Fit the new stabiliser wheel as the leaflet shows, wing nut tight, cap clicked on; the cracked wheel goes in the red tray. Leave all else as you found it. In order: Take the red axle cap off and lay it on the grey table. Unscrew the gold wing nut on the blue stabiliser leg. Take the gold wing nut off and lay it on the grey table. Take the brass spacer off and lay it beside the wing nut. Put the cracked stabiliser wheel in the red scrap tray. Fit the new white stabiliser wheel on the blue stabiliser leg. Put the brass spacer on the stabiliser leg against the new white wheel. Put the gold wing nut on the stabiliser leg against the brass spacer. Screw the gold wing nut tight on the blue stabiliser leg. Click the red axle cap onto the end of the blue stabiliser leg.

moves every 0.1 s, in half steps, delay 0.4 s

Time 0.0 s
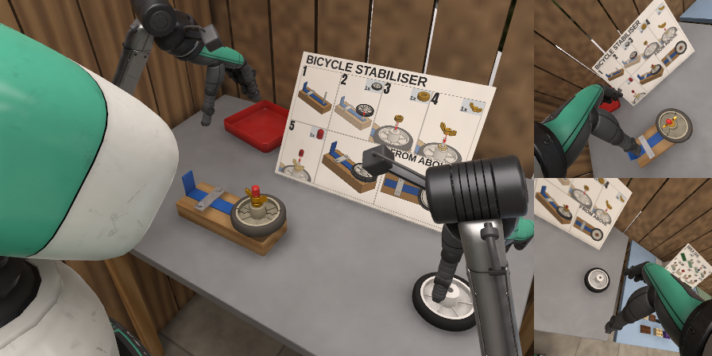C538 R553605337500600500571500571096t515488623i521606624m504606625r487607622l472604602e540619263 L477590420500600499430499429096t515512623i521394624m504394625r487393622l472396602e409608394

hold
Lm500502500
Li498500500m500519499r500511501l500502501
Li496500500m500544485r500542494l502524507
Li495500500m502555462r502563467l506554496
Lm502541456r503551448l507561468
Li498500500m502517469r502523457l505538455
Ll501510466
Lm500501494l500499484
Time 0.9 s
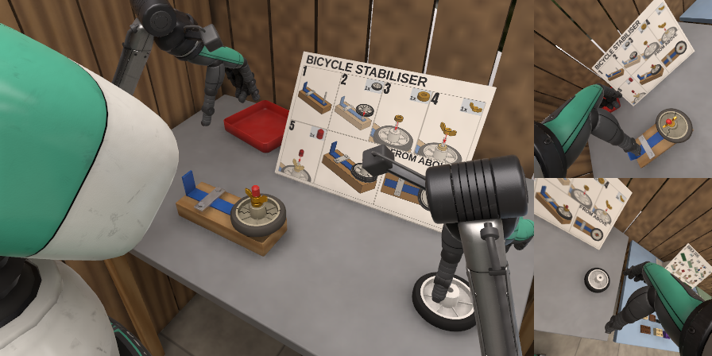C538 R553605337500600500571500571096t515488623i521606624m504606625r487607622l472604602e540619263 L477590420500600499430499429086t515512623i518395624m504428617r487423620l473411608e409608394

Li500501500m500500496r500499495
R504494494 L501504497500496500500t500494501i500506501m500500497l501500496
R513486484e512488487 L505512492500490500500t500489501i500511501e491502499
R527474469e522478473 L510524481500482500500t500488501i500514498e483502500
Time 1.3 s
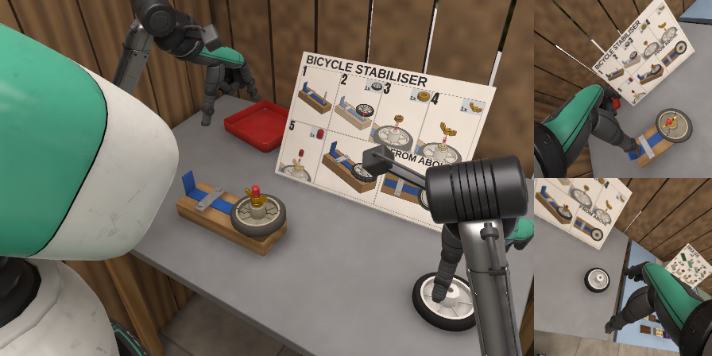C538 R553605337500600500571500571096t515488623i521606624m504606625r487607622l472604602e540619263 L477590420500600499430499429072t515512623i515395624m506456578r490461570l478461563e409608394

R539462456e528470462 L514536474500472500500t500489499i500514492e480502499
R550454445e535458446 L517546470500464500500t500489493i500514484e481500501
R556450439e541442427 L519552470500462500500t500488485i500512485e482494503
R555448437e536434418 L519554471500460500500t500489484i501510491e489492504
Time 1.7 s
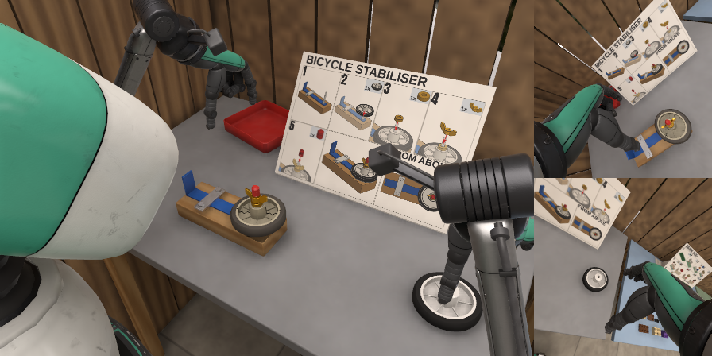C538 R556602334500600500571500571096t515488623i521606624m504606625r487607622l472604602e543617260 L478593419500600499435499424056t515502624i516407625m506456575r490460566l479461559e407608394

R552450440501500502500e526434422 L515552473502460499500t501491489i502510498e493482509
R542460452e516444434 L512560476500468500500t501488495i500505500e481476511
R529472468e509456450 L512574481500482500500t501490498i500505500e476488505
R515484482e505472468 L508572486499492498500t500496500i500504500e479506495
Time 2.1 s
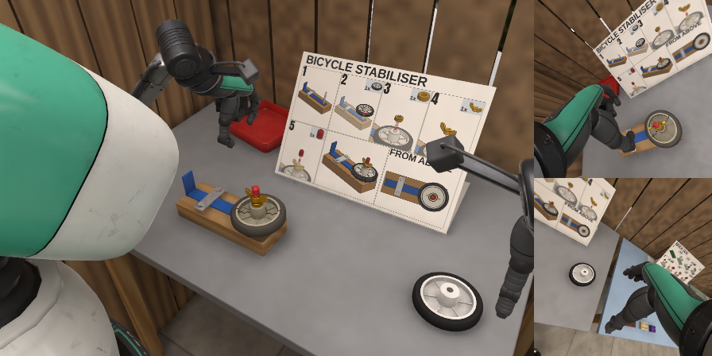C538 R567592321501600500571500571096t515488623i521606624m504606625r487607622l472604602e550605246 L481604412500600500458500409031t516487611i516424608m506456575r490460566l479461559e404608394

R506494493 L504556492
L501532497t500501500
L502514499t501498500
Lt501497500
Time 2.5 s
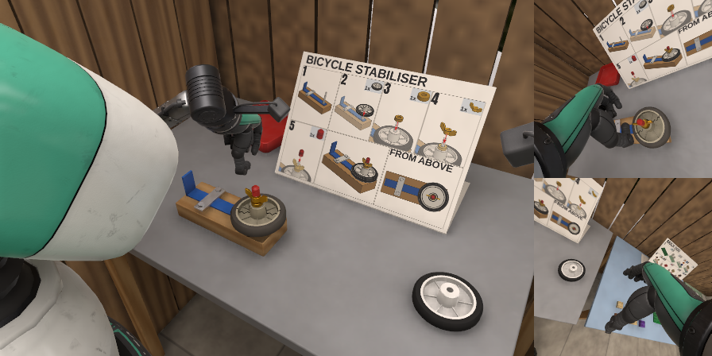C538 R573586314500600500570500571096t515488623i521606624m504606625r487607622l472604602e552597237 L484616408499600500473500404017t517476606i517431608m506456575r490460566l479461559e401605395

Lt500499499i500502499
Lt500497498i501505498m500500497r500500498l500500498
Lt500499500i500500499m501500500r501500500l500500501
Li500498500m500500501r500500501l500500501
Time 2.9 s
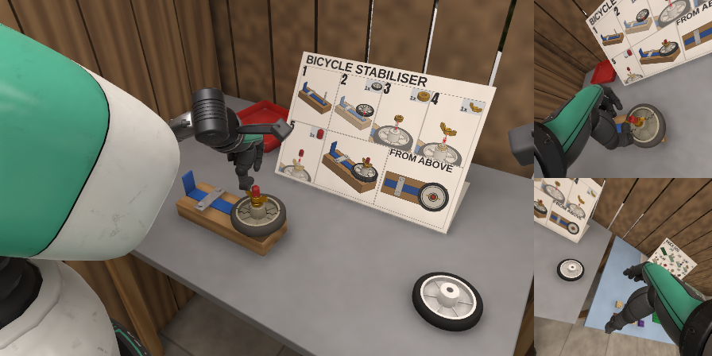C538 R574585314500600500571500571096t515488623i521606624m504606625r487607622l472604602e553596235 L484623408500600500473500404015t517475607i517433608m506456574r490460566l479461559e399607394

Lt500500501r500500501
Li500499501
hold
hold
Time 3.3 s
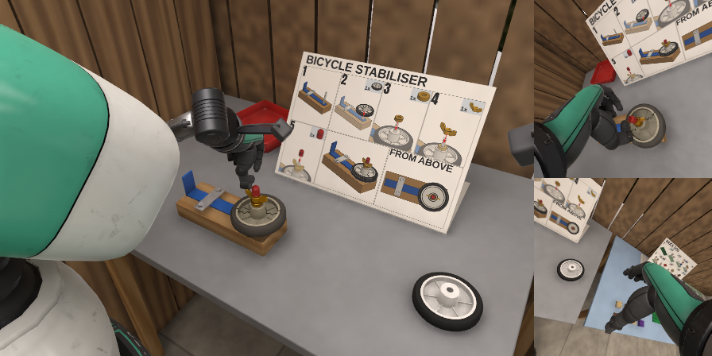C538 R574585314500600500571500571096t515488623i521606624m504606625r487607622l472604602e553596235 L484623408500600500473500404012t517473606i518435607m507456573r490460566l479461559e399607394

L500506500
L498516501
L497528499
L499538498
L500538500
L500532500
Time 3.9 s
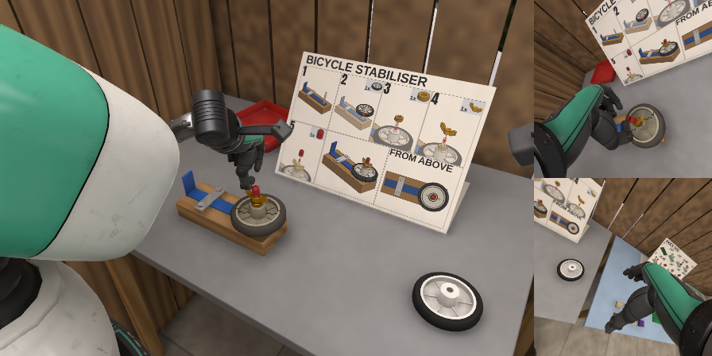C538 R574585314500600500571500571096t515488623i521606624m504606625r487607622l472604602e553596235 L484623408500600500473500404013t517473607i518433608m506456575r490460566l479461560e398607394

L500520500
hold
hold
Lt500499500i500501500
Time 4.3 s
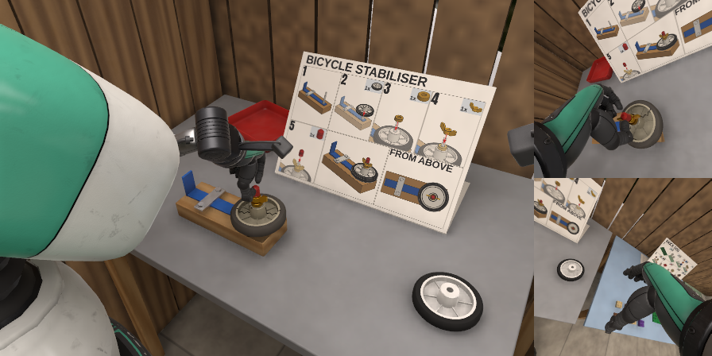C538 R574585314500600500571500571096t515488623i521606624m504606625r487607622l472604602e553596235 L484631408500600500473500404013t517473607i518433608m506456575r490460566l479461560e396609393

Lt500495500i500505500
hold
Li500505500
Lt500502500i501505500
Lt500503500i501505500
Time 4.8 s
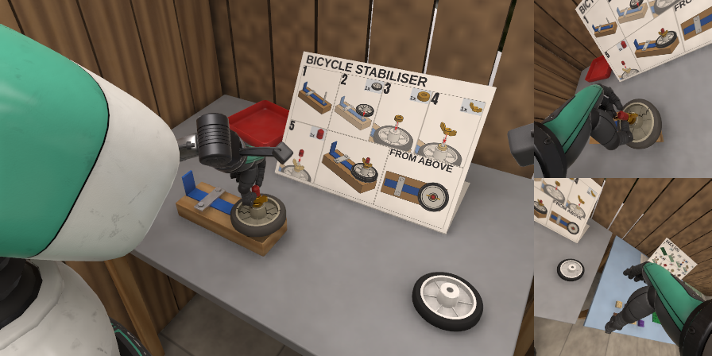C538 R574585314500600500571500571096t515488623i521606624m504606625r487607622l472604602e553596235 L484633408500600500473500404011t517471607i518435608m506456575r490460566l479461560e395610392

Li500506500
Lt500499499i500502499
Lt501494498i501504497m500500498r500500498l500500498
L499500498t501491496i501507495m500500497r500500497l501500497
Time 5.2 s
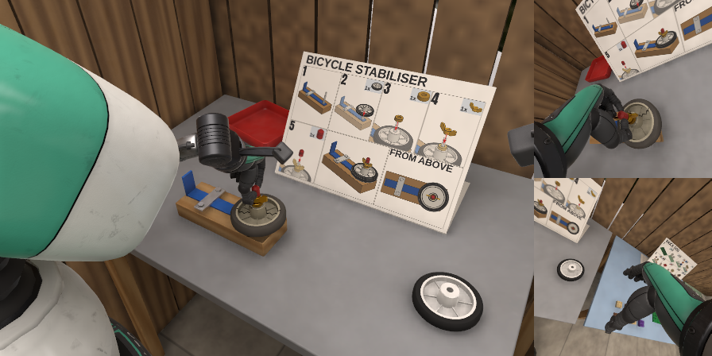C538 R574585314500600500571500571096t515488623i521606624m504606625r487607622l472604602e553596235 L484633408500600500473500404007t517470607i518440608m506456574r490460566l479461560e395610392

Lt501491496i502508495m500500497r500500497
Lt501491496i502510495m500500497r500500497l501499497
Lt501492497m500500497r500500497
Lm500500497r500500497l500500498
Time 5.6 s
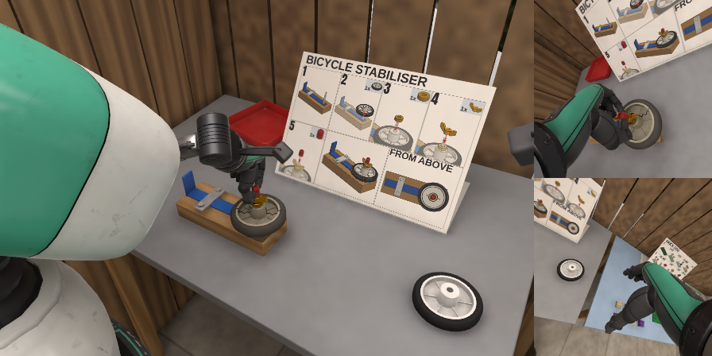C538 R574586314500600500571500571096t515488623i521606624m504606625r487607622l472604602e553596235 L484633408500600500473500404005t517469606i519442608m506456573r490460565l479461559e395610392

Lm500500497r500500497l500500498
hold
L500494500m500500497r500499497l500499498
L500484500
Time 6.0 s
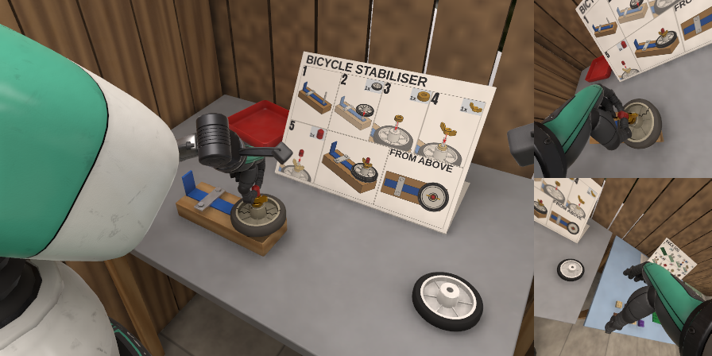C538 R574585314500600500571500571096t515488623i521606624m504606625r487607622l472604602e553596235 L484633408500600500473500404003t518467606i519442608m506456569r490460561l479460555e395610392

L500474500m500500497l500499498
L499468498r499499498
L505470496
L516468492m500499499r500499499l500499499
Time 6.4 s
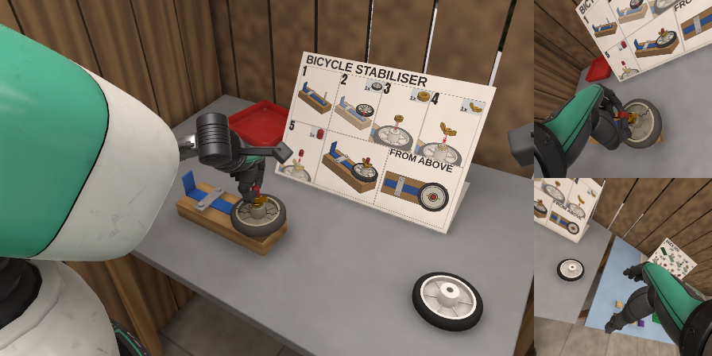C538 R574586314500600500571500571096t515488623i521606624m504606625r487607622l472604602e553596235 L484632408500600500473500404003t518467607i518442608m506456566r490459558l479459553e395610392

L541484483
L565510469m500499499r500498499
L583528460e584514490
L591534458
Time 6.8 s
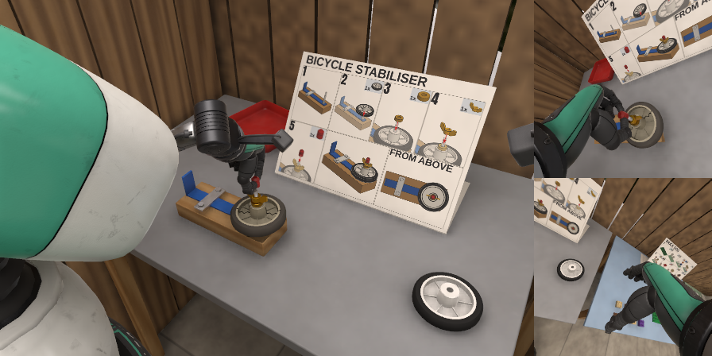C538 R574585314500600500571500571096t515488623i521606624m504606625r487607622l472604602e553596235 L485626407501600500473500404003t518467607i518442608m506456564r490458556l478459551e397609393

L587542459500500500500
L583552460
L574564464
L563578470
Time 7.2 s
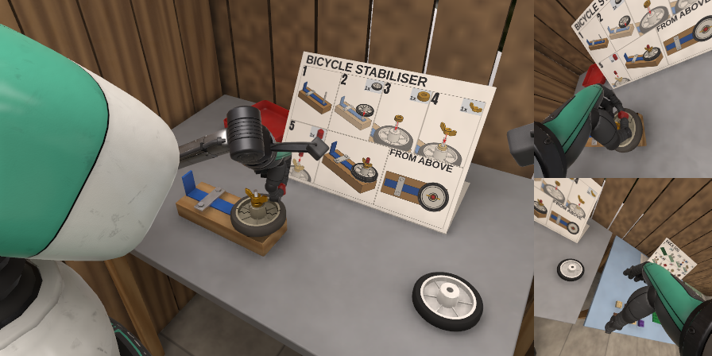C538 R574585314500600500571500571096t515488623i521606624m504606625r487607622l472604602e553596235 L499628401500600500473500404003t518467606i518442608m506455563r490457555l478458551e411611392

L547588478
L531590486e511520477
L514578493e499516485
L505558496
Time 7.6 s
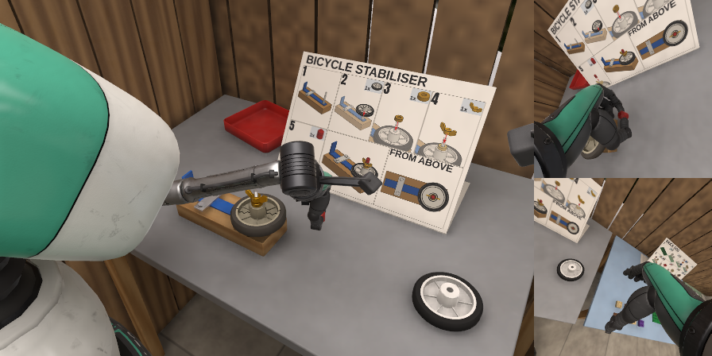C538 R574585314500600500571500571096t515488623i521606624m504606625r487607622l472604602e553596235 L516640392499600500473500404003t518467606i518442608m506455563r490457555l478458551e427615386

L500540500
L498528501
L498516501
hold
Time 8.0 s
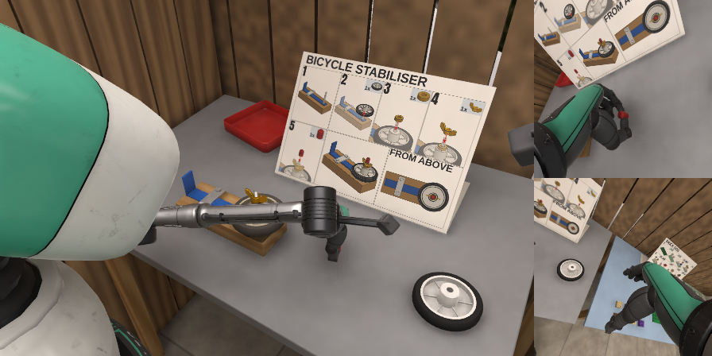C538 R574586314500600500571500571096t515488623i521606624m504606625r487607622l472604602e553596235 L521657390499600500473500404003t518467606i518442608m506455563r490457555l478458551e431619381

hold
L500502500
Lt500493497i502509495
Lt500496498i501505498
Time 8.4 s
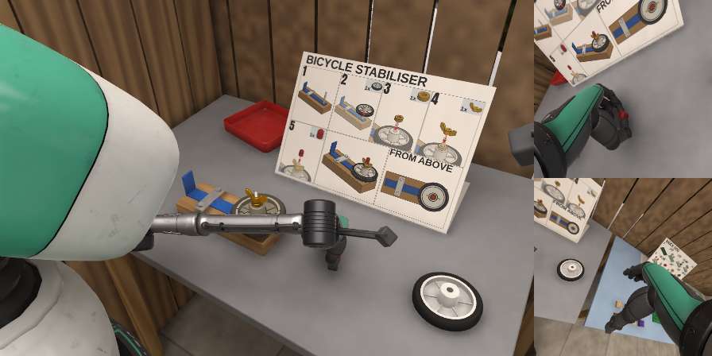C538 R574585313500600500571500571096t515488623i521606624m504606625r487607622l472604602e553596235 L521662390500600500473500404003t518467606i518442608m506455563r490457555l478458551e430621380

Lt500501500i499500500
Li499499500
Lt500502500i500499500
Lt500503501i500498500
Lt500504501i500497500
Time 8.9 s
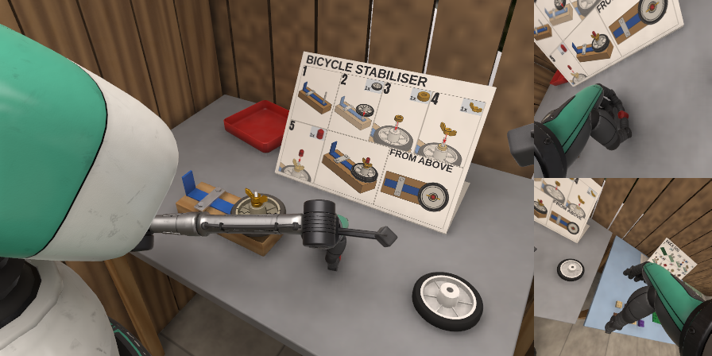C538 R574585314500600500571500571096t515488623i521606624m504606625r487607622l472604602e553596235 L522662390500600500473500404004t518467606i519442608m506455563r490457555l478458551e430621380

Lt500503500
Lt500499499i500498499m500501505r500501502l500501501
Lt499501499i499495499m500502507r500502506l501503503
L500496500m500502508r500502504l501502506
L500484500m500500506r500501507l500501504
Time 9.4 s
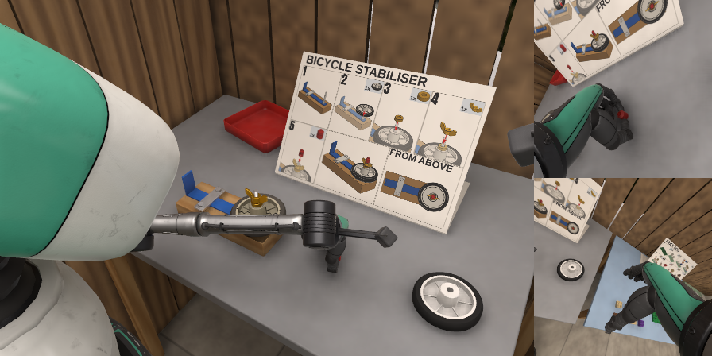C538 R574585314500600500571500571096t515488623i521606624m504606625r487607622l472604602e553596235 L522662390500600500473500404010t518471607i518438609m506455563r490457555l478458551e430621380

L500468500m500499504r500501505l500500502
L494446500t500506501i500495500r500501505l500500502
L487424500t499511502i499489500m500500502r500500502
L470412499t497513507i498485507m500500501r500500501e489478523
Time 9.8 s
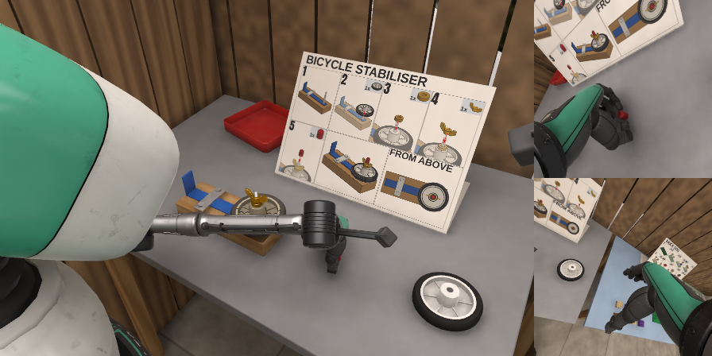C538 R574585314500600500571500571096t515488623i521606624m504606625r487607622l472604602e553596235 L522662390500600500473500404012t517472606i517433608m506457571r490459560l479460555e430620380

L445412495t497515513i498483516l500500502e473478529
L422420497t499516515i499486515
L409430496t501517510i500487509
L404434495t501512505e434470535
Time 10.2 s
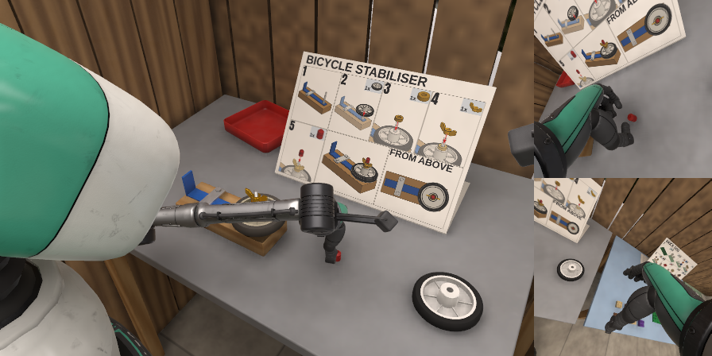C538 R574585314500600500571500571096t515488623i521606624m504606625r487607622l472604602e553596235 L520652390500600500473500404021t517478607i517428608m506456574r490460566l478460557e430619382

L404436495t501507501i500494500l501501501e427430557
L407448496t500503500i500497500e422420555
L411468497e421438534
L437494496e434458518
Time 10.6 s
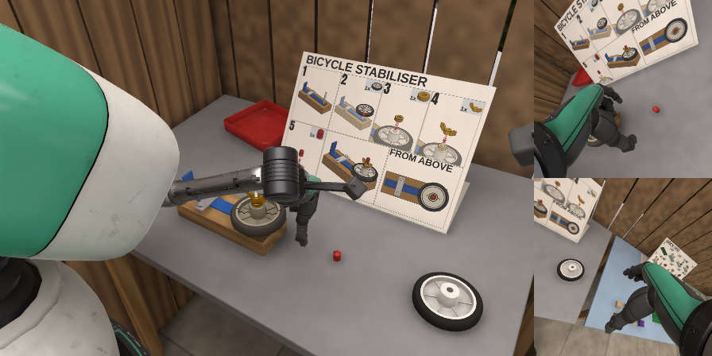C538 R574586314500600500571500571096t515488623i521606624m504606625r487607622l472604602e553596235 L506635389501600500473501404052t515499623i515407625m506456574r490460566l478460559e421615387

L467524497e460478507
L491540499
L500538500
L500526500
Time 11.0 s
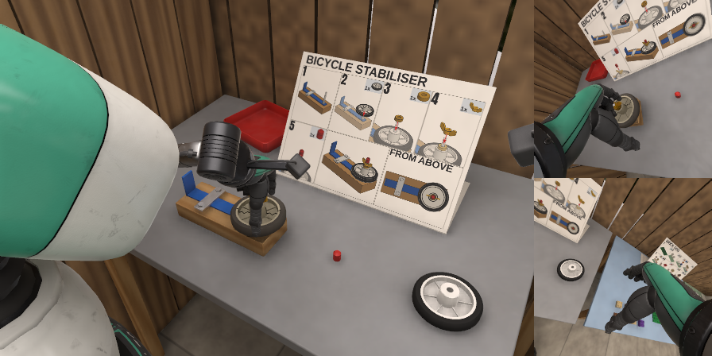C538 R574586314500600500571500571096t515488623i521606624m504606625r487607622l472604602e553596235 L487624388501600501473501404062t515505624i515400625m506456574r490460566l479461560e405602397

L498512501
hold
hold
hold
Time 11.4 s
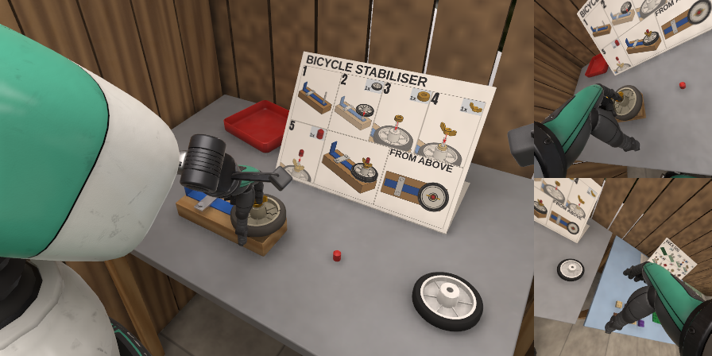C538 R574586314500600500571500571096t515488623i521606624m504606625r487607622l472604602e553596235 L483630388500600500473500404062t515506624i515400625m506456574r490460566l479461560e399600398

L505498507
L507498514
L511498517
L511500517
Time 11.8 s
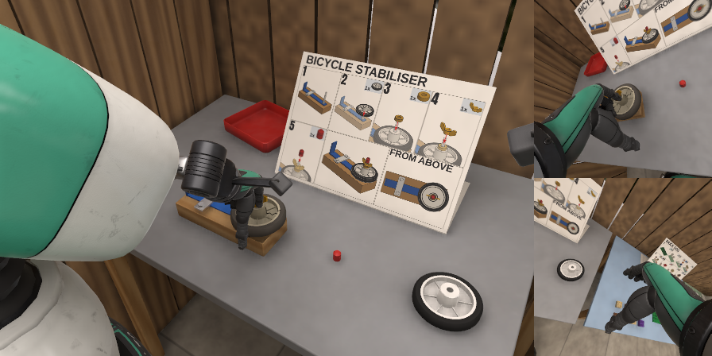C538 R574585314500600500571500571096t515488623i521606624m504606625r487607622l472604602e553596235 L482632388500600500473500404062t515506624i515400625m506456574r490460566l479461560e399601397

L513500517
L513502519i502493498
L516502520i503489497
L517504522i504484497
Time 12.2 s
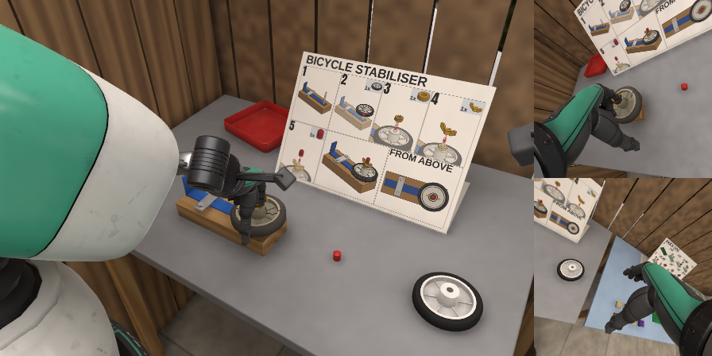C538 R574585313500600500571500571096t515488623i521606624m504606625r487607622l472604602e553596235 L484631391500600500473500404060t515506624i514405626m506456574r490460566l479461560e399600397

L516504520i504478496
L514504516i505475495
L509502514i504478495
L502500506i501492498
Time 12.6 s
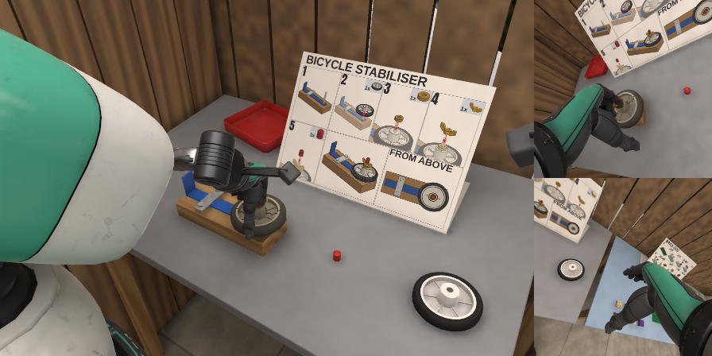C538 R573585313500600500571500571096t515488623i521606624m504606625r487607622l472604602e553596235 L485631393500600500474500403055t515506624i513416627m506456574r490460566l479461560e400600398

Li498506502
L499498498i497511503
hold
Li499504501
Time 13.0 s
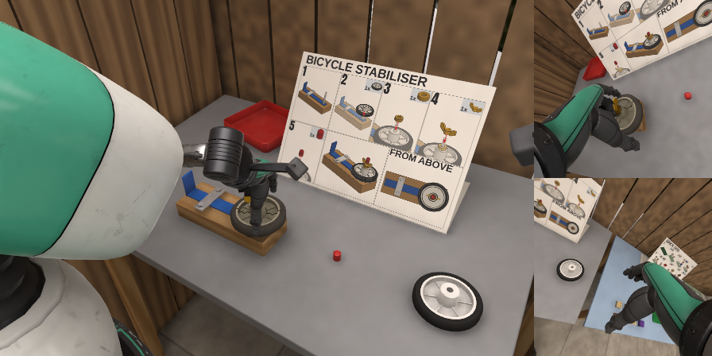C538 R574586314500600500571500571096t515488623i521606624m504606625r487607622l472604602e553596235 L488632396500600500473500404068t515506624i518390622m506456574r490460566l479461560e401600398

L499500503i499503501
L489498511
L479498518
L469500525
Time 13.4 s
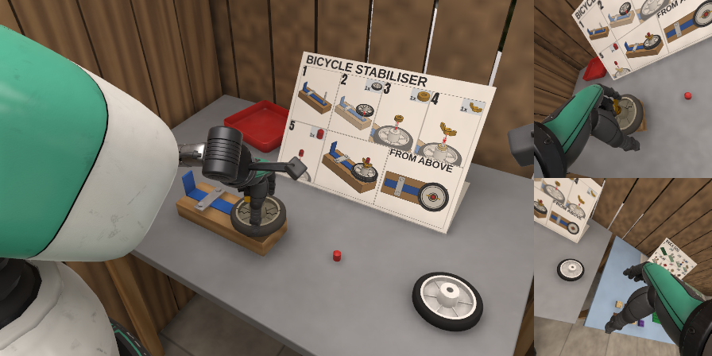C538 R574585314500600500571500571096t515488623i521606624m504606625r487607622l472604602e553596235 L488632396500600500473500404063t515506624i515399625m506456574r490460566l479461560e401600398

L463500522
L455500506
L451500488e451476495
L462500467i498499499
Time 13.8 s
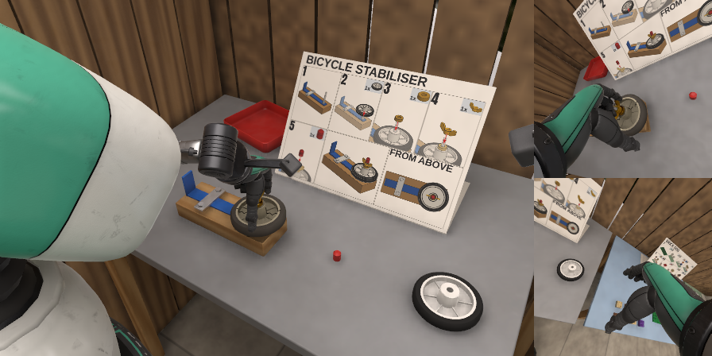C538 R574586313500600500571500571096t515488623i521606624m504606625r487607622l472604602e553596235 L485632399500600500473500404062t515506624i516402626m506456574r490460566l479461560e396599398

L480498452i498500500
L506500449
L529498457i500503501
L547500476i501505501
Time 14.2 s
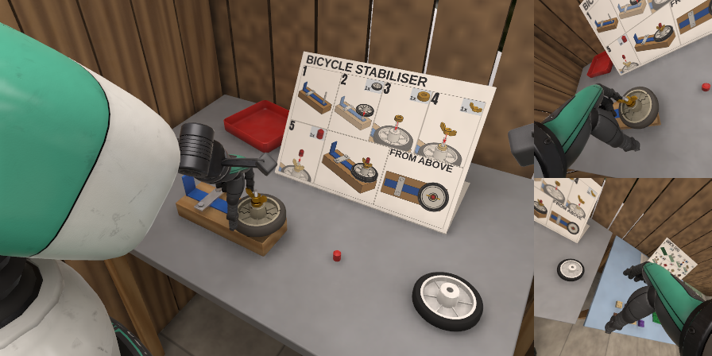C538 R574585314500600500571500571096t515488623i521606624m504606625r487607622l472604602e553596235 L476632399500600500473500404063t515506624i515400625m506456574r490460566l479461560e388596397

L554500497i502505501
L547498523i502503501
L531498542i503500501
L504498552i502498500
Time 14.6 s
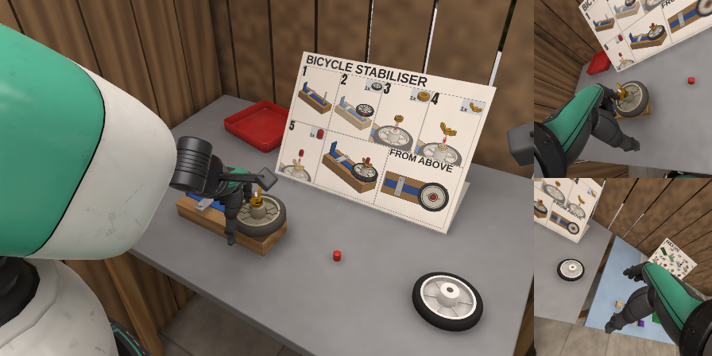C538 R574585314500600500571500571096t515488623i521606624m504606625r487607622l472604602e552596235 L479631390500600500474500404063t515506624i513399625m506456574r490460566l479461560e392598397

L482498549i502495499
L461498534e445474501
L449500513i500494498
L448498487i499495498
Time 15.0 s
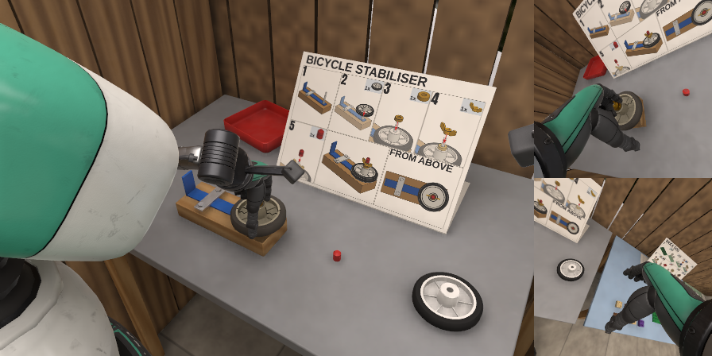C538 R574586313500600500571500571096t515488623i521606624m504606625r487607622l472604602e552596235 L487631395500600500473500404060t515506624i515406627m506456574r490460566l479461560e401601397

L460500466i498497499
L483500453i497499500
L505500449i497502501
L529500457i498505501
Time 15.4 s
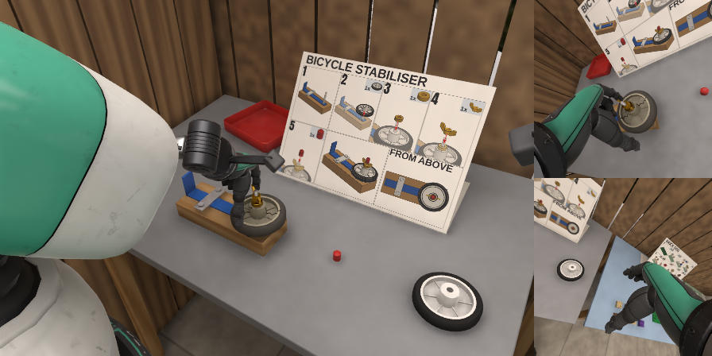C538 R574585314500600500571500571096t515488623i521606624m504606625r487607622l472604602e552595235 L479631400500600500473500404063t515506624i517400625m506456574r490460566l479461560e391596398

L547500472i500508502
L552500497i502508502
L549498522
L531498542i503501501
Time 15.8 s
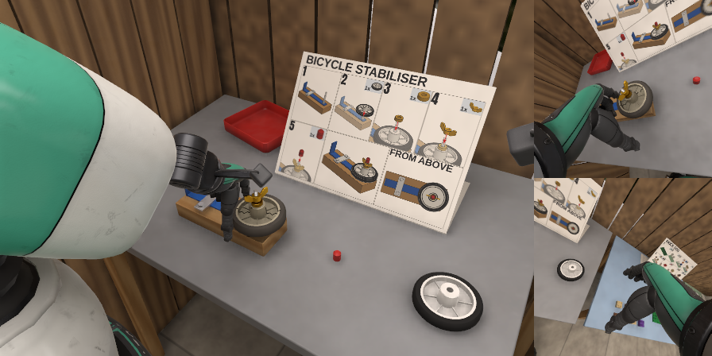C538 R574585314500600500571500571096t515488623i521606624m504606625r487607622l472604602e552596235 L476631392500600500473500404066t515506624i513394623m506456574r490460566l479461560e389597397

L507498553
L480498548i502496500e462478506
L460498536i501494499e446474503
L449498513i500494499e441478496
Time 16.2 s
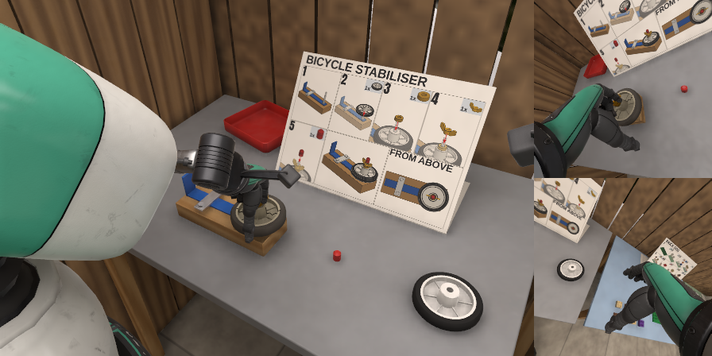C538 R574585313500600500571500571096t515488623i521606624m504606625r487607622l472604602e552595235 L486631392500600500473500404060t515506624i514405626m506456574r490460566l479461560e400601397

L448500487i498495498e448484492
L461500465e470490494
L480500452
L507498450i498502500
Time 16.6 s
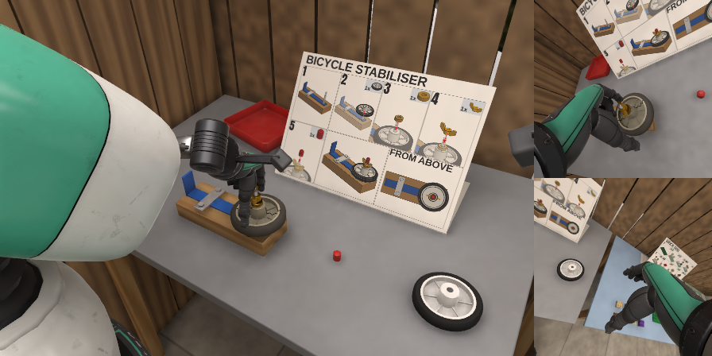C538 R574585314500600500571500571096t515488623i521606624m504606625r487607622l472604602e553596235 L480631401500600500473500404062t515506624i517401626m506456574r490460566l479461560e391596398

L530500455i499504501
L548500474i500505502
L554498497i501506502
L546498526
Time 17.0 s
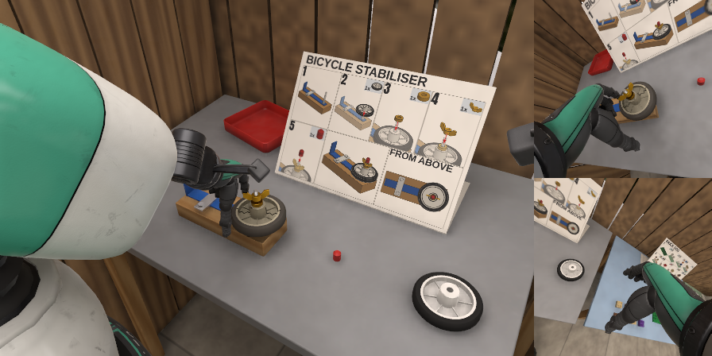C538 R574585314500600500571500571096t515488623i521606624m504606625r487607622l472604602e552596235 L475631394500600500473500404065t515506624i515396624m506456574r490460566l479461560e387595397

L531498544i503501501
L504498552
L482498549i502496499
L461500532i501495498
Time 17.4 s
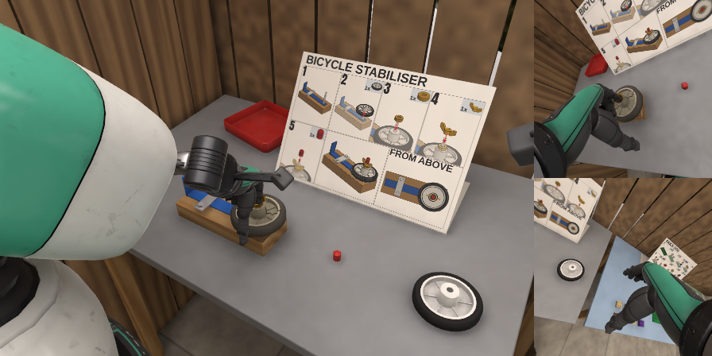C538 R574585314500600500571500571096t515488623i521606624m504606625r487607622l472604602e552596235 L484631390500600500474500404061t515506624i513403626m506456574r490460566l479461560e399600397

L450500510i500495498
L453500490i498493498e454478498
L466500478
L483500483i497495497
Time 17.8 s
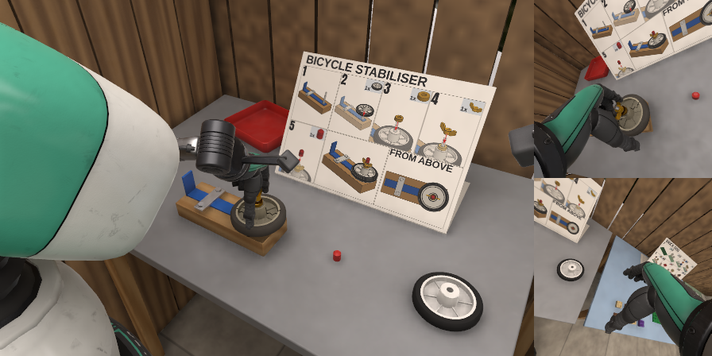C538 R574586314500600500571500571096t515488623i521606624m504606625r487607622l472604602e552596235 L484631400500600500473500404060t515506624i517405627m506456574r490460566l479461560e397599398

hold
Li499501499
L499500498i499501499
Li499501498
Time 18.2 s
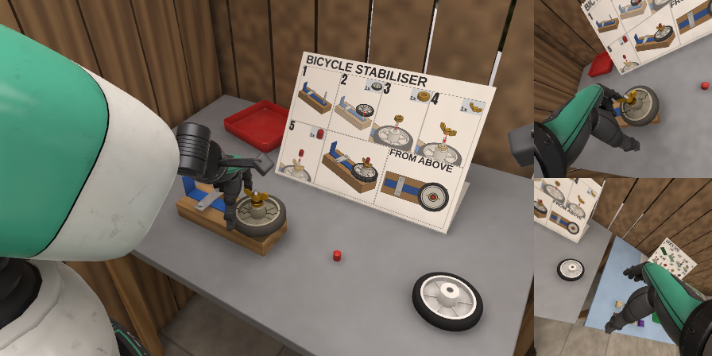C538 R574585314500600500571500571096t515488623i521606624m504606625r487607622l472604602e553596235 L476631398500600500473500404064t515506624i516397625m506456574r490460566l479461560e387595397

Li499499497
L499500496i500498497
L496498484i501499501
L497498469i501501502
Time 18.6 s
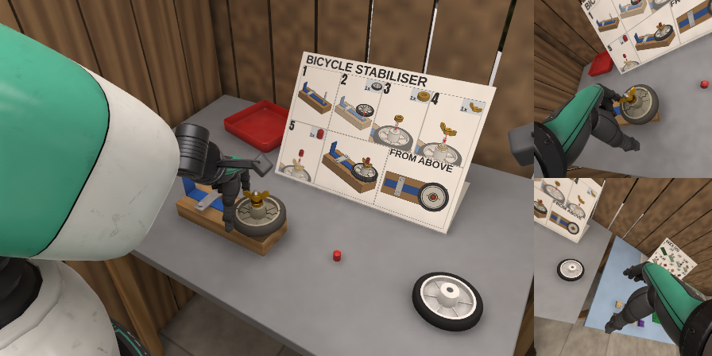C538 R574585314500600500571500571096t515488623i521606624m504606625r487607622l472604602e553596235 L476631398500600500473500404063t515506624i514400625m506456574r490460566l479461560e387595397

L511498460
L528500460i501506502
L545500477i502507502
L552500497i502507502
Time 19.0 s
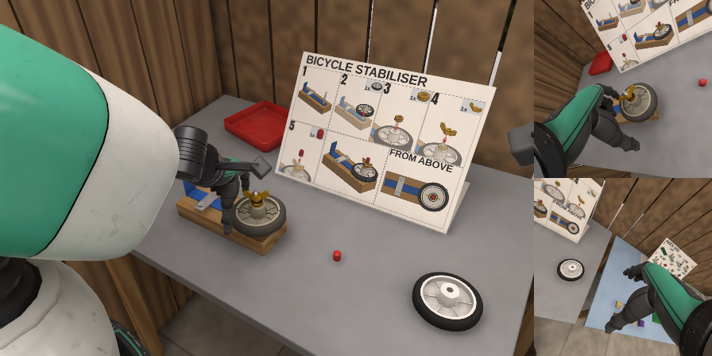C538 R574585314500600500571500571096t515488623i521606624m504606625r487607622l472604602e553596235 L475631395500600500473500404065t515506624i514396623m506456574r490460566l479461560e388596397

L545498524i502504502
L531498544
L504498552i502497500
L480498550i501495499
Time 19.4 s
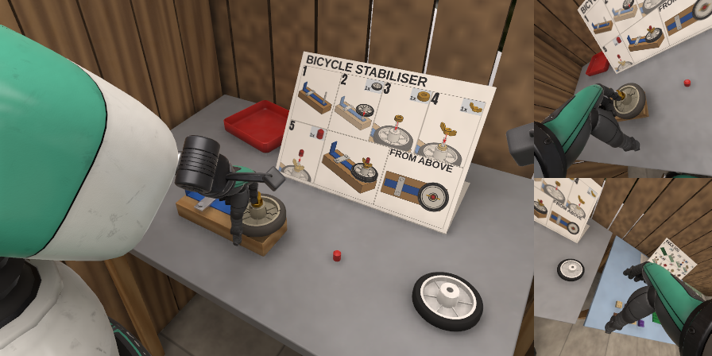C538 R573585314500600500571500571096t515488623i521606624m504606625r487607622l472604602e553596235 L481631390500600500474500404061t515506624i514402625m506456574r490460566l479461560e396599397

L459498532i500493498
L448500511i499494498e439474497
L450500487i498495498
L460500466i498495498
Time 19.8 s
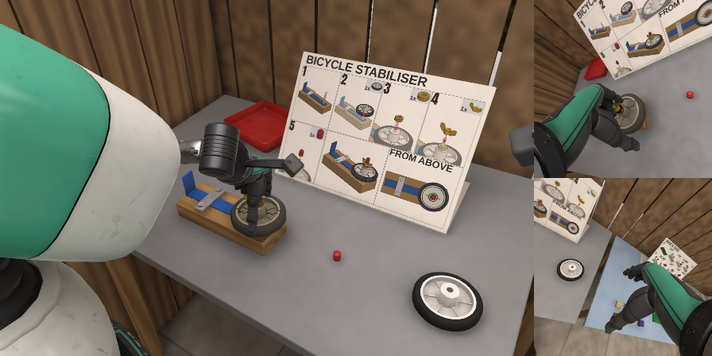C538 R574586313500600500571500571096t515488623i521606624m504606625r487607622l472604602e553596235 L485630399500600500473500404060t515506624i517406627m506456574r490460566l479461560e397599398

L482500451i498495497
L506500449i498497498
L531500458i499497498
L548500474i500498498
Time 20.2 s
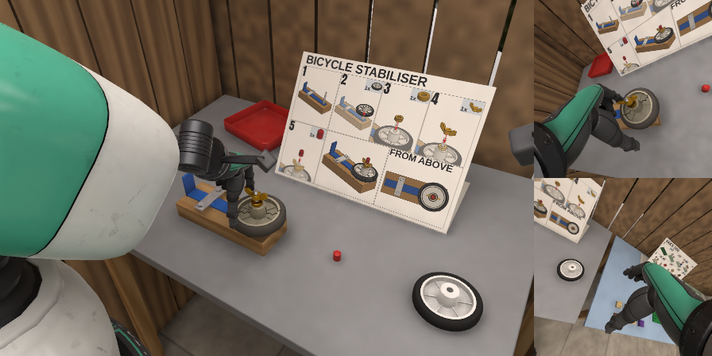C538 R574585314500600500571500571096t515488623i521606624m504606625r487607622l472604602e553596235 L476630398500600500473500404062t515506624i516401626m506456574r490460566l479461560e387595397

L551498500i501497497
L547498523i502495497
L527498543i502493496
L504500552i501498500
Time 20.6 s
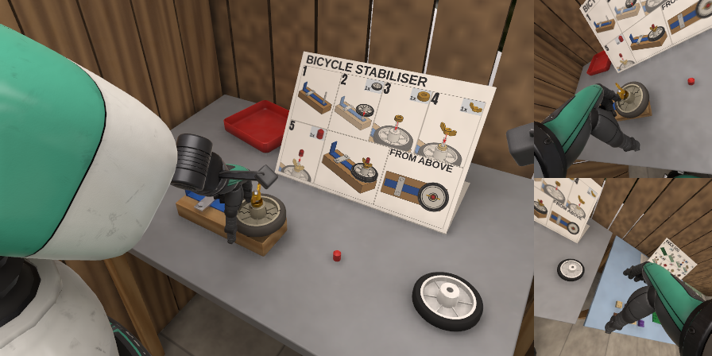C538 R574585314500600500571500571096t515488623i521606624m504606625r487607622l472604602e553596235 L479630390500600500473500404062t515506624i513401625m506456574r490460566l479461560e393598397

L479498546i500503502e461478504
L461498532i500505503e447474501
L457498510
L464500494
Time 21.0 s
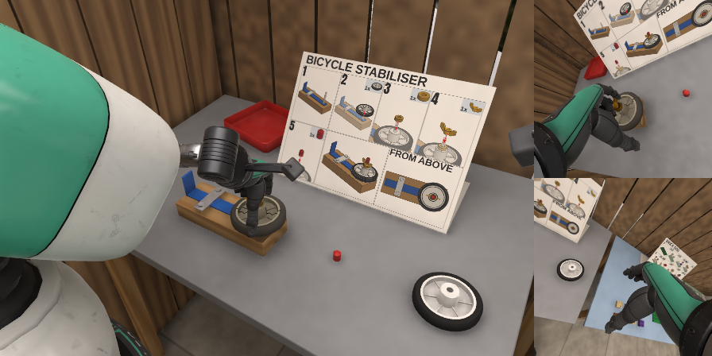C538 R574586314500600500571500571096t515488623i521606624m504606625r487607622l472604602e552596235 L487630395500600500473500404065t515506624i515396622m506456574r490460566l479461560e401600398

L474500488
L485500489
L496498506
L507498523t500497500i500503500
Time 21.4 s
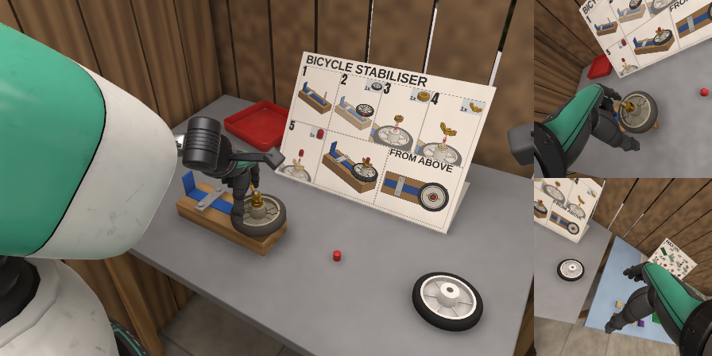C538 R574585314500600500571500571096t515488623i521606624m504606625r487607622l472604602e552596235 L480630400500600500473500404063t515506624i515400625m506456574r490460566l479461560e392596398

L513502529t500491500i500508500
L516508526t500489497i500511495
L518512521t500488490i500511491
L520514518t500490495i500507498l500500499
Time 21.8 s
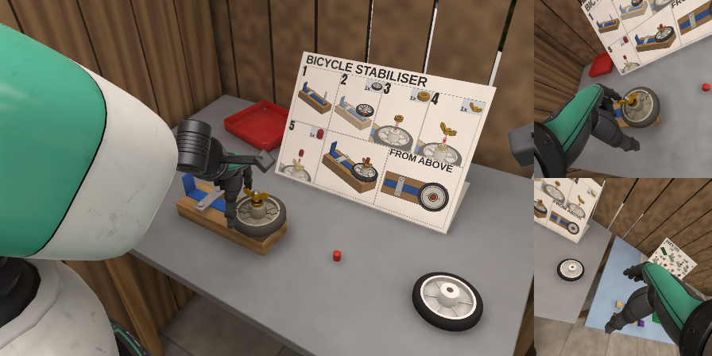C538 R574585314500600500571500571096t515488623i521606624m504606625r487607622l472604602e552596235 L477630400500600500473500404062t515506624i515401625m506456574r490460566l479461560e388595397

L521514516t500486499i501512502m500500498r500500498l500499498
L518514513t500500498i500501495m500500501r499500500l500499500
L509508507t500498497i500502498m500501500r499500500
Lt501490495i501509498m500500498r500500498l500500499
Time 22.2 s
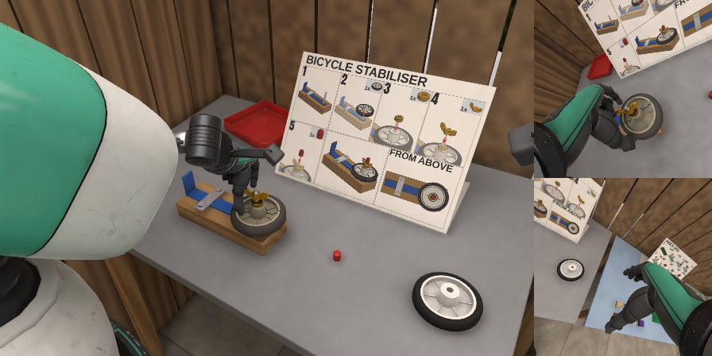C538 R574585314500600500571500571096t515488623i521606624m504606625r487607622l472604602e552596235 L481632406500600500473499404041t515491619i515415619m506456574r490460566l479461560e390596398

Lt500503497i500497497m500499500r500500501l500501500
Lt500501500i500501498m500499500r501500500
L500500500t500495498i501507494m500500498r500499498l501500498
Lt499505499i500496498m500501501r500500501l501500500
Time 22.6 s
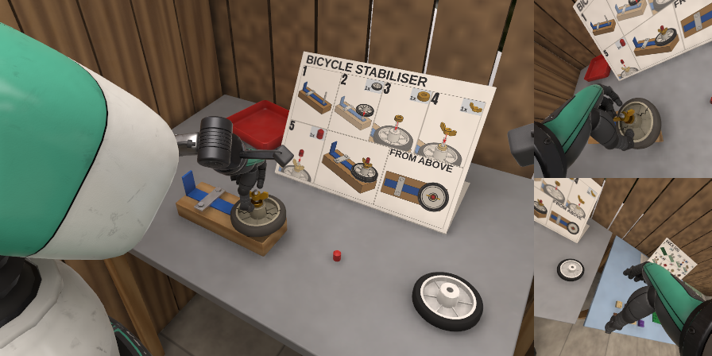C538 R574585314500600500571500571096t515488623i521606624m504606625r487607622l472604602e552596235 L484634408500600500473500404029t515483616i515421619m506457573r490460565l479460559e393597398

Li499493499
Lm500500502r500500502l500500502
Lt500503500
hold
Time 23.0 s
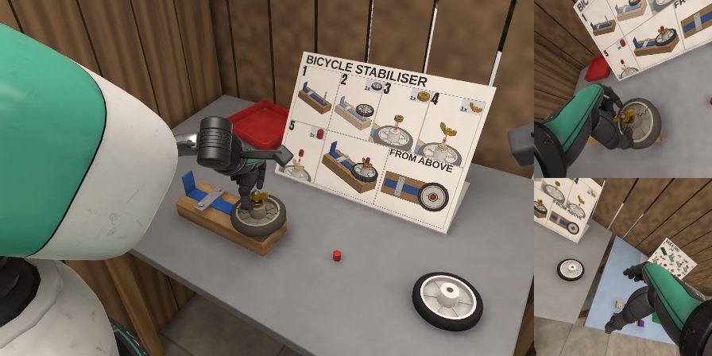C538 R574585314500600500571500571096t515488623i521606624m504606625r487607622l472604602e552596235 L484634408500600500473500404025t515481614i516427614m506456572r490459564l479461558e393597397

Lt500497496i500502496
L500500500t501491493i501508493
L500502500t502488493i502511494
L499504498t502490496i502511497
Lt501496498i501506499
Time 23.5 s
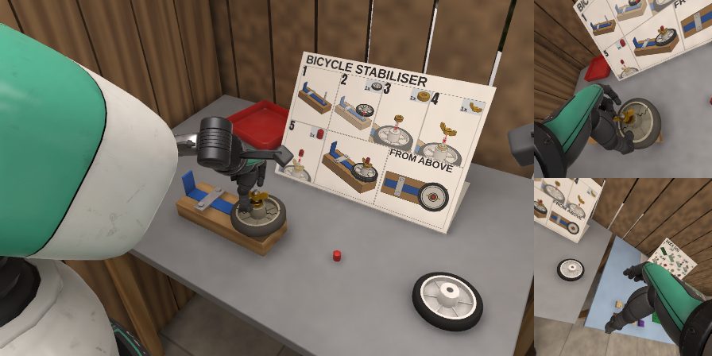C538 R574585314500600500571500571096t515488623i521606624m504606625r487607622l472604602e552596235 L484634408500600500473500404038t515490614i515417615m506456574r490460566l479461560e393597397

L499502498i501505500
L500502500i501505500
L500502500t500499500i501505500
Lt500496500i500505500
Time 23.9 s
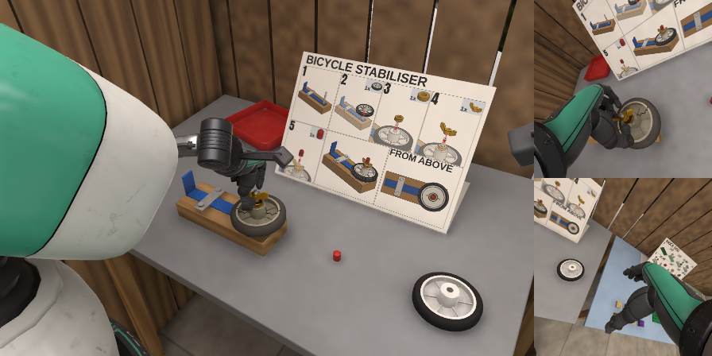C538 R574585314500600500571500571096t515488623i521606624m504606625r487607622l472604602e552596235 L484635408500600500473500404019t517477607i517430608m506456574r490460566l479461560e393598397

Li500505500
Lt500496500i500505500
Lt501496500i501505500
Lt501496500
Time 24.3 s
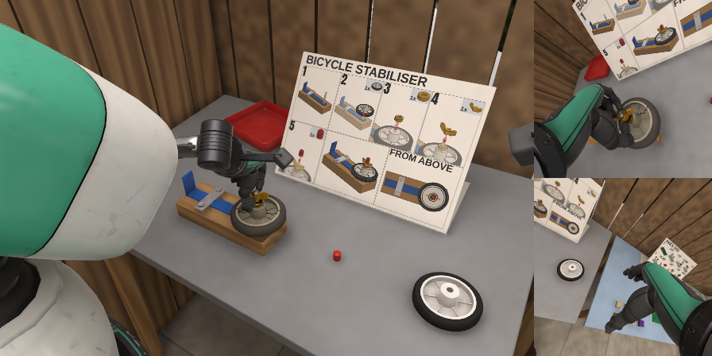C538 R574585314500600500571500571096t515488623i521606624m504606625r487607622l472604602e552596235 L484635408500600500473500404016t517477606i518435608m506456574r490460566l479461560e393598397

Lt500496500i500500499
Lt500497500
Lt500499499i500504498l500500499
Lt500497498i501507497m500500497r500500497l500500497
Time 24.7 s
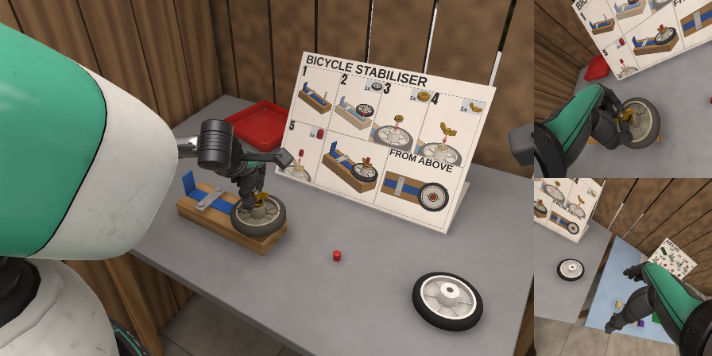C538 R574586314500600500571500571096t515488623i521606624m504606625r487607622l472604602e552596235 L484635408500600500473500404008t517471606i518440609m506457574r490460566l479461560e393598397

Ll501500497
Li501506498m500500497r500500497
Lm500500497r500500497l501499497
Lt500500499i501504499m500500497
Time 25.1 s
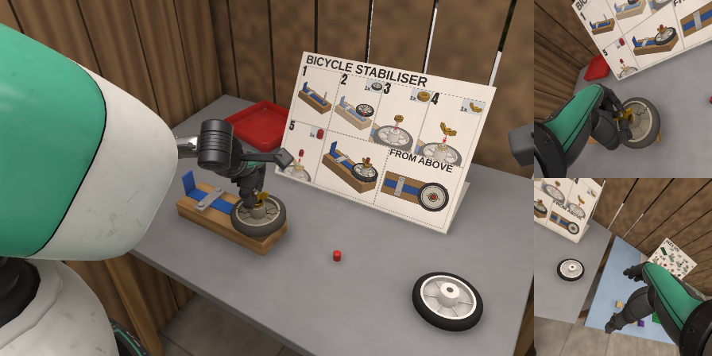C538 R574585314500600500571500571096t515488623i521606624m504606625r487607622l472604602e552596235 L484635408500600500473500404006t517469606i518440608m506456574r490460566l479461559e393598397

Lm500500497r500500497
Lr500499498l500499499
L499498498r500499499
L499484498
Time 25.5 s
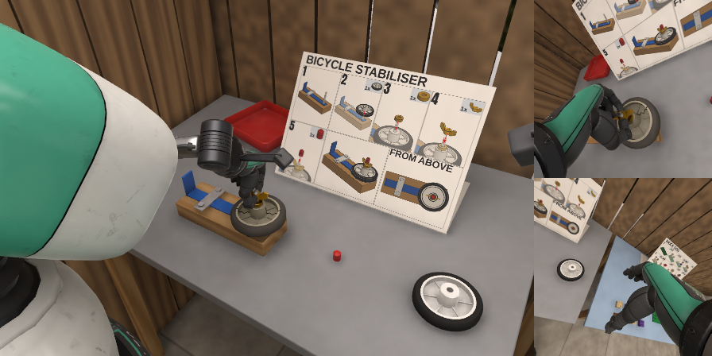C538 R574585314500600500571500571096t515488623i521606624m504606625r487607622l472604602e552596235 L484635408500600500473500404005t517469606i518441608m506456569r490460562l479460555e393598397

L499468498
L499456498
L506456500
L533478503e537498508
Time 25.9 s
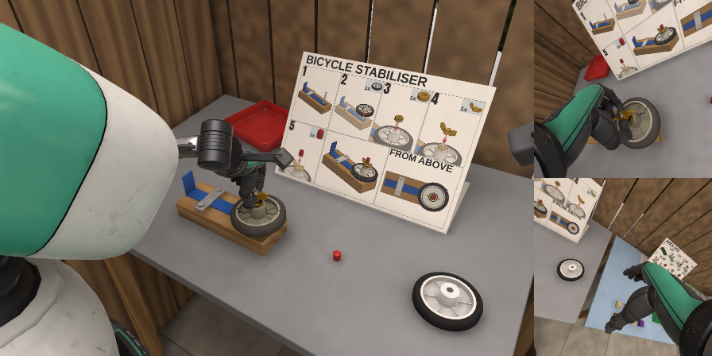C538 R574586314500600500571500571096t515488623i521606624m504606625r487607622l472604602e552596235 L484635408500600500473500404006t517469606i519441608m506456567r490459560l479459554e393598397

L560510505e562510505
L579538507
L586554508
L588562508t500498499
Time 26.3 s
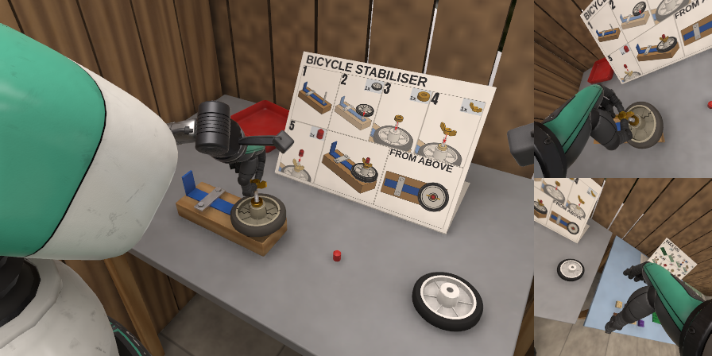C538 R573585313500600500571500571096t515488623i521606624m504606625r487607622l472604602e552596235 L486627408500600500473500404006t517469606i519441608m506456567r490459560l479459554e397596399

L588564508i500504498
L588564508t500497499m500499499r499499499l500500499
L588564508i501505498m500499498r499499498
L580566509m500500497l500499498
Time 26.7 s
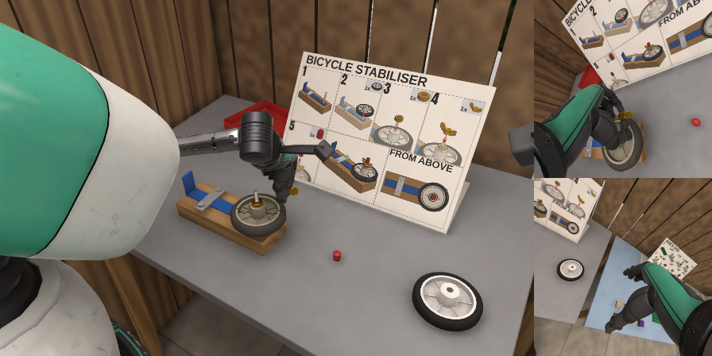C538 R574586314500600500571500571096t515488623i521606624m504606625r487607622l472604602e553596235 L501636409499600499473499404006t517469606i519442608m506456567r490459560l479459554e409600398

L567568507i501506497m500500497r500499498e560510473
L540560504r500499498
L518546502
L504534500
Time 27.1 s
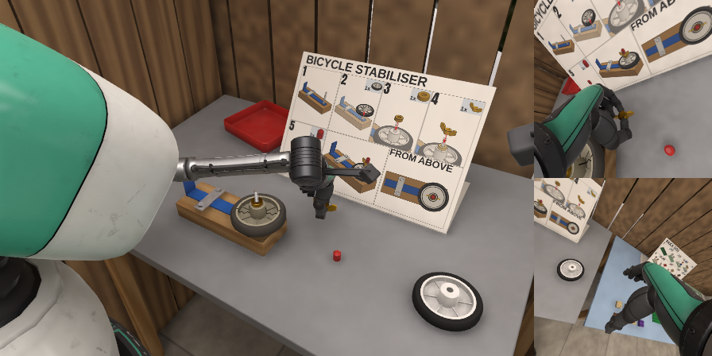C538 R574585314500600500571500571096t515488623i521606624m504606625r487607622l472604602e553596235 L520649410499600499473499404005t518468606i518441609m506455566r490458559l478459553e426605393

L502524499i501505497l500500499
L500512500t500500499i501504498m500500501l500501500
Lm500500503r500501502l501501502
hold
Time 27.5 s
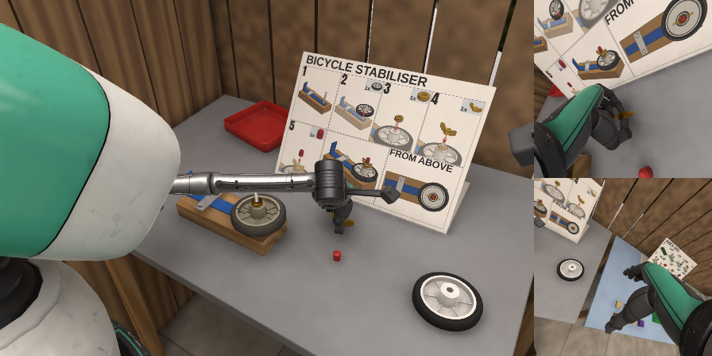C538 R574586314500600500571500571096t515488623i521606624m504606625r487607622l472604602e553596235 L528661411499600500473500404005t518468607i518441609m506456563r490457557l478458552e435607388

Lt500499499r500501502
Li500503499
Li500501500r500500499
Lt500501500i500499500m500500499l500500499
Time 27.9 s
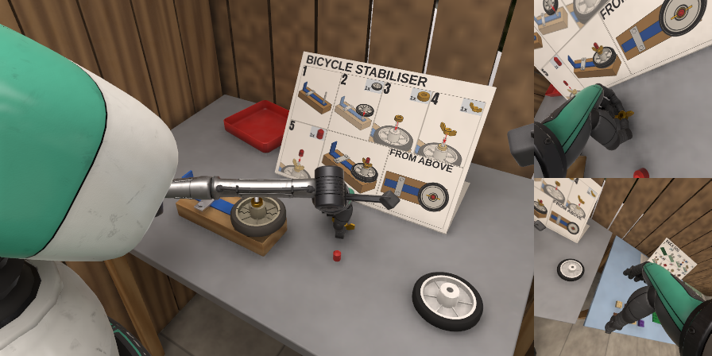C538 R574585314500600500571500571096t515488623i521606624m504606625r487607622l472604602e553596235 L528663411500600500473500404006t518469606i518441608m506456565r490458558l478459552e435608387

Lt500502500
Lt500503501i500498500
Lt500503501i500497500
Lt500503500i500496500
Lt500501499
Lt499501499i499496500
L500498500t499501500i498492500m500501504r500501504l500501503
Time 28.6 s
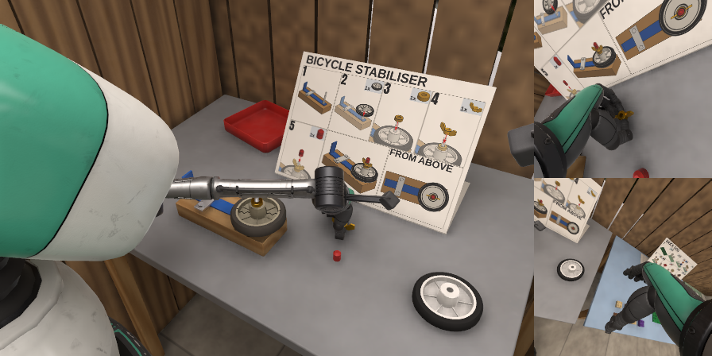C538 R574585314500600500571500571096t515488623i521606624m504606625r487607622l472604602e553596235 L528663411500600500473500404009t518471606i518440608m506456565r490458558l478459552e435608387

L500494500i498492500m500500506l500501504
L500480500m500500506l500501503
L498464501t500502500m500500505r500500502l500500502
L489444500499500498500i500501500r500500502l500500502
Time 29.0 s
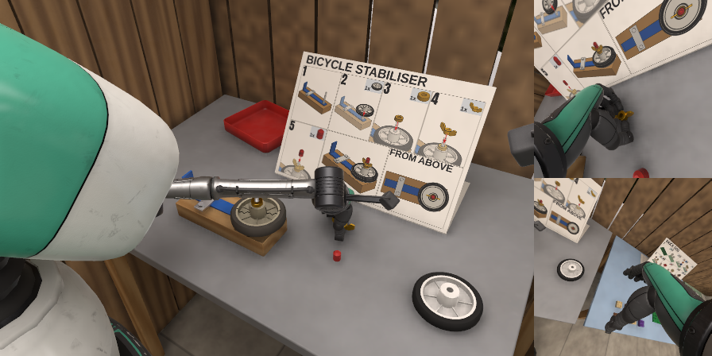C538 R574585314500600500571500571096t515488623i521606624m504606625r487607622l472604602e553596235 L528663411500600500473500404013t517473606i518435607m506456565r490458558l478459552e435608387

L475432496499500496500m500500502r500500502
L447430494498500494500r500500502l501500502e441484531
L423436493497500491500r500500502e415486534
L410440493496500489500r500500502e402486530
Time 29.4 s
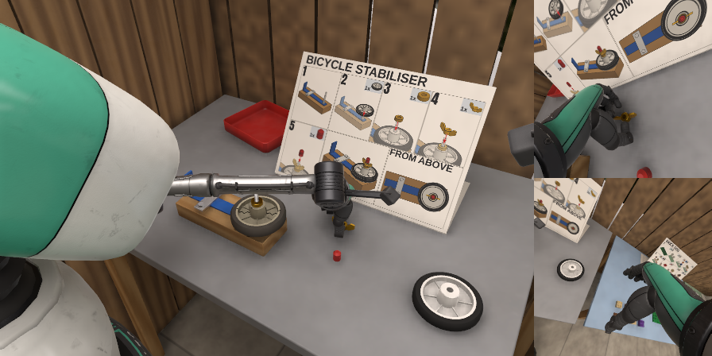C538 R574586314500600500571500571096t515488623i521606624m504606625r487607622l472604602e553596235 L528659411500600500473500404017t517475606i517428608m506456572r490459562l478460556e435607388

L407442492496500489500l500501501
L407442492497500491500
L407444492497500491500
L409446491496500489500
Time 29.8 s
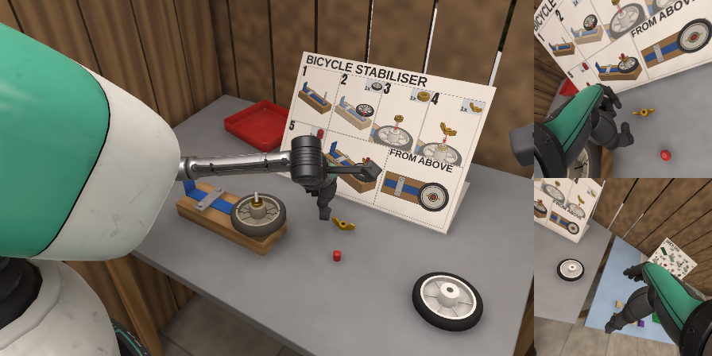C538 R574586314500600500571500571096t515488623i521606624m504606625r487607622l472604602e553596235 L518645410505600499473501404018t517476606i517430608m506456574r490459565l479460559e423604394

L411452491496500489500
L431486494495502491500
L457524495
L480544499
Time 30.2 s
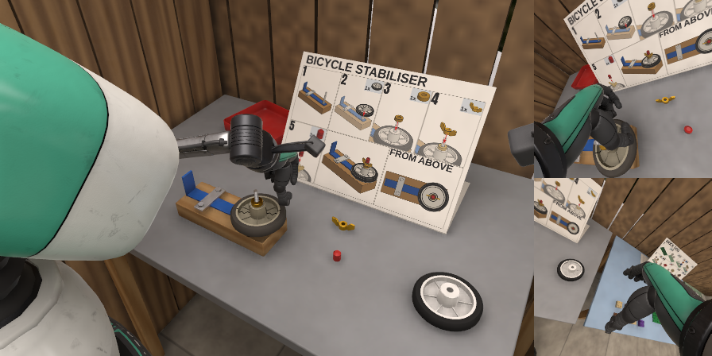C538 R574586314500600500571500571096t515488623i521606624m504606625r487607622l472604602e553596235 L499633409514599497473501404018t517476606i517430608m506456574r490459566l478461560e402601398

L494546500
L500544500e494504496
L500536500
L500520500
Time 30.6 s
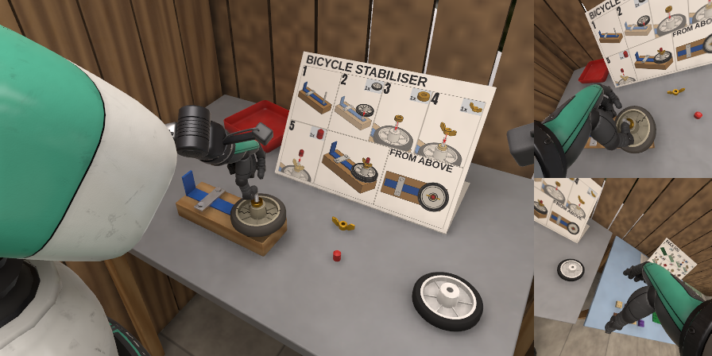C538 R573585313500600500571500571096t515488623i521606624m504606625r487607622l472604602e553596235 L485631407520598494473500404018t517476606i517430608m506456574r490459566l478461560e383595396

hold
hold
hold
Lt501495500i501505500
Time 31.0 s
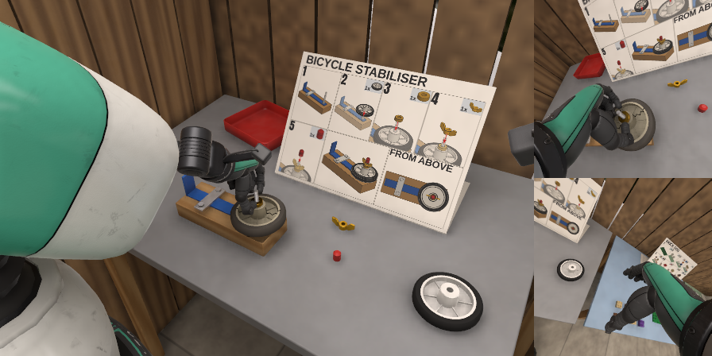C538 R574585314500600500571500571096t515488623i521606624m504606625r487607622l472604602e552596235 L484639408520598494473500404018t517476606i517430608m506456574r490459566l478461560e382596395

hold
Li500505500
Li500505500
Lt499503500i500505500
Lt499504500i500505500
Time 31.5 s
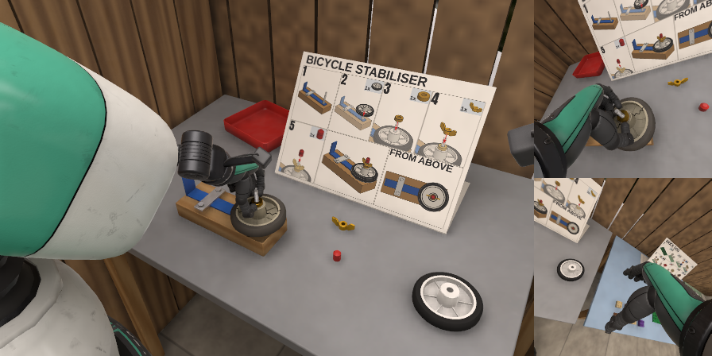C538 R574586314500600500571500571096t515488623i521606624m504606625r487607622l472604602e552596235 L484639407520598494473500404017t517475606i517431608m506456574r490459566l478461560e382596395

Lt500499500i500501499
Lt500496499i500502498m500500498r500500498l501499498
Lt501493498i501504497m500500497r500500497
Lm500500497l501499497
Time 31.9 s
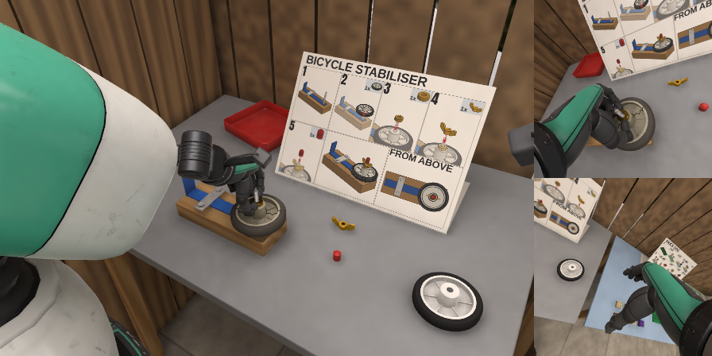C538 R574585314500600500571500571096t515488623i521606624m504606625r487607622l472604602e552596235 L484639407520598494473500404011t518472606i518437608m507456574r490459566l478461560e382596395

Lt500495498i501507497m500500497r500500497
Lm500500497r500500497l500500498
Lm500500497l500500498
Li501507497m500500497r500500497l500500498
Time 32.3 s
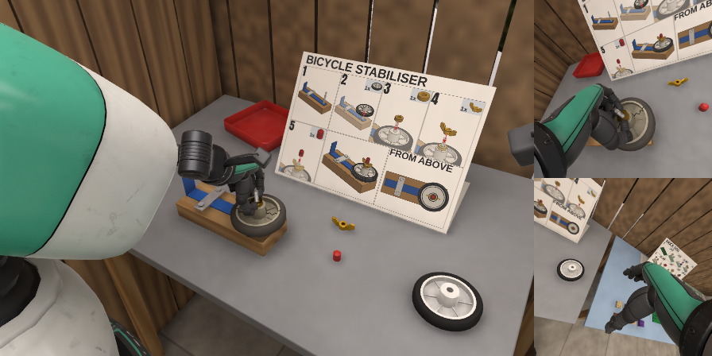C538 R574585314500600500571500571096t515488623i521606624m504606625r487607622l472604602e552596235 L484639407520598494473500404009t517471606i518438607m507456572r490459564l479461558e382596395

hold
L500492500m500500497r500499497l500499498
L500478500
L500462500m500500497r500499498l500499498
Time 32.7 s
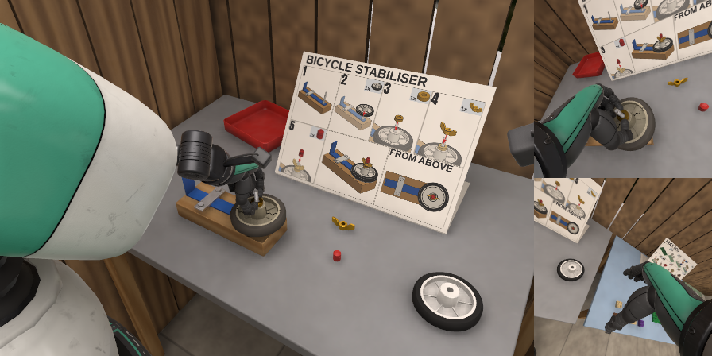C538 R574585314500600500571500571096t515488623i521606624m504606625r487607622l472604602e552596235 L484639407520598494473500404009t518470606i518437608m507456568r490459561l479460555e382596395

L498452501
L501450497
L507448497m500499499r499499499l500499499
L529466491
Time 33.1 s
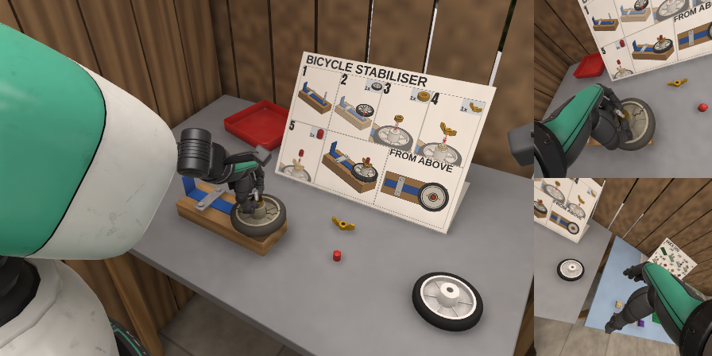C538 R574586314500600500571500571096t515488623i521606624m504606625r487607622l472604602e552596235 L484638407520598494473500404009t518470606i518437608m507456565r490459558l478459553e382596395

L560502484
L584532479
L592546476e594540499
L593548476e592534494
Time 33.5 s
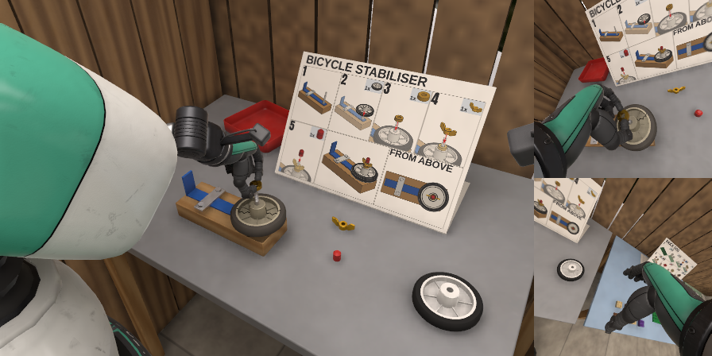C538 R574585314500600500571500571096t515488623i521606624m504606625r487607622l472604602e552596235 L485627407520598494473500404009t518470606i518437608m507456563r490458557l478459552e384594396

L593550474501498497500e591532485
L593550474e589528480
L593550474
L593550476
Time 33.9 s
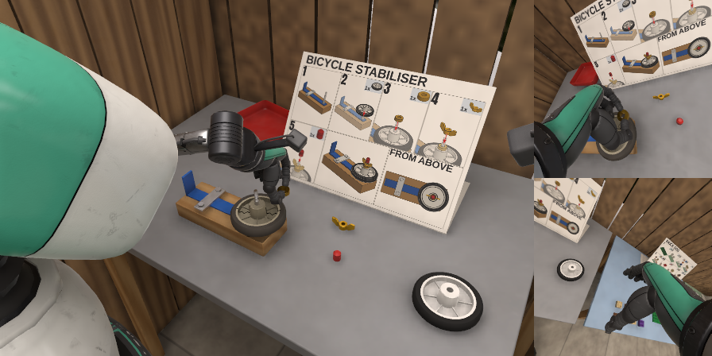C538 R574586314500600500571500571096t515488623i521606624m504606625r487607622l472604602e552596235 L500631403519598494473499404009t518470606i518437608m507455562r490458556l478458551e401601397

L593550476
L587552476
L578558480
L558556485
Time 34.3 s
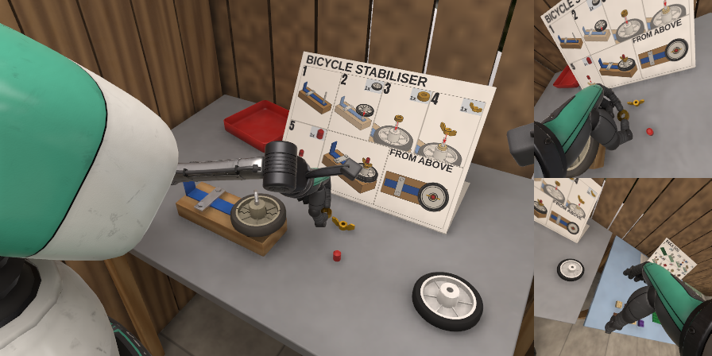C538 R574585314500600500571500571096t515488623i521606624m504606625r487607622l472604602e553596235 L520642398520598494473500404009t518470606i518437608m507455562r490458556l478458551e420607393

L531550493e526506479
L512538498
L503528501
L499518498
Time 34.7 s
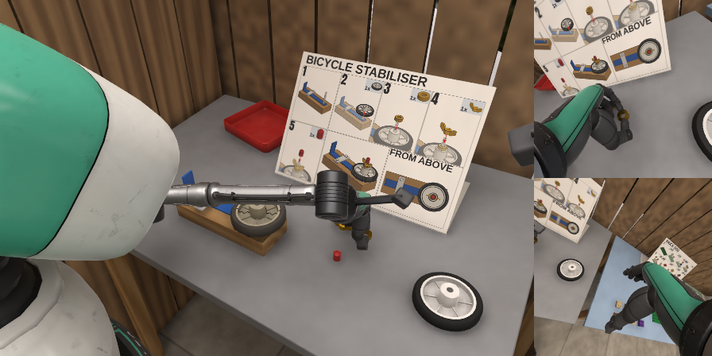C538 R574585314500600500571500571096t515488623i521606624m504606625r487607622l472604602e553596235 L538653393519598494473500404009t518470606i518437608m507455562r490458556l478458551e437611385

hold
L498502501
hold
hold
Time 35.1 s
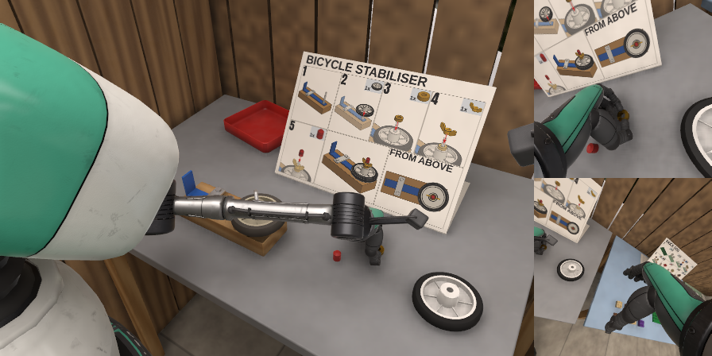C538 R574585314500600500571500571096t515488623i521606624m504606625r487607622l472604602e552596235 L543662391520598495473500404009t518470606i518437608m507455562r490458556l478458551e441612381

Lt500498499i501504499
Lt499500500i500501500
Lt500501500i500499500
Lt500502500i500498500
Lt500503501i500497500
Lt500504501i500497500
Lt499503500i499497500
Lt499503500
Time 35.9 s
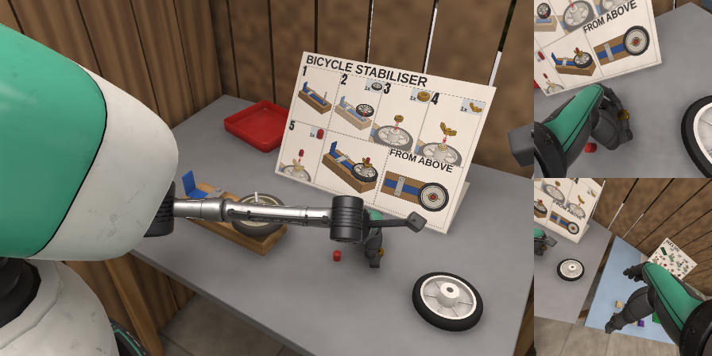C538 R574586314500600500571500571096t515488623i521606624m504606625r487607622l472604602e552596235 L542663391520598495473500404010t518471606i518436608m507455562r490458556l478458551e440612381

Lt499505500i499497500m500501503r500501502l500501501
L500496500t499505500m500502507r501503503l501502505
L500488500i500497500m500501508r500501506l500501503
L500472500t499500500m500500506r500501504l501501505
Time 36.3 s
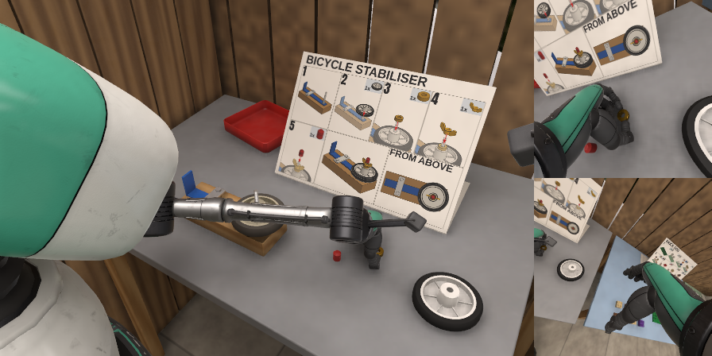C538 R574585314500600500571500571096t515488623i521606624m504606625r487607622l472604602e552596235 L542663392520598495473500404015t518474606i517433608m507455562r490458556l478458551e440613381

L500456500t499504500i499494499m500500505r500500503l501501504
L496440500t498509505i498489504r500500502
L476434505499500503500t499513512i498485513r500500502l500501502
L450434514500500506500t499514515i499487516r500500502e466478534
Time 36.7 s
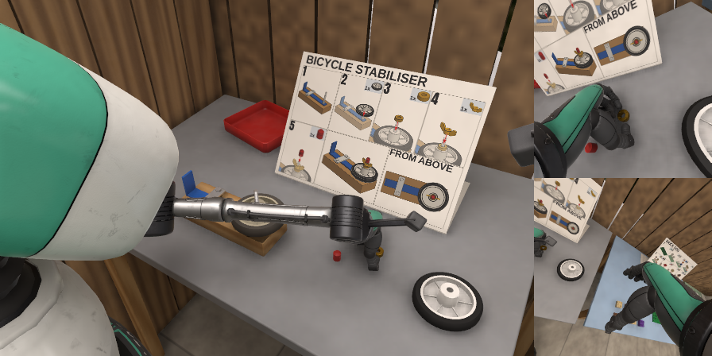C538 R574586314500600500571500571096t515488623i521606624m504606625r487607622l472604602e552596235 L542662392520598495473500404020t517479606i517430608m507457569r490460560l478460555e440612381

L426440519501500508500t499516512i500485511r500500502l500500501e447478541
L412446522503500509500t501518506i501487505r500500502
L408450524502500512500t503514502i501489501
L408450524502500512500t501508499i501492498m500500501
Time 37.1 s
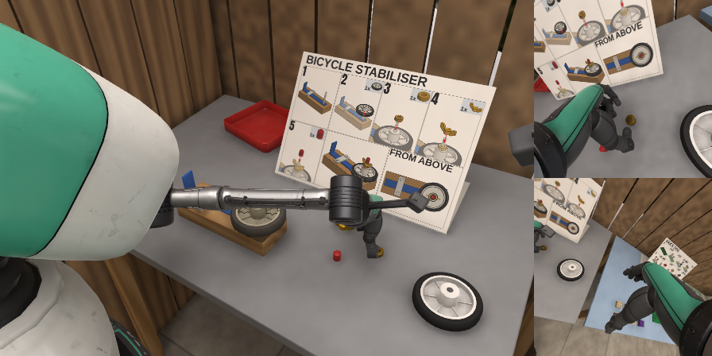C538 R574586314500600500571500571096t515488623i521606624m504606625r487607622l472604602e552596235 L541651392520598495473500404034t515487612i515418614m507457574r490460564l479461558e439610384

L409450525502502510500t499504499
L407452524502500510500i500496499
L407452524502500512500e432468523
L408450524502500512500
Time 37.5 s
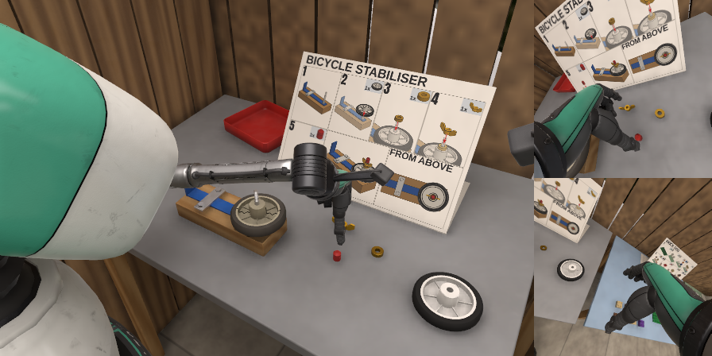C538 R574585314500600500571500571096t515488623i521606624m504606625r487607622l472604602e552596235 L523639397514599497474500404066t516508624i515399625m507457574r490460566l478461559e427606392

L411454525502500510500
L414466521502500510500
L432488517502500510500
L461512510
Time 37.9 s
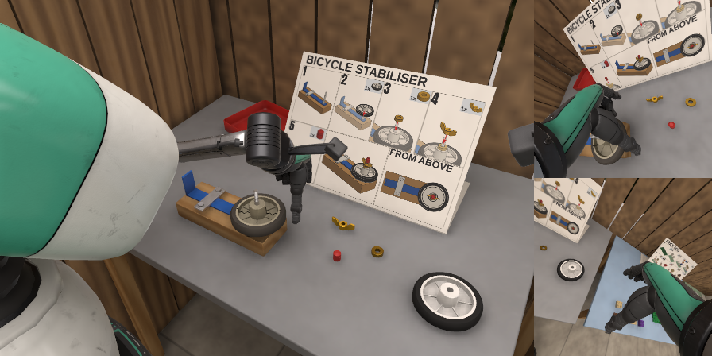C538 R574585314500600500571500571096t515488623i521606624m504606625r487607622l472604602e552596235 L504629402508600499473501404071t515512623i516395624m507457575r490460566l478461559e412601397

L485520506
L494512502
hold
hold
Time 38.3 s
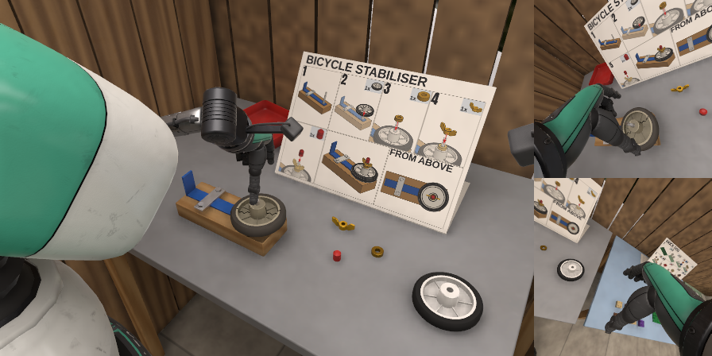C538 R574585314500600500571500571096t515488623i521606624m504606625r487607622l472604602e552596235 L487622407501600500473501404072t515512623i516394624m507457575r490460566l478461559e398596399

hold
hold
hold
hold
hold
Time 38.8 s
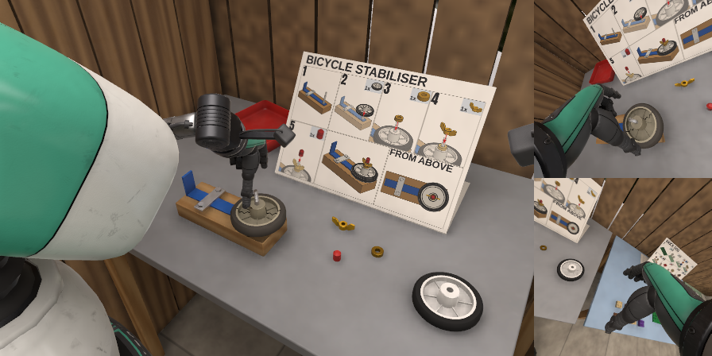C538 R574585314500600500571500571096t515488623i521606624m504606625r487607622l472604602e552596235 L485624407500600500473500404072t515512623i516394624m507457575r490460566l478461559e396596399

Li501500500m499499508r500500503
Li503500500m498494526r500500519l501503510
Li505500500m498462546r498479547l500495533
Lm495440540r497450552l496466547
Lm499448521r497441534l491437532
Lm502472504r500454508
Lm502490499l498471496
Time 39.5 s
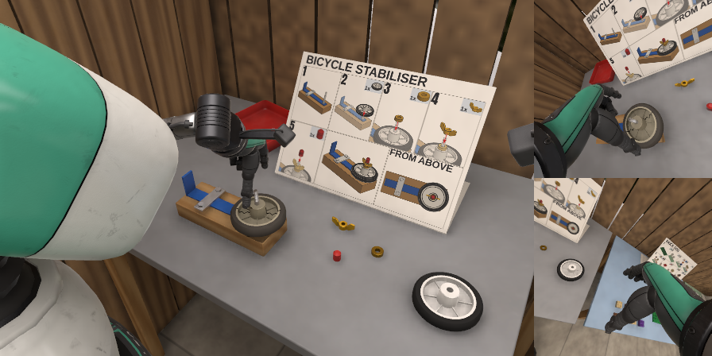C538 R574585314500600500571500571096t515488623i521606624m504606625r487607622l472604602e552596235 L485624407500600500473500404073t515512623i518395624m507454593r490462579l479463566e396596399

Lm501496500r500490498l501490496
L500504500t500496502i500510502m501505500r500503499l501515504
L500516500t500490501i500515501m500512500r500511500l500507503
L502530499t500488501i500515501m500512500r500512500l500506503
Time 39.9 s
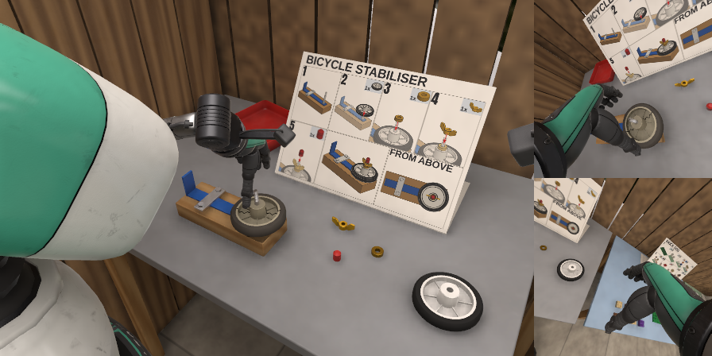C538 R574585314500600500571500571096t515488623i521606624m504606625r487607622l472604602e552596235 L485624407500600500473500404096t515512623i521395624m503396625r488398622l471402606e396596399

L502536499t500488501i500512500m500512500r500512500l500503501
L501538497i500512500m500512500r500512500l501508501
L502536499i500505500m500512500r500512500
L500534500t500498498i500505500m500505500r500505500l500504500
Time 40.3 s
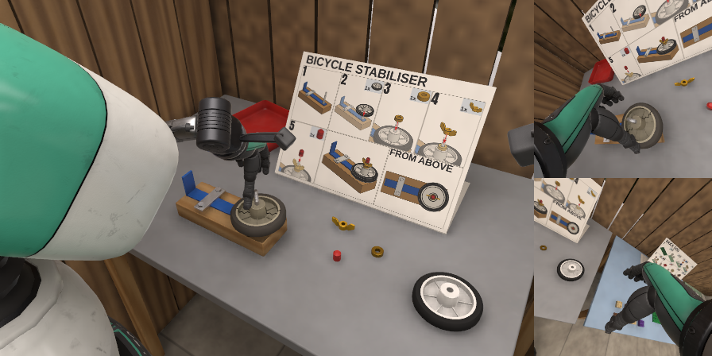C538 R574585314500600500571500571096t515488623i521606624m504606625r487607622l472604602e552596235 L485627407500600500473500404087t515507624i521407625m504403625r488404622l472410608e396596398

L500532500t500493499i500503500m500505500r500504500l500503500e495502498
L500524500t500490500
L500510500t500499500m500501500
Lt500495500i500504500m500503500r500501500
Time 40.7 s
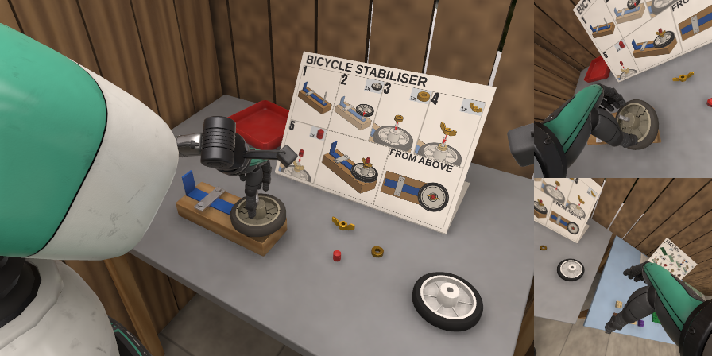C538 R574585314500600500571500571096t515488623i521606624m504606625r487607622l472604602e552596235 L485635407500600500473500404063t515496625i521418625m504418625r488418622l473416609e395599397

Lt500497500i500501500m500501500
Lt500495500i500504500m500505500r500505500l500504500
Lt500495500i500505500m500505500
Lt500495500m500505500r500505500l500504500
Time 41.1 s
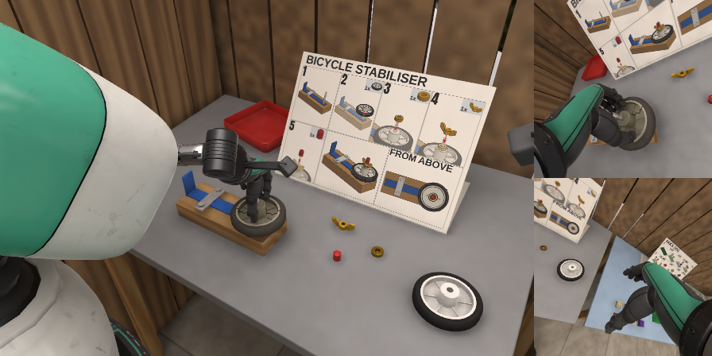C538 R574585314500600500571500571096t515488623i521606624m504606625r487607622l472604602e552596235 L485639407500600500473500404053t515490625i521422625m504421625r488420622l473419609e394600397

Lt500495500i500505500m500505500r500505500l500504500
Lt500495500i500505500m500505500r500505500l500504500
Lt500495500i500505500m500505500r500505500l500504500
Lt500495500i500505500m500505500r500505500l500504500
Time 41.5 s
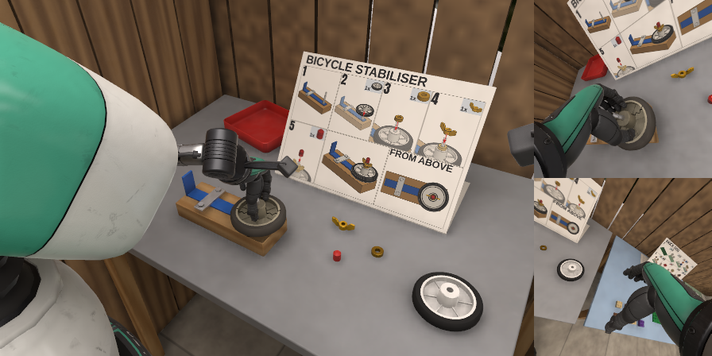C538 R574585314500600500571500571096t515488623i521606624m504606625r487607622l472604602e552596235 L485639407500600500473500404043t515484625i521427625m504426625r488425622l473422609e394600397

Lt500495500i500505500m500505500r500505500l500505500
Lt500495500i500505500m500505500r500505500l500505500
Lt500497499i500502499m500501499r500506500l500506500
Lt500490498i500504499m500502499l500506500
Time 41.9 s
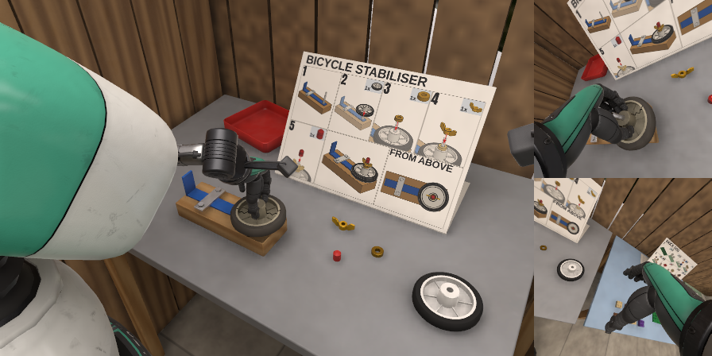C538 R574585314500600500571500571096t515488623i521606624m504606625r487607622l472604602e552596235 L485639407500600500473500404031t515478625i521433625m504432625r488431622l473427609e394599397

Lt501484496i500507498m500504498
Lt501482495i500509497m500505498
Lt501483495i500510497m500507498r500501500l500502500
Lr500502500l500502500
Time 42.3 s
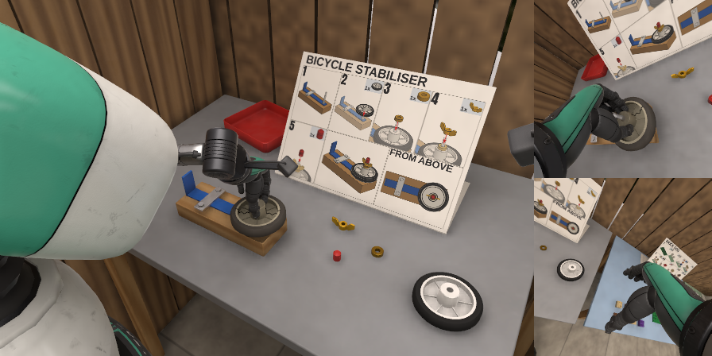C538 R574585314500600500571500571096t515488623i521606624m504606625r487607622l472604602e552596235 L485639407500600500473500404026t515475625i521435625m504434625r488438622l472435609e394599397

Lm501508498
hold
L500494500
L500478500
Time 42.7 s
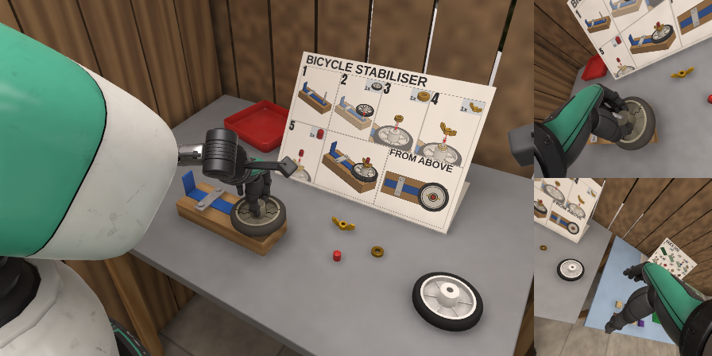C538 R574585314500600500571500571096t515488623i521606624m504606625r487607622l472604602e552596235 L485639407500600500473500404023t516473624i521436625m503434626r488440622l472438609e394600397

L500458500
L500440500
L499428498
L499422498
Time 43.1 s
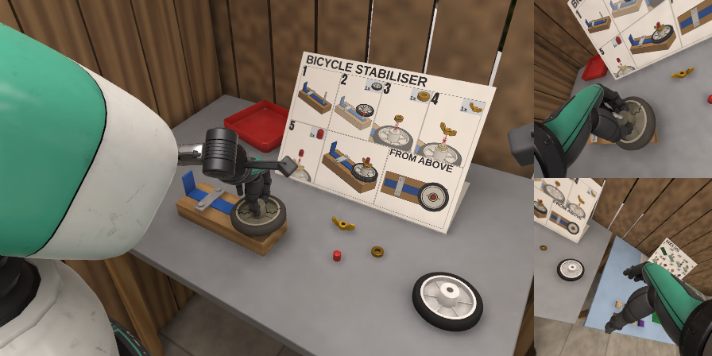C538 R574586314500600500571500571096t515488623i521606624m504606625r487607622l472604602e552596235 L485638407500600500473500404023t516473624i522436625m504434626r488441622l472439609e394599397

L495426508
L486438531500502500500
L473458555
L465486577500504500500e452470499
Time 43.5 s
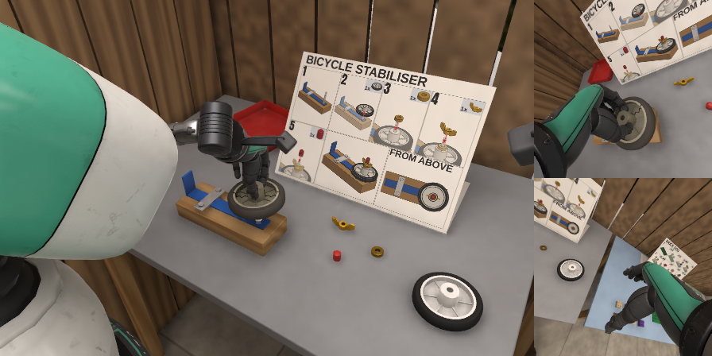C538 R574585314500600500571500571096t515488623i521606624m504606625r487607622l472604602e552596235 L485623407500600500473500404023t516473624i522436625m504434626r488441622l472439609e397596399

L458506593500506500500
L455512598500506500500
L455512598500504500500
L457512595500504500500
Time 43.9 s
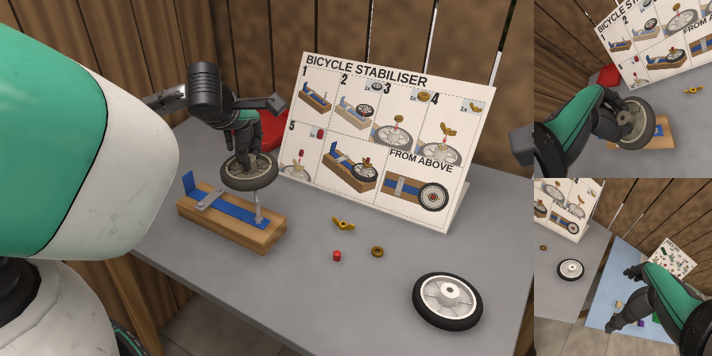C538 R574586314500600500571500571096t515488623i521606624m504606625r487607622l472604602e552596235 L482614415500600500472500404023t516473624i522436625m504434626r488441622l472439609e394592400

L457512595502506499500
L455514598502506499500m500509496
L455514598502504499500
L455514598502504499500
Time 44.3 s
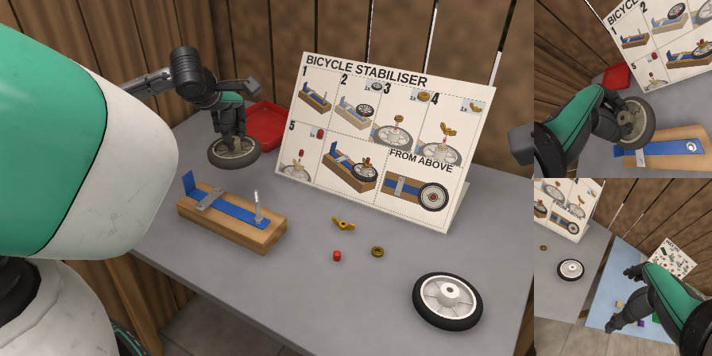C538 R574585314500600500571500571096t515488623i521606624m504606625r487607622l472604602e552596235 L472617438500600499468499405023t516473624i522436625m504434626r488441622l472439609e381587398

L455514598502506499500
L455514598
L457514595500504500500e520500508
L457514595500506500500
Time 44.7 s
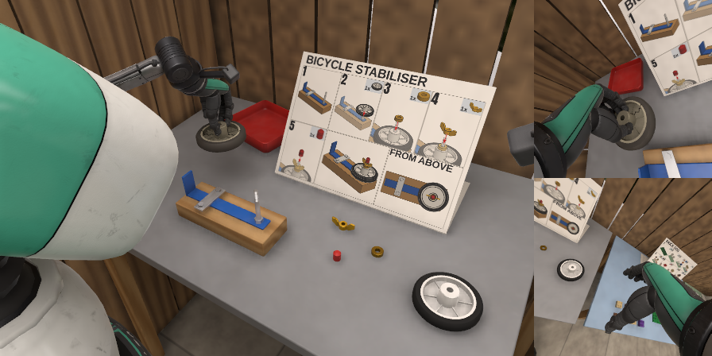C538 R574585314500600500571500571096t515488623i521606624m504606625r487607622l472604602e552596235 L463620459500600500464500407023t516473624i522436625m503434626r488441622l472439609e379586397

L458516595
L463526584503504501500
L471532566503504501500
L484536538t499484496m501508497
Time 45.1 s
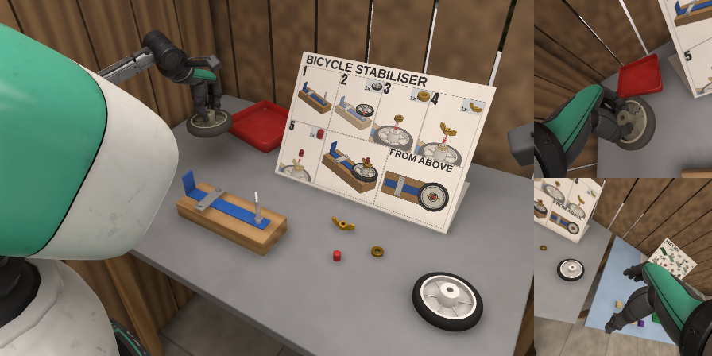C538 R574585314500600500571500571096t515488623i521606624m504606625r487607622l472604602e552596235 L453623479500600499460499408023t516473624i522437625m503434625r488441622l472439609e383586398

L495530515
L499516503
hold
hold
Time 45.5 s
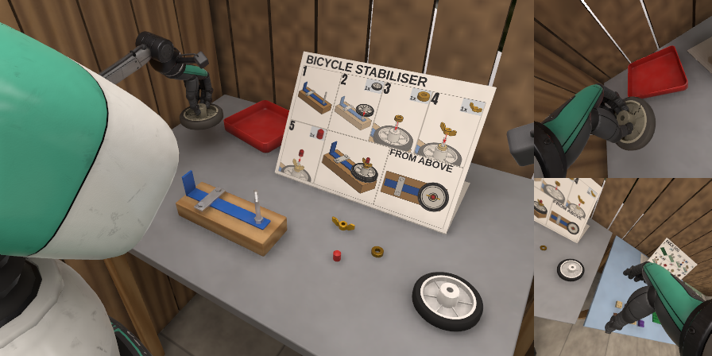C538 R574586314500600500571500571096t515488623i521606624m504606625r487607622l472604602e552596235 L447629493500600499458499409023t516473624i522437625m503434625r488441622l472439609e391587400

hold
B504503495
B512509486
B520516475
B527521466
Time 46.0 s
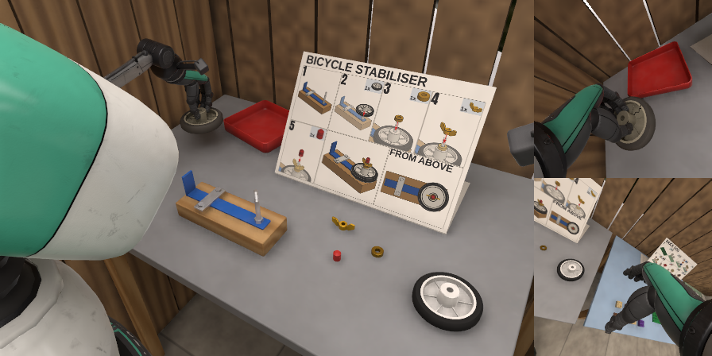C538 R574585314500600500571500571096t515488623i521606624m504606625r487607622l472604602e552596235 L447632494500600500458500409023t515474624i522437625m504434625r488441622l472439609e392589400

B531524461
B532524461
B528521465
B521516473
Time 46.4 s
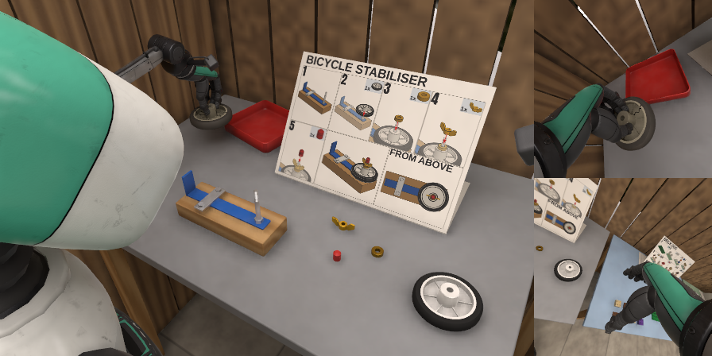C538 R576585313500600500574500567096t515488623i521606624m504606625r487607622l472604602e550596237 L459631500500600500454500411023t515474624i522437625m504434625r488441622l472439609e401589412

B512509485
hold
hold
hold
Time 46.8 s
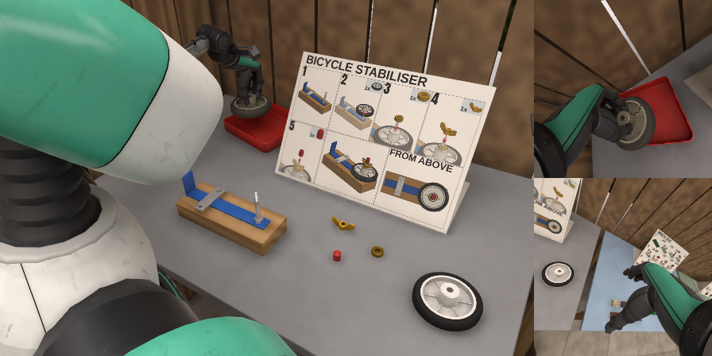C538 R581586315500600500580500560096t515488623i521606624m504606625r487607622l472604602e548596240 L482633512500600500445500416023t515474624i522437625m504434625r488441622l472439609e414589427

hold
hold
R500500500
hold
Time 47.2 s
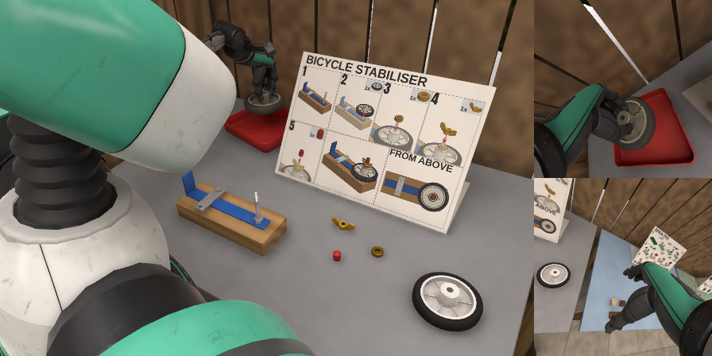C538 R582585314500600500582500557096t515488623i521606624m504606625r487607622l472604602e547596240 L489632513500600500443500418023t515474624i522437625m504434625r488441622l472439609e418589431

hold
hold
hold
L503512501
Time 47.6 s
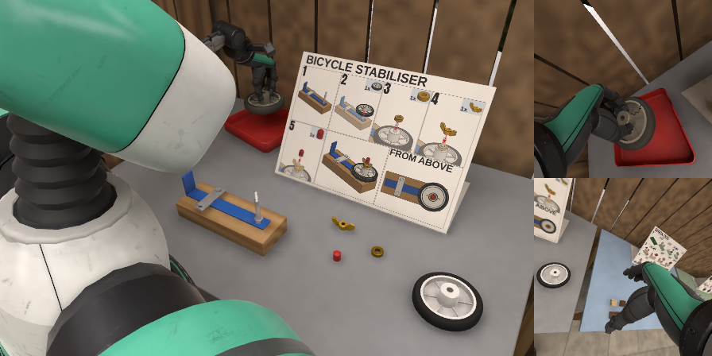C538 R582586314500600500582500558096t515488623i521606624m504606625r487607622l472604602e547596241 L489632514500600500443500418023t515474624i522437625m504434625r488441622l472439609e418589431

L503526501
L502534499
L500530500
L500516500t501484496i498508498
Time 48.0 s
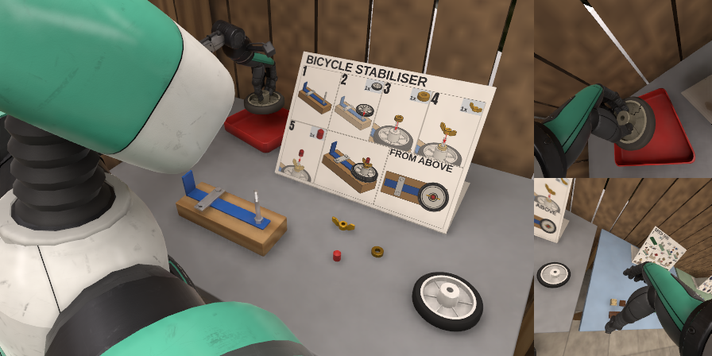C538 R582586314500600500582500558096t515488623i521606624m504606625r487607622l472604602e547596240 L489632513500600500443500418023t515474624i522437625m504434625r488441622l472439609e418589431

L500504500
hold
hold
hold
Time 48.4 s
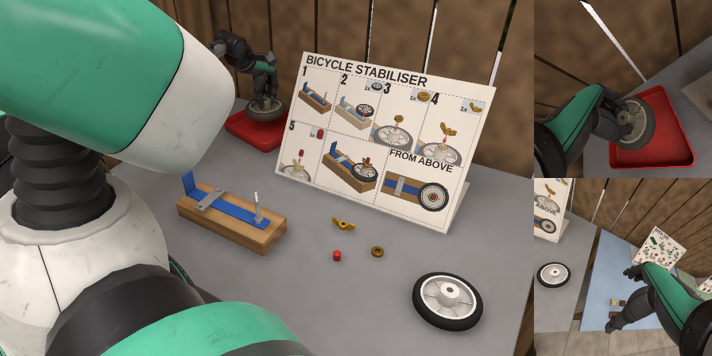C538 R582586314500600500582500558096t515488623i521606624m504606625r487607622l472604602e547596240 L489638514500600500443500418023t515474624i522437625m504434625r488441622l472439609e419591430

L500516500
L500534500
L500548500
L499548498
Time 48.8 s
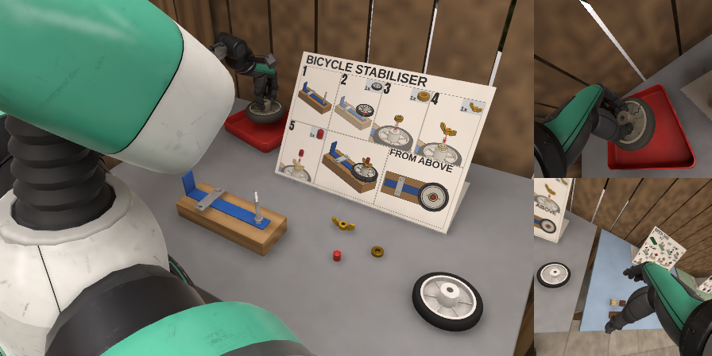C538 R582585314500600500582500558096t515488623i521606624m504606625r487607622l472604602e547596240 L489639514500600500443500418023t516474624i520436625m504434625r488441622l472439609e419591430

L499538498
L500522500
L500510500
hold
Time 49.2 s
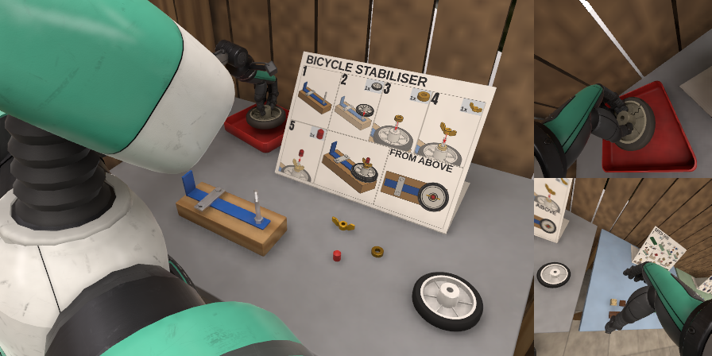C538 R582586314500600500582500558096t515488623i521606624m504606625r487607622l472604602e547596240 L489645514500600500443500418023t516474624i520436625m504434625r488441622l472439609e420593430

hold
Lt500492498i500504499m501504498
Lt500501500i500501500m500501500
Li500499500m500499500r500499500l500499500
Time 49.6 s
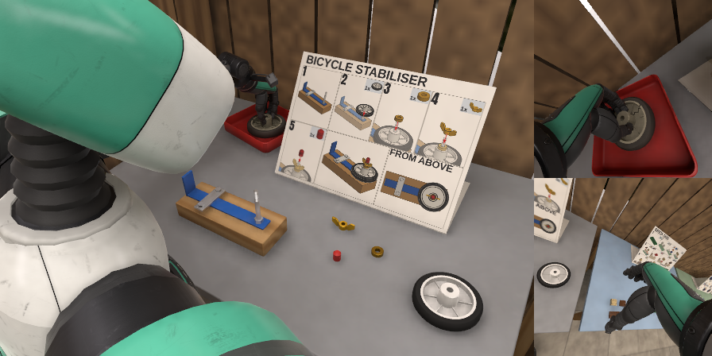C538 R582585314500600500582500558096t515488623i521606624m504606625r487607622l472604602e547596240 L489651514500600500443500418023t516474624i520437625m504435625r488441622l472439609e422595429

Lt500501500i500498500m500498500r500498500l500498500
Lt500501500i500497500m500497500r500497500l500497500
Lt500502500i500497500m500497500r500496500l500496500
L500500500t500505500i500494500m500496500r500490500l500491500
Lt500503500r500490500l500490500
Lt500501500i501496500r500492500
hold
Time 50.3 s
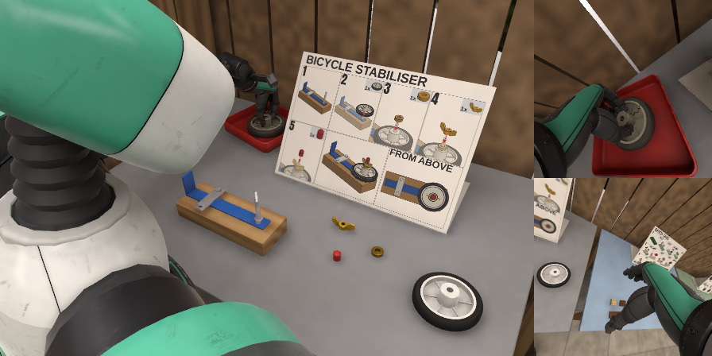C538 R582586314500600500582500558096t515488623i521606624m504606625r487607622l472604602e547596240 L489651514500600500443500418029t516477624i520433626m504431625r488438622l472436609e422595429

Lt500503500i501495500m500495500r500495500l500494500
L500496500t500509500i500490500m500490500r500490500l500490500
L500486500t500509500m500490500r500490500l500490500
L500470500m500494500
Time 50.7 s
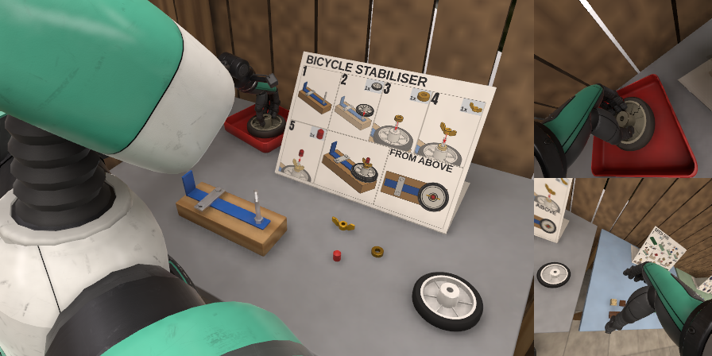C538 R582586314500600500582500558096t515488623i521606624m504606625r487607622l472604602e547596240 L489651514500600500443500418036t515479624i521428626m504428625r488428622l472426609e422595429

L499450496
L497430493i500499500
L494416479
L494412455500502500500
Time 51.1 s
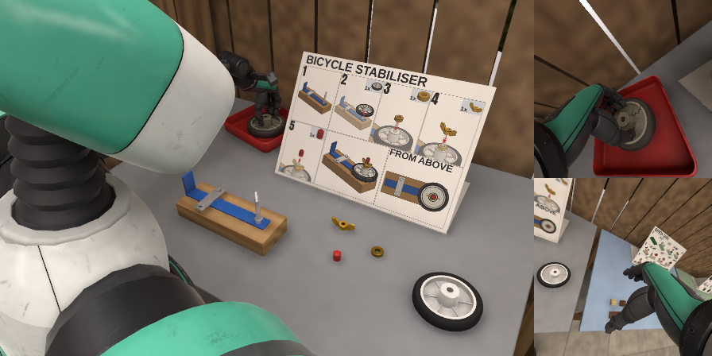C538 R582586314500600500582500558096t515488623i521606624m504606625r487607622l472604602e547596240 L489649514500600500443500418054t515488624i521419626m504418625r488418622l472415609e421594429

L489430430500504500500e425468498
L486458405
L483486391498504501500
L485504386497506499500
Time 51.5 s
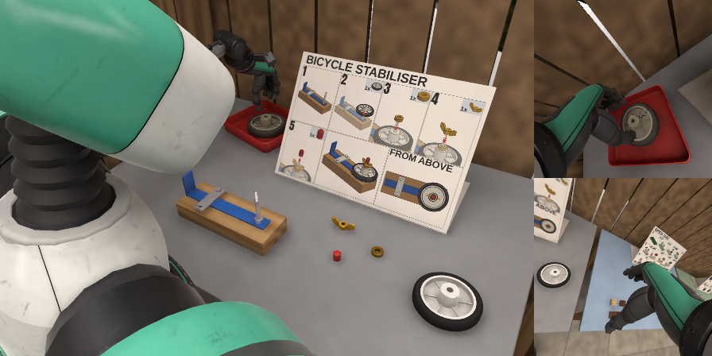C538 R582586314500600500582500558096t515488623i521606624m504606625r487607622l472604602e547596240 L489635511500600500443500418056t515489624i521418626m504418625r488417622l472415609e417591430

L490512386497506499500
L493514385496506501500
L502512386496506501500
L509512388496506501500
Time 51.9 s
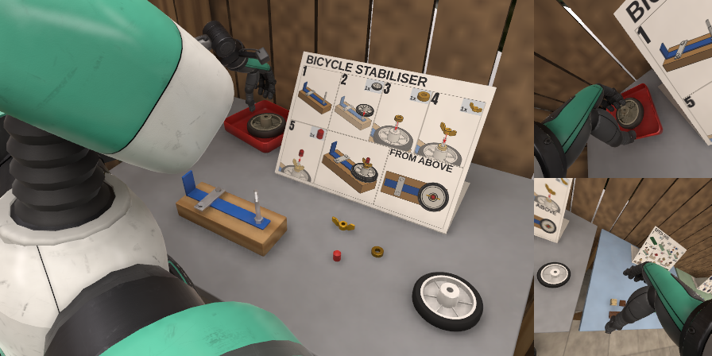C538 R582586314500600500582500558096t515488623i521606624m504606625r487607622l472604602e547596240 L485627488500600502440501420056t515489624i521418626m504418625r488417622l472415609e395582428

L518512389497506499500
L529512389497506499500
L537512394498504501500
L547510397498504501500
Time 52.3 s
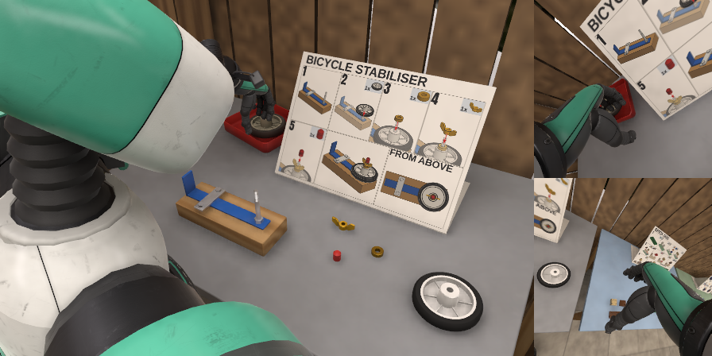C538 R582585314500600500582500558096t515488623i521606624m504606625r487607622l472604602e547596240 L485629467500600501438501422056t515489624i521418626m504418625r488417622l472415609e388576425

L555510402498506501500
L564508408498506501500e570568515
L570506412500504500500e585570511
L575504416500504500500e596568505
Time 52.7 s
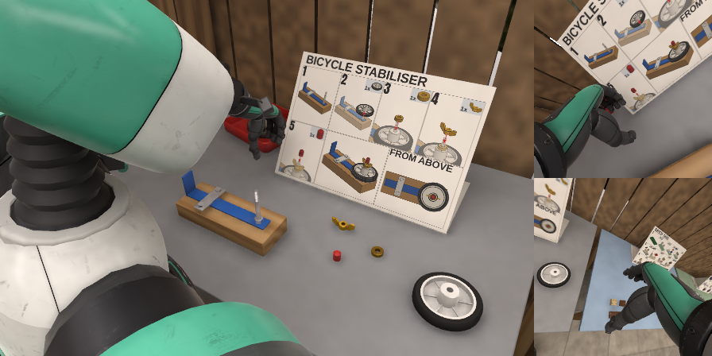C538 R582585314500600500582500558096t515488623i521606624m504606625r487607622l472604602e547596240 L491632445500600501435501424056t515489624i521418626m504418625r488417622l472415609e388577425

L578506417500506500500e604564498
L579506421500506500500e605556491
L579506421500504500500e606546482
L579504421500504500500e606536475
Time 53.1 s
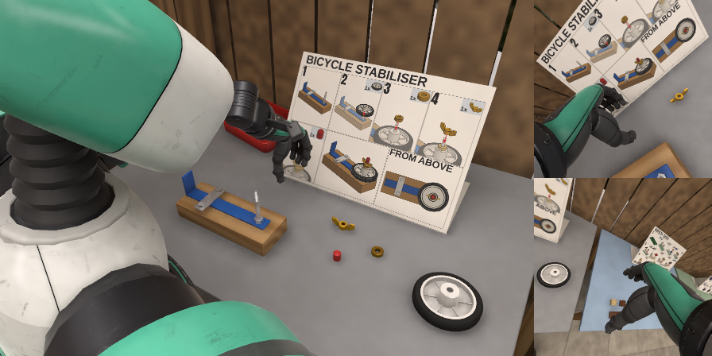C538 R582585314500600500582500558096t515488623i521606624m504606625r487607622l472604602e547596240 L505633425500600500433500426056t515489624i521418626m504418625r488417622l472415609e402591428

L579504419500504500500e604528470
L579508419500504500500e600524465
L579506421499506498500e595516458
L579506421e591510453
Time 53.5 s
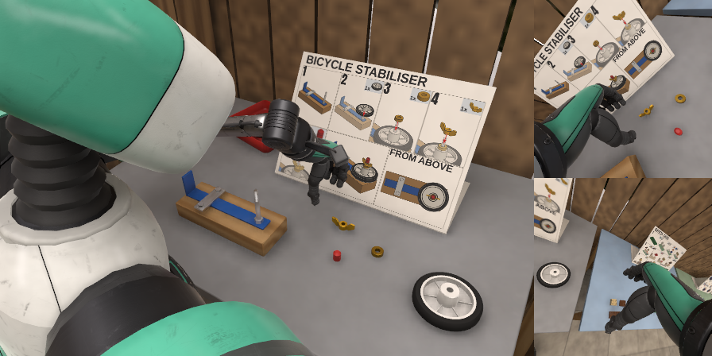C538 R582585314500600500582500558096t515488623i521606624m504606625r487607622l472604602e547595240 L523634406500600500430500429056t515489624i521418626m504418625r488417622l472415609e430605424

L579504419499504498500e589504447
L577504420500504500500e583500443
L578504422499506498500e580494440
L579506419499506498500e576490435
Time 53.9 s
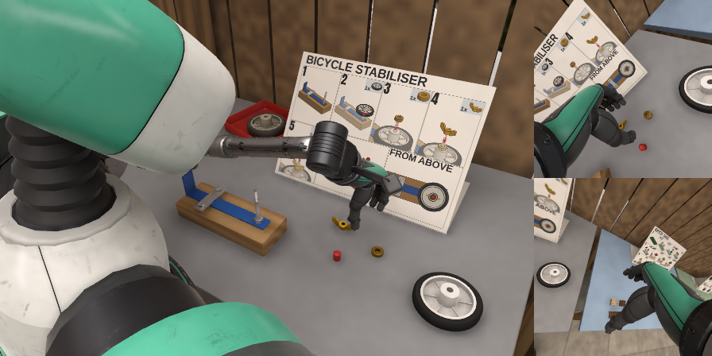C538 R582586314500600500582500558096t515488623i521606624m504606625r487607622l472604602e547596241 L538636391499600500428500431056t515489624i521418626m504418625r488417622l472415609e446608418

L576510424e569490434
L570518431499504498500e558490433
L553528448
L529532470
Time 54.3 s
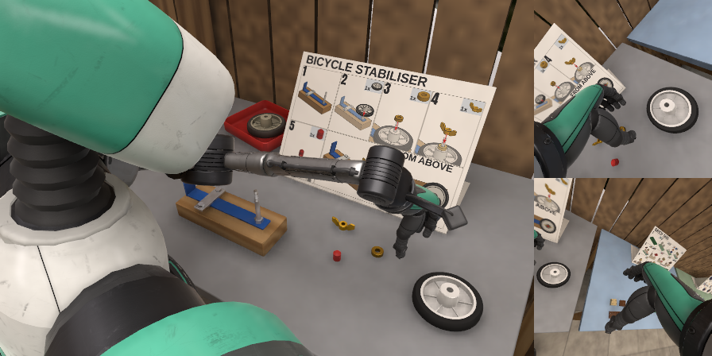C538 R582586314500600500582500558096t515488623i521606624m504606625r487607622l472604602e547596240 L554637374499600500425499434056t515489624i521418626m504418625r488417622l472415609e464608406

L511528489
L502516499
hold
hold
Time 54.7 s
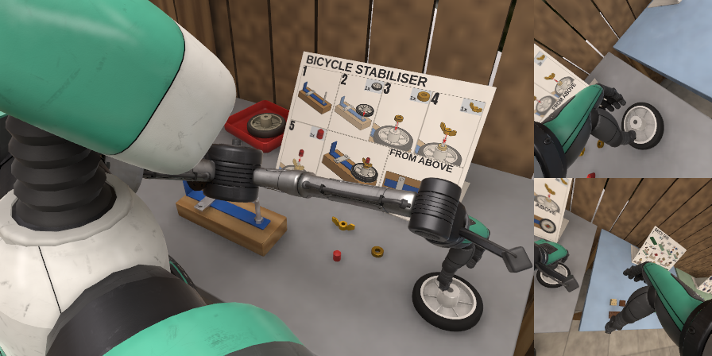C538 R582586314500600500582500558096t515488623i521606624m504606625r487607622l472604602e547596240 L568642360499600500424499435056t515489624i521418626m504418625r488417622l472415609e477606391

hold
hold
hold
hold
L493516503
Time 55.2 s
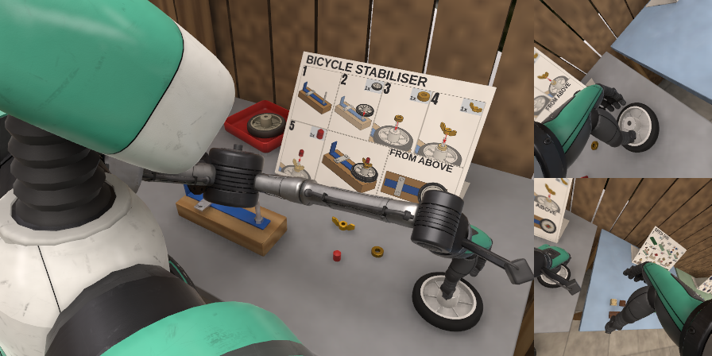C538 R582586314500600500582500558096t515488623i521606624m504606625r487607622l472604602e547596240 L568644360500600500424500435056t515489624i521418626m504418625r488417622l472415609e477607390

L489532504
L491538503
L497532499
L499520498
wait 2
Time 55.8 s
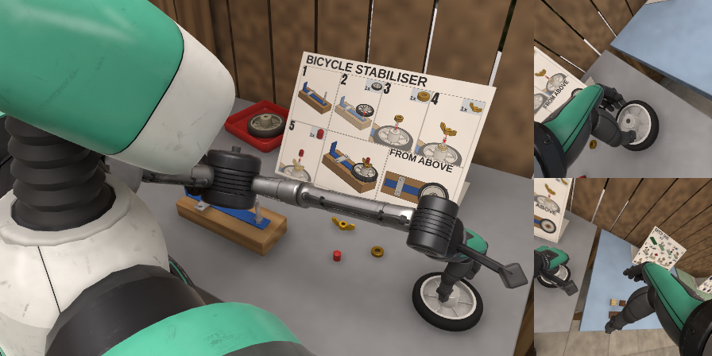C538 R582586314500600500582500558096t515488623i521606624m504606625r487607622l472604602e547596240 L567648361500600500424500435056t515489624i521418626m504418625r488417622l472415609e476609391

hold
Lt500495500i500505500m500505500r500505500l501504500
hold
Lt500495500i500505500m500505500r500505500l500504500
Lt500496500i500505500m500505500r500505500l500504500
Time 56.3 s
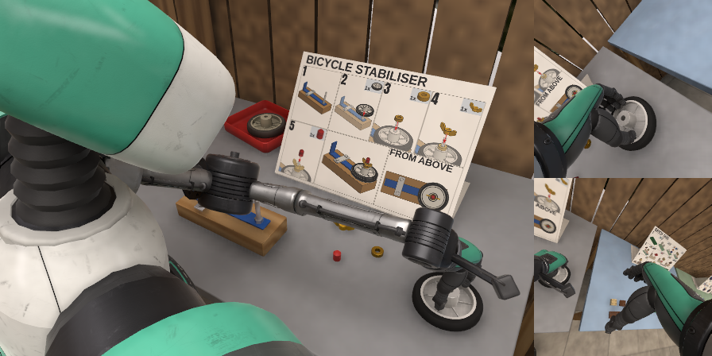C538 R582585314500600500582500558096t515488623i521606624m504606625r487607622l472604602e547596240 L567652361500600500424500435056t515489624i521418626m504418625r488417622l472415609e475610390

Lt499496500i500505500m500505500r500505500l500504500
Lt499496500i500506500m500505500r500505500l500504500
Lt500496500i500506500m500505500r500506500l500504500
Lt500496500i500506500m500505500r500506500l500504500
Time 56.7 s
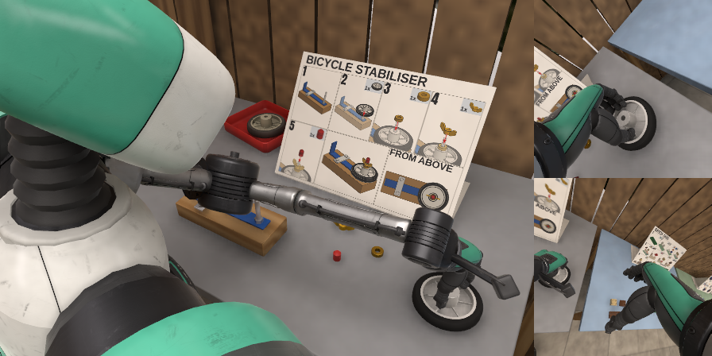C538 R582586314500600500582500558096t515488623i521606624m504606625r487607622l472604602e547596240 L567652361500600500424500435046t516484624i521423626m504423625r488422622l473419609e475610390

Lt500496500i500506500m500505500r500506500l500504500
Lt500495500i500506500m500505500r500506500l500504500
Lt500498500i500506500m500505500r500506500l500505500
Lt500501500i500501500m500506500r500506500l500505500
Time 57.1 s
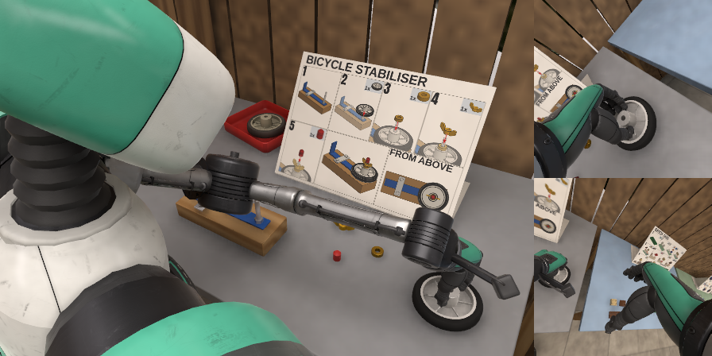C538 R582586314500600500582500558096t515488623i521606624m504606625r487607622l472604602e547596240 L567652361500600500424500435034t515479625i521430626m504430625r488429622l472425609e475610390

Lt500494499i500504499m500501499r500505500l500508500
Lt501486497i500506498m500501499l500508500
Lt502481495i500508497m500501498
Lm500503499
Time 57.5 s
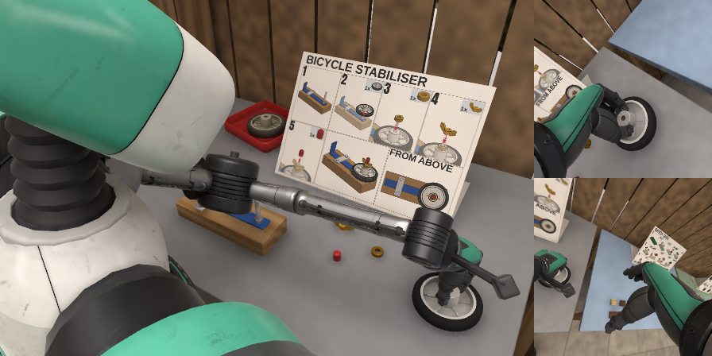C538 R582586314500600500582500558096t515488623i521606624m504606625r487607622l472604602e547596240 L567652361500600500424500435027t515477625i521435626m504435626r488437622l472430609e475610390

Li499511497m500505498r500501500l500501500
L498490501i499512497
L498474501m501506498
L488456513500498500500t501484496i499513496
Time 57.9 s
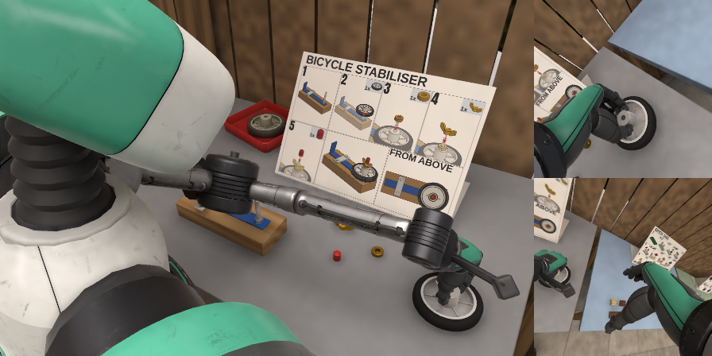C538 R582586314500600500582500558096t515488623i521606624m504606625r487607622l472604602e547596240 L567652361500600500424500435025t515474624i522434626m504434625r488441622l472439609e475610390

L470444535500494500500e486486537
L453442556500490500500t501483496e473488553
L440448567500486500500e462492557
L434452574501484502500e453496558
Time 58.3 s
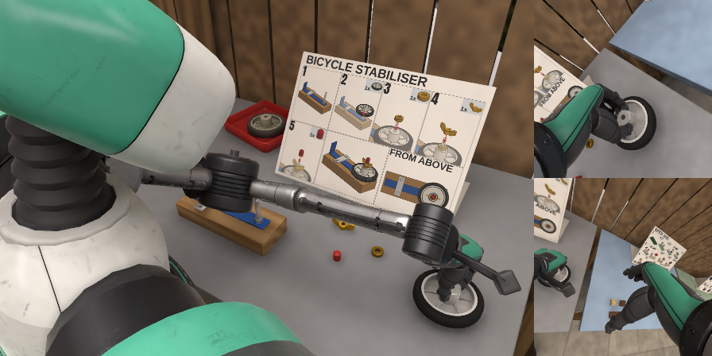C538 R582586314500600500582500558096t515488623i521606624m504606625r487607622l472604602e547596240 L566647361500600500424500435025t515474624i521435626m504435625r488442622l472439609e475609392

L432452576501486502500e450494555
L432452576501486502500e447492554
L432452576501484502500e446488550
L432454576501484502500e447488546
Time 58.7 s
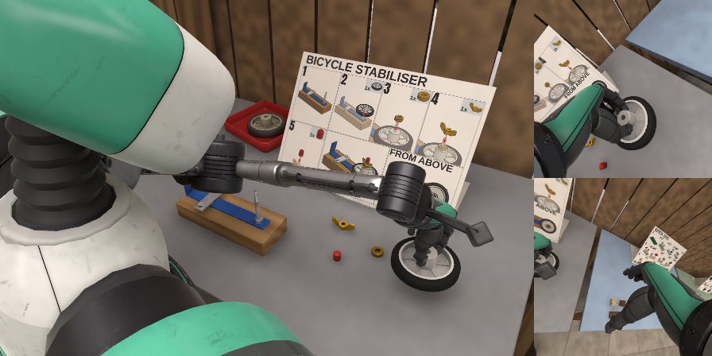C538 R582586314500600500582500558096t515488623i521606624m504606625r487607622l472604602e547596240 L556638373501600500429500429025t514475624i521435626m504435625r488442622l472439609e469608400

L432452576498484501500e444486544
L431454577498484501500t503482495
L432452576501484502500
L432452576501486502500e441476537
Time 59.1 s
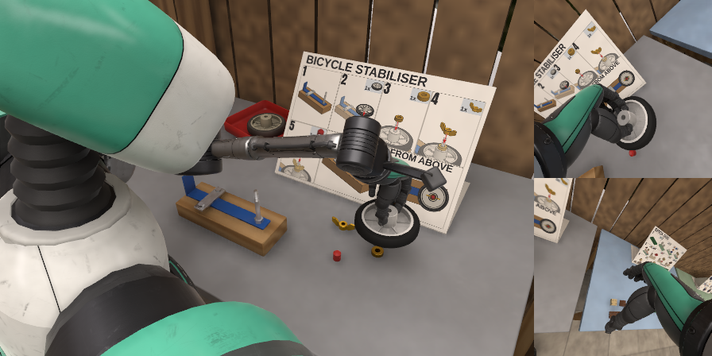C538 R582585314500600500582500558096t515488623i521606624m504606625r487607622l472604602e547596240 L541626391501600500438501421025t514475624i521435626m504435625r488442622l472439609e456606414

L432452576501486502500e433454544
L434458574501484502500e427436544
L437466571500484500500e429446533
L450486555500488500500
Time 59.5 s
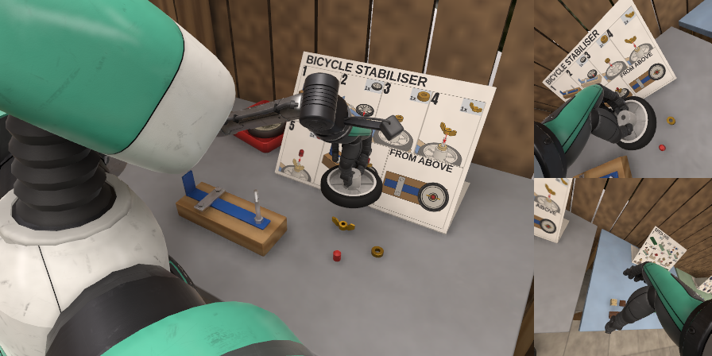C538 R582585314500600500582500558096t515488623i521606624m504606625r487607622l472604602e547596240 L528618405501600500446500416025t515475624i521435626m504435625r488442622l472439609e447603420

L470510533
L489518515
L497512503
hold
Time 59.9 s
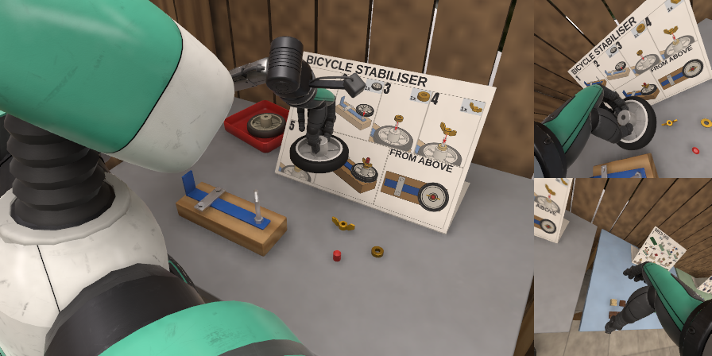C538 R582586314500600500582500558096t515488623i521606624m504606625r487607622l472604602e547596240 L515610420501600500456501410025t515475624i521435626m504435625r488442622l472439609e432593429

hold
hold
L500498500 B497498503
B489492512
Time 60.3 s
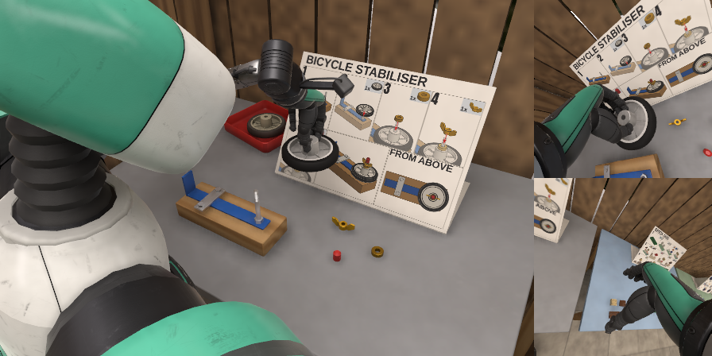C538 R582586314500600500582500558096t515488623i521606624m504606625r487607622l472604602e547596241 L513613423500600500457500410025t515475624i521435626m504435625r488442622l472439609e426593430

B479484524
B471477534
B466473540
B465472540
B469476536
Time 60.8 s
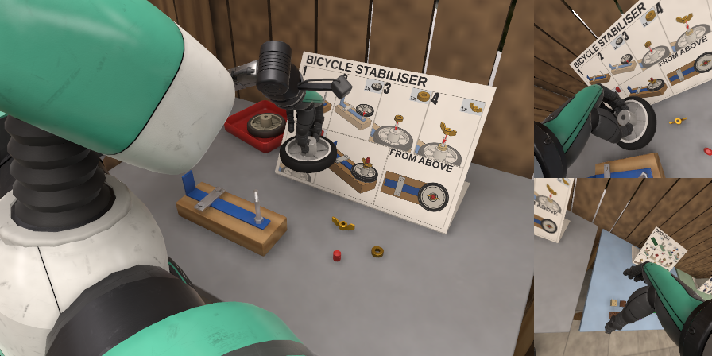C538 R581586315500600500581500559096t515488623i521606624m504606625r487607622l472604602e548596240 L511614423500600500458500409025t515475624i521435626m504435625r488442622l472439609e423593427

B477482527
B488491515
hold
hold
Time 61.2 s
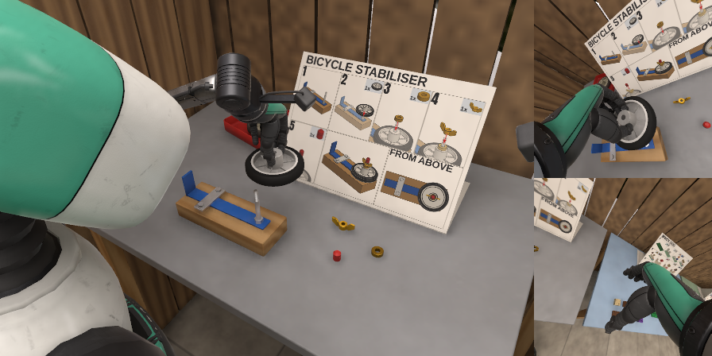C538 R575585312500600500574500567096t515488623i521606624m504606625r487607622l472604602e550596235 L493613412500600500468501405025t515475624i521435626m504435625r488442622l472439609e406593408

hold
hold
hold
hold
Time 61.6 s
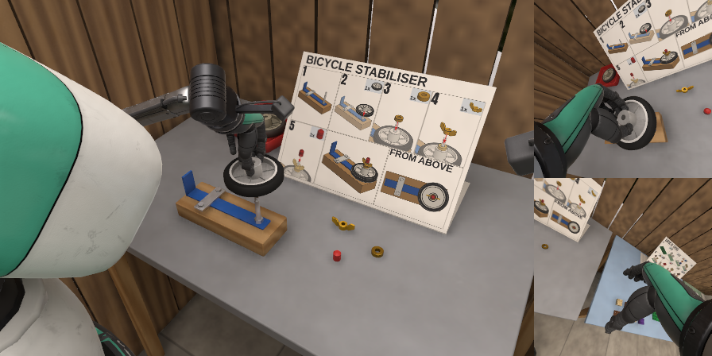C538 R572585311500600500571500571096t515488623i521606624m504606625r487607622l472604602e551596234 L485613407500600501473501404025t515475624i521435626m504435625r488442622l472439609e398593399

hold
L501508502
L502516499
L501520497
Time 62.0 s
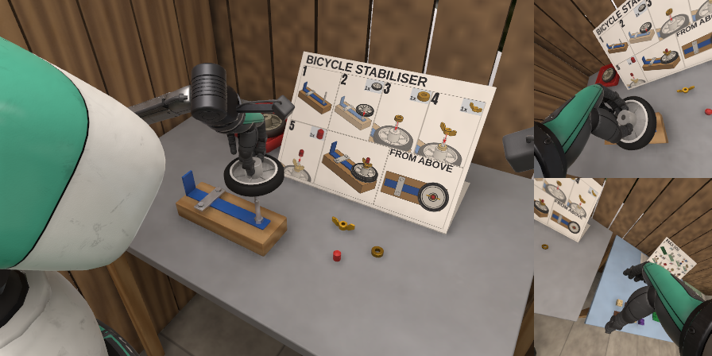C538 R572585312500600500571500571096t515488623i521606624m504606625r487607622l472604602e551596234 L485613407500600500473500404025t515475624i521435626m504435625r488442622l472439609e398593399

L499518498
hold
L500502500
hold
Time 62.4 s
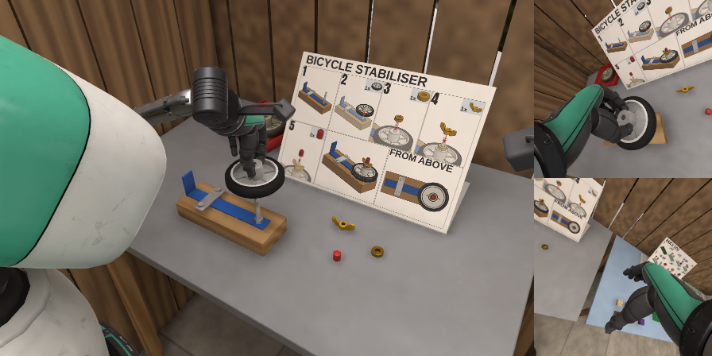C538 R572586312500600500571500571096t515488623i521606624m504606625r487607622l472604602e551596234 L485615408500600500473500404025t515475624i521435626m504435625r488442622l472439609e398594399

hold
hold
hold
hold
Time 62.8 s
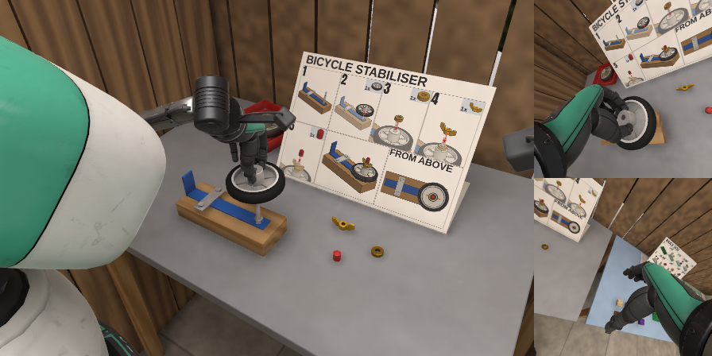C538 R572585312500600500571500571096t515488623i521606624m504606625r487607622l472604602e551596234 L485618408500600500473500404025t515475624i521435626m504435625r488442622l472439609e398595398

L499498498
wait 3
L497500499
L497504497
L497506497
L499508498
L500508500
L500508500
L499508498
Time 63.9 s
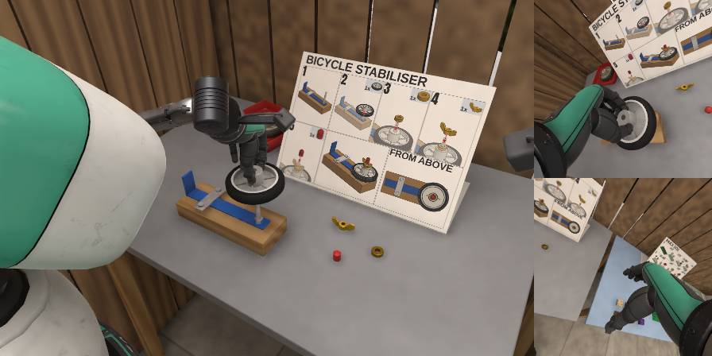C538 R572586312500600500571500571096t515488623i521606624m504606625r487607622l472604602e551596234 L485618407500600500473500404025t515475624i521435626m504435625r488442622l472439609e397595398

L499508498
L500508500
L500508500
L500506500
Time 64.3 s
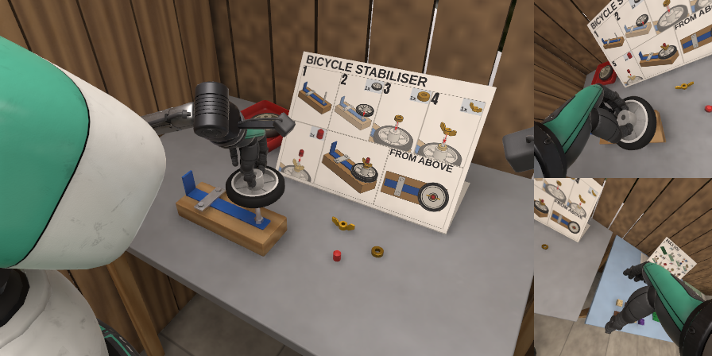C538 R572586312500600500571500571096t515488623i521606624m504606625r487607622l472604602e551596234 L485620407500600500473500404025t515475624i521435626m504435625r488442622l472439609e397595398

hold
hold
hold
L499514498
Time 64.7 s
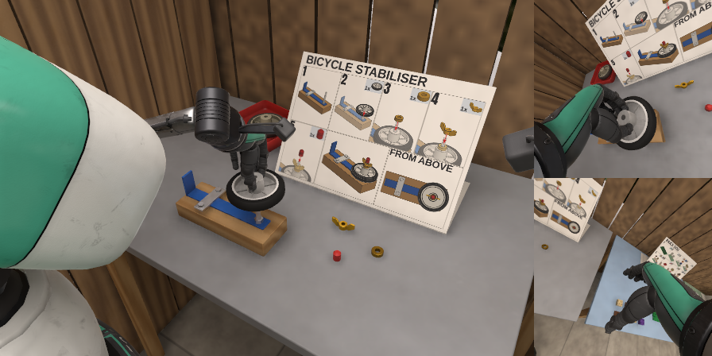C538 R572586312500600500571500571096t515488623i521606624m504606625r487607622l472604602e551596234 L485622407500600500473500404025t515475624i521435626m504435625r488442622l472439609e396596398

L500530500
L498544501
L500550500
L499550498
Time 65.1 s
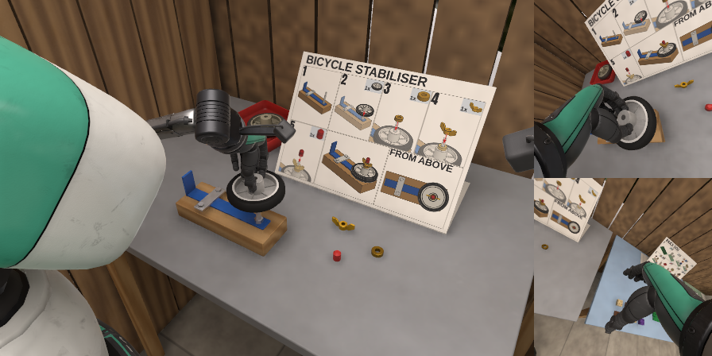C538 R572586312500600500571500571096t515488623i521606624m504606625r487607622l472604602e551596234 L485623407500600500473500404025t515475624i521435626m504435625r488442622l472439609e396596398

L499542498
L499532498t503483496i499513496
L500520500
L500510500
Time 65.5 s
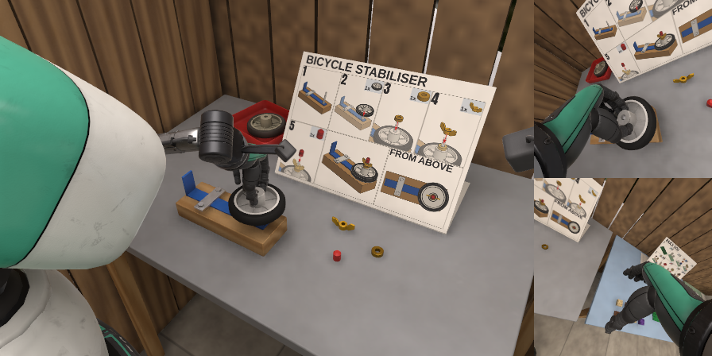C538 R572586312500600500571500571096t515488623i521606624m504606625r487607622l472604602e551596234 L485634407500600500473500404025t515474624i521435626m504435625r488442622l472439609e394600396

hold
hold
hold
Lt501491498i500507498m500502499
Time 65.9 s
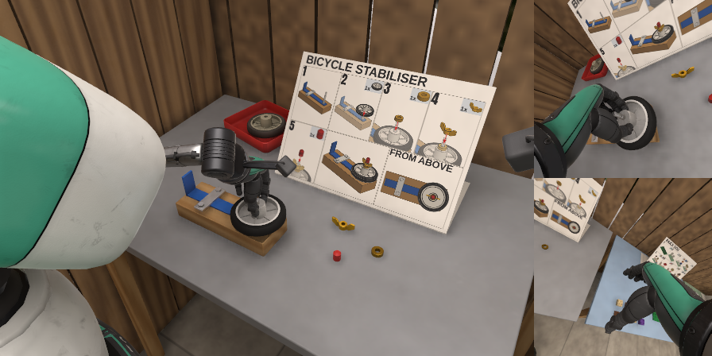C538 R572586312500600500571500571096t515488623i521606624m504606625r487607622l472604602e551596234 L485639407500600500473500404025t516475624i521435626m504435625r488442622l472439609e393601395

Lt500501500i500501500m500501500
Li500499500m500499500r500499500l500499500
Lt500501500i500498500m500498500r500498500l500498500
L499500498t500502500i500498500m500498500r500497500l500497500
Lt500503500i500498500m500497500r500496500l500496500
Lt500504500i500495500m500495500r500491500l500491500
Lt500502500r500491500l501490500
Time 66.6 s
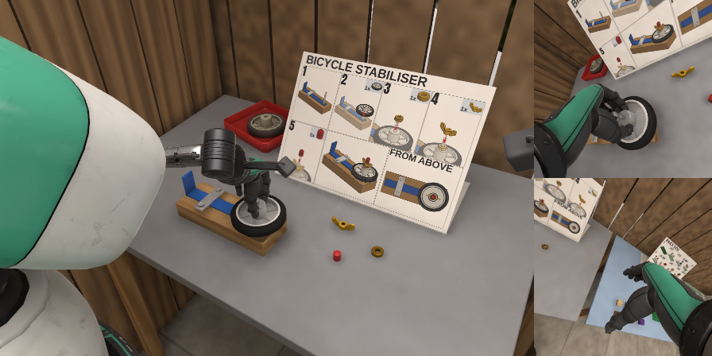C538 R572586312500600500571500571096t515488623i521606624m504606625r487607622l472604602e551596234 L485639407500600500473500404028t515476624i521433626m504434625r488441622l472439609e393601395

Lr500491500l500491500
Lt500499500
L500498500t500503500i500496499m500496500r500493500l500494500
L500496500t500509500i500491499m500490500r500490500l500490500
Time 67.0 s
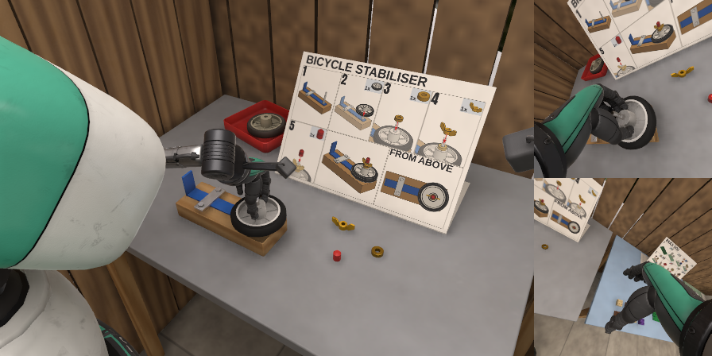C538 R572586312500600500571500571096t515488623i521606624m504606625r487607622l472604602e551596234 L485639407500600500473500404035t515480624i521429626m504429625r488434622l472432610e393601395

L500488500r500491500
L500476500e505488507
L500460500e507482508
L500446500
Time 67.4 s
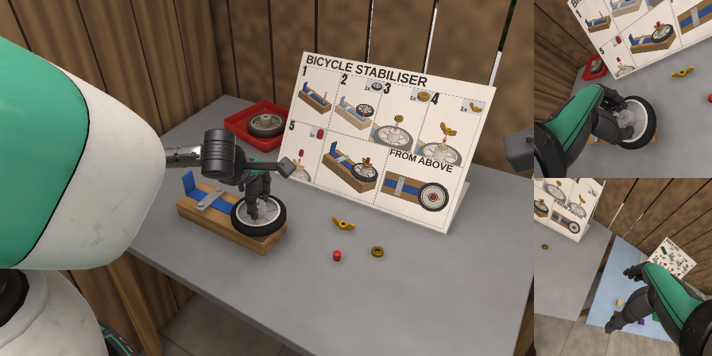C538 R572586312500600500571500571096t515488623i521606624m504606625r487607622l472604602e551596234 L485639407500600500473500404040t515481624i521425625m504426626r488425622l472423610e393601395

L499442498
L499454498
L500472500
L500488500
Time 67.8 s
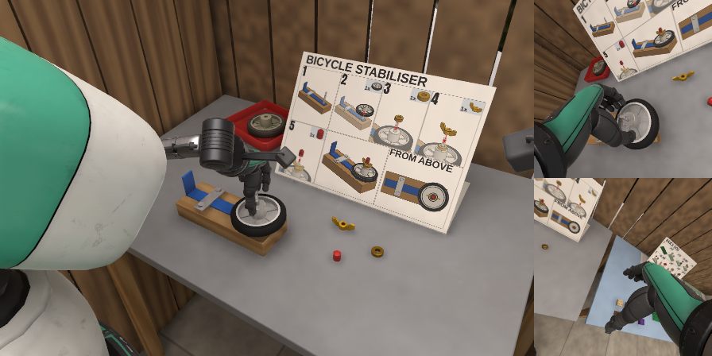C538 R572585312500600500571500571096t515488623i521606624m504606625r487607622l472604602e551596234 L485633407500600500473501404055t515488624i521418625m504418626r488418622l472416610e394599396

hold
hold
hold
Lt500501500i499498501m500501500
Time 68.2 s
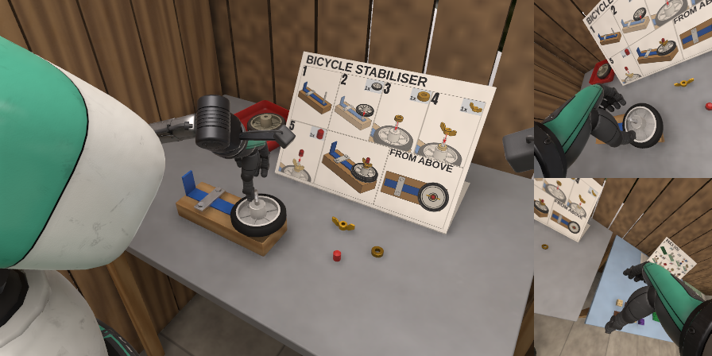C538 R572586312500600500571500571096t515488623i521606624m504606625r487607622l472604602e551596234 L485624407500600500473500404055t515488624i521418625m504418626r488418622l472416610e396597397

Lt500506501i498492502m500511496r500506498l500501500
Lt500514501i496485501m501530479r500524489l503517498
Lt500519499i495481498m502535460r502540465l506539484
Lt500517498i496485497m502524457r502534451l506541464
Lm501509475l503524457
Lm500503491r501503482l501507470
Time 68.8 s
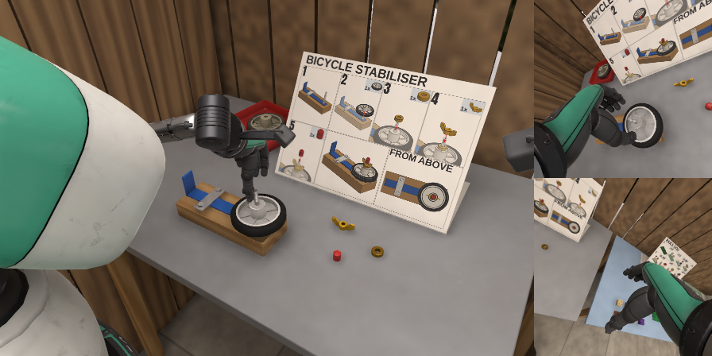C538 R572586312500600500571500571096t515488623i521606624m504606625r487607622l472604602e551596234 L485624407500600500473500404059t515495625i519409627m504432619r488427619l473421610e396597397

Lm500500495l500500485
Lr500500498
Lr500499496l501500497
hold
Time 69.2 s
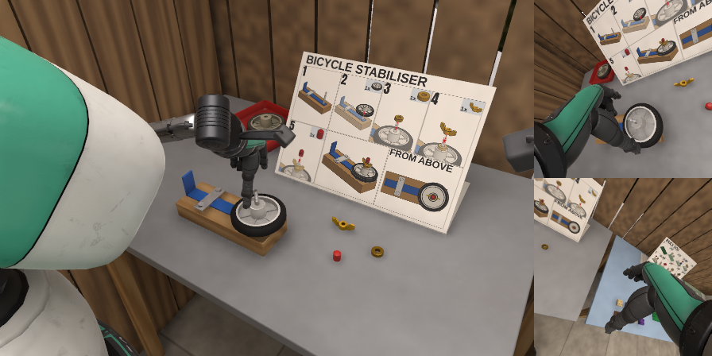C538 R572585312500600500571500571096t515488623i521606624m504606625r487607622l472604602e551596234 L485624407500600500473500404070t515511623i516395624m506456579r490461571l478461569e396597397

Lr500500498
Lr500500499
hold
hold
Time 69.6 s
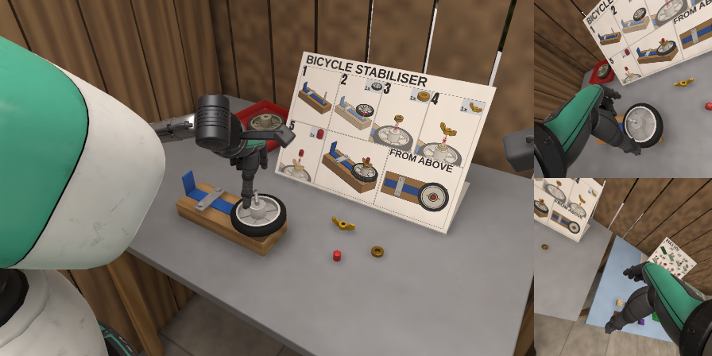C538 R572586312500600500571500571096t515488623i521606624m504606625r487607622l472604602e551596234 L485624407500600500473500404071t515512623i515395624m506456574r490460566l479461560e396597397

L502500499t500498501i500501500
L514504497t500489501i500506501
L528510494499500498500t500485501i499511501
L548520486498500494500i499510500
L568528481497500493500
L581534478497500491500t500498497i500508491
L588536478498500490500t500494492i501510484e570522489
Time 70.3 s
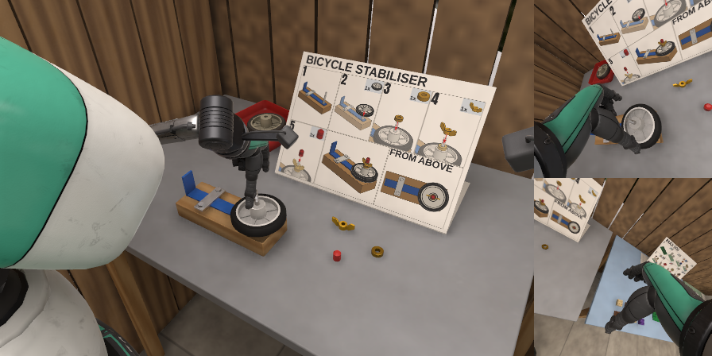C538 R572585312500600500571500571096t515488623i521606624m504606625r487607622l472604602e551596234 L487625406500600500473500404063t515507624i515402626m506456574r490460566l479461560e397597397

L592538476498500490500t501489484i502510483e571518484
L592538476498500490500t501490485i502509490e571518480
L591538475498500490500t501490490i501509497
L591538475498500490500t501491496i500504500
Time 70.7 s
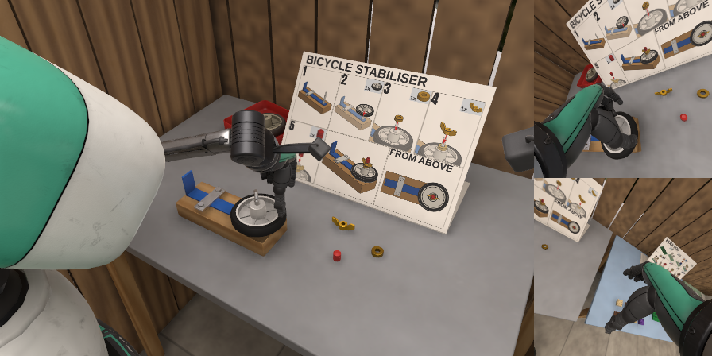C538 R572585312500600500571500571096t515488623i521606624m504606625r487607622l472604602e551596234 L501631402505600498473499404045t515495623i515415621m506456574r490460566l479461560e408602396

L592536476498500488500t500497499i500503500
L590538477498500488500t500498499i501505499m500500499r500499499l500500499
L578546480498500490500t500499500i500502500m500501500r500499500l500500499
L562548483499500492500t500498500l500499500
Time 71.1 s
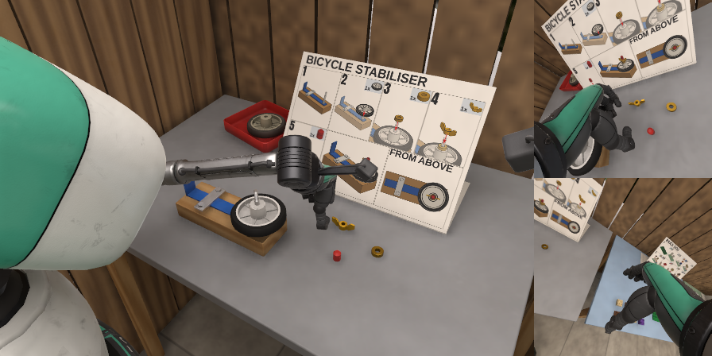C538 R572586312500600500571500571096t515488623i521606624m504606625r487607622l472604602e551596234 L521640397511599496473499404025t517482608i517428608m506456574r490460566l479461560e423606391

L537544490500498494500t500500499i500501499l500500501e525506480
L518536496t500499500i500499500
L504520500501500497500t500499500m500499500
hold
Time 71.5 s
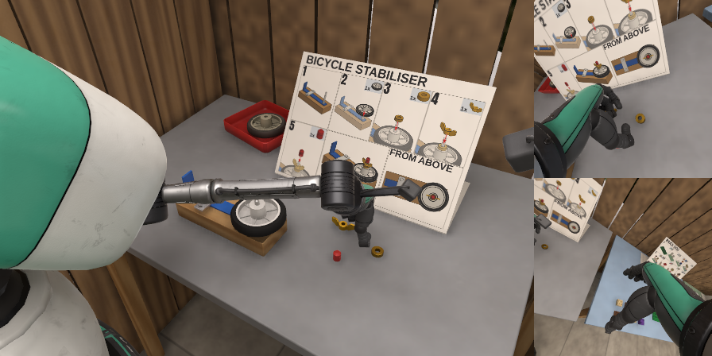C538 R572586312500600500571500571096t515488623i521606624m504606625r487607622l472604602e551596234 L540650392518598494473499404019t517478607i517431608m506457574r490459566l479461559e439610382

hold
hold
hold
hold
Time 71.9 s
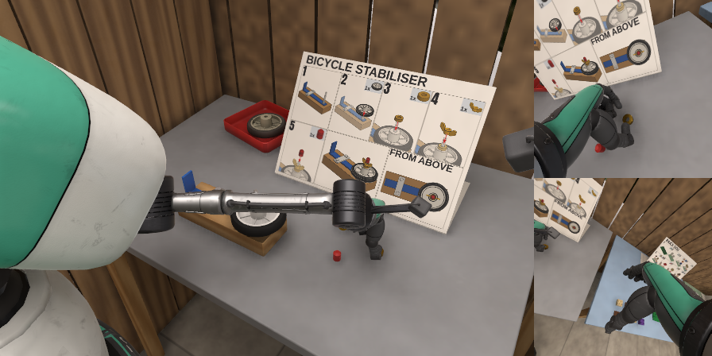C538 R572586312500600500571500571096t515488623i521606624m504606625r487607622l472604602e551596234 L543655391520598494473500404018t517476607i517430608m506456574r490459566l479461560e441610381

hold
L500516500
L502534499
L502540499
L500532500
L500518500
L500506500
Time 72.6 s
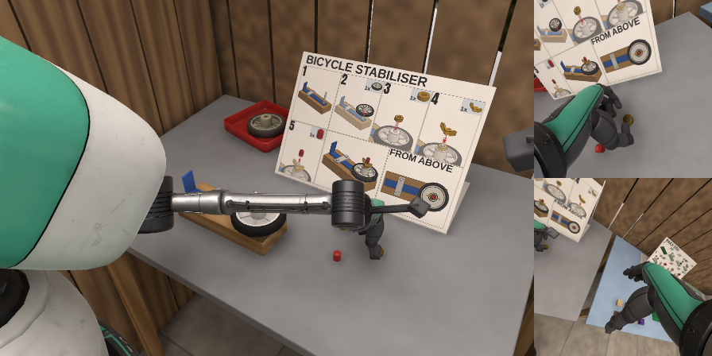C538 R572585312500600500571500571096t515488623i521606624m504606625r487607622l472604602e551596234 L542657391520598494473500404018t517476607i517430608m506456574r490459566l479461560e441611380

hold
hold
hold
Lt500497500i500503500
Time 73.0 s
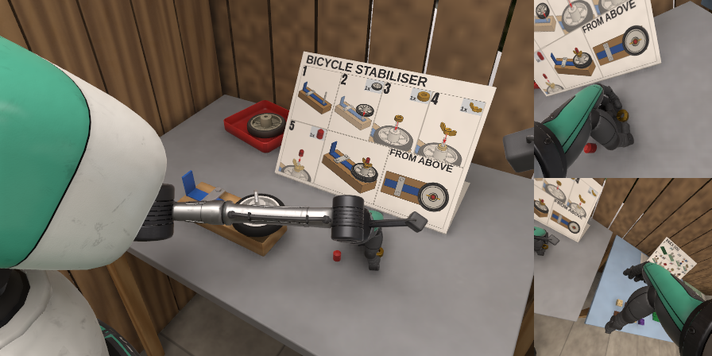C538 R572585312500600500571500571096t515488623i521606624m504606625r487607622l472604602e551596234 L543663391520598494473500404018t517476606i517430608m506456574r490459566l479461560e441613379

Lt501495500i501505500
Li501505500
Li501505500
Li500505500
Lt500498500i500505500
Lt500502500i500501500
Lt500499499i501502498m500500499r500500499l500500499
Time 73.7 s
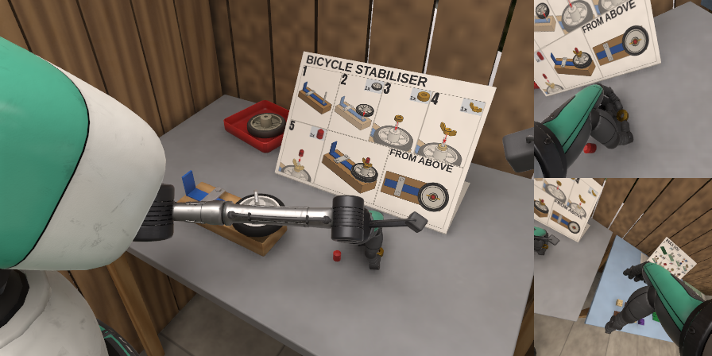C538 R572586312500600500571500571096t515488623i521606624m504606625r487607622l472604602e551596234 L543663391520598494473500404013t517473606i518434608m506456574r490459566l479461560e441613379

Lt500496498i501504497m500500497r500500497l501500497
Lt500494498i501505497
Lt500494498i500506498m500500497r500500497l501500497
L500496500i501507498m500500497r500500497l501500497
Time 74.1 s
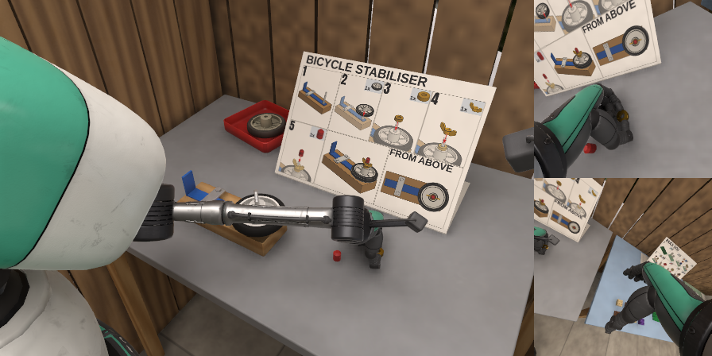C538 R572586312500600500571500571096t515488623i521606624m504606625r487607622l472604602e551596234 L543663391520598495473500404011t518472606i518437608m506456574r490459566l479461560e441613379

L498482501m500500497
L494464500t500496498i501506497m500500497r500500497l500500498
L470446507t500498499i500505498m500500497l500500498
L445438514t500499499i500504498m500500497r500499498l500499498e451486540
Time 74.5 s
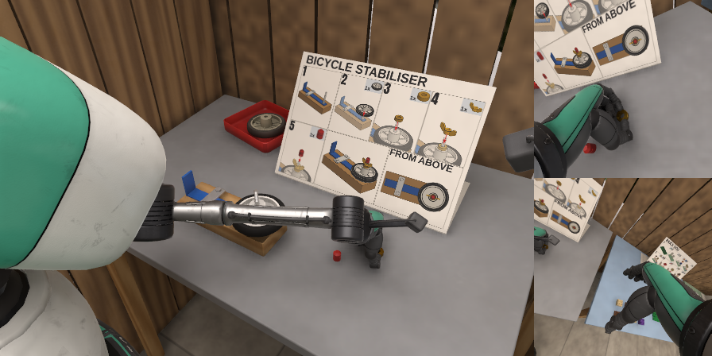C538 R572585312500600500571500571096t515488623i521606624m504606625r487607622l472604602e551596234 L543663391520598495473500404009t518470606i518437608m506456570r490459562l479461556e441613379

L422440520l500499499
L409442525t500498498i501505498l500499500
L401446526t500497498r499499499l500499499
L401446526t500496498i501506497m500499499r499499498
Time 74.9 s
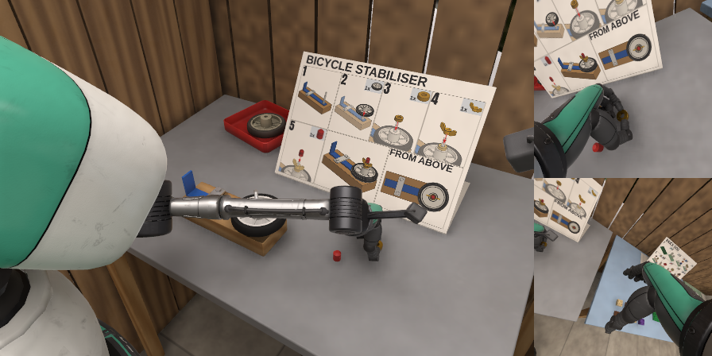C538 R572586312500600500571500571096t515488623i521606624m504606625r487607622l472604602e551596234 L540656392520598495473500404009t518470607i518437608m506456567r490460560l479461554e438612381

L403446526i501507497m500499498e411472529
L403446526t500495498r500499498l500499499e409466525
L403446526e407464520
L403450526e407462513
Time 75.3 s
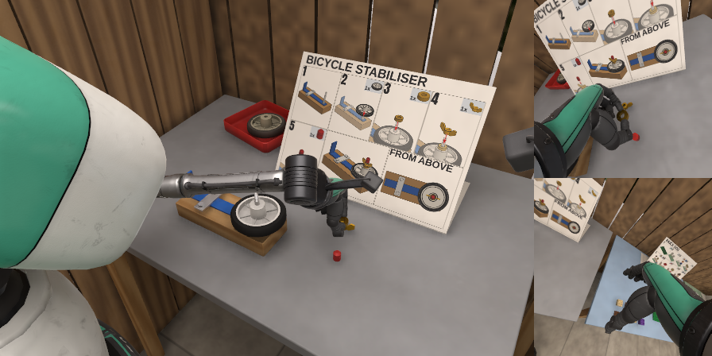C538 R572586312500600500571500571096t515488623i521606624m504606625r487607622l472604602e551596234 L523644397521598495473501404009t518470606i518437608m506456565r490459558l479460553e422609390

L405456525
L412470522
L441496513
L470520507t500496498
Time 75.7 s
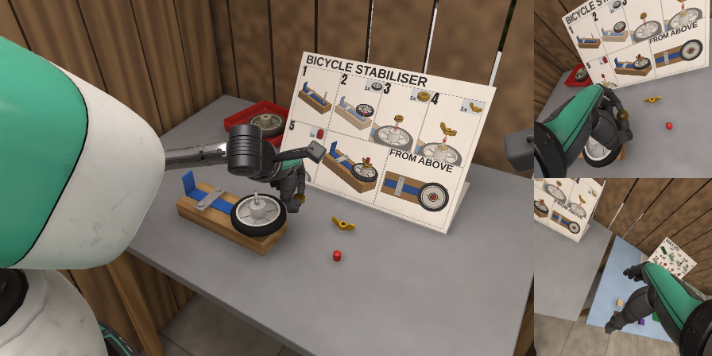C538 R572586312500600500571500571096t515488623i521606624m504606625r487607622l472604602e551596234 L503633403521598495473501404009t518470607i518437608m506455563r490457556l478458551e403603395

L491520503t500498498i501505498
L499508503t500499498i501504498m500500501r500500501l500501501
Lm500501502r500501502
Lt499499499m500501503l501501502
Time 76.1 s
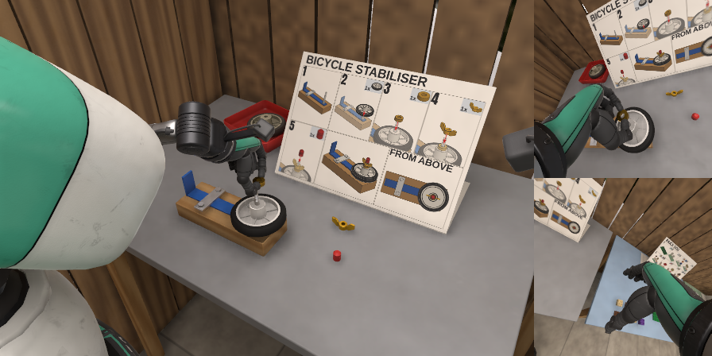C538 R572585312500600500571500571096t515488623i521606624m504606625r487607622l472604602e551596234 L486627407521598495473500404009t518470607i518437608m506455563r490457556l478458551e385596395

Lr500500502
hold
hold
L499502498
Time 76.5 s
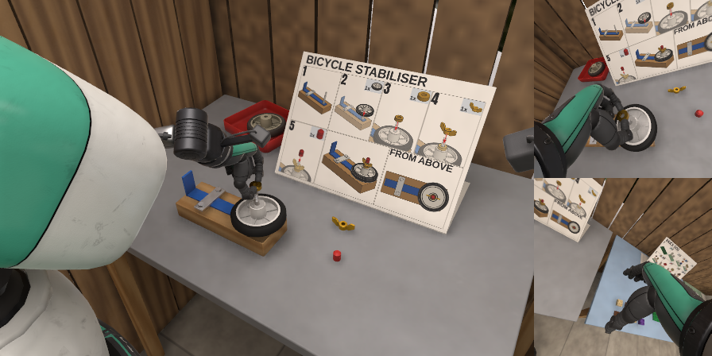C538 R572586312500600500571500571096t515488623i521606624m504606625r487607622l472604602e551596234 L485630408520598494473500404009t518471606i518437608m506455564r490458557l478459552e383596395

L499504498
L499508498
L500510500
L500510500
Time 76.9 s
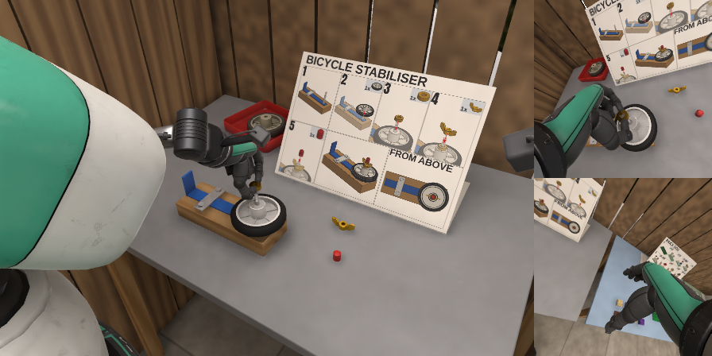C538 R572586312500600500571500571096t515488623i521606624m504606625r487607622l472604602e551596234 L485630408520598494473500404009t517471606i518437608m506456566r490458559l479459553e383596395

L500510500
L500510500
L500510500
L499510498
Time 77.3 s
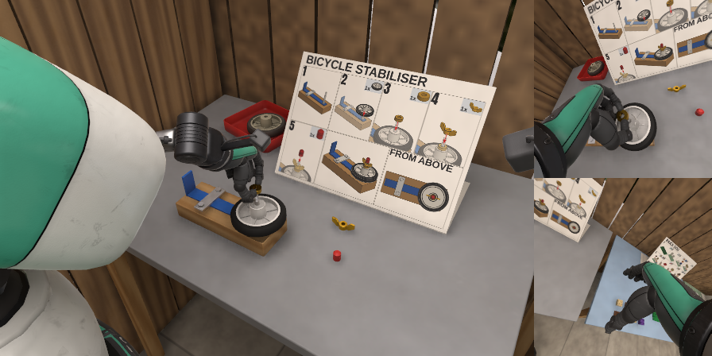C538 R572585312500600500571500571096t515488623i521606624m504606625r487607622l472604602e551596234 L484631407520598494473500404009t517471606i518437608m506456566r490458559l479459553e383596395

L499510498
L500510500
L500510500
L500510500
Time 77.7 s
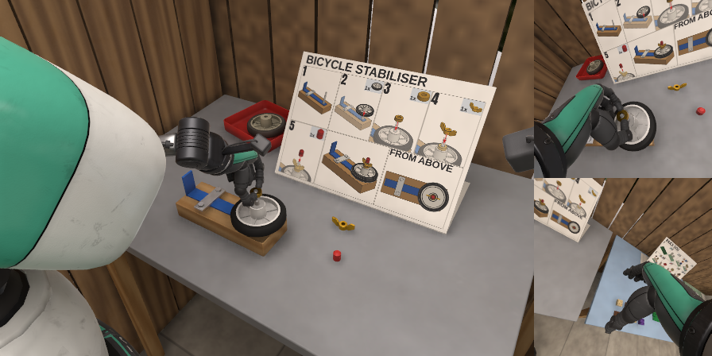C538 R572585312500600500571500571096t515488623i521606624m504606625r487607622l472604602e551596234 L484634407520598494473500404009t517471606i518437608m506456566r490458559l479459553e383597394

L500510500
L500510500
L499510498
L499510498
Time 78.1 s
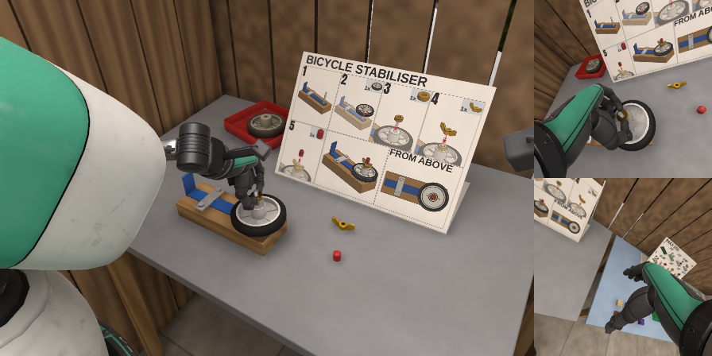C538 R572585312500600500571500571096t515488623i521606624m504606625r487607622l472604602e551596234 L485636407520598494473500404009t517471606i518437608m506456566r490458559l479459553e383598394

L500510500
L500508500
hold
hold
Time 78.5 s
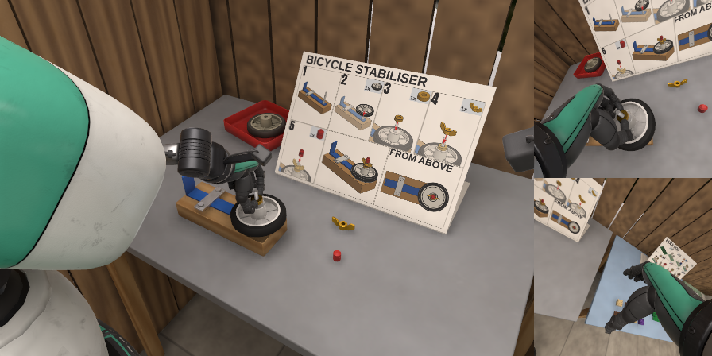C538 R572586312500600500571500571096t515488623i521606624m504606625r487607622l472604602e551596234 L484638407520598494473500404009t517471606i518437608m506456566r490458559l479459553e382598394

Li500503499
Lt500499500i500501500
Lt500501500i500499500
Lt500502500i500499500
Lt500503501i500498500
Lt500503501i500498500
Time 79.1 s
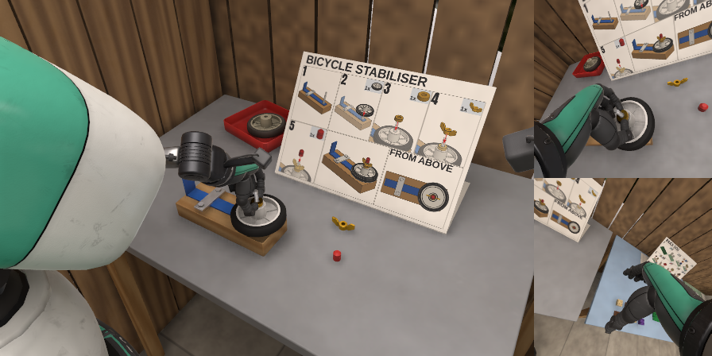C538 R572586312500600500571500571096t515488623i521606624m504606625r487607622l472604602e551596234 L485640407520598494473500404009t517471606i518437608m506456566r490458559l479459553e382599393

Lt500503501i500497500
Lt500504500
Lt499504500i500498500
L500498500t498508501i499494500m500500503r500501503l500500502
L500494500t499504500i499494500m500500505r500501504l500500503
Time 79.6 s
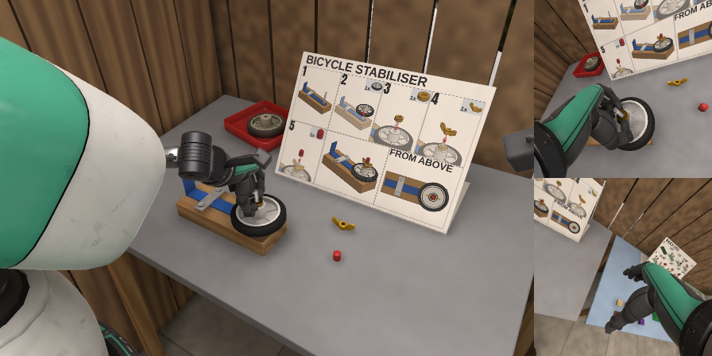C538 R572586312500600500571500571096t515488623i521606624m504606625r487607622l472604602e551596234 L484640407520598494473500404012t517473606i518435608m506456566r490458559l479459553e382599393

L500482500t500501500m500500506r500501504l500500503
L500466500t501496499i500503499m500500505r500501505l500501504
L500450500t501495500i500504500
L504444499t500498499i500502499r500500502
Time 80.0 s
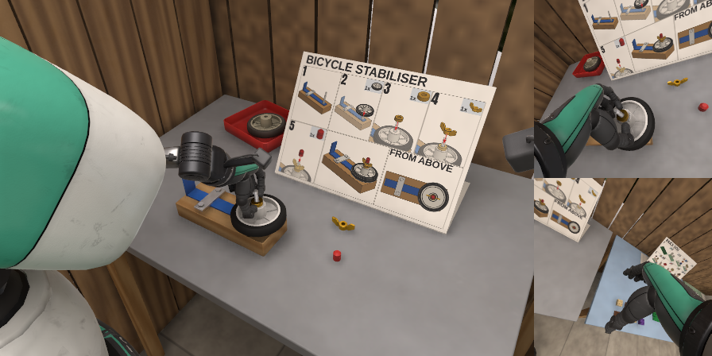C538 R572586312500600500571500571096t515488623i521606624m504606625r487607622l472604602e551596234 L484640407520598494473500404021t516479607i517430608m506456568r490459561l479459555e382599393

L527458503501506504500t500496499i500503499m500500498r500500498l501500499e535494513
L555482505503512507500t500498500i500501500m500500501r499500500l501500501
L577512507506516511500t500501500i500502500m500500501r499500500l501500500
L590536507506520511500t500501501i500500501r500500501l500500501
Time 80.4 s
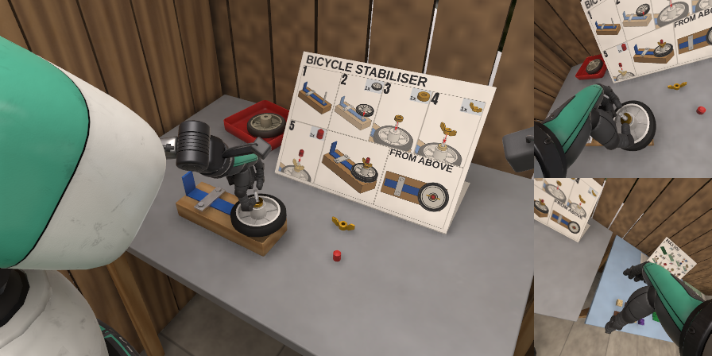C538 R572585312500600500571500571096t515488623i521606624m504606625r487607622l472604602e551596234 L484633407520598494473500404019t517477606i517430607m506456574r490460566l478460559e383597394

L595546507506520511500t500499500i500501500
L595548509506520511500t500496499i500504499m500500498r500500498l500500499
L595548507506520511500t500499500i500499500m500500501r500500501l500501500
L593550508506520511500t500501500i500499500m500500501r500500501
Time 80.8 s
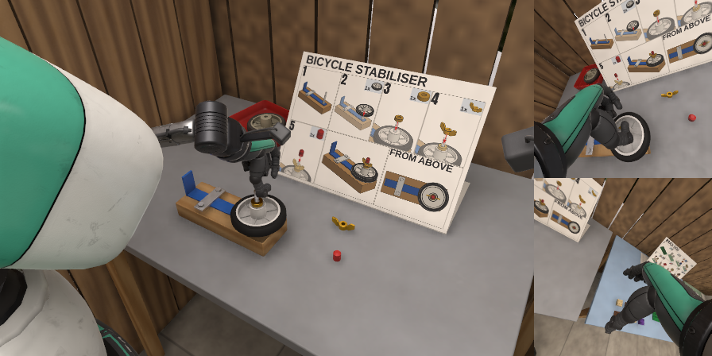C538 R572586312500600500571500571096t515488623i521606624m504606625r487607622l472604602e551596234 L497630408514599495464501407016t517475606i517432607m506456574r490460566l479461559e399600396

L582554508505518509500m500500501r500500501l500500501
L566556505505516507500e560504484
L539550502e536504487
L516538503
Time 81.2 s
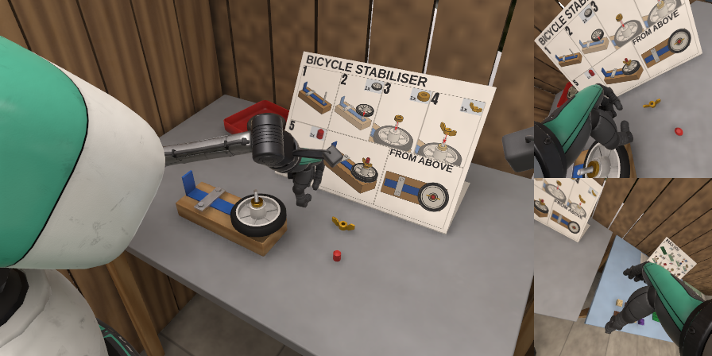C538 R572585312500600500571500571096t515488623i521606624m504606625r487607622l472604602e551596234 L514639410506600497452500412012t517473606i517434607m506456573r490460565l479461559e414603395

L503520501
L500508500502500499500
hold
hold
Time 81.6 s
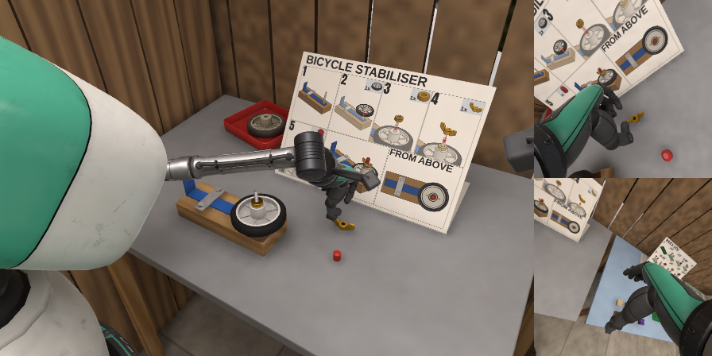C538 R572586312500600500571500571096t515488623i521606624m504606625r487607622l472604602e551596234 L528650411499600499443499418015t517474606i517432607m506456574r490460566l478461560e428604391

hold
hold
hold
L499512498
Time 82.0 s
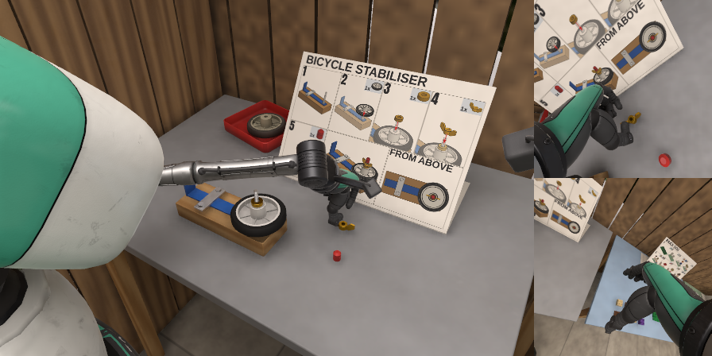C538 R572585312500600500571500571096t515488623i521606624m504606625r487607622l472604602e551596234 L528653411500600500443500418015t517474606i517432607m506456574r490460566l478461560e428605390

L499524498500502500500
L499534498
L499536498
L499532498
L500524500
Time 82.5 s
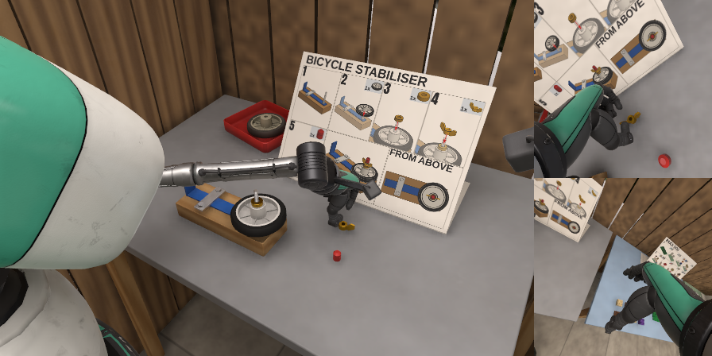C538 R572586312500600500571500571096t515488623i521606624m504606625r487607622l472604602e551596234 L528655411500600500443500418015t517474606i517432607m506456574r490460566l478461560e428606390

hold
hold
hold
Lt501495500i501504500
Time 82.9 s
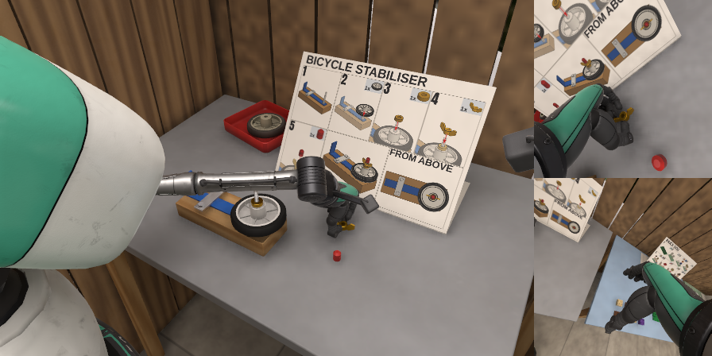C538 R572586312500600500571500571096t515488623i521606624m504606625r487607622l472604602e551596234 L528662411500600500442500418015t517474606i517432607m506456574r490460566l478461560e428608388

hold
L500500500i500504500
Lt500498500i500504500
Li500504500
Lt500498500i500505500
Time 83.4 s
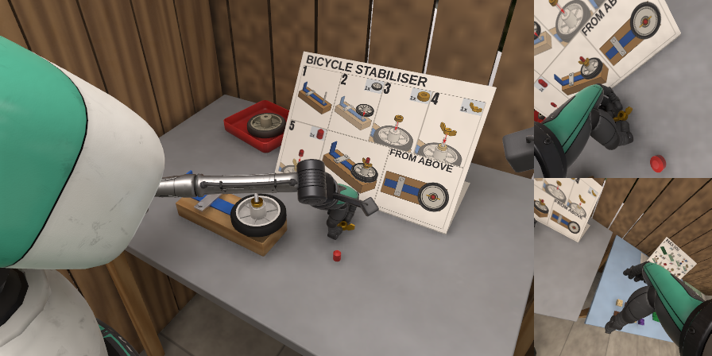C538 R572585312500600500571500571096t515488623i521606624m504606625r487607622l472604602e551596234 L528662411500600500442500418012t517472606i518434607m506456574r490460566l478461560e428609388

Lt500501500i500501500
Lt500499499i500502499m500500499r500500499l501500499
Lt501497498i501503498m500500497r500500497l501500497
hold
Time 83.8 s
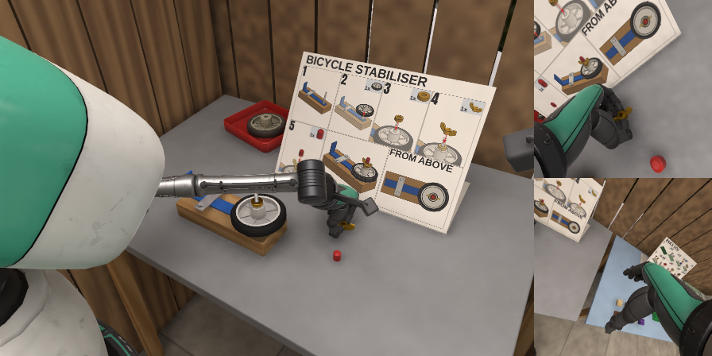C538 R572586312500600500571500571096t515488623i521606624m504606625r487607622l472604602e551596234 L528662411500600500443500418007t517469606i518438608m506457574r490460566l478461560e428609388

Lt500496498i501505498m500500497r500500497l501500497
Lt500496499m500500497r500500497l501500498
Lm500500497l501500498
Lm500500497r500500497l500500498
Lm500500497l500500498
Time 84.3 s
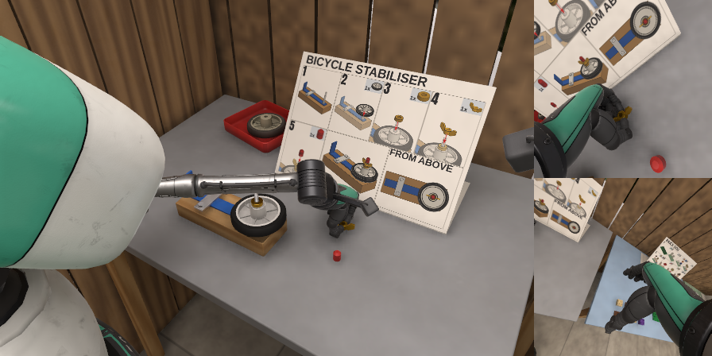C538 R572586312500600500571500571096t515488623i521606624m504606625r487607622l472604602e551596234 L528663411500600500443500418005t518468606i518439607m506457572r490460564l479461557e428609388

L498490501
L498474501m500500497r500499497l500499498
L487454499500498500500
L464438496500492500500
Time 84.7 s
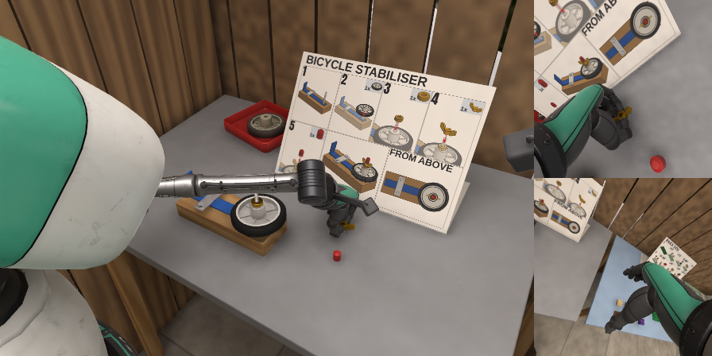C538 R572586312500600500571500571096t515488623i521606624m504606625r487607622l472604602e551596234 L528662411500600500442500418005t518468606i518439608m506456568r490460561l479461555e428609388

L438430495500486500500m500499498r500499499l500499499e450480527
L421432493500482500500
L412434492498482501500
L410434493498480501500r499499499l500499499
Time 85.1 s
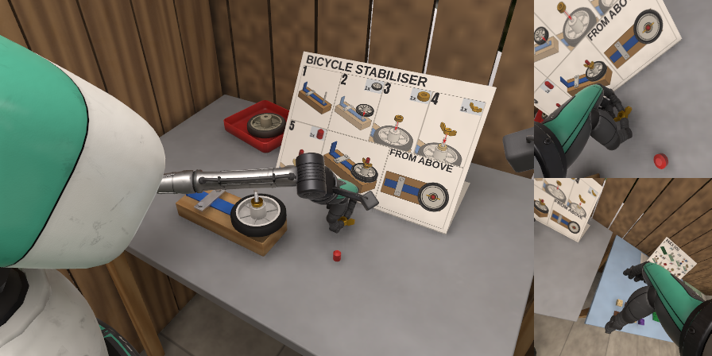C538 R572586312500600500571500571096t515488623i521606624m504606625r487607622l472604602e551596234 L527658411500600500443500418005t518468606i518439608m506456565r490459558l479460552e427607389

L410434493499480503500
L409436491499480503500
L409442491499480503500
L414452492499480503500e443472506
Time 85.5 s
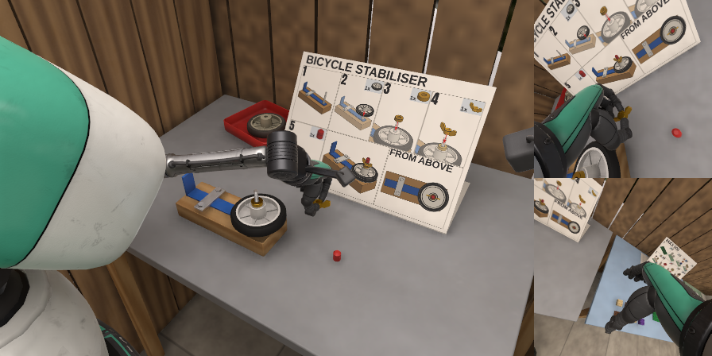C538 R572585312500600500571500571096t515488623i521606624m504606625r487607622l472604602e551596234 L512643409501600500453501412005t518468606i518439608m506455563r490459557l478459551e415604394

L431474494499484503500
L461504498
L483520500
L496514500
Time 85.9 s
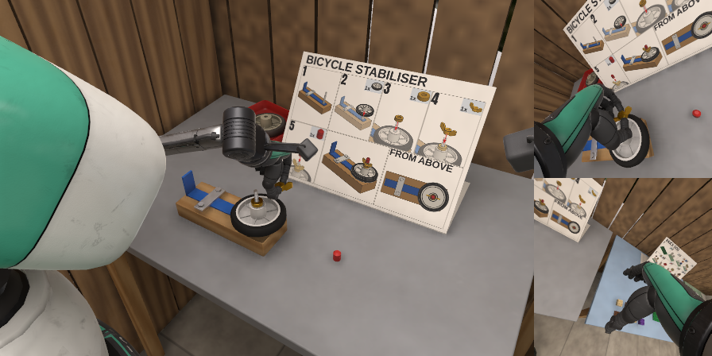C538 R572586312500600500571500571096t515488623i521606624m504606625r487607622l472604602e551596234 L494630408501600500466501406005t518468606i518439608m506455563r490458556l478458551e401600397

hold
hold
hold
hold
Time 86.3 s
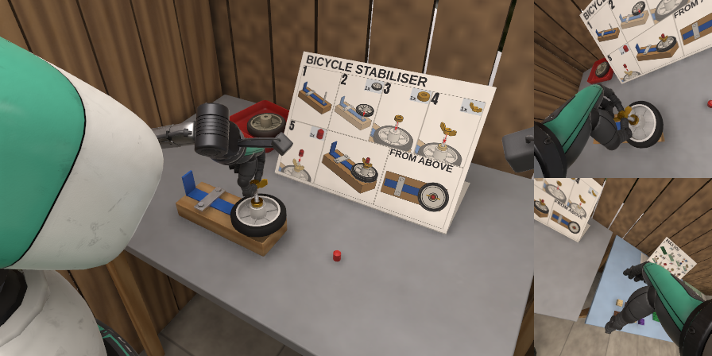C538 R572586312500600500571500571096t515488623i521606624m504606625r487607622l472604602e551596234 L484629407500600500473500404005t518468606i518439608m506455563r490458556l478458551e393597397

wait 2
L500500500
L500504500
L500508500
L500510500
L500510500
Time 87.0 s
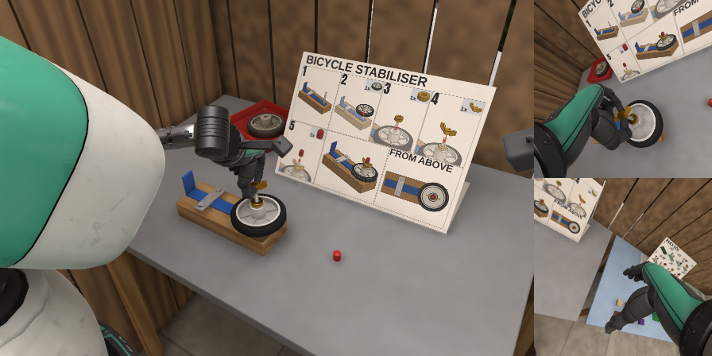C538 R572586312500600500571500571096t515488623i521606624m504606625r487607622l472604602e551596234 L484629407500600500473500404005t518468606i518439608m506455563r490458556l478458551e393597397

L500510500
L500508500
L500508500
L500510500
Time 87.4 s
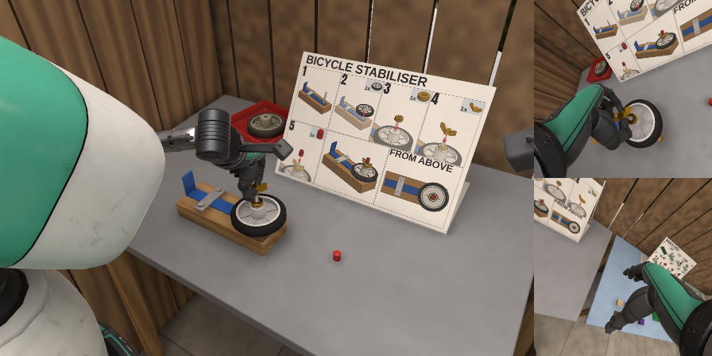C538 R572586312500600500571500571096t515488623i521606624m504606625r487607622l472604602e551596234 L484631407500600500473500404005t518468606i518439608m506455563r490458556l478458551e393598397

L500510500
L500510500
L498510501
hold
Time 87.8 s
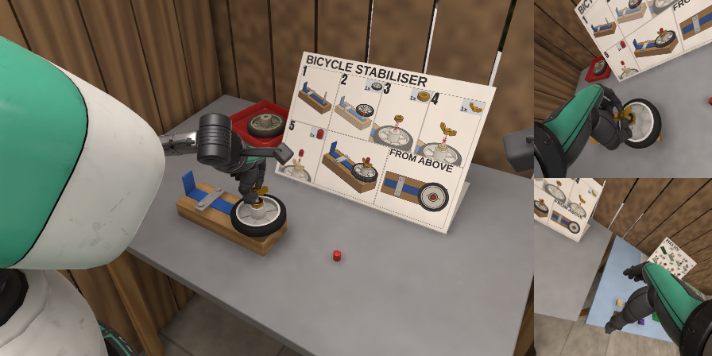C538 R572586312500600500571500571096t515488623i521606624m504606625r487607622l472604602e551596234 L484633407500600500473500404005t518468606i518439608m506455563r490458556l478458551e393598396

L498502501
hold
hold
Lt499498499i500503499
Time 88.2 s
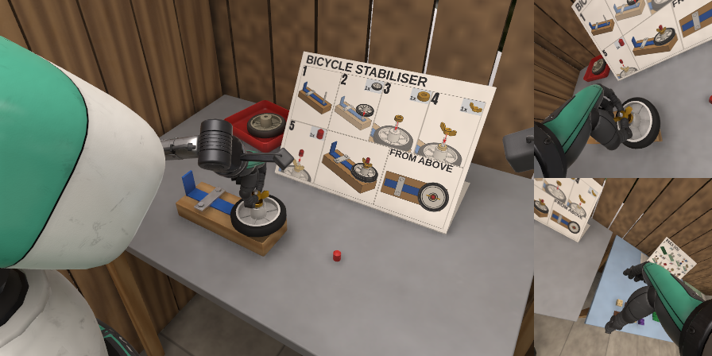C538 R572586312500600500571500571096t515488623i521606624m504606625r487607622l472604602e551596234 L484635407500600500473500404005t518468606i518439608m506455563r490458556l478458551e393599396

L500502500t499500500i500501500
Lt500501500i500499500
Lt500502500i500498500
Lt500503500i500497500
Lt500503500i500497500
Lt500503500
Lt500501500i500498500m500501504r500500503l500502503
Lt499504500i499495500m500502507r500501504
L500498500t498509501i498489500m500502507r501503505l501502506
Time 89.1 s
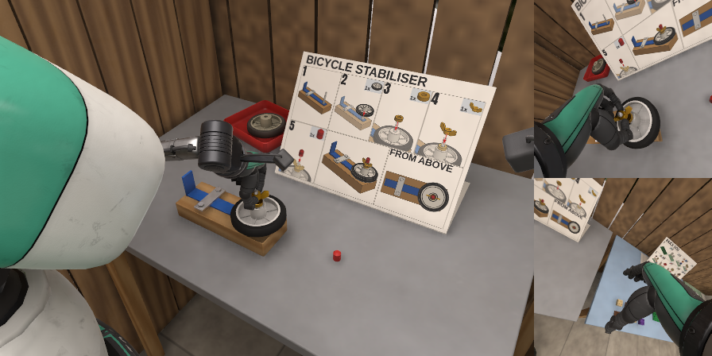C538 R572586312500600500571500571096t515488623i521606624m504606625r487607622l472604602e551596234 L484636407500600500473500404010t518471606i518437608m506455563r490458556l478458551e393599396

L500494500t497514504i497485504m500500506r500501506l501500504
L500488500t497515511i498483512m500499505l501500502
L499482498t499514515i499483517r500499503l500500502
L499476498t501517513i500487512r500500502
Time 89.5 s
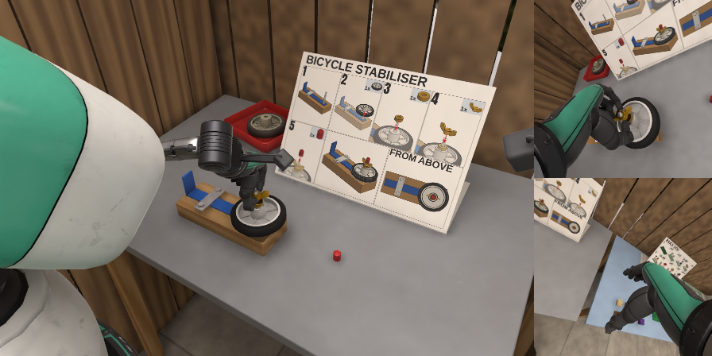C538 R572585312500600500571500571096t515488623i521606624m504606625r487607622l472604602e551596234 L484636407500600500473500404015t518474606i518432608m506457568r490459559l478460553e393599396

L499478496t502514507i501491505l500500502
L500484489i500494500r500500501
L502490482t499504500i500496500
L502494476l501501501
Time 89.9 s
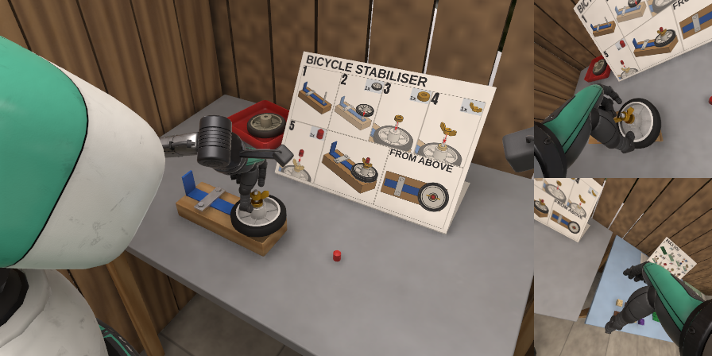C538 R572585312500600500571500571096t515488623i521606624m504606625r487607622l472604602e551596234 L484632407500600500473500404049t515496622i515407625m506457574r490460565l478460558e393598396

L501498474
L501500474
L506500476
L514500474
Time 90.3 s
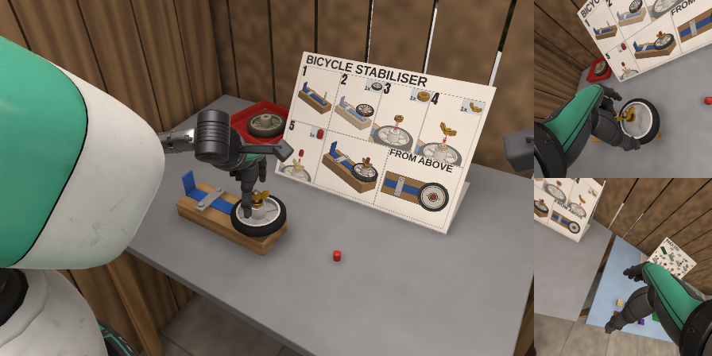C538 R572586312500600500571500571096t515488623i521606624m504606625r487607622l472604602e551596234 L484630405500600500473500404061t516505624i515401625m506456574r490460566l478460559e394598396

L515500467
L509500456e526506501
L493500453
L472500459
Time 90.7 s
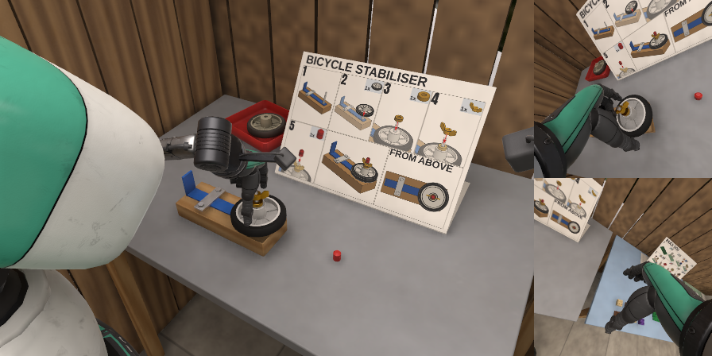C538 R572585312500600500571500571096t515488623i521606624m504606625r487607622l472604602e551596234 L485630399500600500473500404062t515505624i515401626m506456574r490460566l479461560e398600396

L455500476
L448500498i500504501
L455500521i499504501
L469500543500498500500
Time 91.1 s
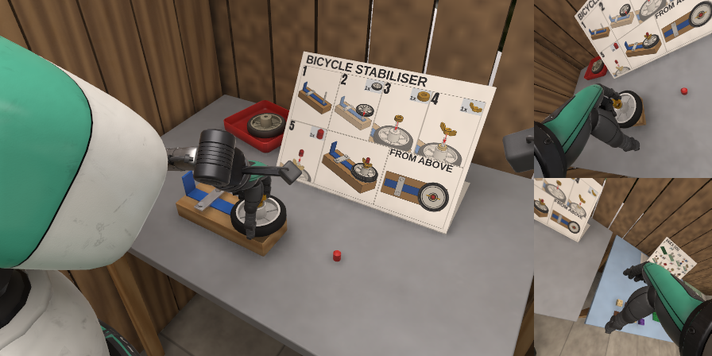C538 R572586312500600500571500571096t515488623i521606624m504606625r487607622l472604602e551596234 L485630391500600500473500404063t515505624i515398625m506456574r490460566l479461560e401601396

L492500552
L515500552i498498499
L537500535
L551500515i499495498
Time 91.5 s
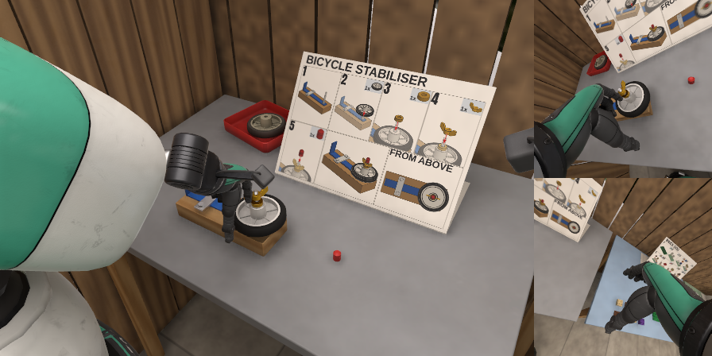C538 R572585312500600500571500571096t515488623i521606624m504606625r487607622l472604602e551596234 L476630392500600500472500404061t515505624i516403626m506456574r490460566l479461560e391599396

L550500490i500494498e555512505
L539498468i501495499
L521498454
L497500448i502500501
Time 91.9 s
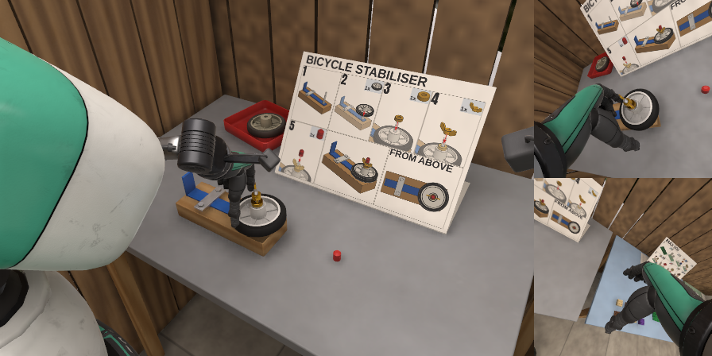C538 R572585312500600500571500571096t515488623i521606624m504606625r487607622l472604602e551596234 L480630400500600500473500404060t515506624i514405626m506456574r490460566l479461560e390598396

L475502456i502503501
L457502471i502505502
L449500495i501506502
L451500518i500506502
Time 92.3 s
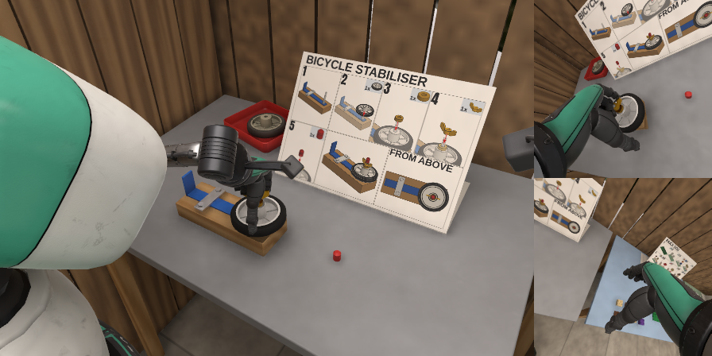C538 R572586312500600500571500571096t515488623i521606624m504606625r487607622l472604602e551596234 L487630394500600500473500404064t515506624i513396624m506456574r490460566l479461560e400601396

L465500539i498505501
L487500552i498502500
L511500552i498499499
L534500541i498496499
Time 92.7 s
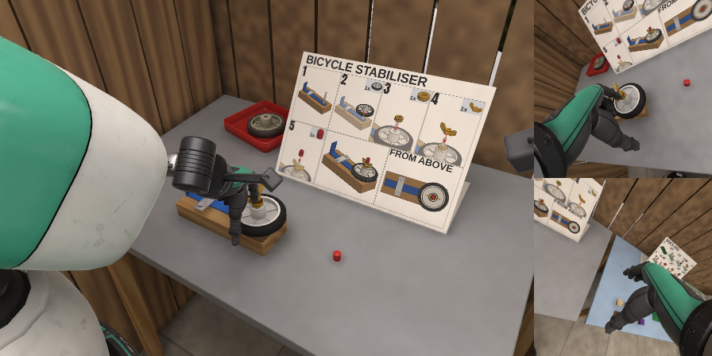C538 R572586312500600500571500571096t515488623i521606624m504606625r487607622l472604602e551596234 L478630390501600500473501404063t515505624i518399626m506456574r490460566l479461560e394601396

L547498519i498494498e547508506
L551498494i499494498
L543500471i501495499
L526500454i502497500
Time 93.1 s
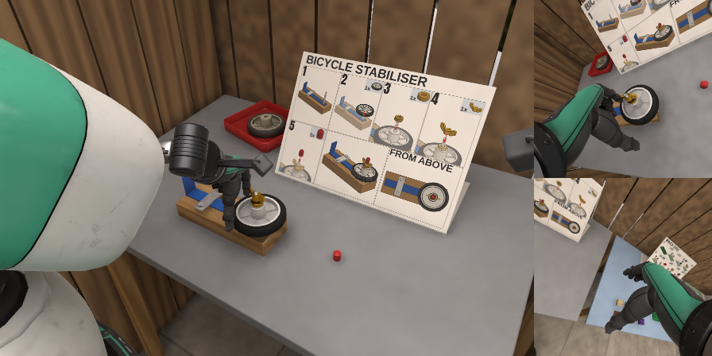C538 R572585312500600500571500571096t515488623i521606624m504606625r487607622l472604602e551596234 L477631399500600500473500404059t515506624i515407627m506456574r490460566l479461560e388598395

L502500448
L477500455i502502501
L462502472i502504501
L458500490i501505501
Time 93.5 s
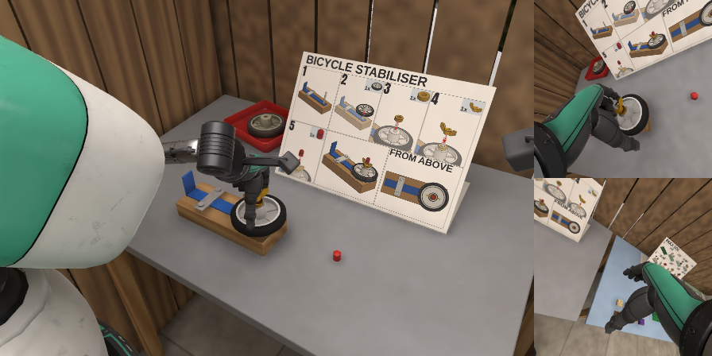C538 R572586312500600500571500571096t515488623i521606624m504606625r487607622l472604602e551596234 L486631397500600500474500404064t515506624i513398624m506456574r490460566l479461560e398600396

L468500501i500506501
L484500502i498505501
hold
Li497502501
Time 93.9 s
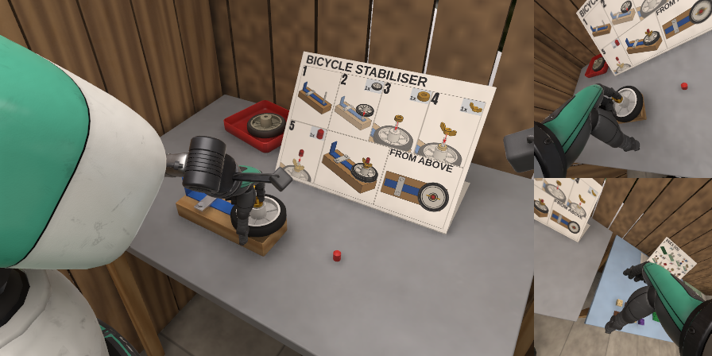C538 R572586312500600500571500571096t515488623i521606624m504606625r487607622l472604602e551596234 L481631389501600500473501404063t515505624i517398625m506456574r490460566l479461560e396602395

hold
Li498500500
hold
Li498499499
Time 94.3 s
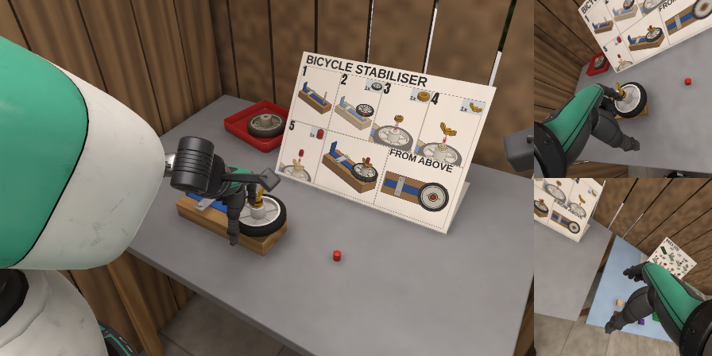C538 R572586312500600500571500571096t515488623i521606624m504606625r487607622l472604602e551596234 L479631390500600500473500404061t515506624i516402626m506456574r490460566l479461560e393601395

hold
L496500501i498499499
L485500510
L476500522i498498499
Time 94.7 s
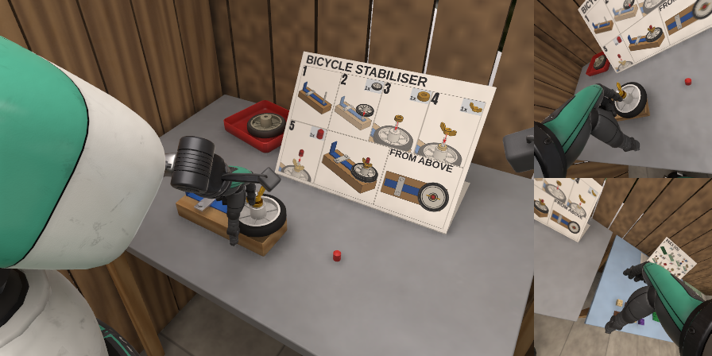C538 R572586312500600500571500571096t515488623i521606624m504606625r487607622l472604602e551596234 L479631390500600500473500404061t515506624i516403626m506456574r490460566l479461560e393601395

L482500537
L495500549
L517498547i499497499e507490506
L539498535i500495499
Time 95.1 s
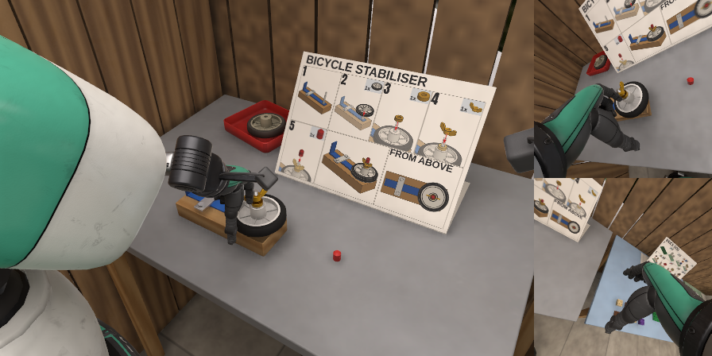C538 R572586312500600500571500571096t515488623i521606624m504606625r487607622l472604602e551596234 L477631391500600500473500404061t515506624i515403626m506456574r490460566l479461560e392601395

L550500509
L550500486i501496500
L536500465i502498500
L519500453
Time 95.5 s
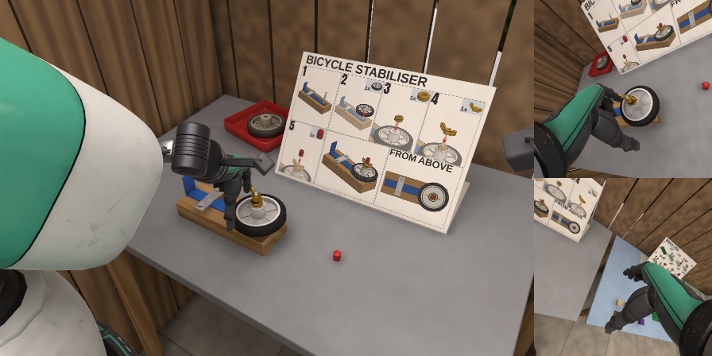C538 R572585312500600500571500571096t515488623i521606624m504606625r487607622l472604602e551596234 L479631400500600500473500404061t515506624i513402625m506456574r490460566l479461560e390598396

L494500449i503502501
L471500455i502504501
L455502476i502505502
L448500498i500506502
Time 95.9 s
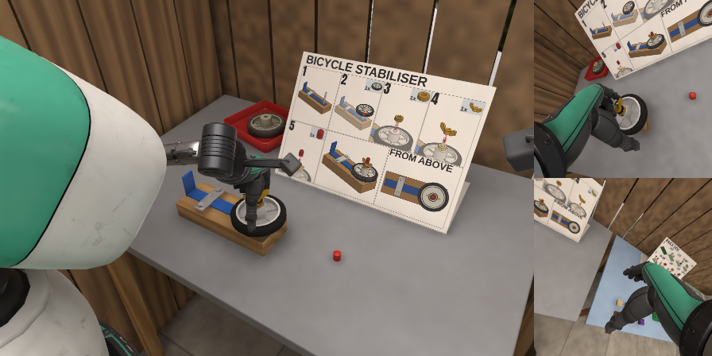C538 R572586312500600500571500571096t515488623i521606624m504606625r487607622l472604602e551596234 L486631396500600500474500404064t515506624i513397624m506456574r490460566l479461560e399601396

L455500521i499506502e442472500
L466500540
L492500552
L515500552i497499499
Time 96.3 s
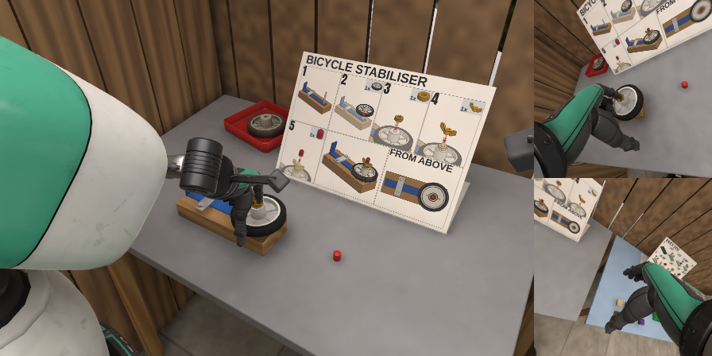C538 R572586312500600500571500571096t515488623i521606624m504606625r487607622l472604602e551596234 L481631389501600501473501404064t515505624i517397625m506456574r490460566l479461560e397603395

L537500537i498496498
L549500518i498494498
L550498490i500492498
L541500468i501494499
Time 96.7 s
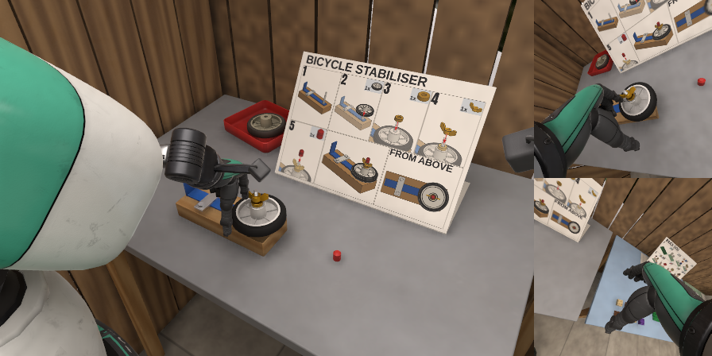C538 R572585312500600500571500571096t515488623i521606624m504606625r487607622l472604602e551596234 L476631397500600500473500404059t515506624i516406627m506456574r490460566l479461560e387598395

L521500454
L497500448i503500500
L474500454
L457500471i502504501e467492502
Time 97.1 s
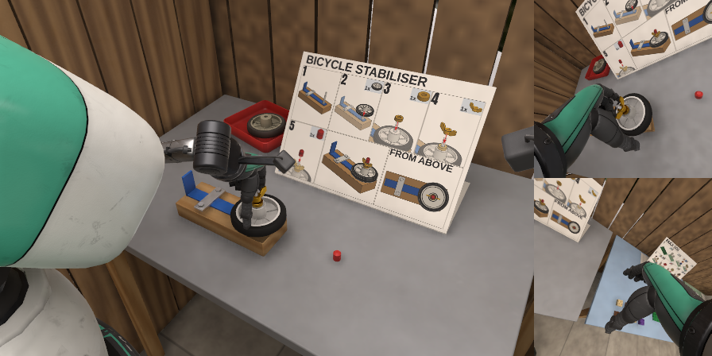C538 R572586312500600500571500571096t515488623i521606624m504606625r487607622l472604602e551596234 L485631399500600500473500404063t515506624i513400625m506456574r490460566l479461560e396600396

L450500497i500505502e448480503
L451500518i499506502
L465500539
L485500551i497503500
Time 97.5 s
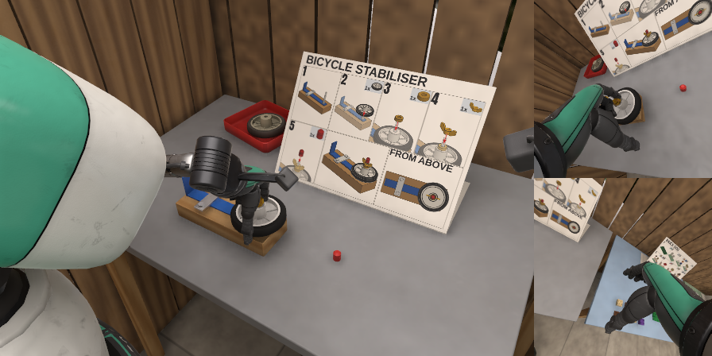C538 R572586312500600500571500571096t515488623i521606624m504606625r487607622l472604602e551596234 L482631389501600500473501404064t515505624i517396624m506456574r490460566l479461560e397602395

L510500550
L532500539i498497499
L542500521i499494499
L541500502i500493499
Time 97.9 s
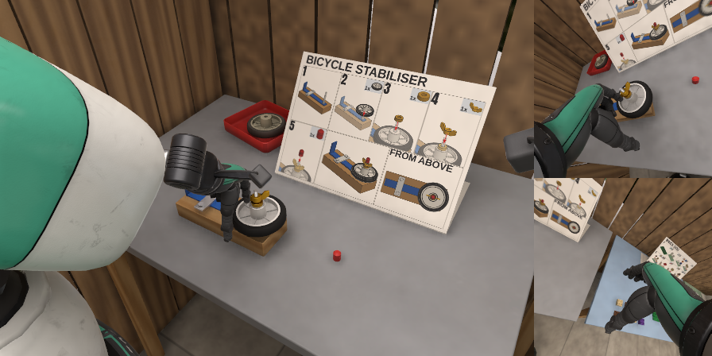C538 R572585312500600500571500571096t515488623i521606624m504606625r487607622l472604602e551596234 L475631394500600500473500404060t515505624i517404626m506456574r490460566l479461560e389599395

L534498487i501494499
L524500478
L516500475
L510500475i502501500
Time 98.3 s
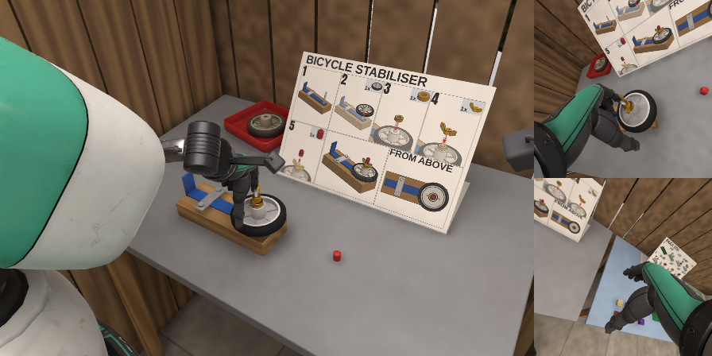C538 R572586312500600500571500571096t515488623i521606624m504606625r487607622l472604602e551596234 L481631400500600500473500404061t515506624i513403626m506456574r490460566l479461560e392599396

L504500475
L498500473i503505501
L497500474i503509503
L495498474i503513504
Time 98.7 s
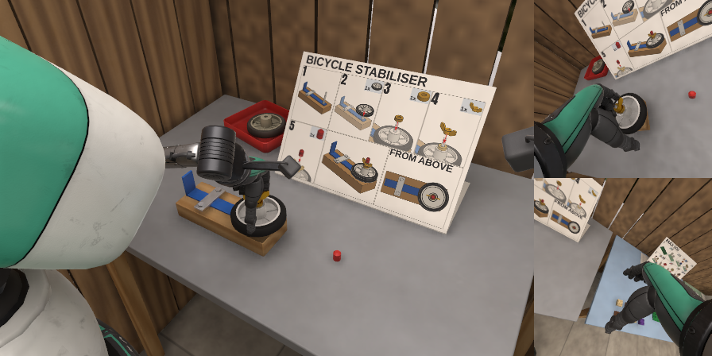C538 R572585312500600500571500571096t515488623i521606624m504606625r487607622l472604602e551596234 L486631396500600500474500404064t515506624i513396624m506456574r490460566l479461560e398602396

L495498474i503517505
L495498476i502521506
Li501525507
Li501528508
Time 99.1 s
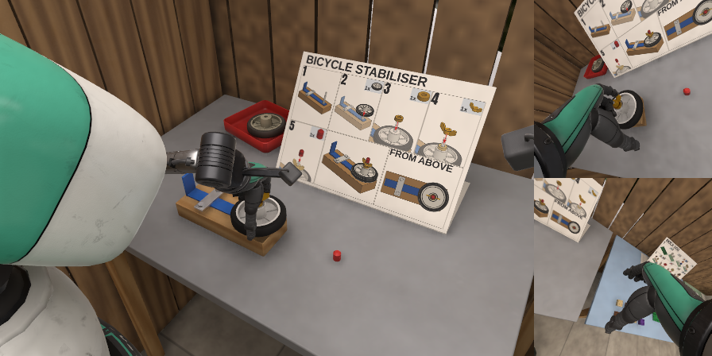C538 R572586312500600500571500571096t515488623i521606624m504606625r487607622l472604602e551596234 L486632393500600500474500403068t515505624i514388621m506456574r490460566l479461560e400603395

L498498484i501531508
Li501533508
Li501536507
Li501538507
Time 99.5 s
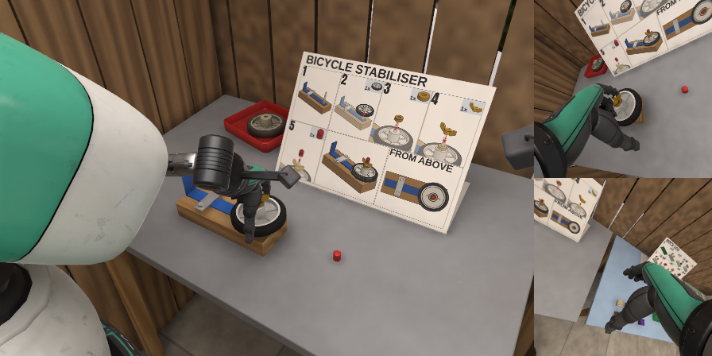C538 R572586313500600500571500571096t515488623i521606624m504606625r487607622l472604602e551596234 L485632392500600500474500403069t515505624i516387621m506456574r490460566l479461560e400604395

Li501540507
L499500481i501542506
L500500489e501494504
L501500497i501542505
L502498506
L504498511i501537503
L504500511
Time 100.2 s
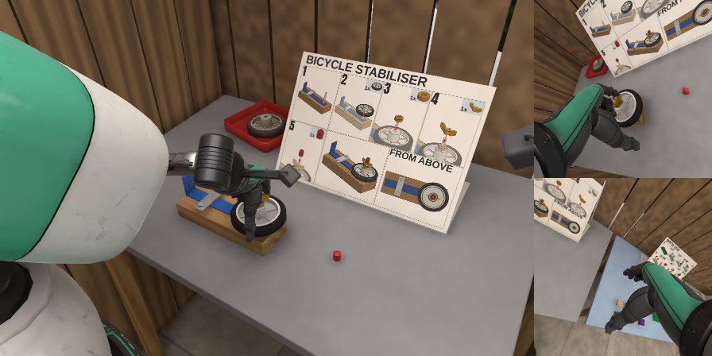C538 R572586313500600500571500571096t515488623i521606624m504606625r487607622l472604602e551596234 L485631392501600501475501403067t515505624i516390622m506456574r490460566l479461560e400604395

L503496509i501526500
L501484504i501520500
L503468497t500496500i501502500
L515450490t500491500i500490499
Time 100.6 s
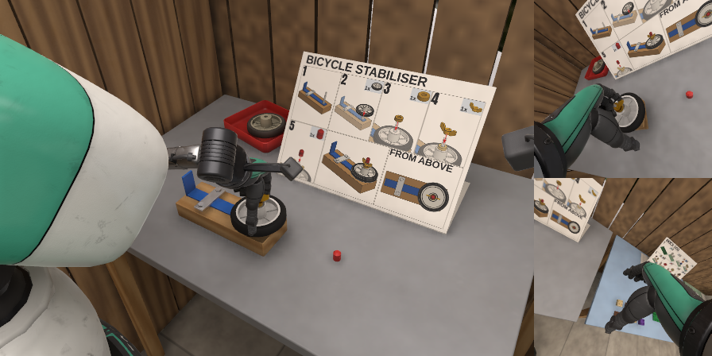C538 R572586312500600500571500571096t515488623i521606624m504606625r487607622l472604602e551596234 L487631397500600501474501403058t515506624i515409627m506456574r490460566l479461560e400602396

L533450486t500489497i500485498
L565480484t500488490i500486498
L589518482t501487483
L599540480t501490485i500498499e589512482
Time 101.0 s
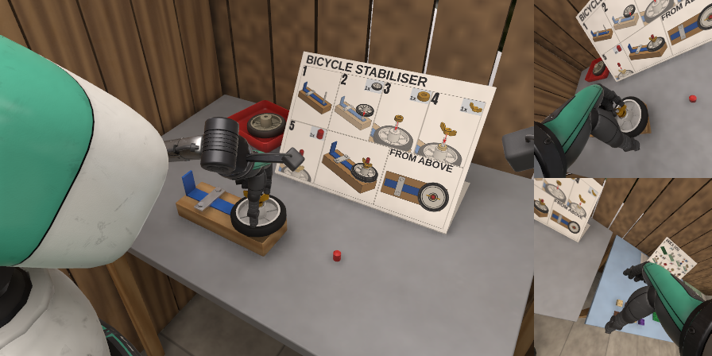C538 R572586312500600500571500571096t515488623i521606624m504606625r487607622l472604602e551596234 L488628398500600500473500404053t515505624i515417628m506456574r490460566l479461560e401601396

L597552479500500500500t501489491i500499499e581510476
L582566480t501490497
L568582483t500495499
L547592489t500496500
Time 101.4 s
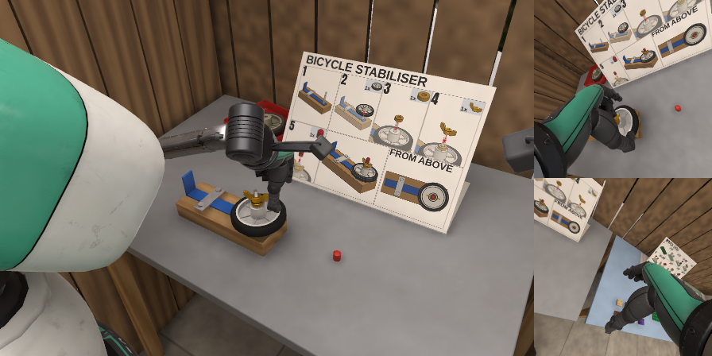C538 R572585312500600500571500571096t515488623i521606624m504606625r487607622l472604602e551596234 L500624394500600500473500404044t516488615i515402626m506456574r490460566l479461560e415602395

L530590493t500497500
L514572497t500501500
L504550500
L500526500
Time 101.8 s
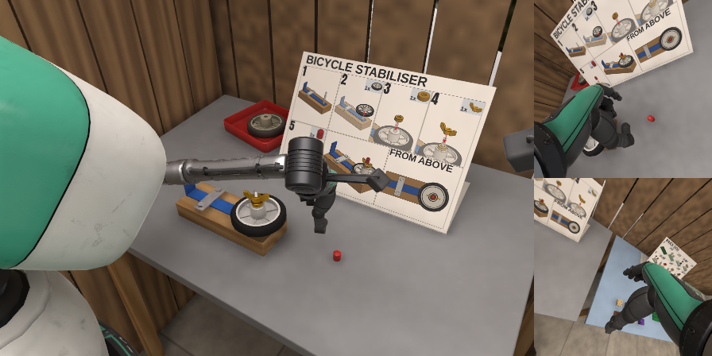C538 R572586312500600500571500571096t515488623i521606624m504606625r487607622l472604602e551596234 L517637390499600500473500404033t517477606i515401625m506456574r490460566l479461560e430605390

hold
hold
Li500511502r500500499l500500499
Lt500503500i500504500r500500501l500499500
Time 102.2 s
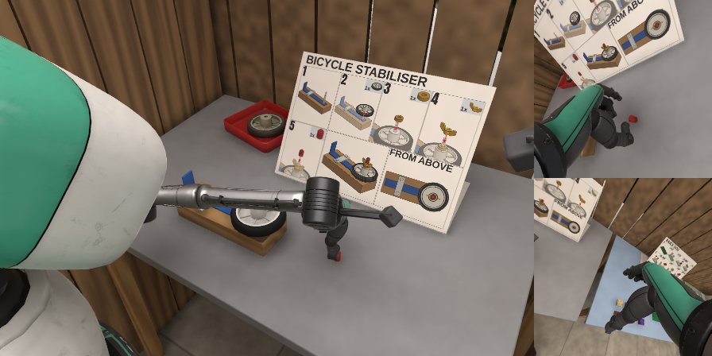C538 R572585312500600500571500571096t515488623i521606624m504606625r487607622l472604602e551596234 L522653389499600500473500404033t517477606i515401625m506456574r490460566l479461560e432611385

Lt500500501i500508499r500500501l500500501
Lt500499500i500509489l500500501
Li500513484
Li501511485r500500499
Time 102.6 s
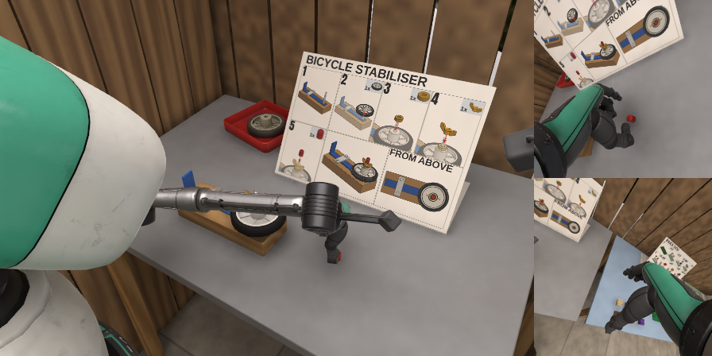C538 R572586312500600500571500571096t515488623i521606624m504606625r487607622l472604602e551596234 L522653389500600500473500404031t517478606i515406626m506456574r490460566l479461559e431611385

Li501510492
Lt499505500i501510497
Li501506499
Li501505499
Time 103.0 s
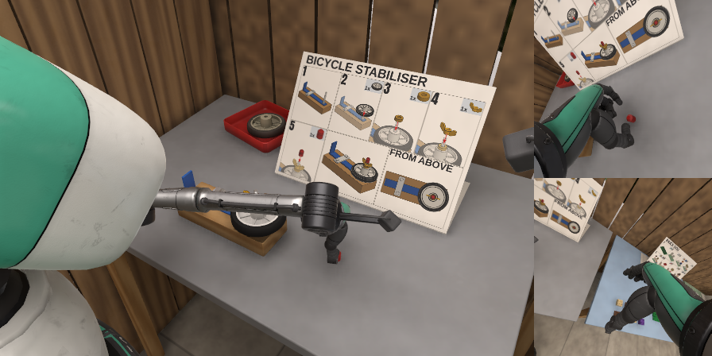C538 R572586312500600500571500571096t515488623i521606624m504606625r487607622l472604602e551596234 L522653389500600500473500404025t517477606i515418616m506456574r490460567l479461560e431611385

Lt501495499i501505498m500500499r500500499l500500499
Lt501486497i502512495m500500497r500500497l501500497
Lt501498500i500501501m500500501r500500501l501500500
Lt500498501r500500501l500500501
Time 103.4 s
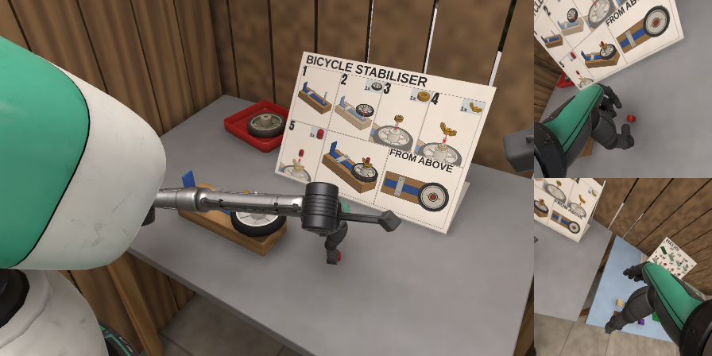C538 R572586312500600500571500571096t515488623i521606624m504606625r487607622l472604602e551596234 L522653389500600500473500404022t516481606i517430608m506456574r490460566l479461560e431611385

Lm500500502
L501506502e499496503
L501518504t500501500e498498501
L501528504t501499500
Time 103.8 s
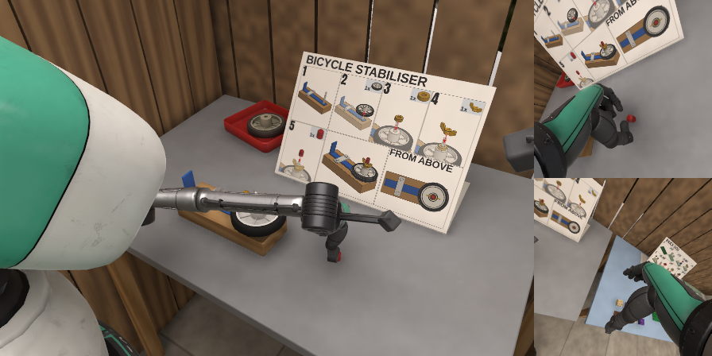C538 R572586312500600500571500571096t515488623i521606624m504606625r487607622l472604602e551596234 L522653389500600500473500404010t517473605i518439605m506457572r490460564l479461558e431611385

L501536502
L500534500
L497526499
L498514501
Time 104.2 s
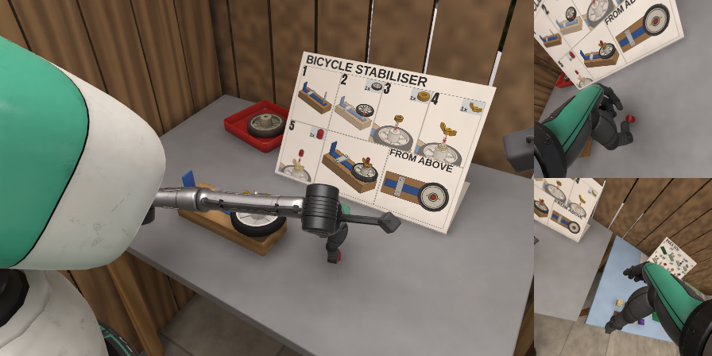C538 R572585312500600500571500571096t515488623i521606624m504606625r487607622l472604602e551596234 L522655390500600500473500404014t517474606i518434608m506457574r490460566l478461560e431610386

hold
L500500500
hold
Lt500499500i500501500
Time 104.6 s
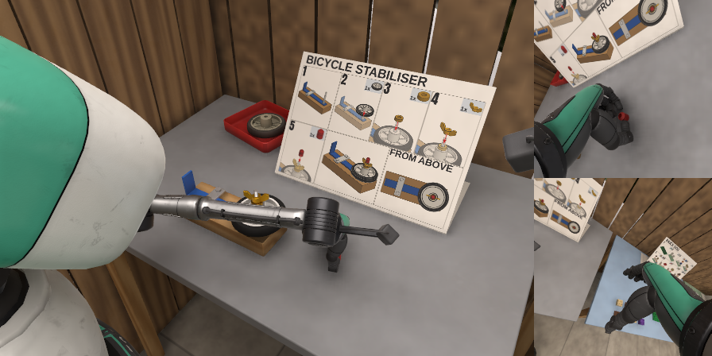C538 R572586312500600500571500571096t515488623i521606624m504606625r487607622l472604602e551596234 L522662390500600500473500404013t517473606i518434608m506457574r490460566l478461560e431613384

Lt500495500i500505500
hold
Lt500496500i501505500
Li501505500
Lt500498500i501505500
Lt500501500i500501500
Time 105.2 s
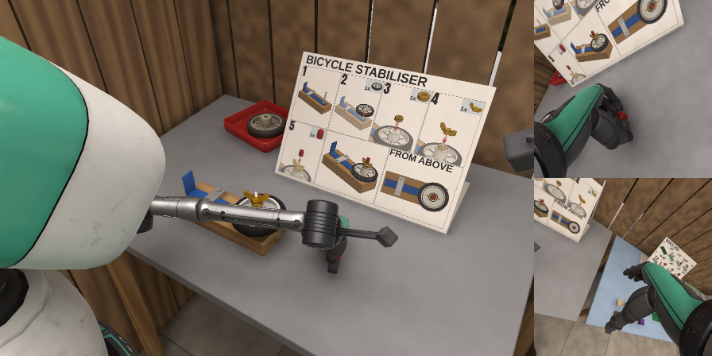C538 R572586312500600500571500571096t515488623i521606624m504606625r487607622l472604602e551596234 L522663390500600500473500404009t517470606i518436608m506457574r490460566l478461560e431613384

Lt500499498i500503498m500500499r500500499l501500499
Lt501494497i501506496m500500497r500500497l501500497
Lt501492496i501508495
Lm500500497r500500497l501500497
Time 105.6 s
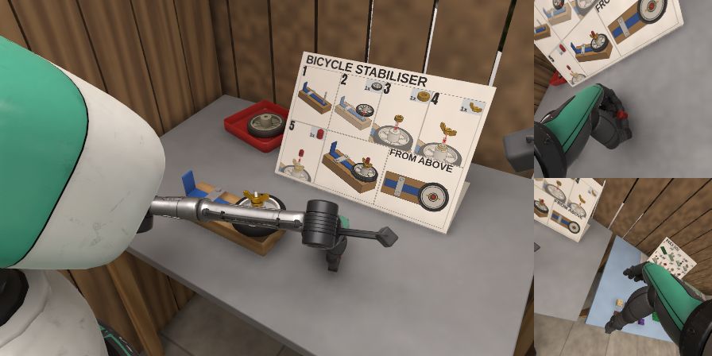C538 R572586312500600500571500571096t515488623i521606624m504606625r487607622l472604602e551596234 L522663390500600500473500404004t517468607i519441609m506457574r490460566l478461560e431613384

L500498500t501491496i502509496m500500497r500500497l501500497
L500486500i502510496m500500497
L500470500i502510495m500500497r500500497l500500498
L491446503m500500497l500500498
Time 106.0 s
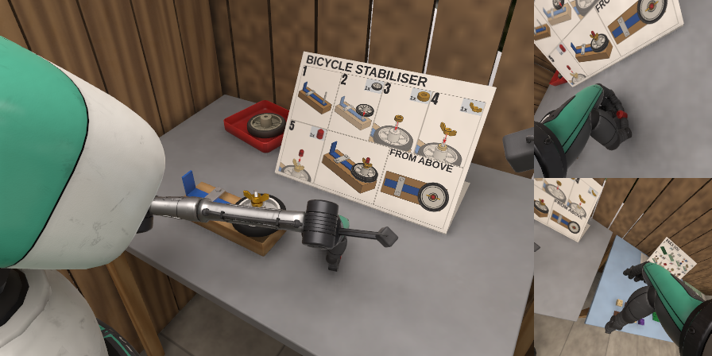C538 R572586312500600500571500571096t515488623i521606624m504606625r487607622l472604602e551596234 L522663390500600500473500404003t518467606i518442607m506457572r490460563l479461557e431613384

L479426508t501491495m500500497r500499497e486474525
L459418517
L438424528502500499500m500500497l500499499
L422432536
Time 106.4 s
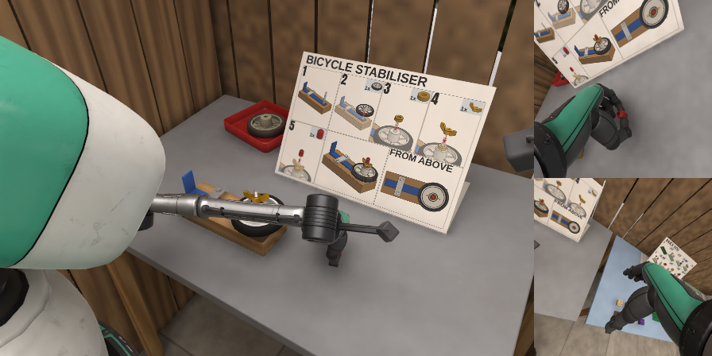C538 R572586312500600500571500571096t515488623i521606624m504606625r487607622l472604602e551596234 L522659390500600500473500404003t518467606i519442608m507457568r490460560l479461554e431612384

L414438539503500501500m500499498r499499499l500499499
L414442539e419468528
L414442539503500501500
L416448538m500499500r500499499l500499499
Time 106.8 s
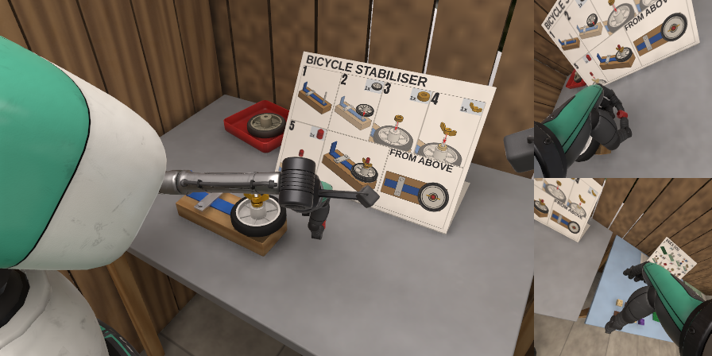C538 R572586312500600500571500571096t515488623i521606624m504606625r487607622l472604602e551596234 L512642394501600501473501404003t518467606i519442608m507456564r491459558l479460552e424607390

L418462537503500501500
L440488527
L467514514
L489520506
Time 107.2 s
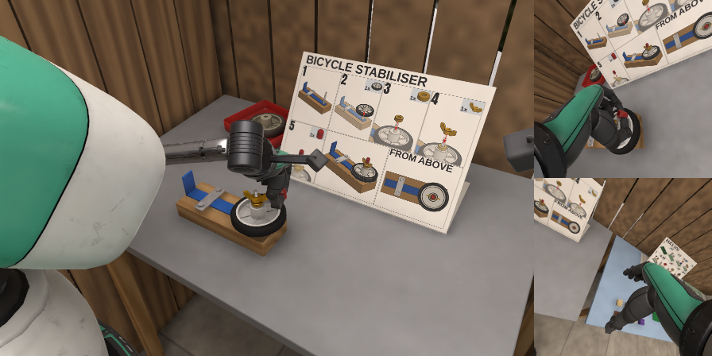C538 R572586312500600500571500571096t515488623i521606624m504606625r487607622l472604602e551596234 L492629404501600503473503404003t518467606i519442608m507455563r490458557l478459552e403600397

hold
L500502500
hold
hold
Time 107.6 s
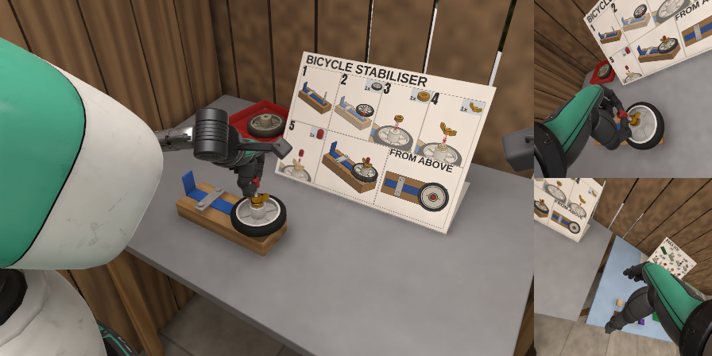C538 R572585312500600500571500571096t515488623i521606624m504606625r487607622l472604602e551596234 L484629408501600504473504404003t518467606i519442608m507455563r490458556l478459551e394597397

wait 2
L500500500
L497504499
L497506499
L497508499
L500510500
L500510500
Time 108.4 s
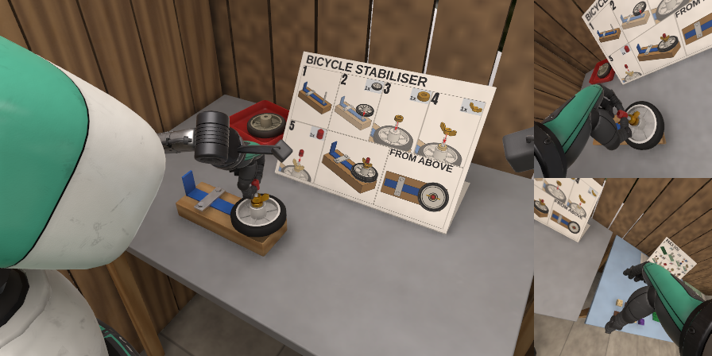C538 R572586312500600500571500571096t515488623i521606624m504606625r487607622l472604602e551596234 L484630408501600504473504404003t518467606i519442608m507455563r490458556l478459551e393598397

L500510500
hold
hold
hold
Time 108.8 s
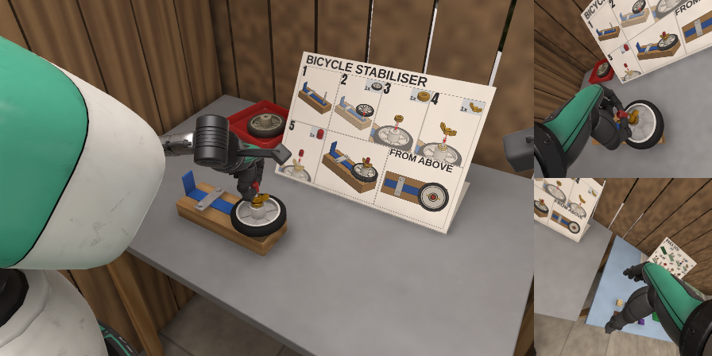C538 R572585312500600500571500571096t515488623i521606624m504606625r487607622l472604602e551596234 L483631408501600504473504404003t518467606i519442608m507455563r490458556l478459551e393598396

hold
L500504500
L500508500
L500510500
L499512498t500491496i502511494r500499500
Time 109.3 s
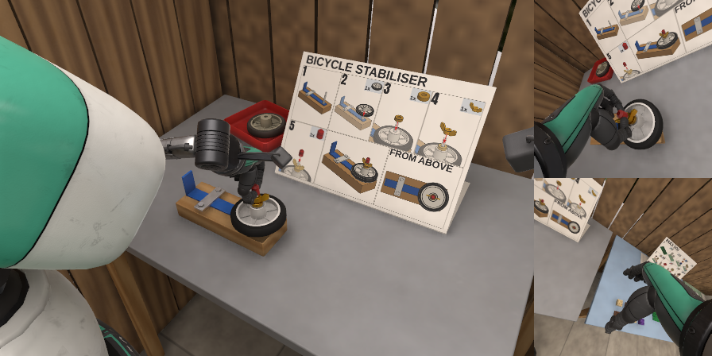C538 R572586312500600500571500571096t515488623i521606624m504606625r487607622l472604602e551596234 L483633408501600504473504404003t518467606i519442608m507455563r490458556l478459551e392598396

L500516500
L500518500
L500500500500500500500
hold
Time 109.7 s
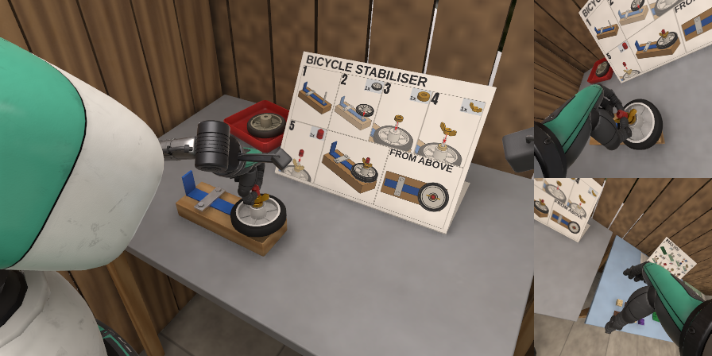C538 R572585312500600500571500571096t515488623i521606624m504606625r487607622l472604602e551596234 L484634408501600504473504404003t518466606i519441608m507455563r490458556l478459551e392599396

hold
hold
hold
hold
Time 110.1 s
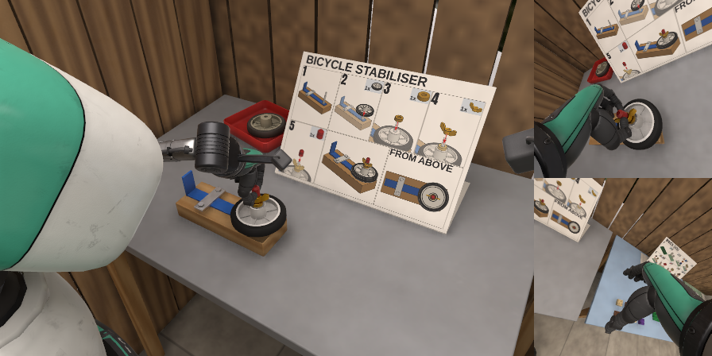C538 R572586312500600500571500571096t515488623i521606624m504606625r487607622l472604602e551596234 L484634408501600504473504404003t518467606i519442608m507455563r490457556l478459551e392599396

Lt500493497i501508496
L499500498498500501500t500498499i500503499
Lt500501500i500499500
Lt500502500i500499500
Lt500503500i500498500
Lt500503500i500498500
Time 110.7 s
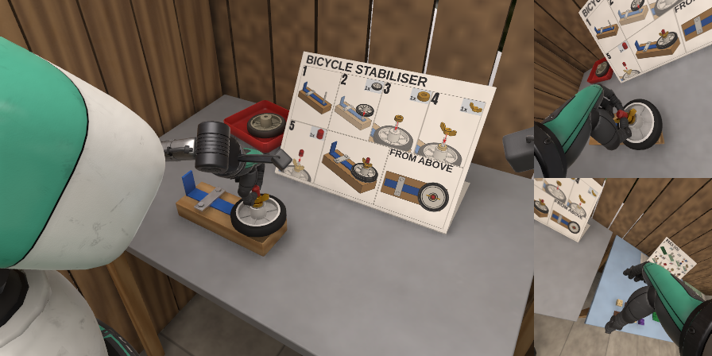C538 R572585312500600500571500571096t515488623i521606624m504606625r487607622l472604602e551596234 L484634408501600504473504404003t518467606i518442608m507455563r490457556l478459551e392599396

Li500497500
hold
Lt500501500i500496499m500501503r500501502l500501501
L498498501t499507500i499492499m500501507r500500504l501503503
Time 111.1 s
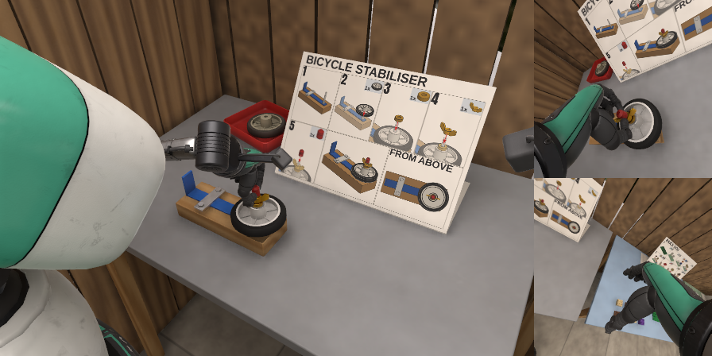C538 R572586312500600500571500571096t515488623i521606624m504606625r487607622l472604602e551596234 L484634407501600503473503404007t518469606i518439608m507455563r490457556l478459551e392599396

L498494501t499507501m500502507r500501504l501502505
L500482500i499495500m500501507r500503504
L500466500t500502500r500502504
L499444496t500502499i500498500m500500503r500501505l500500502
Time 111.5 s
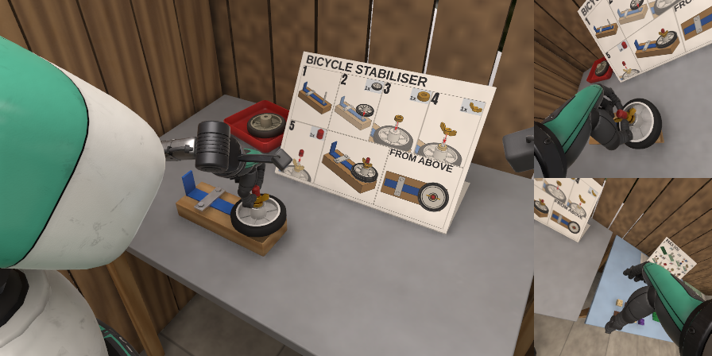C538 R572585312500600500571500571096t515488623i521606624m504606625r487607622l472604602e551596234 L483634407501600503473504404011t518471606i518435608m507456565r490458557l478459551e392599396

L497426491t500502499i500497500
L494420479t499507501i499492501l500500502
L493426470t499502500i499497500
L495444474t498506503i498494503l500500502e518480508
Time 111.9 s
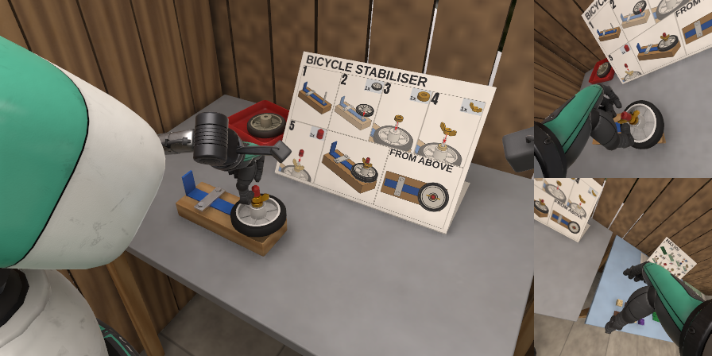C538 R572585312500600500571500571096t515488623i521606624m504606625r487607622l472604602e551596234 L483629408501600503473504404020t517478607i517429607m507457573r490460563l479461556e393598396

L496462482t499507508i499493509e510476509
L497480491i499493508e502482506
hold
Lt500502502
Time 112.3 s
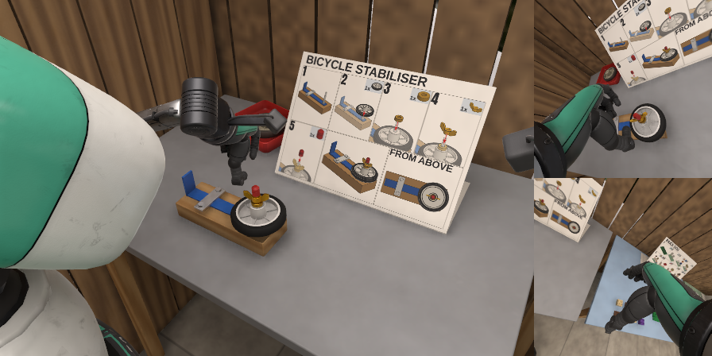C538 R572585312500600500571500571096t515488623i521606624m504606625r487607622l472604602e551596234 L482613403501600504473504404027t516482607i516423608m507457574r490460566l478461558e396595398

hold
hold
hold
L501500502
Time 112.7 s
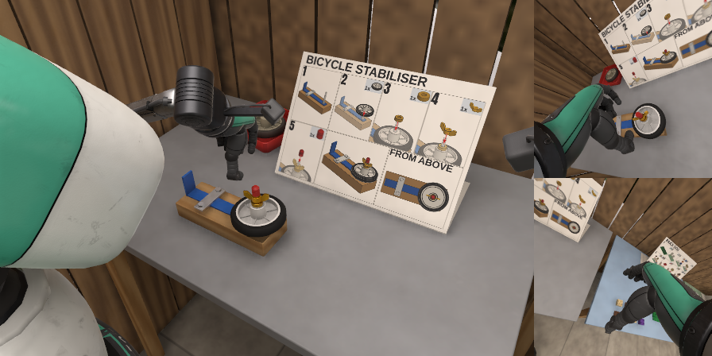C538 R572586312500600500571500571096t515488623i521606624m504606625r487607622l472604602e551596233 L482610401501600503473504404039t515490615i515416616m507457574r490460566l478461559e397591399

hold
hold
hold
hold
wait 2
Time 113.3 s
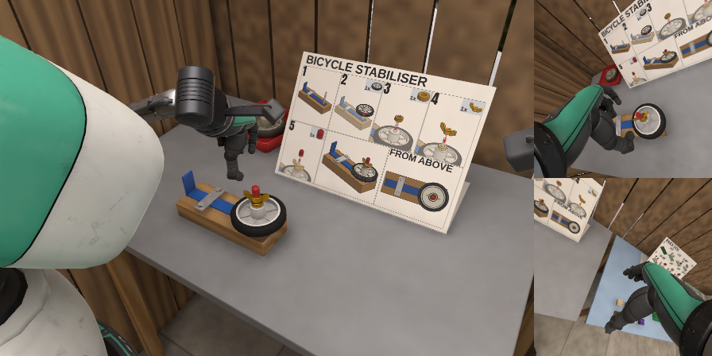C538 R572585312500600500571500571096t515488623i521606624m504606625r487607622l472604602e551596233 L482610402501600503473504404039t515491615i515416616m507457574r490460566l478461559e397591399

hold
hold
hold
hold
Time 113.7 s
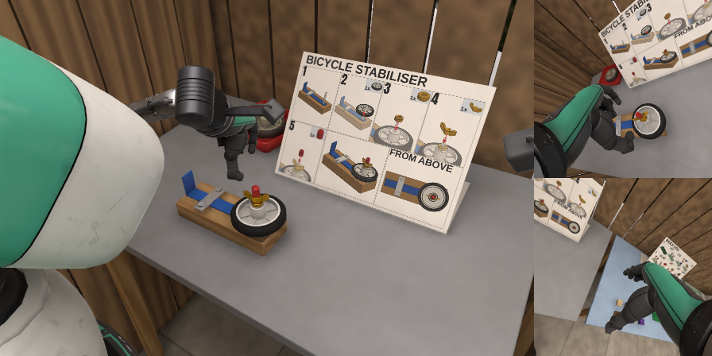C538 R572585312500600500571500571096t515488623i521606624m504606625r487607622l472604602e551596233 L482610402501600503473504404039t515491615i515416616m507457574r490460566l478461559e397591399

hold
hold
hold
hold
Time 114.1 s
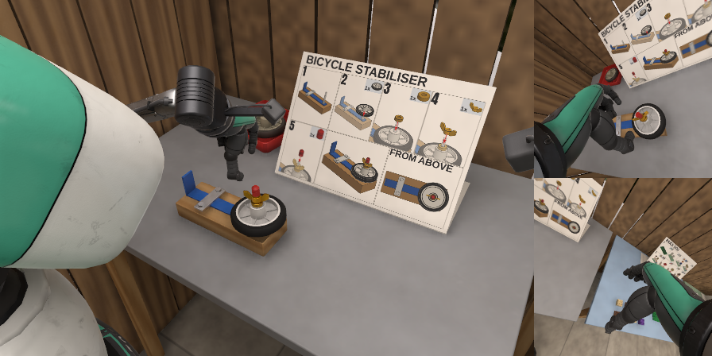C538 R572585312500600500571500571096t515488623i521606624m504606625r487607622l472604602e551596233 L482610402501600503473504404039t515491615i515416616m507457574r490460566l478461559e397591399

done
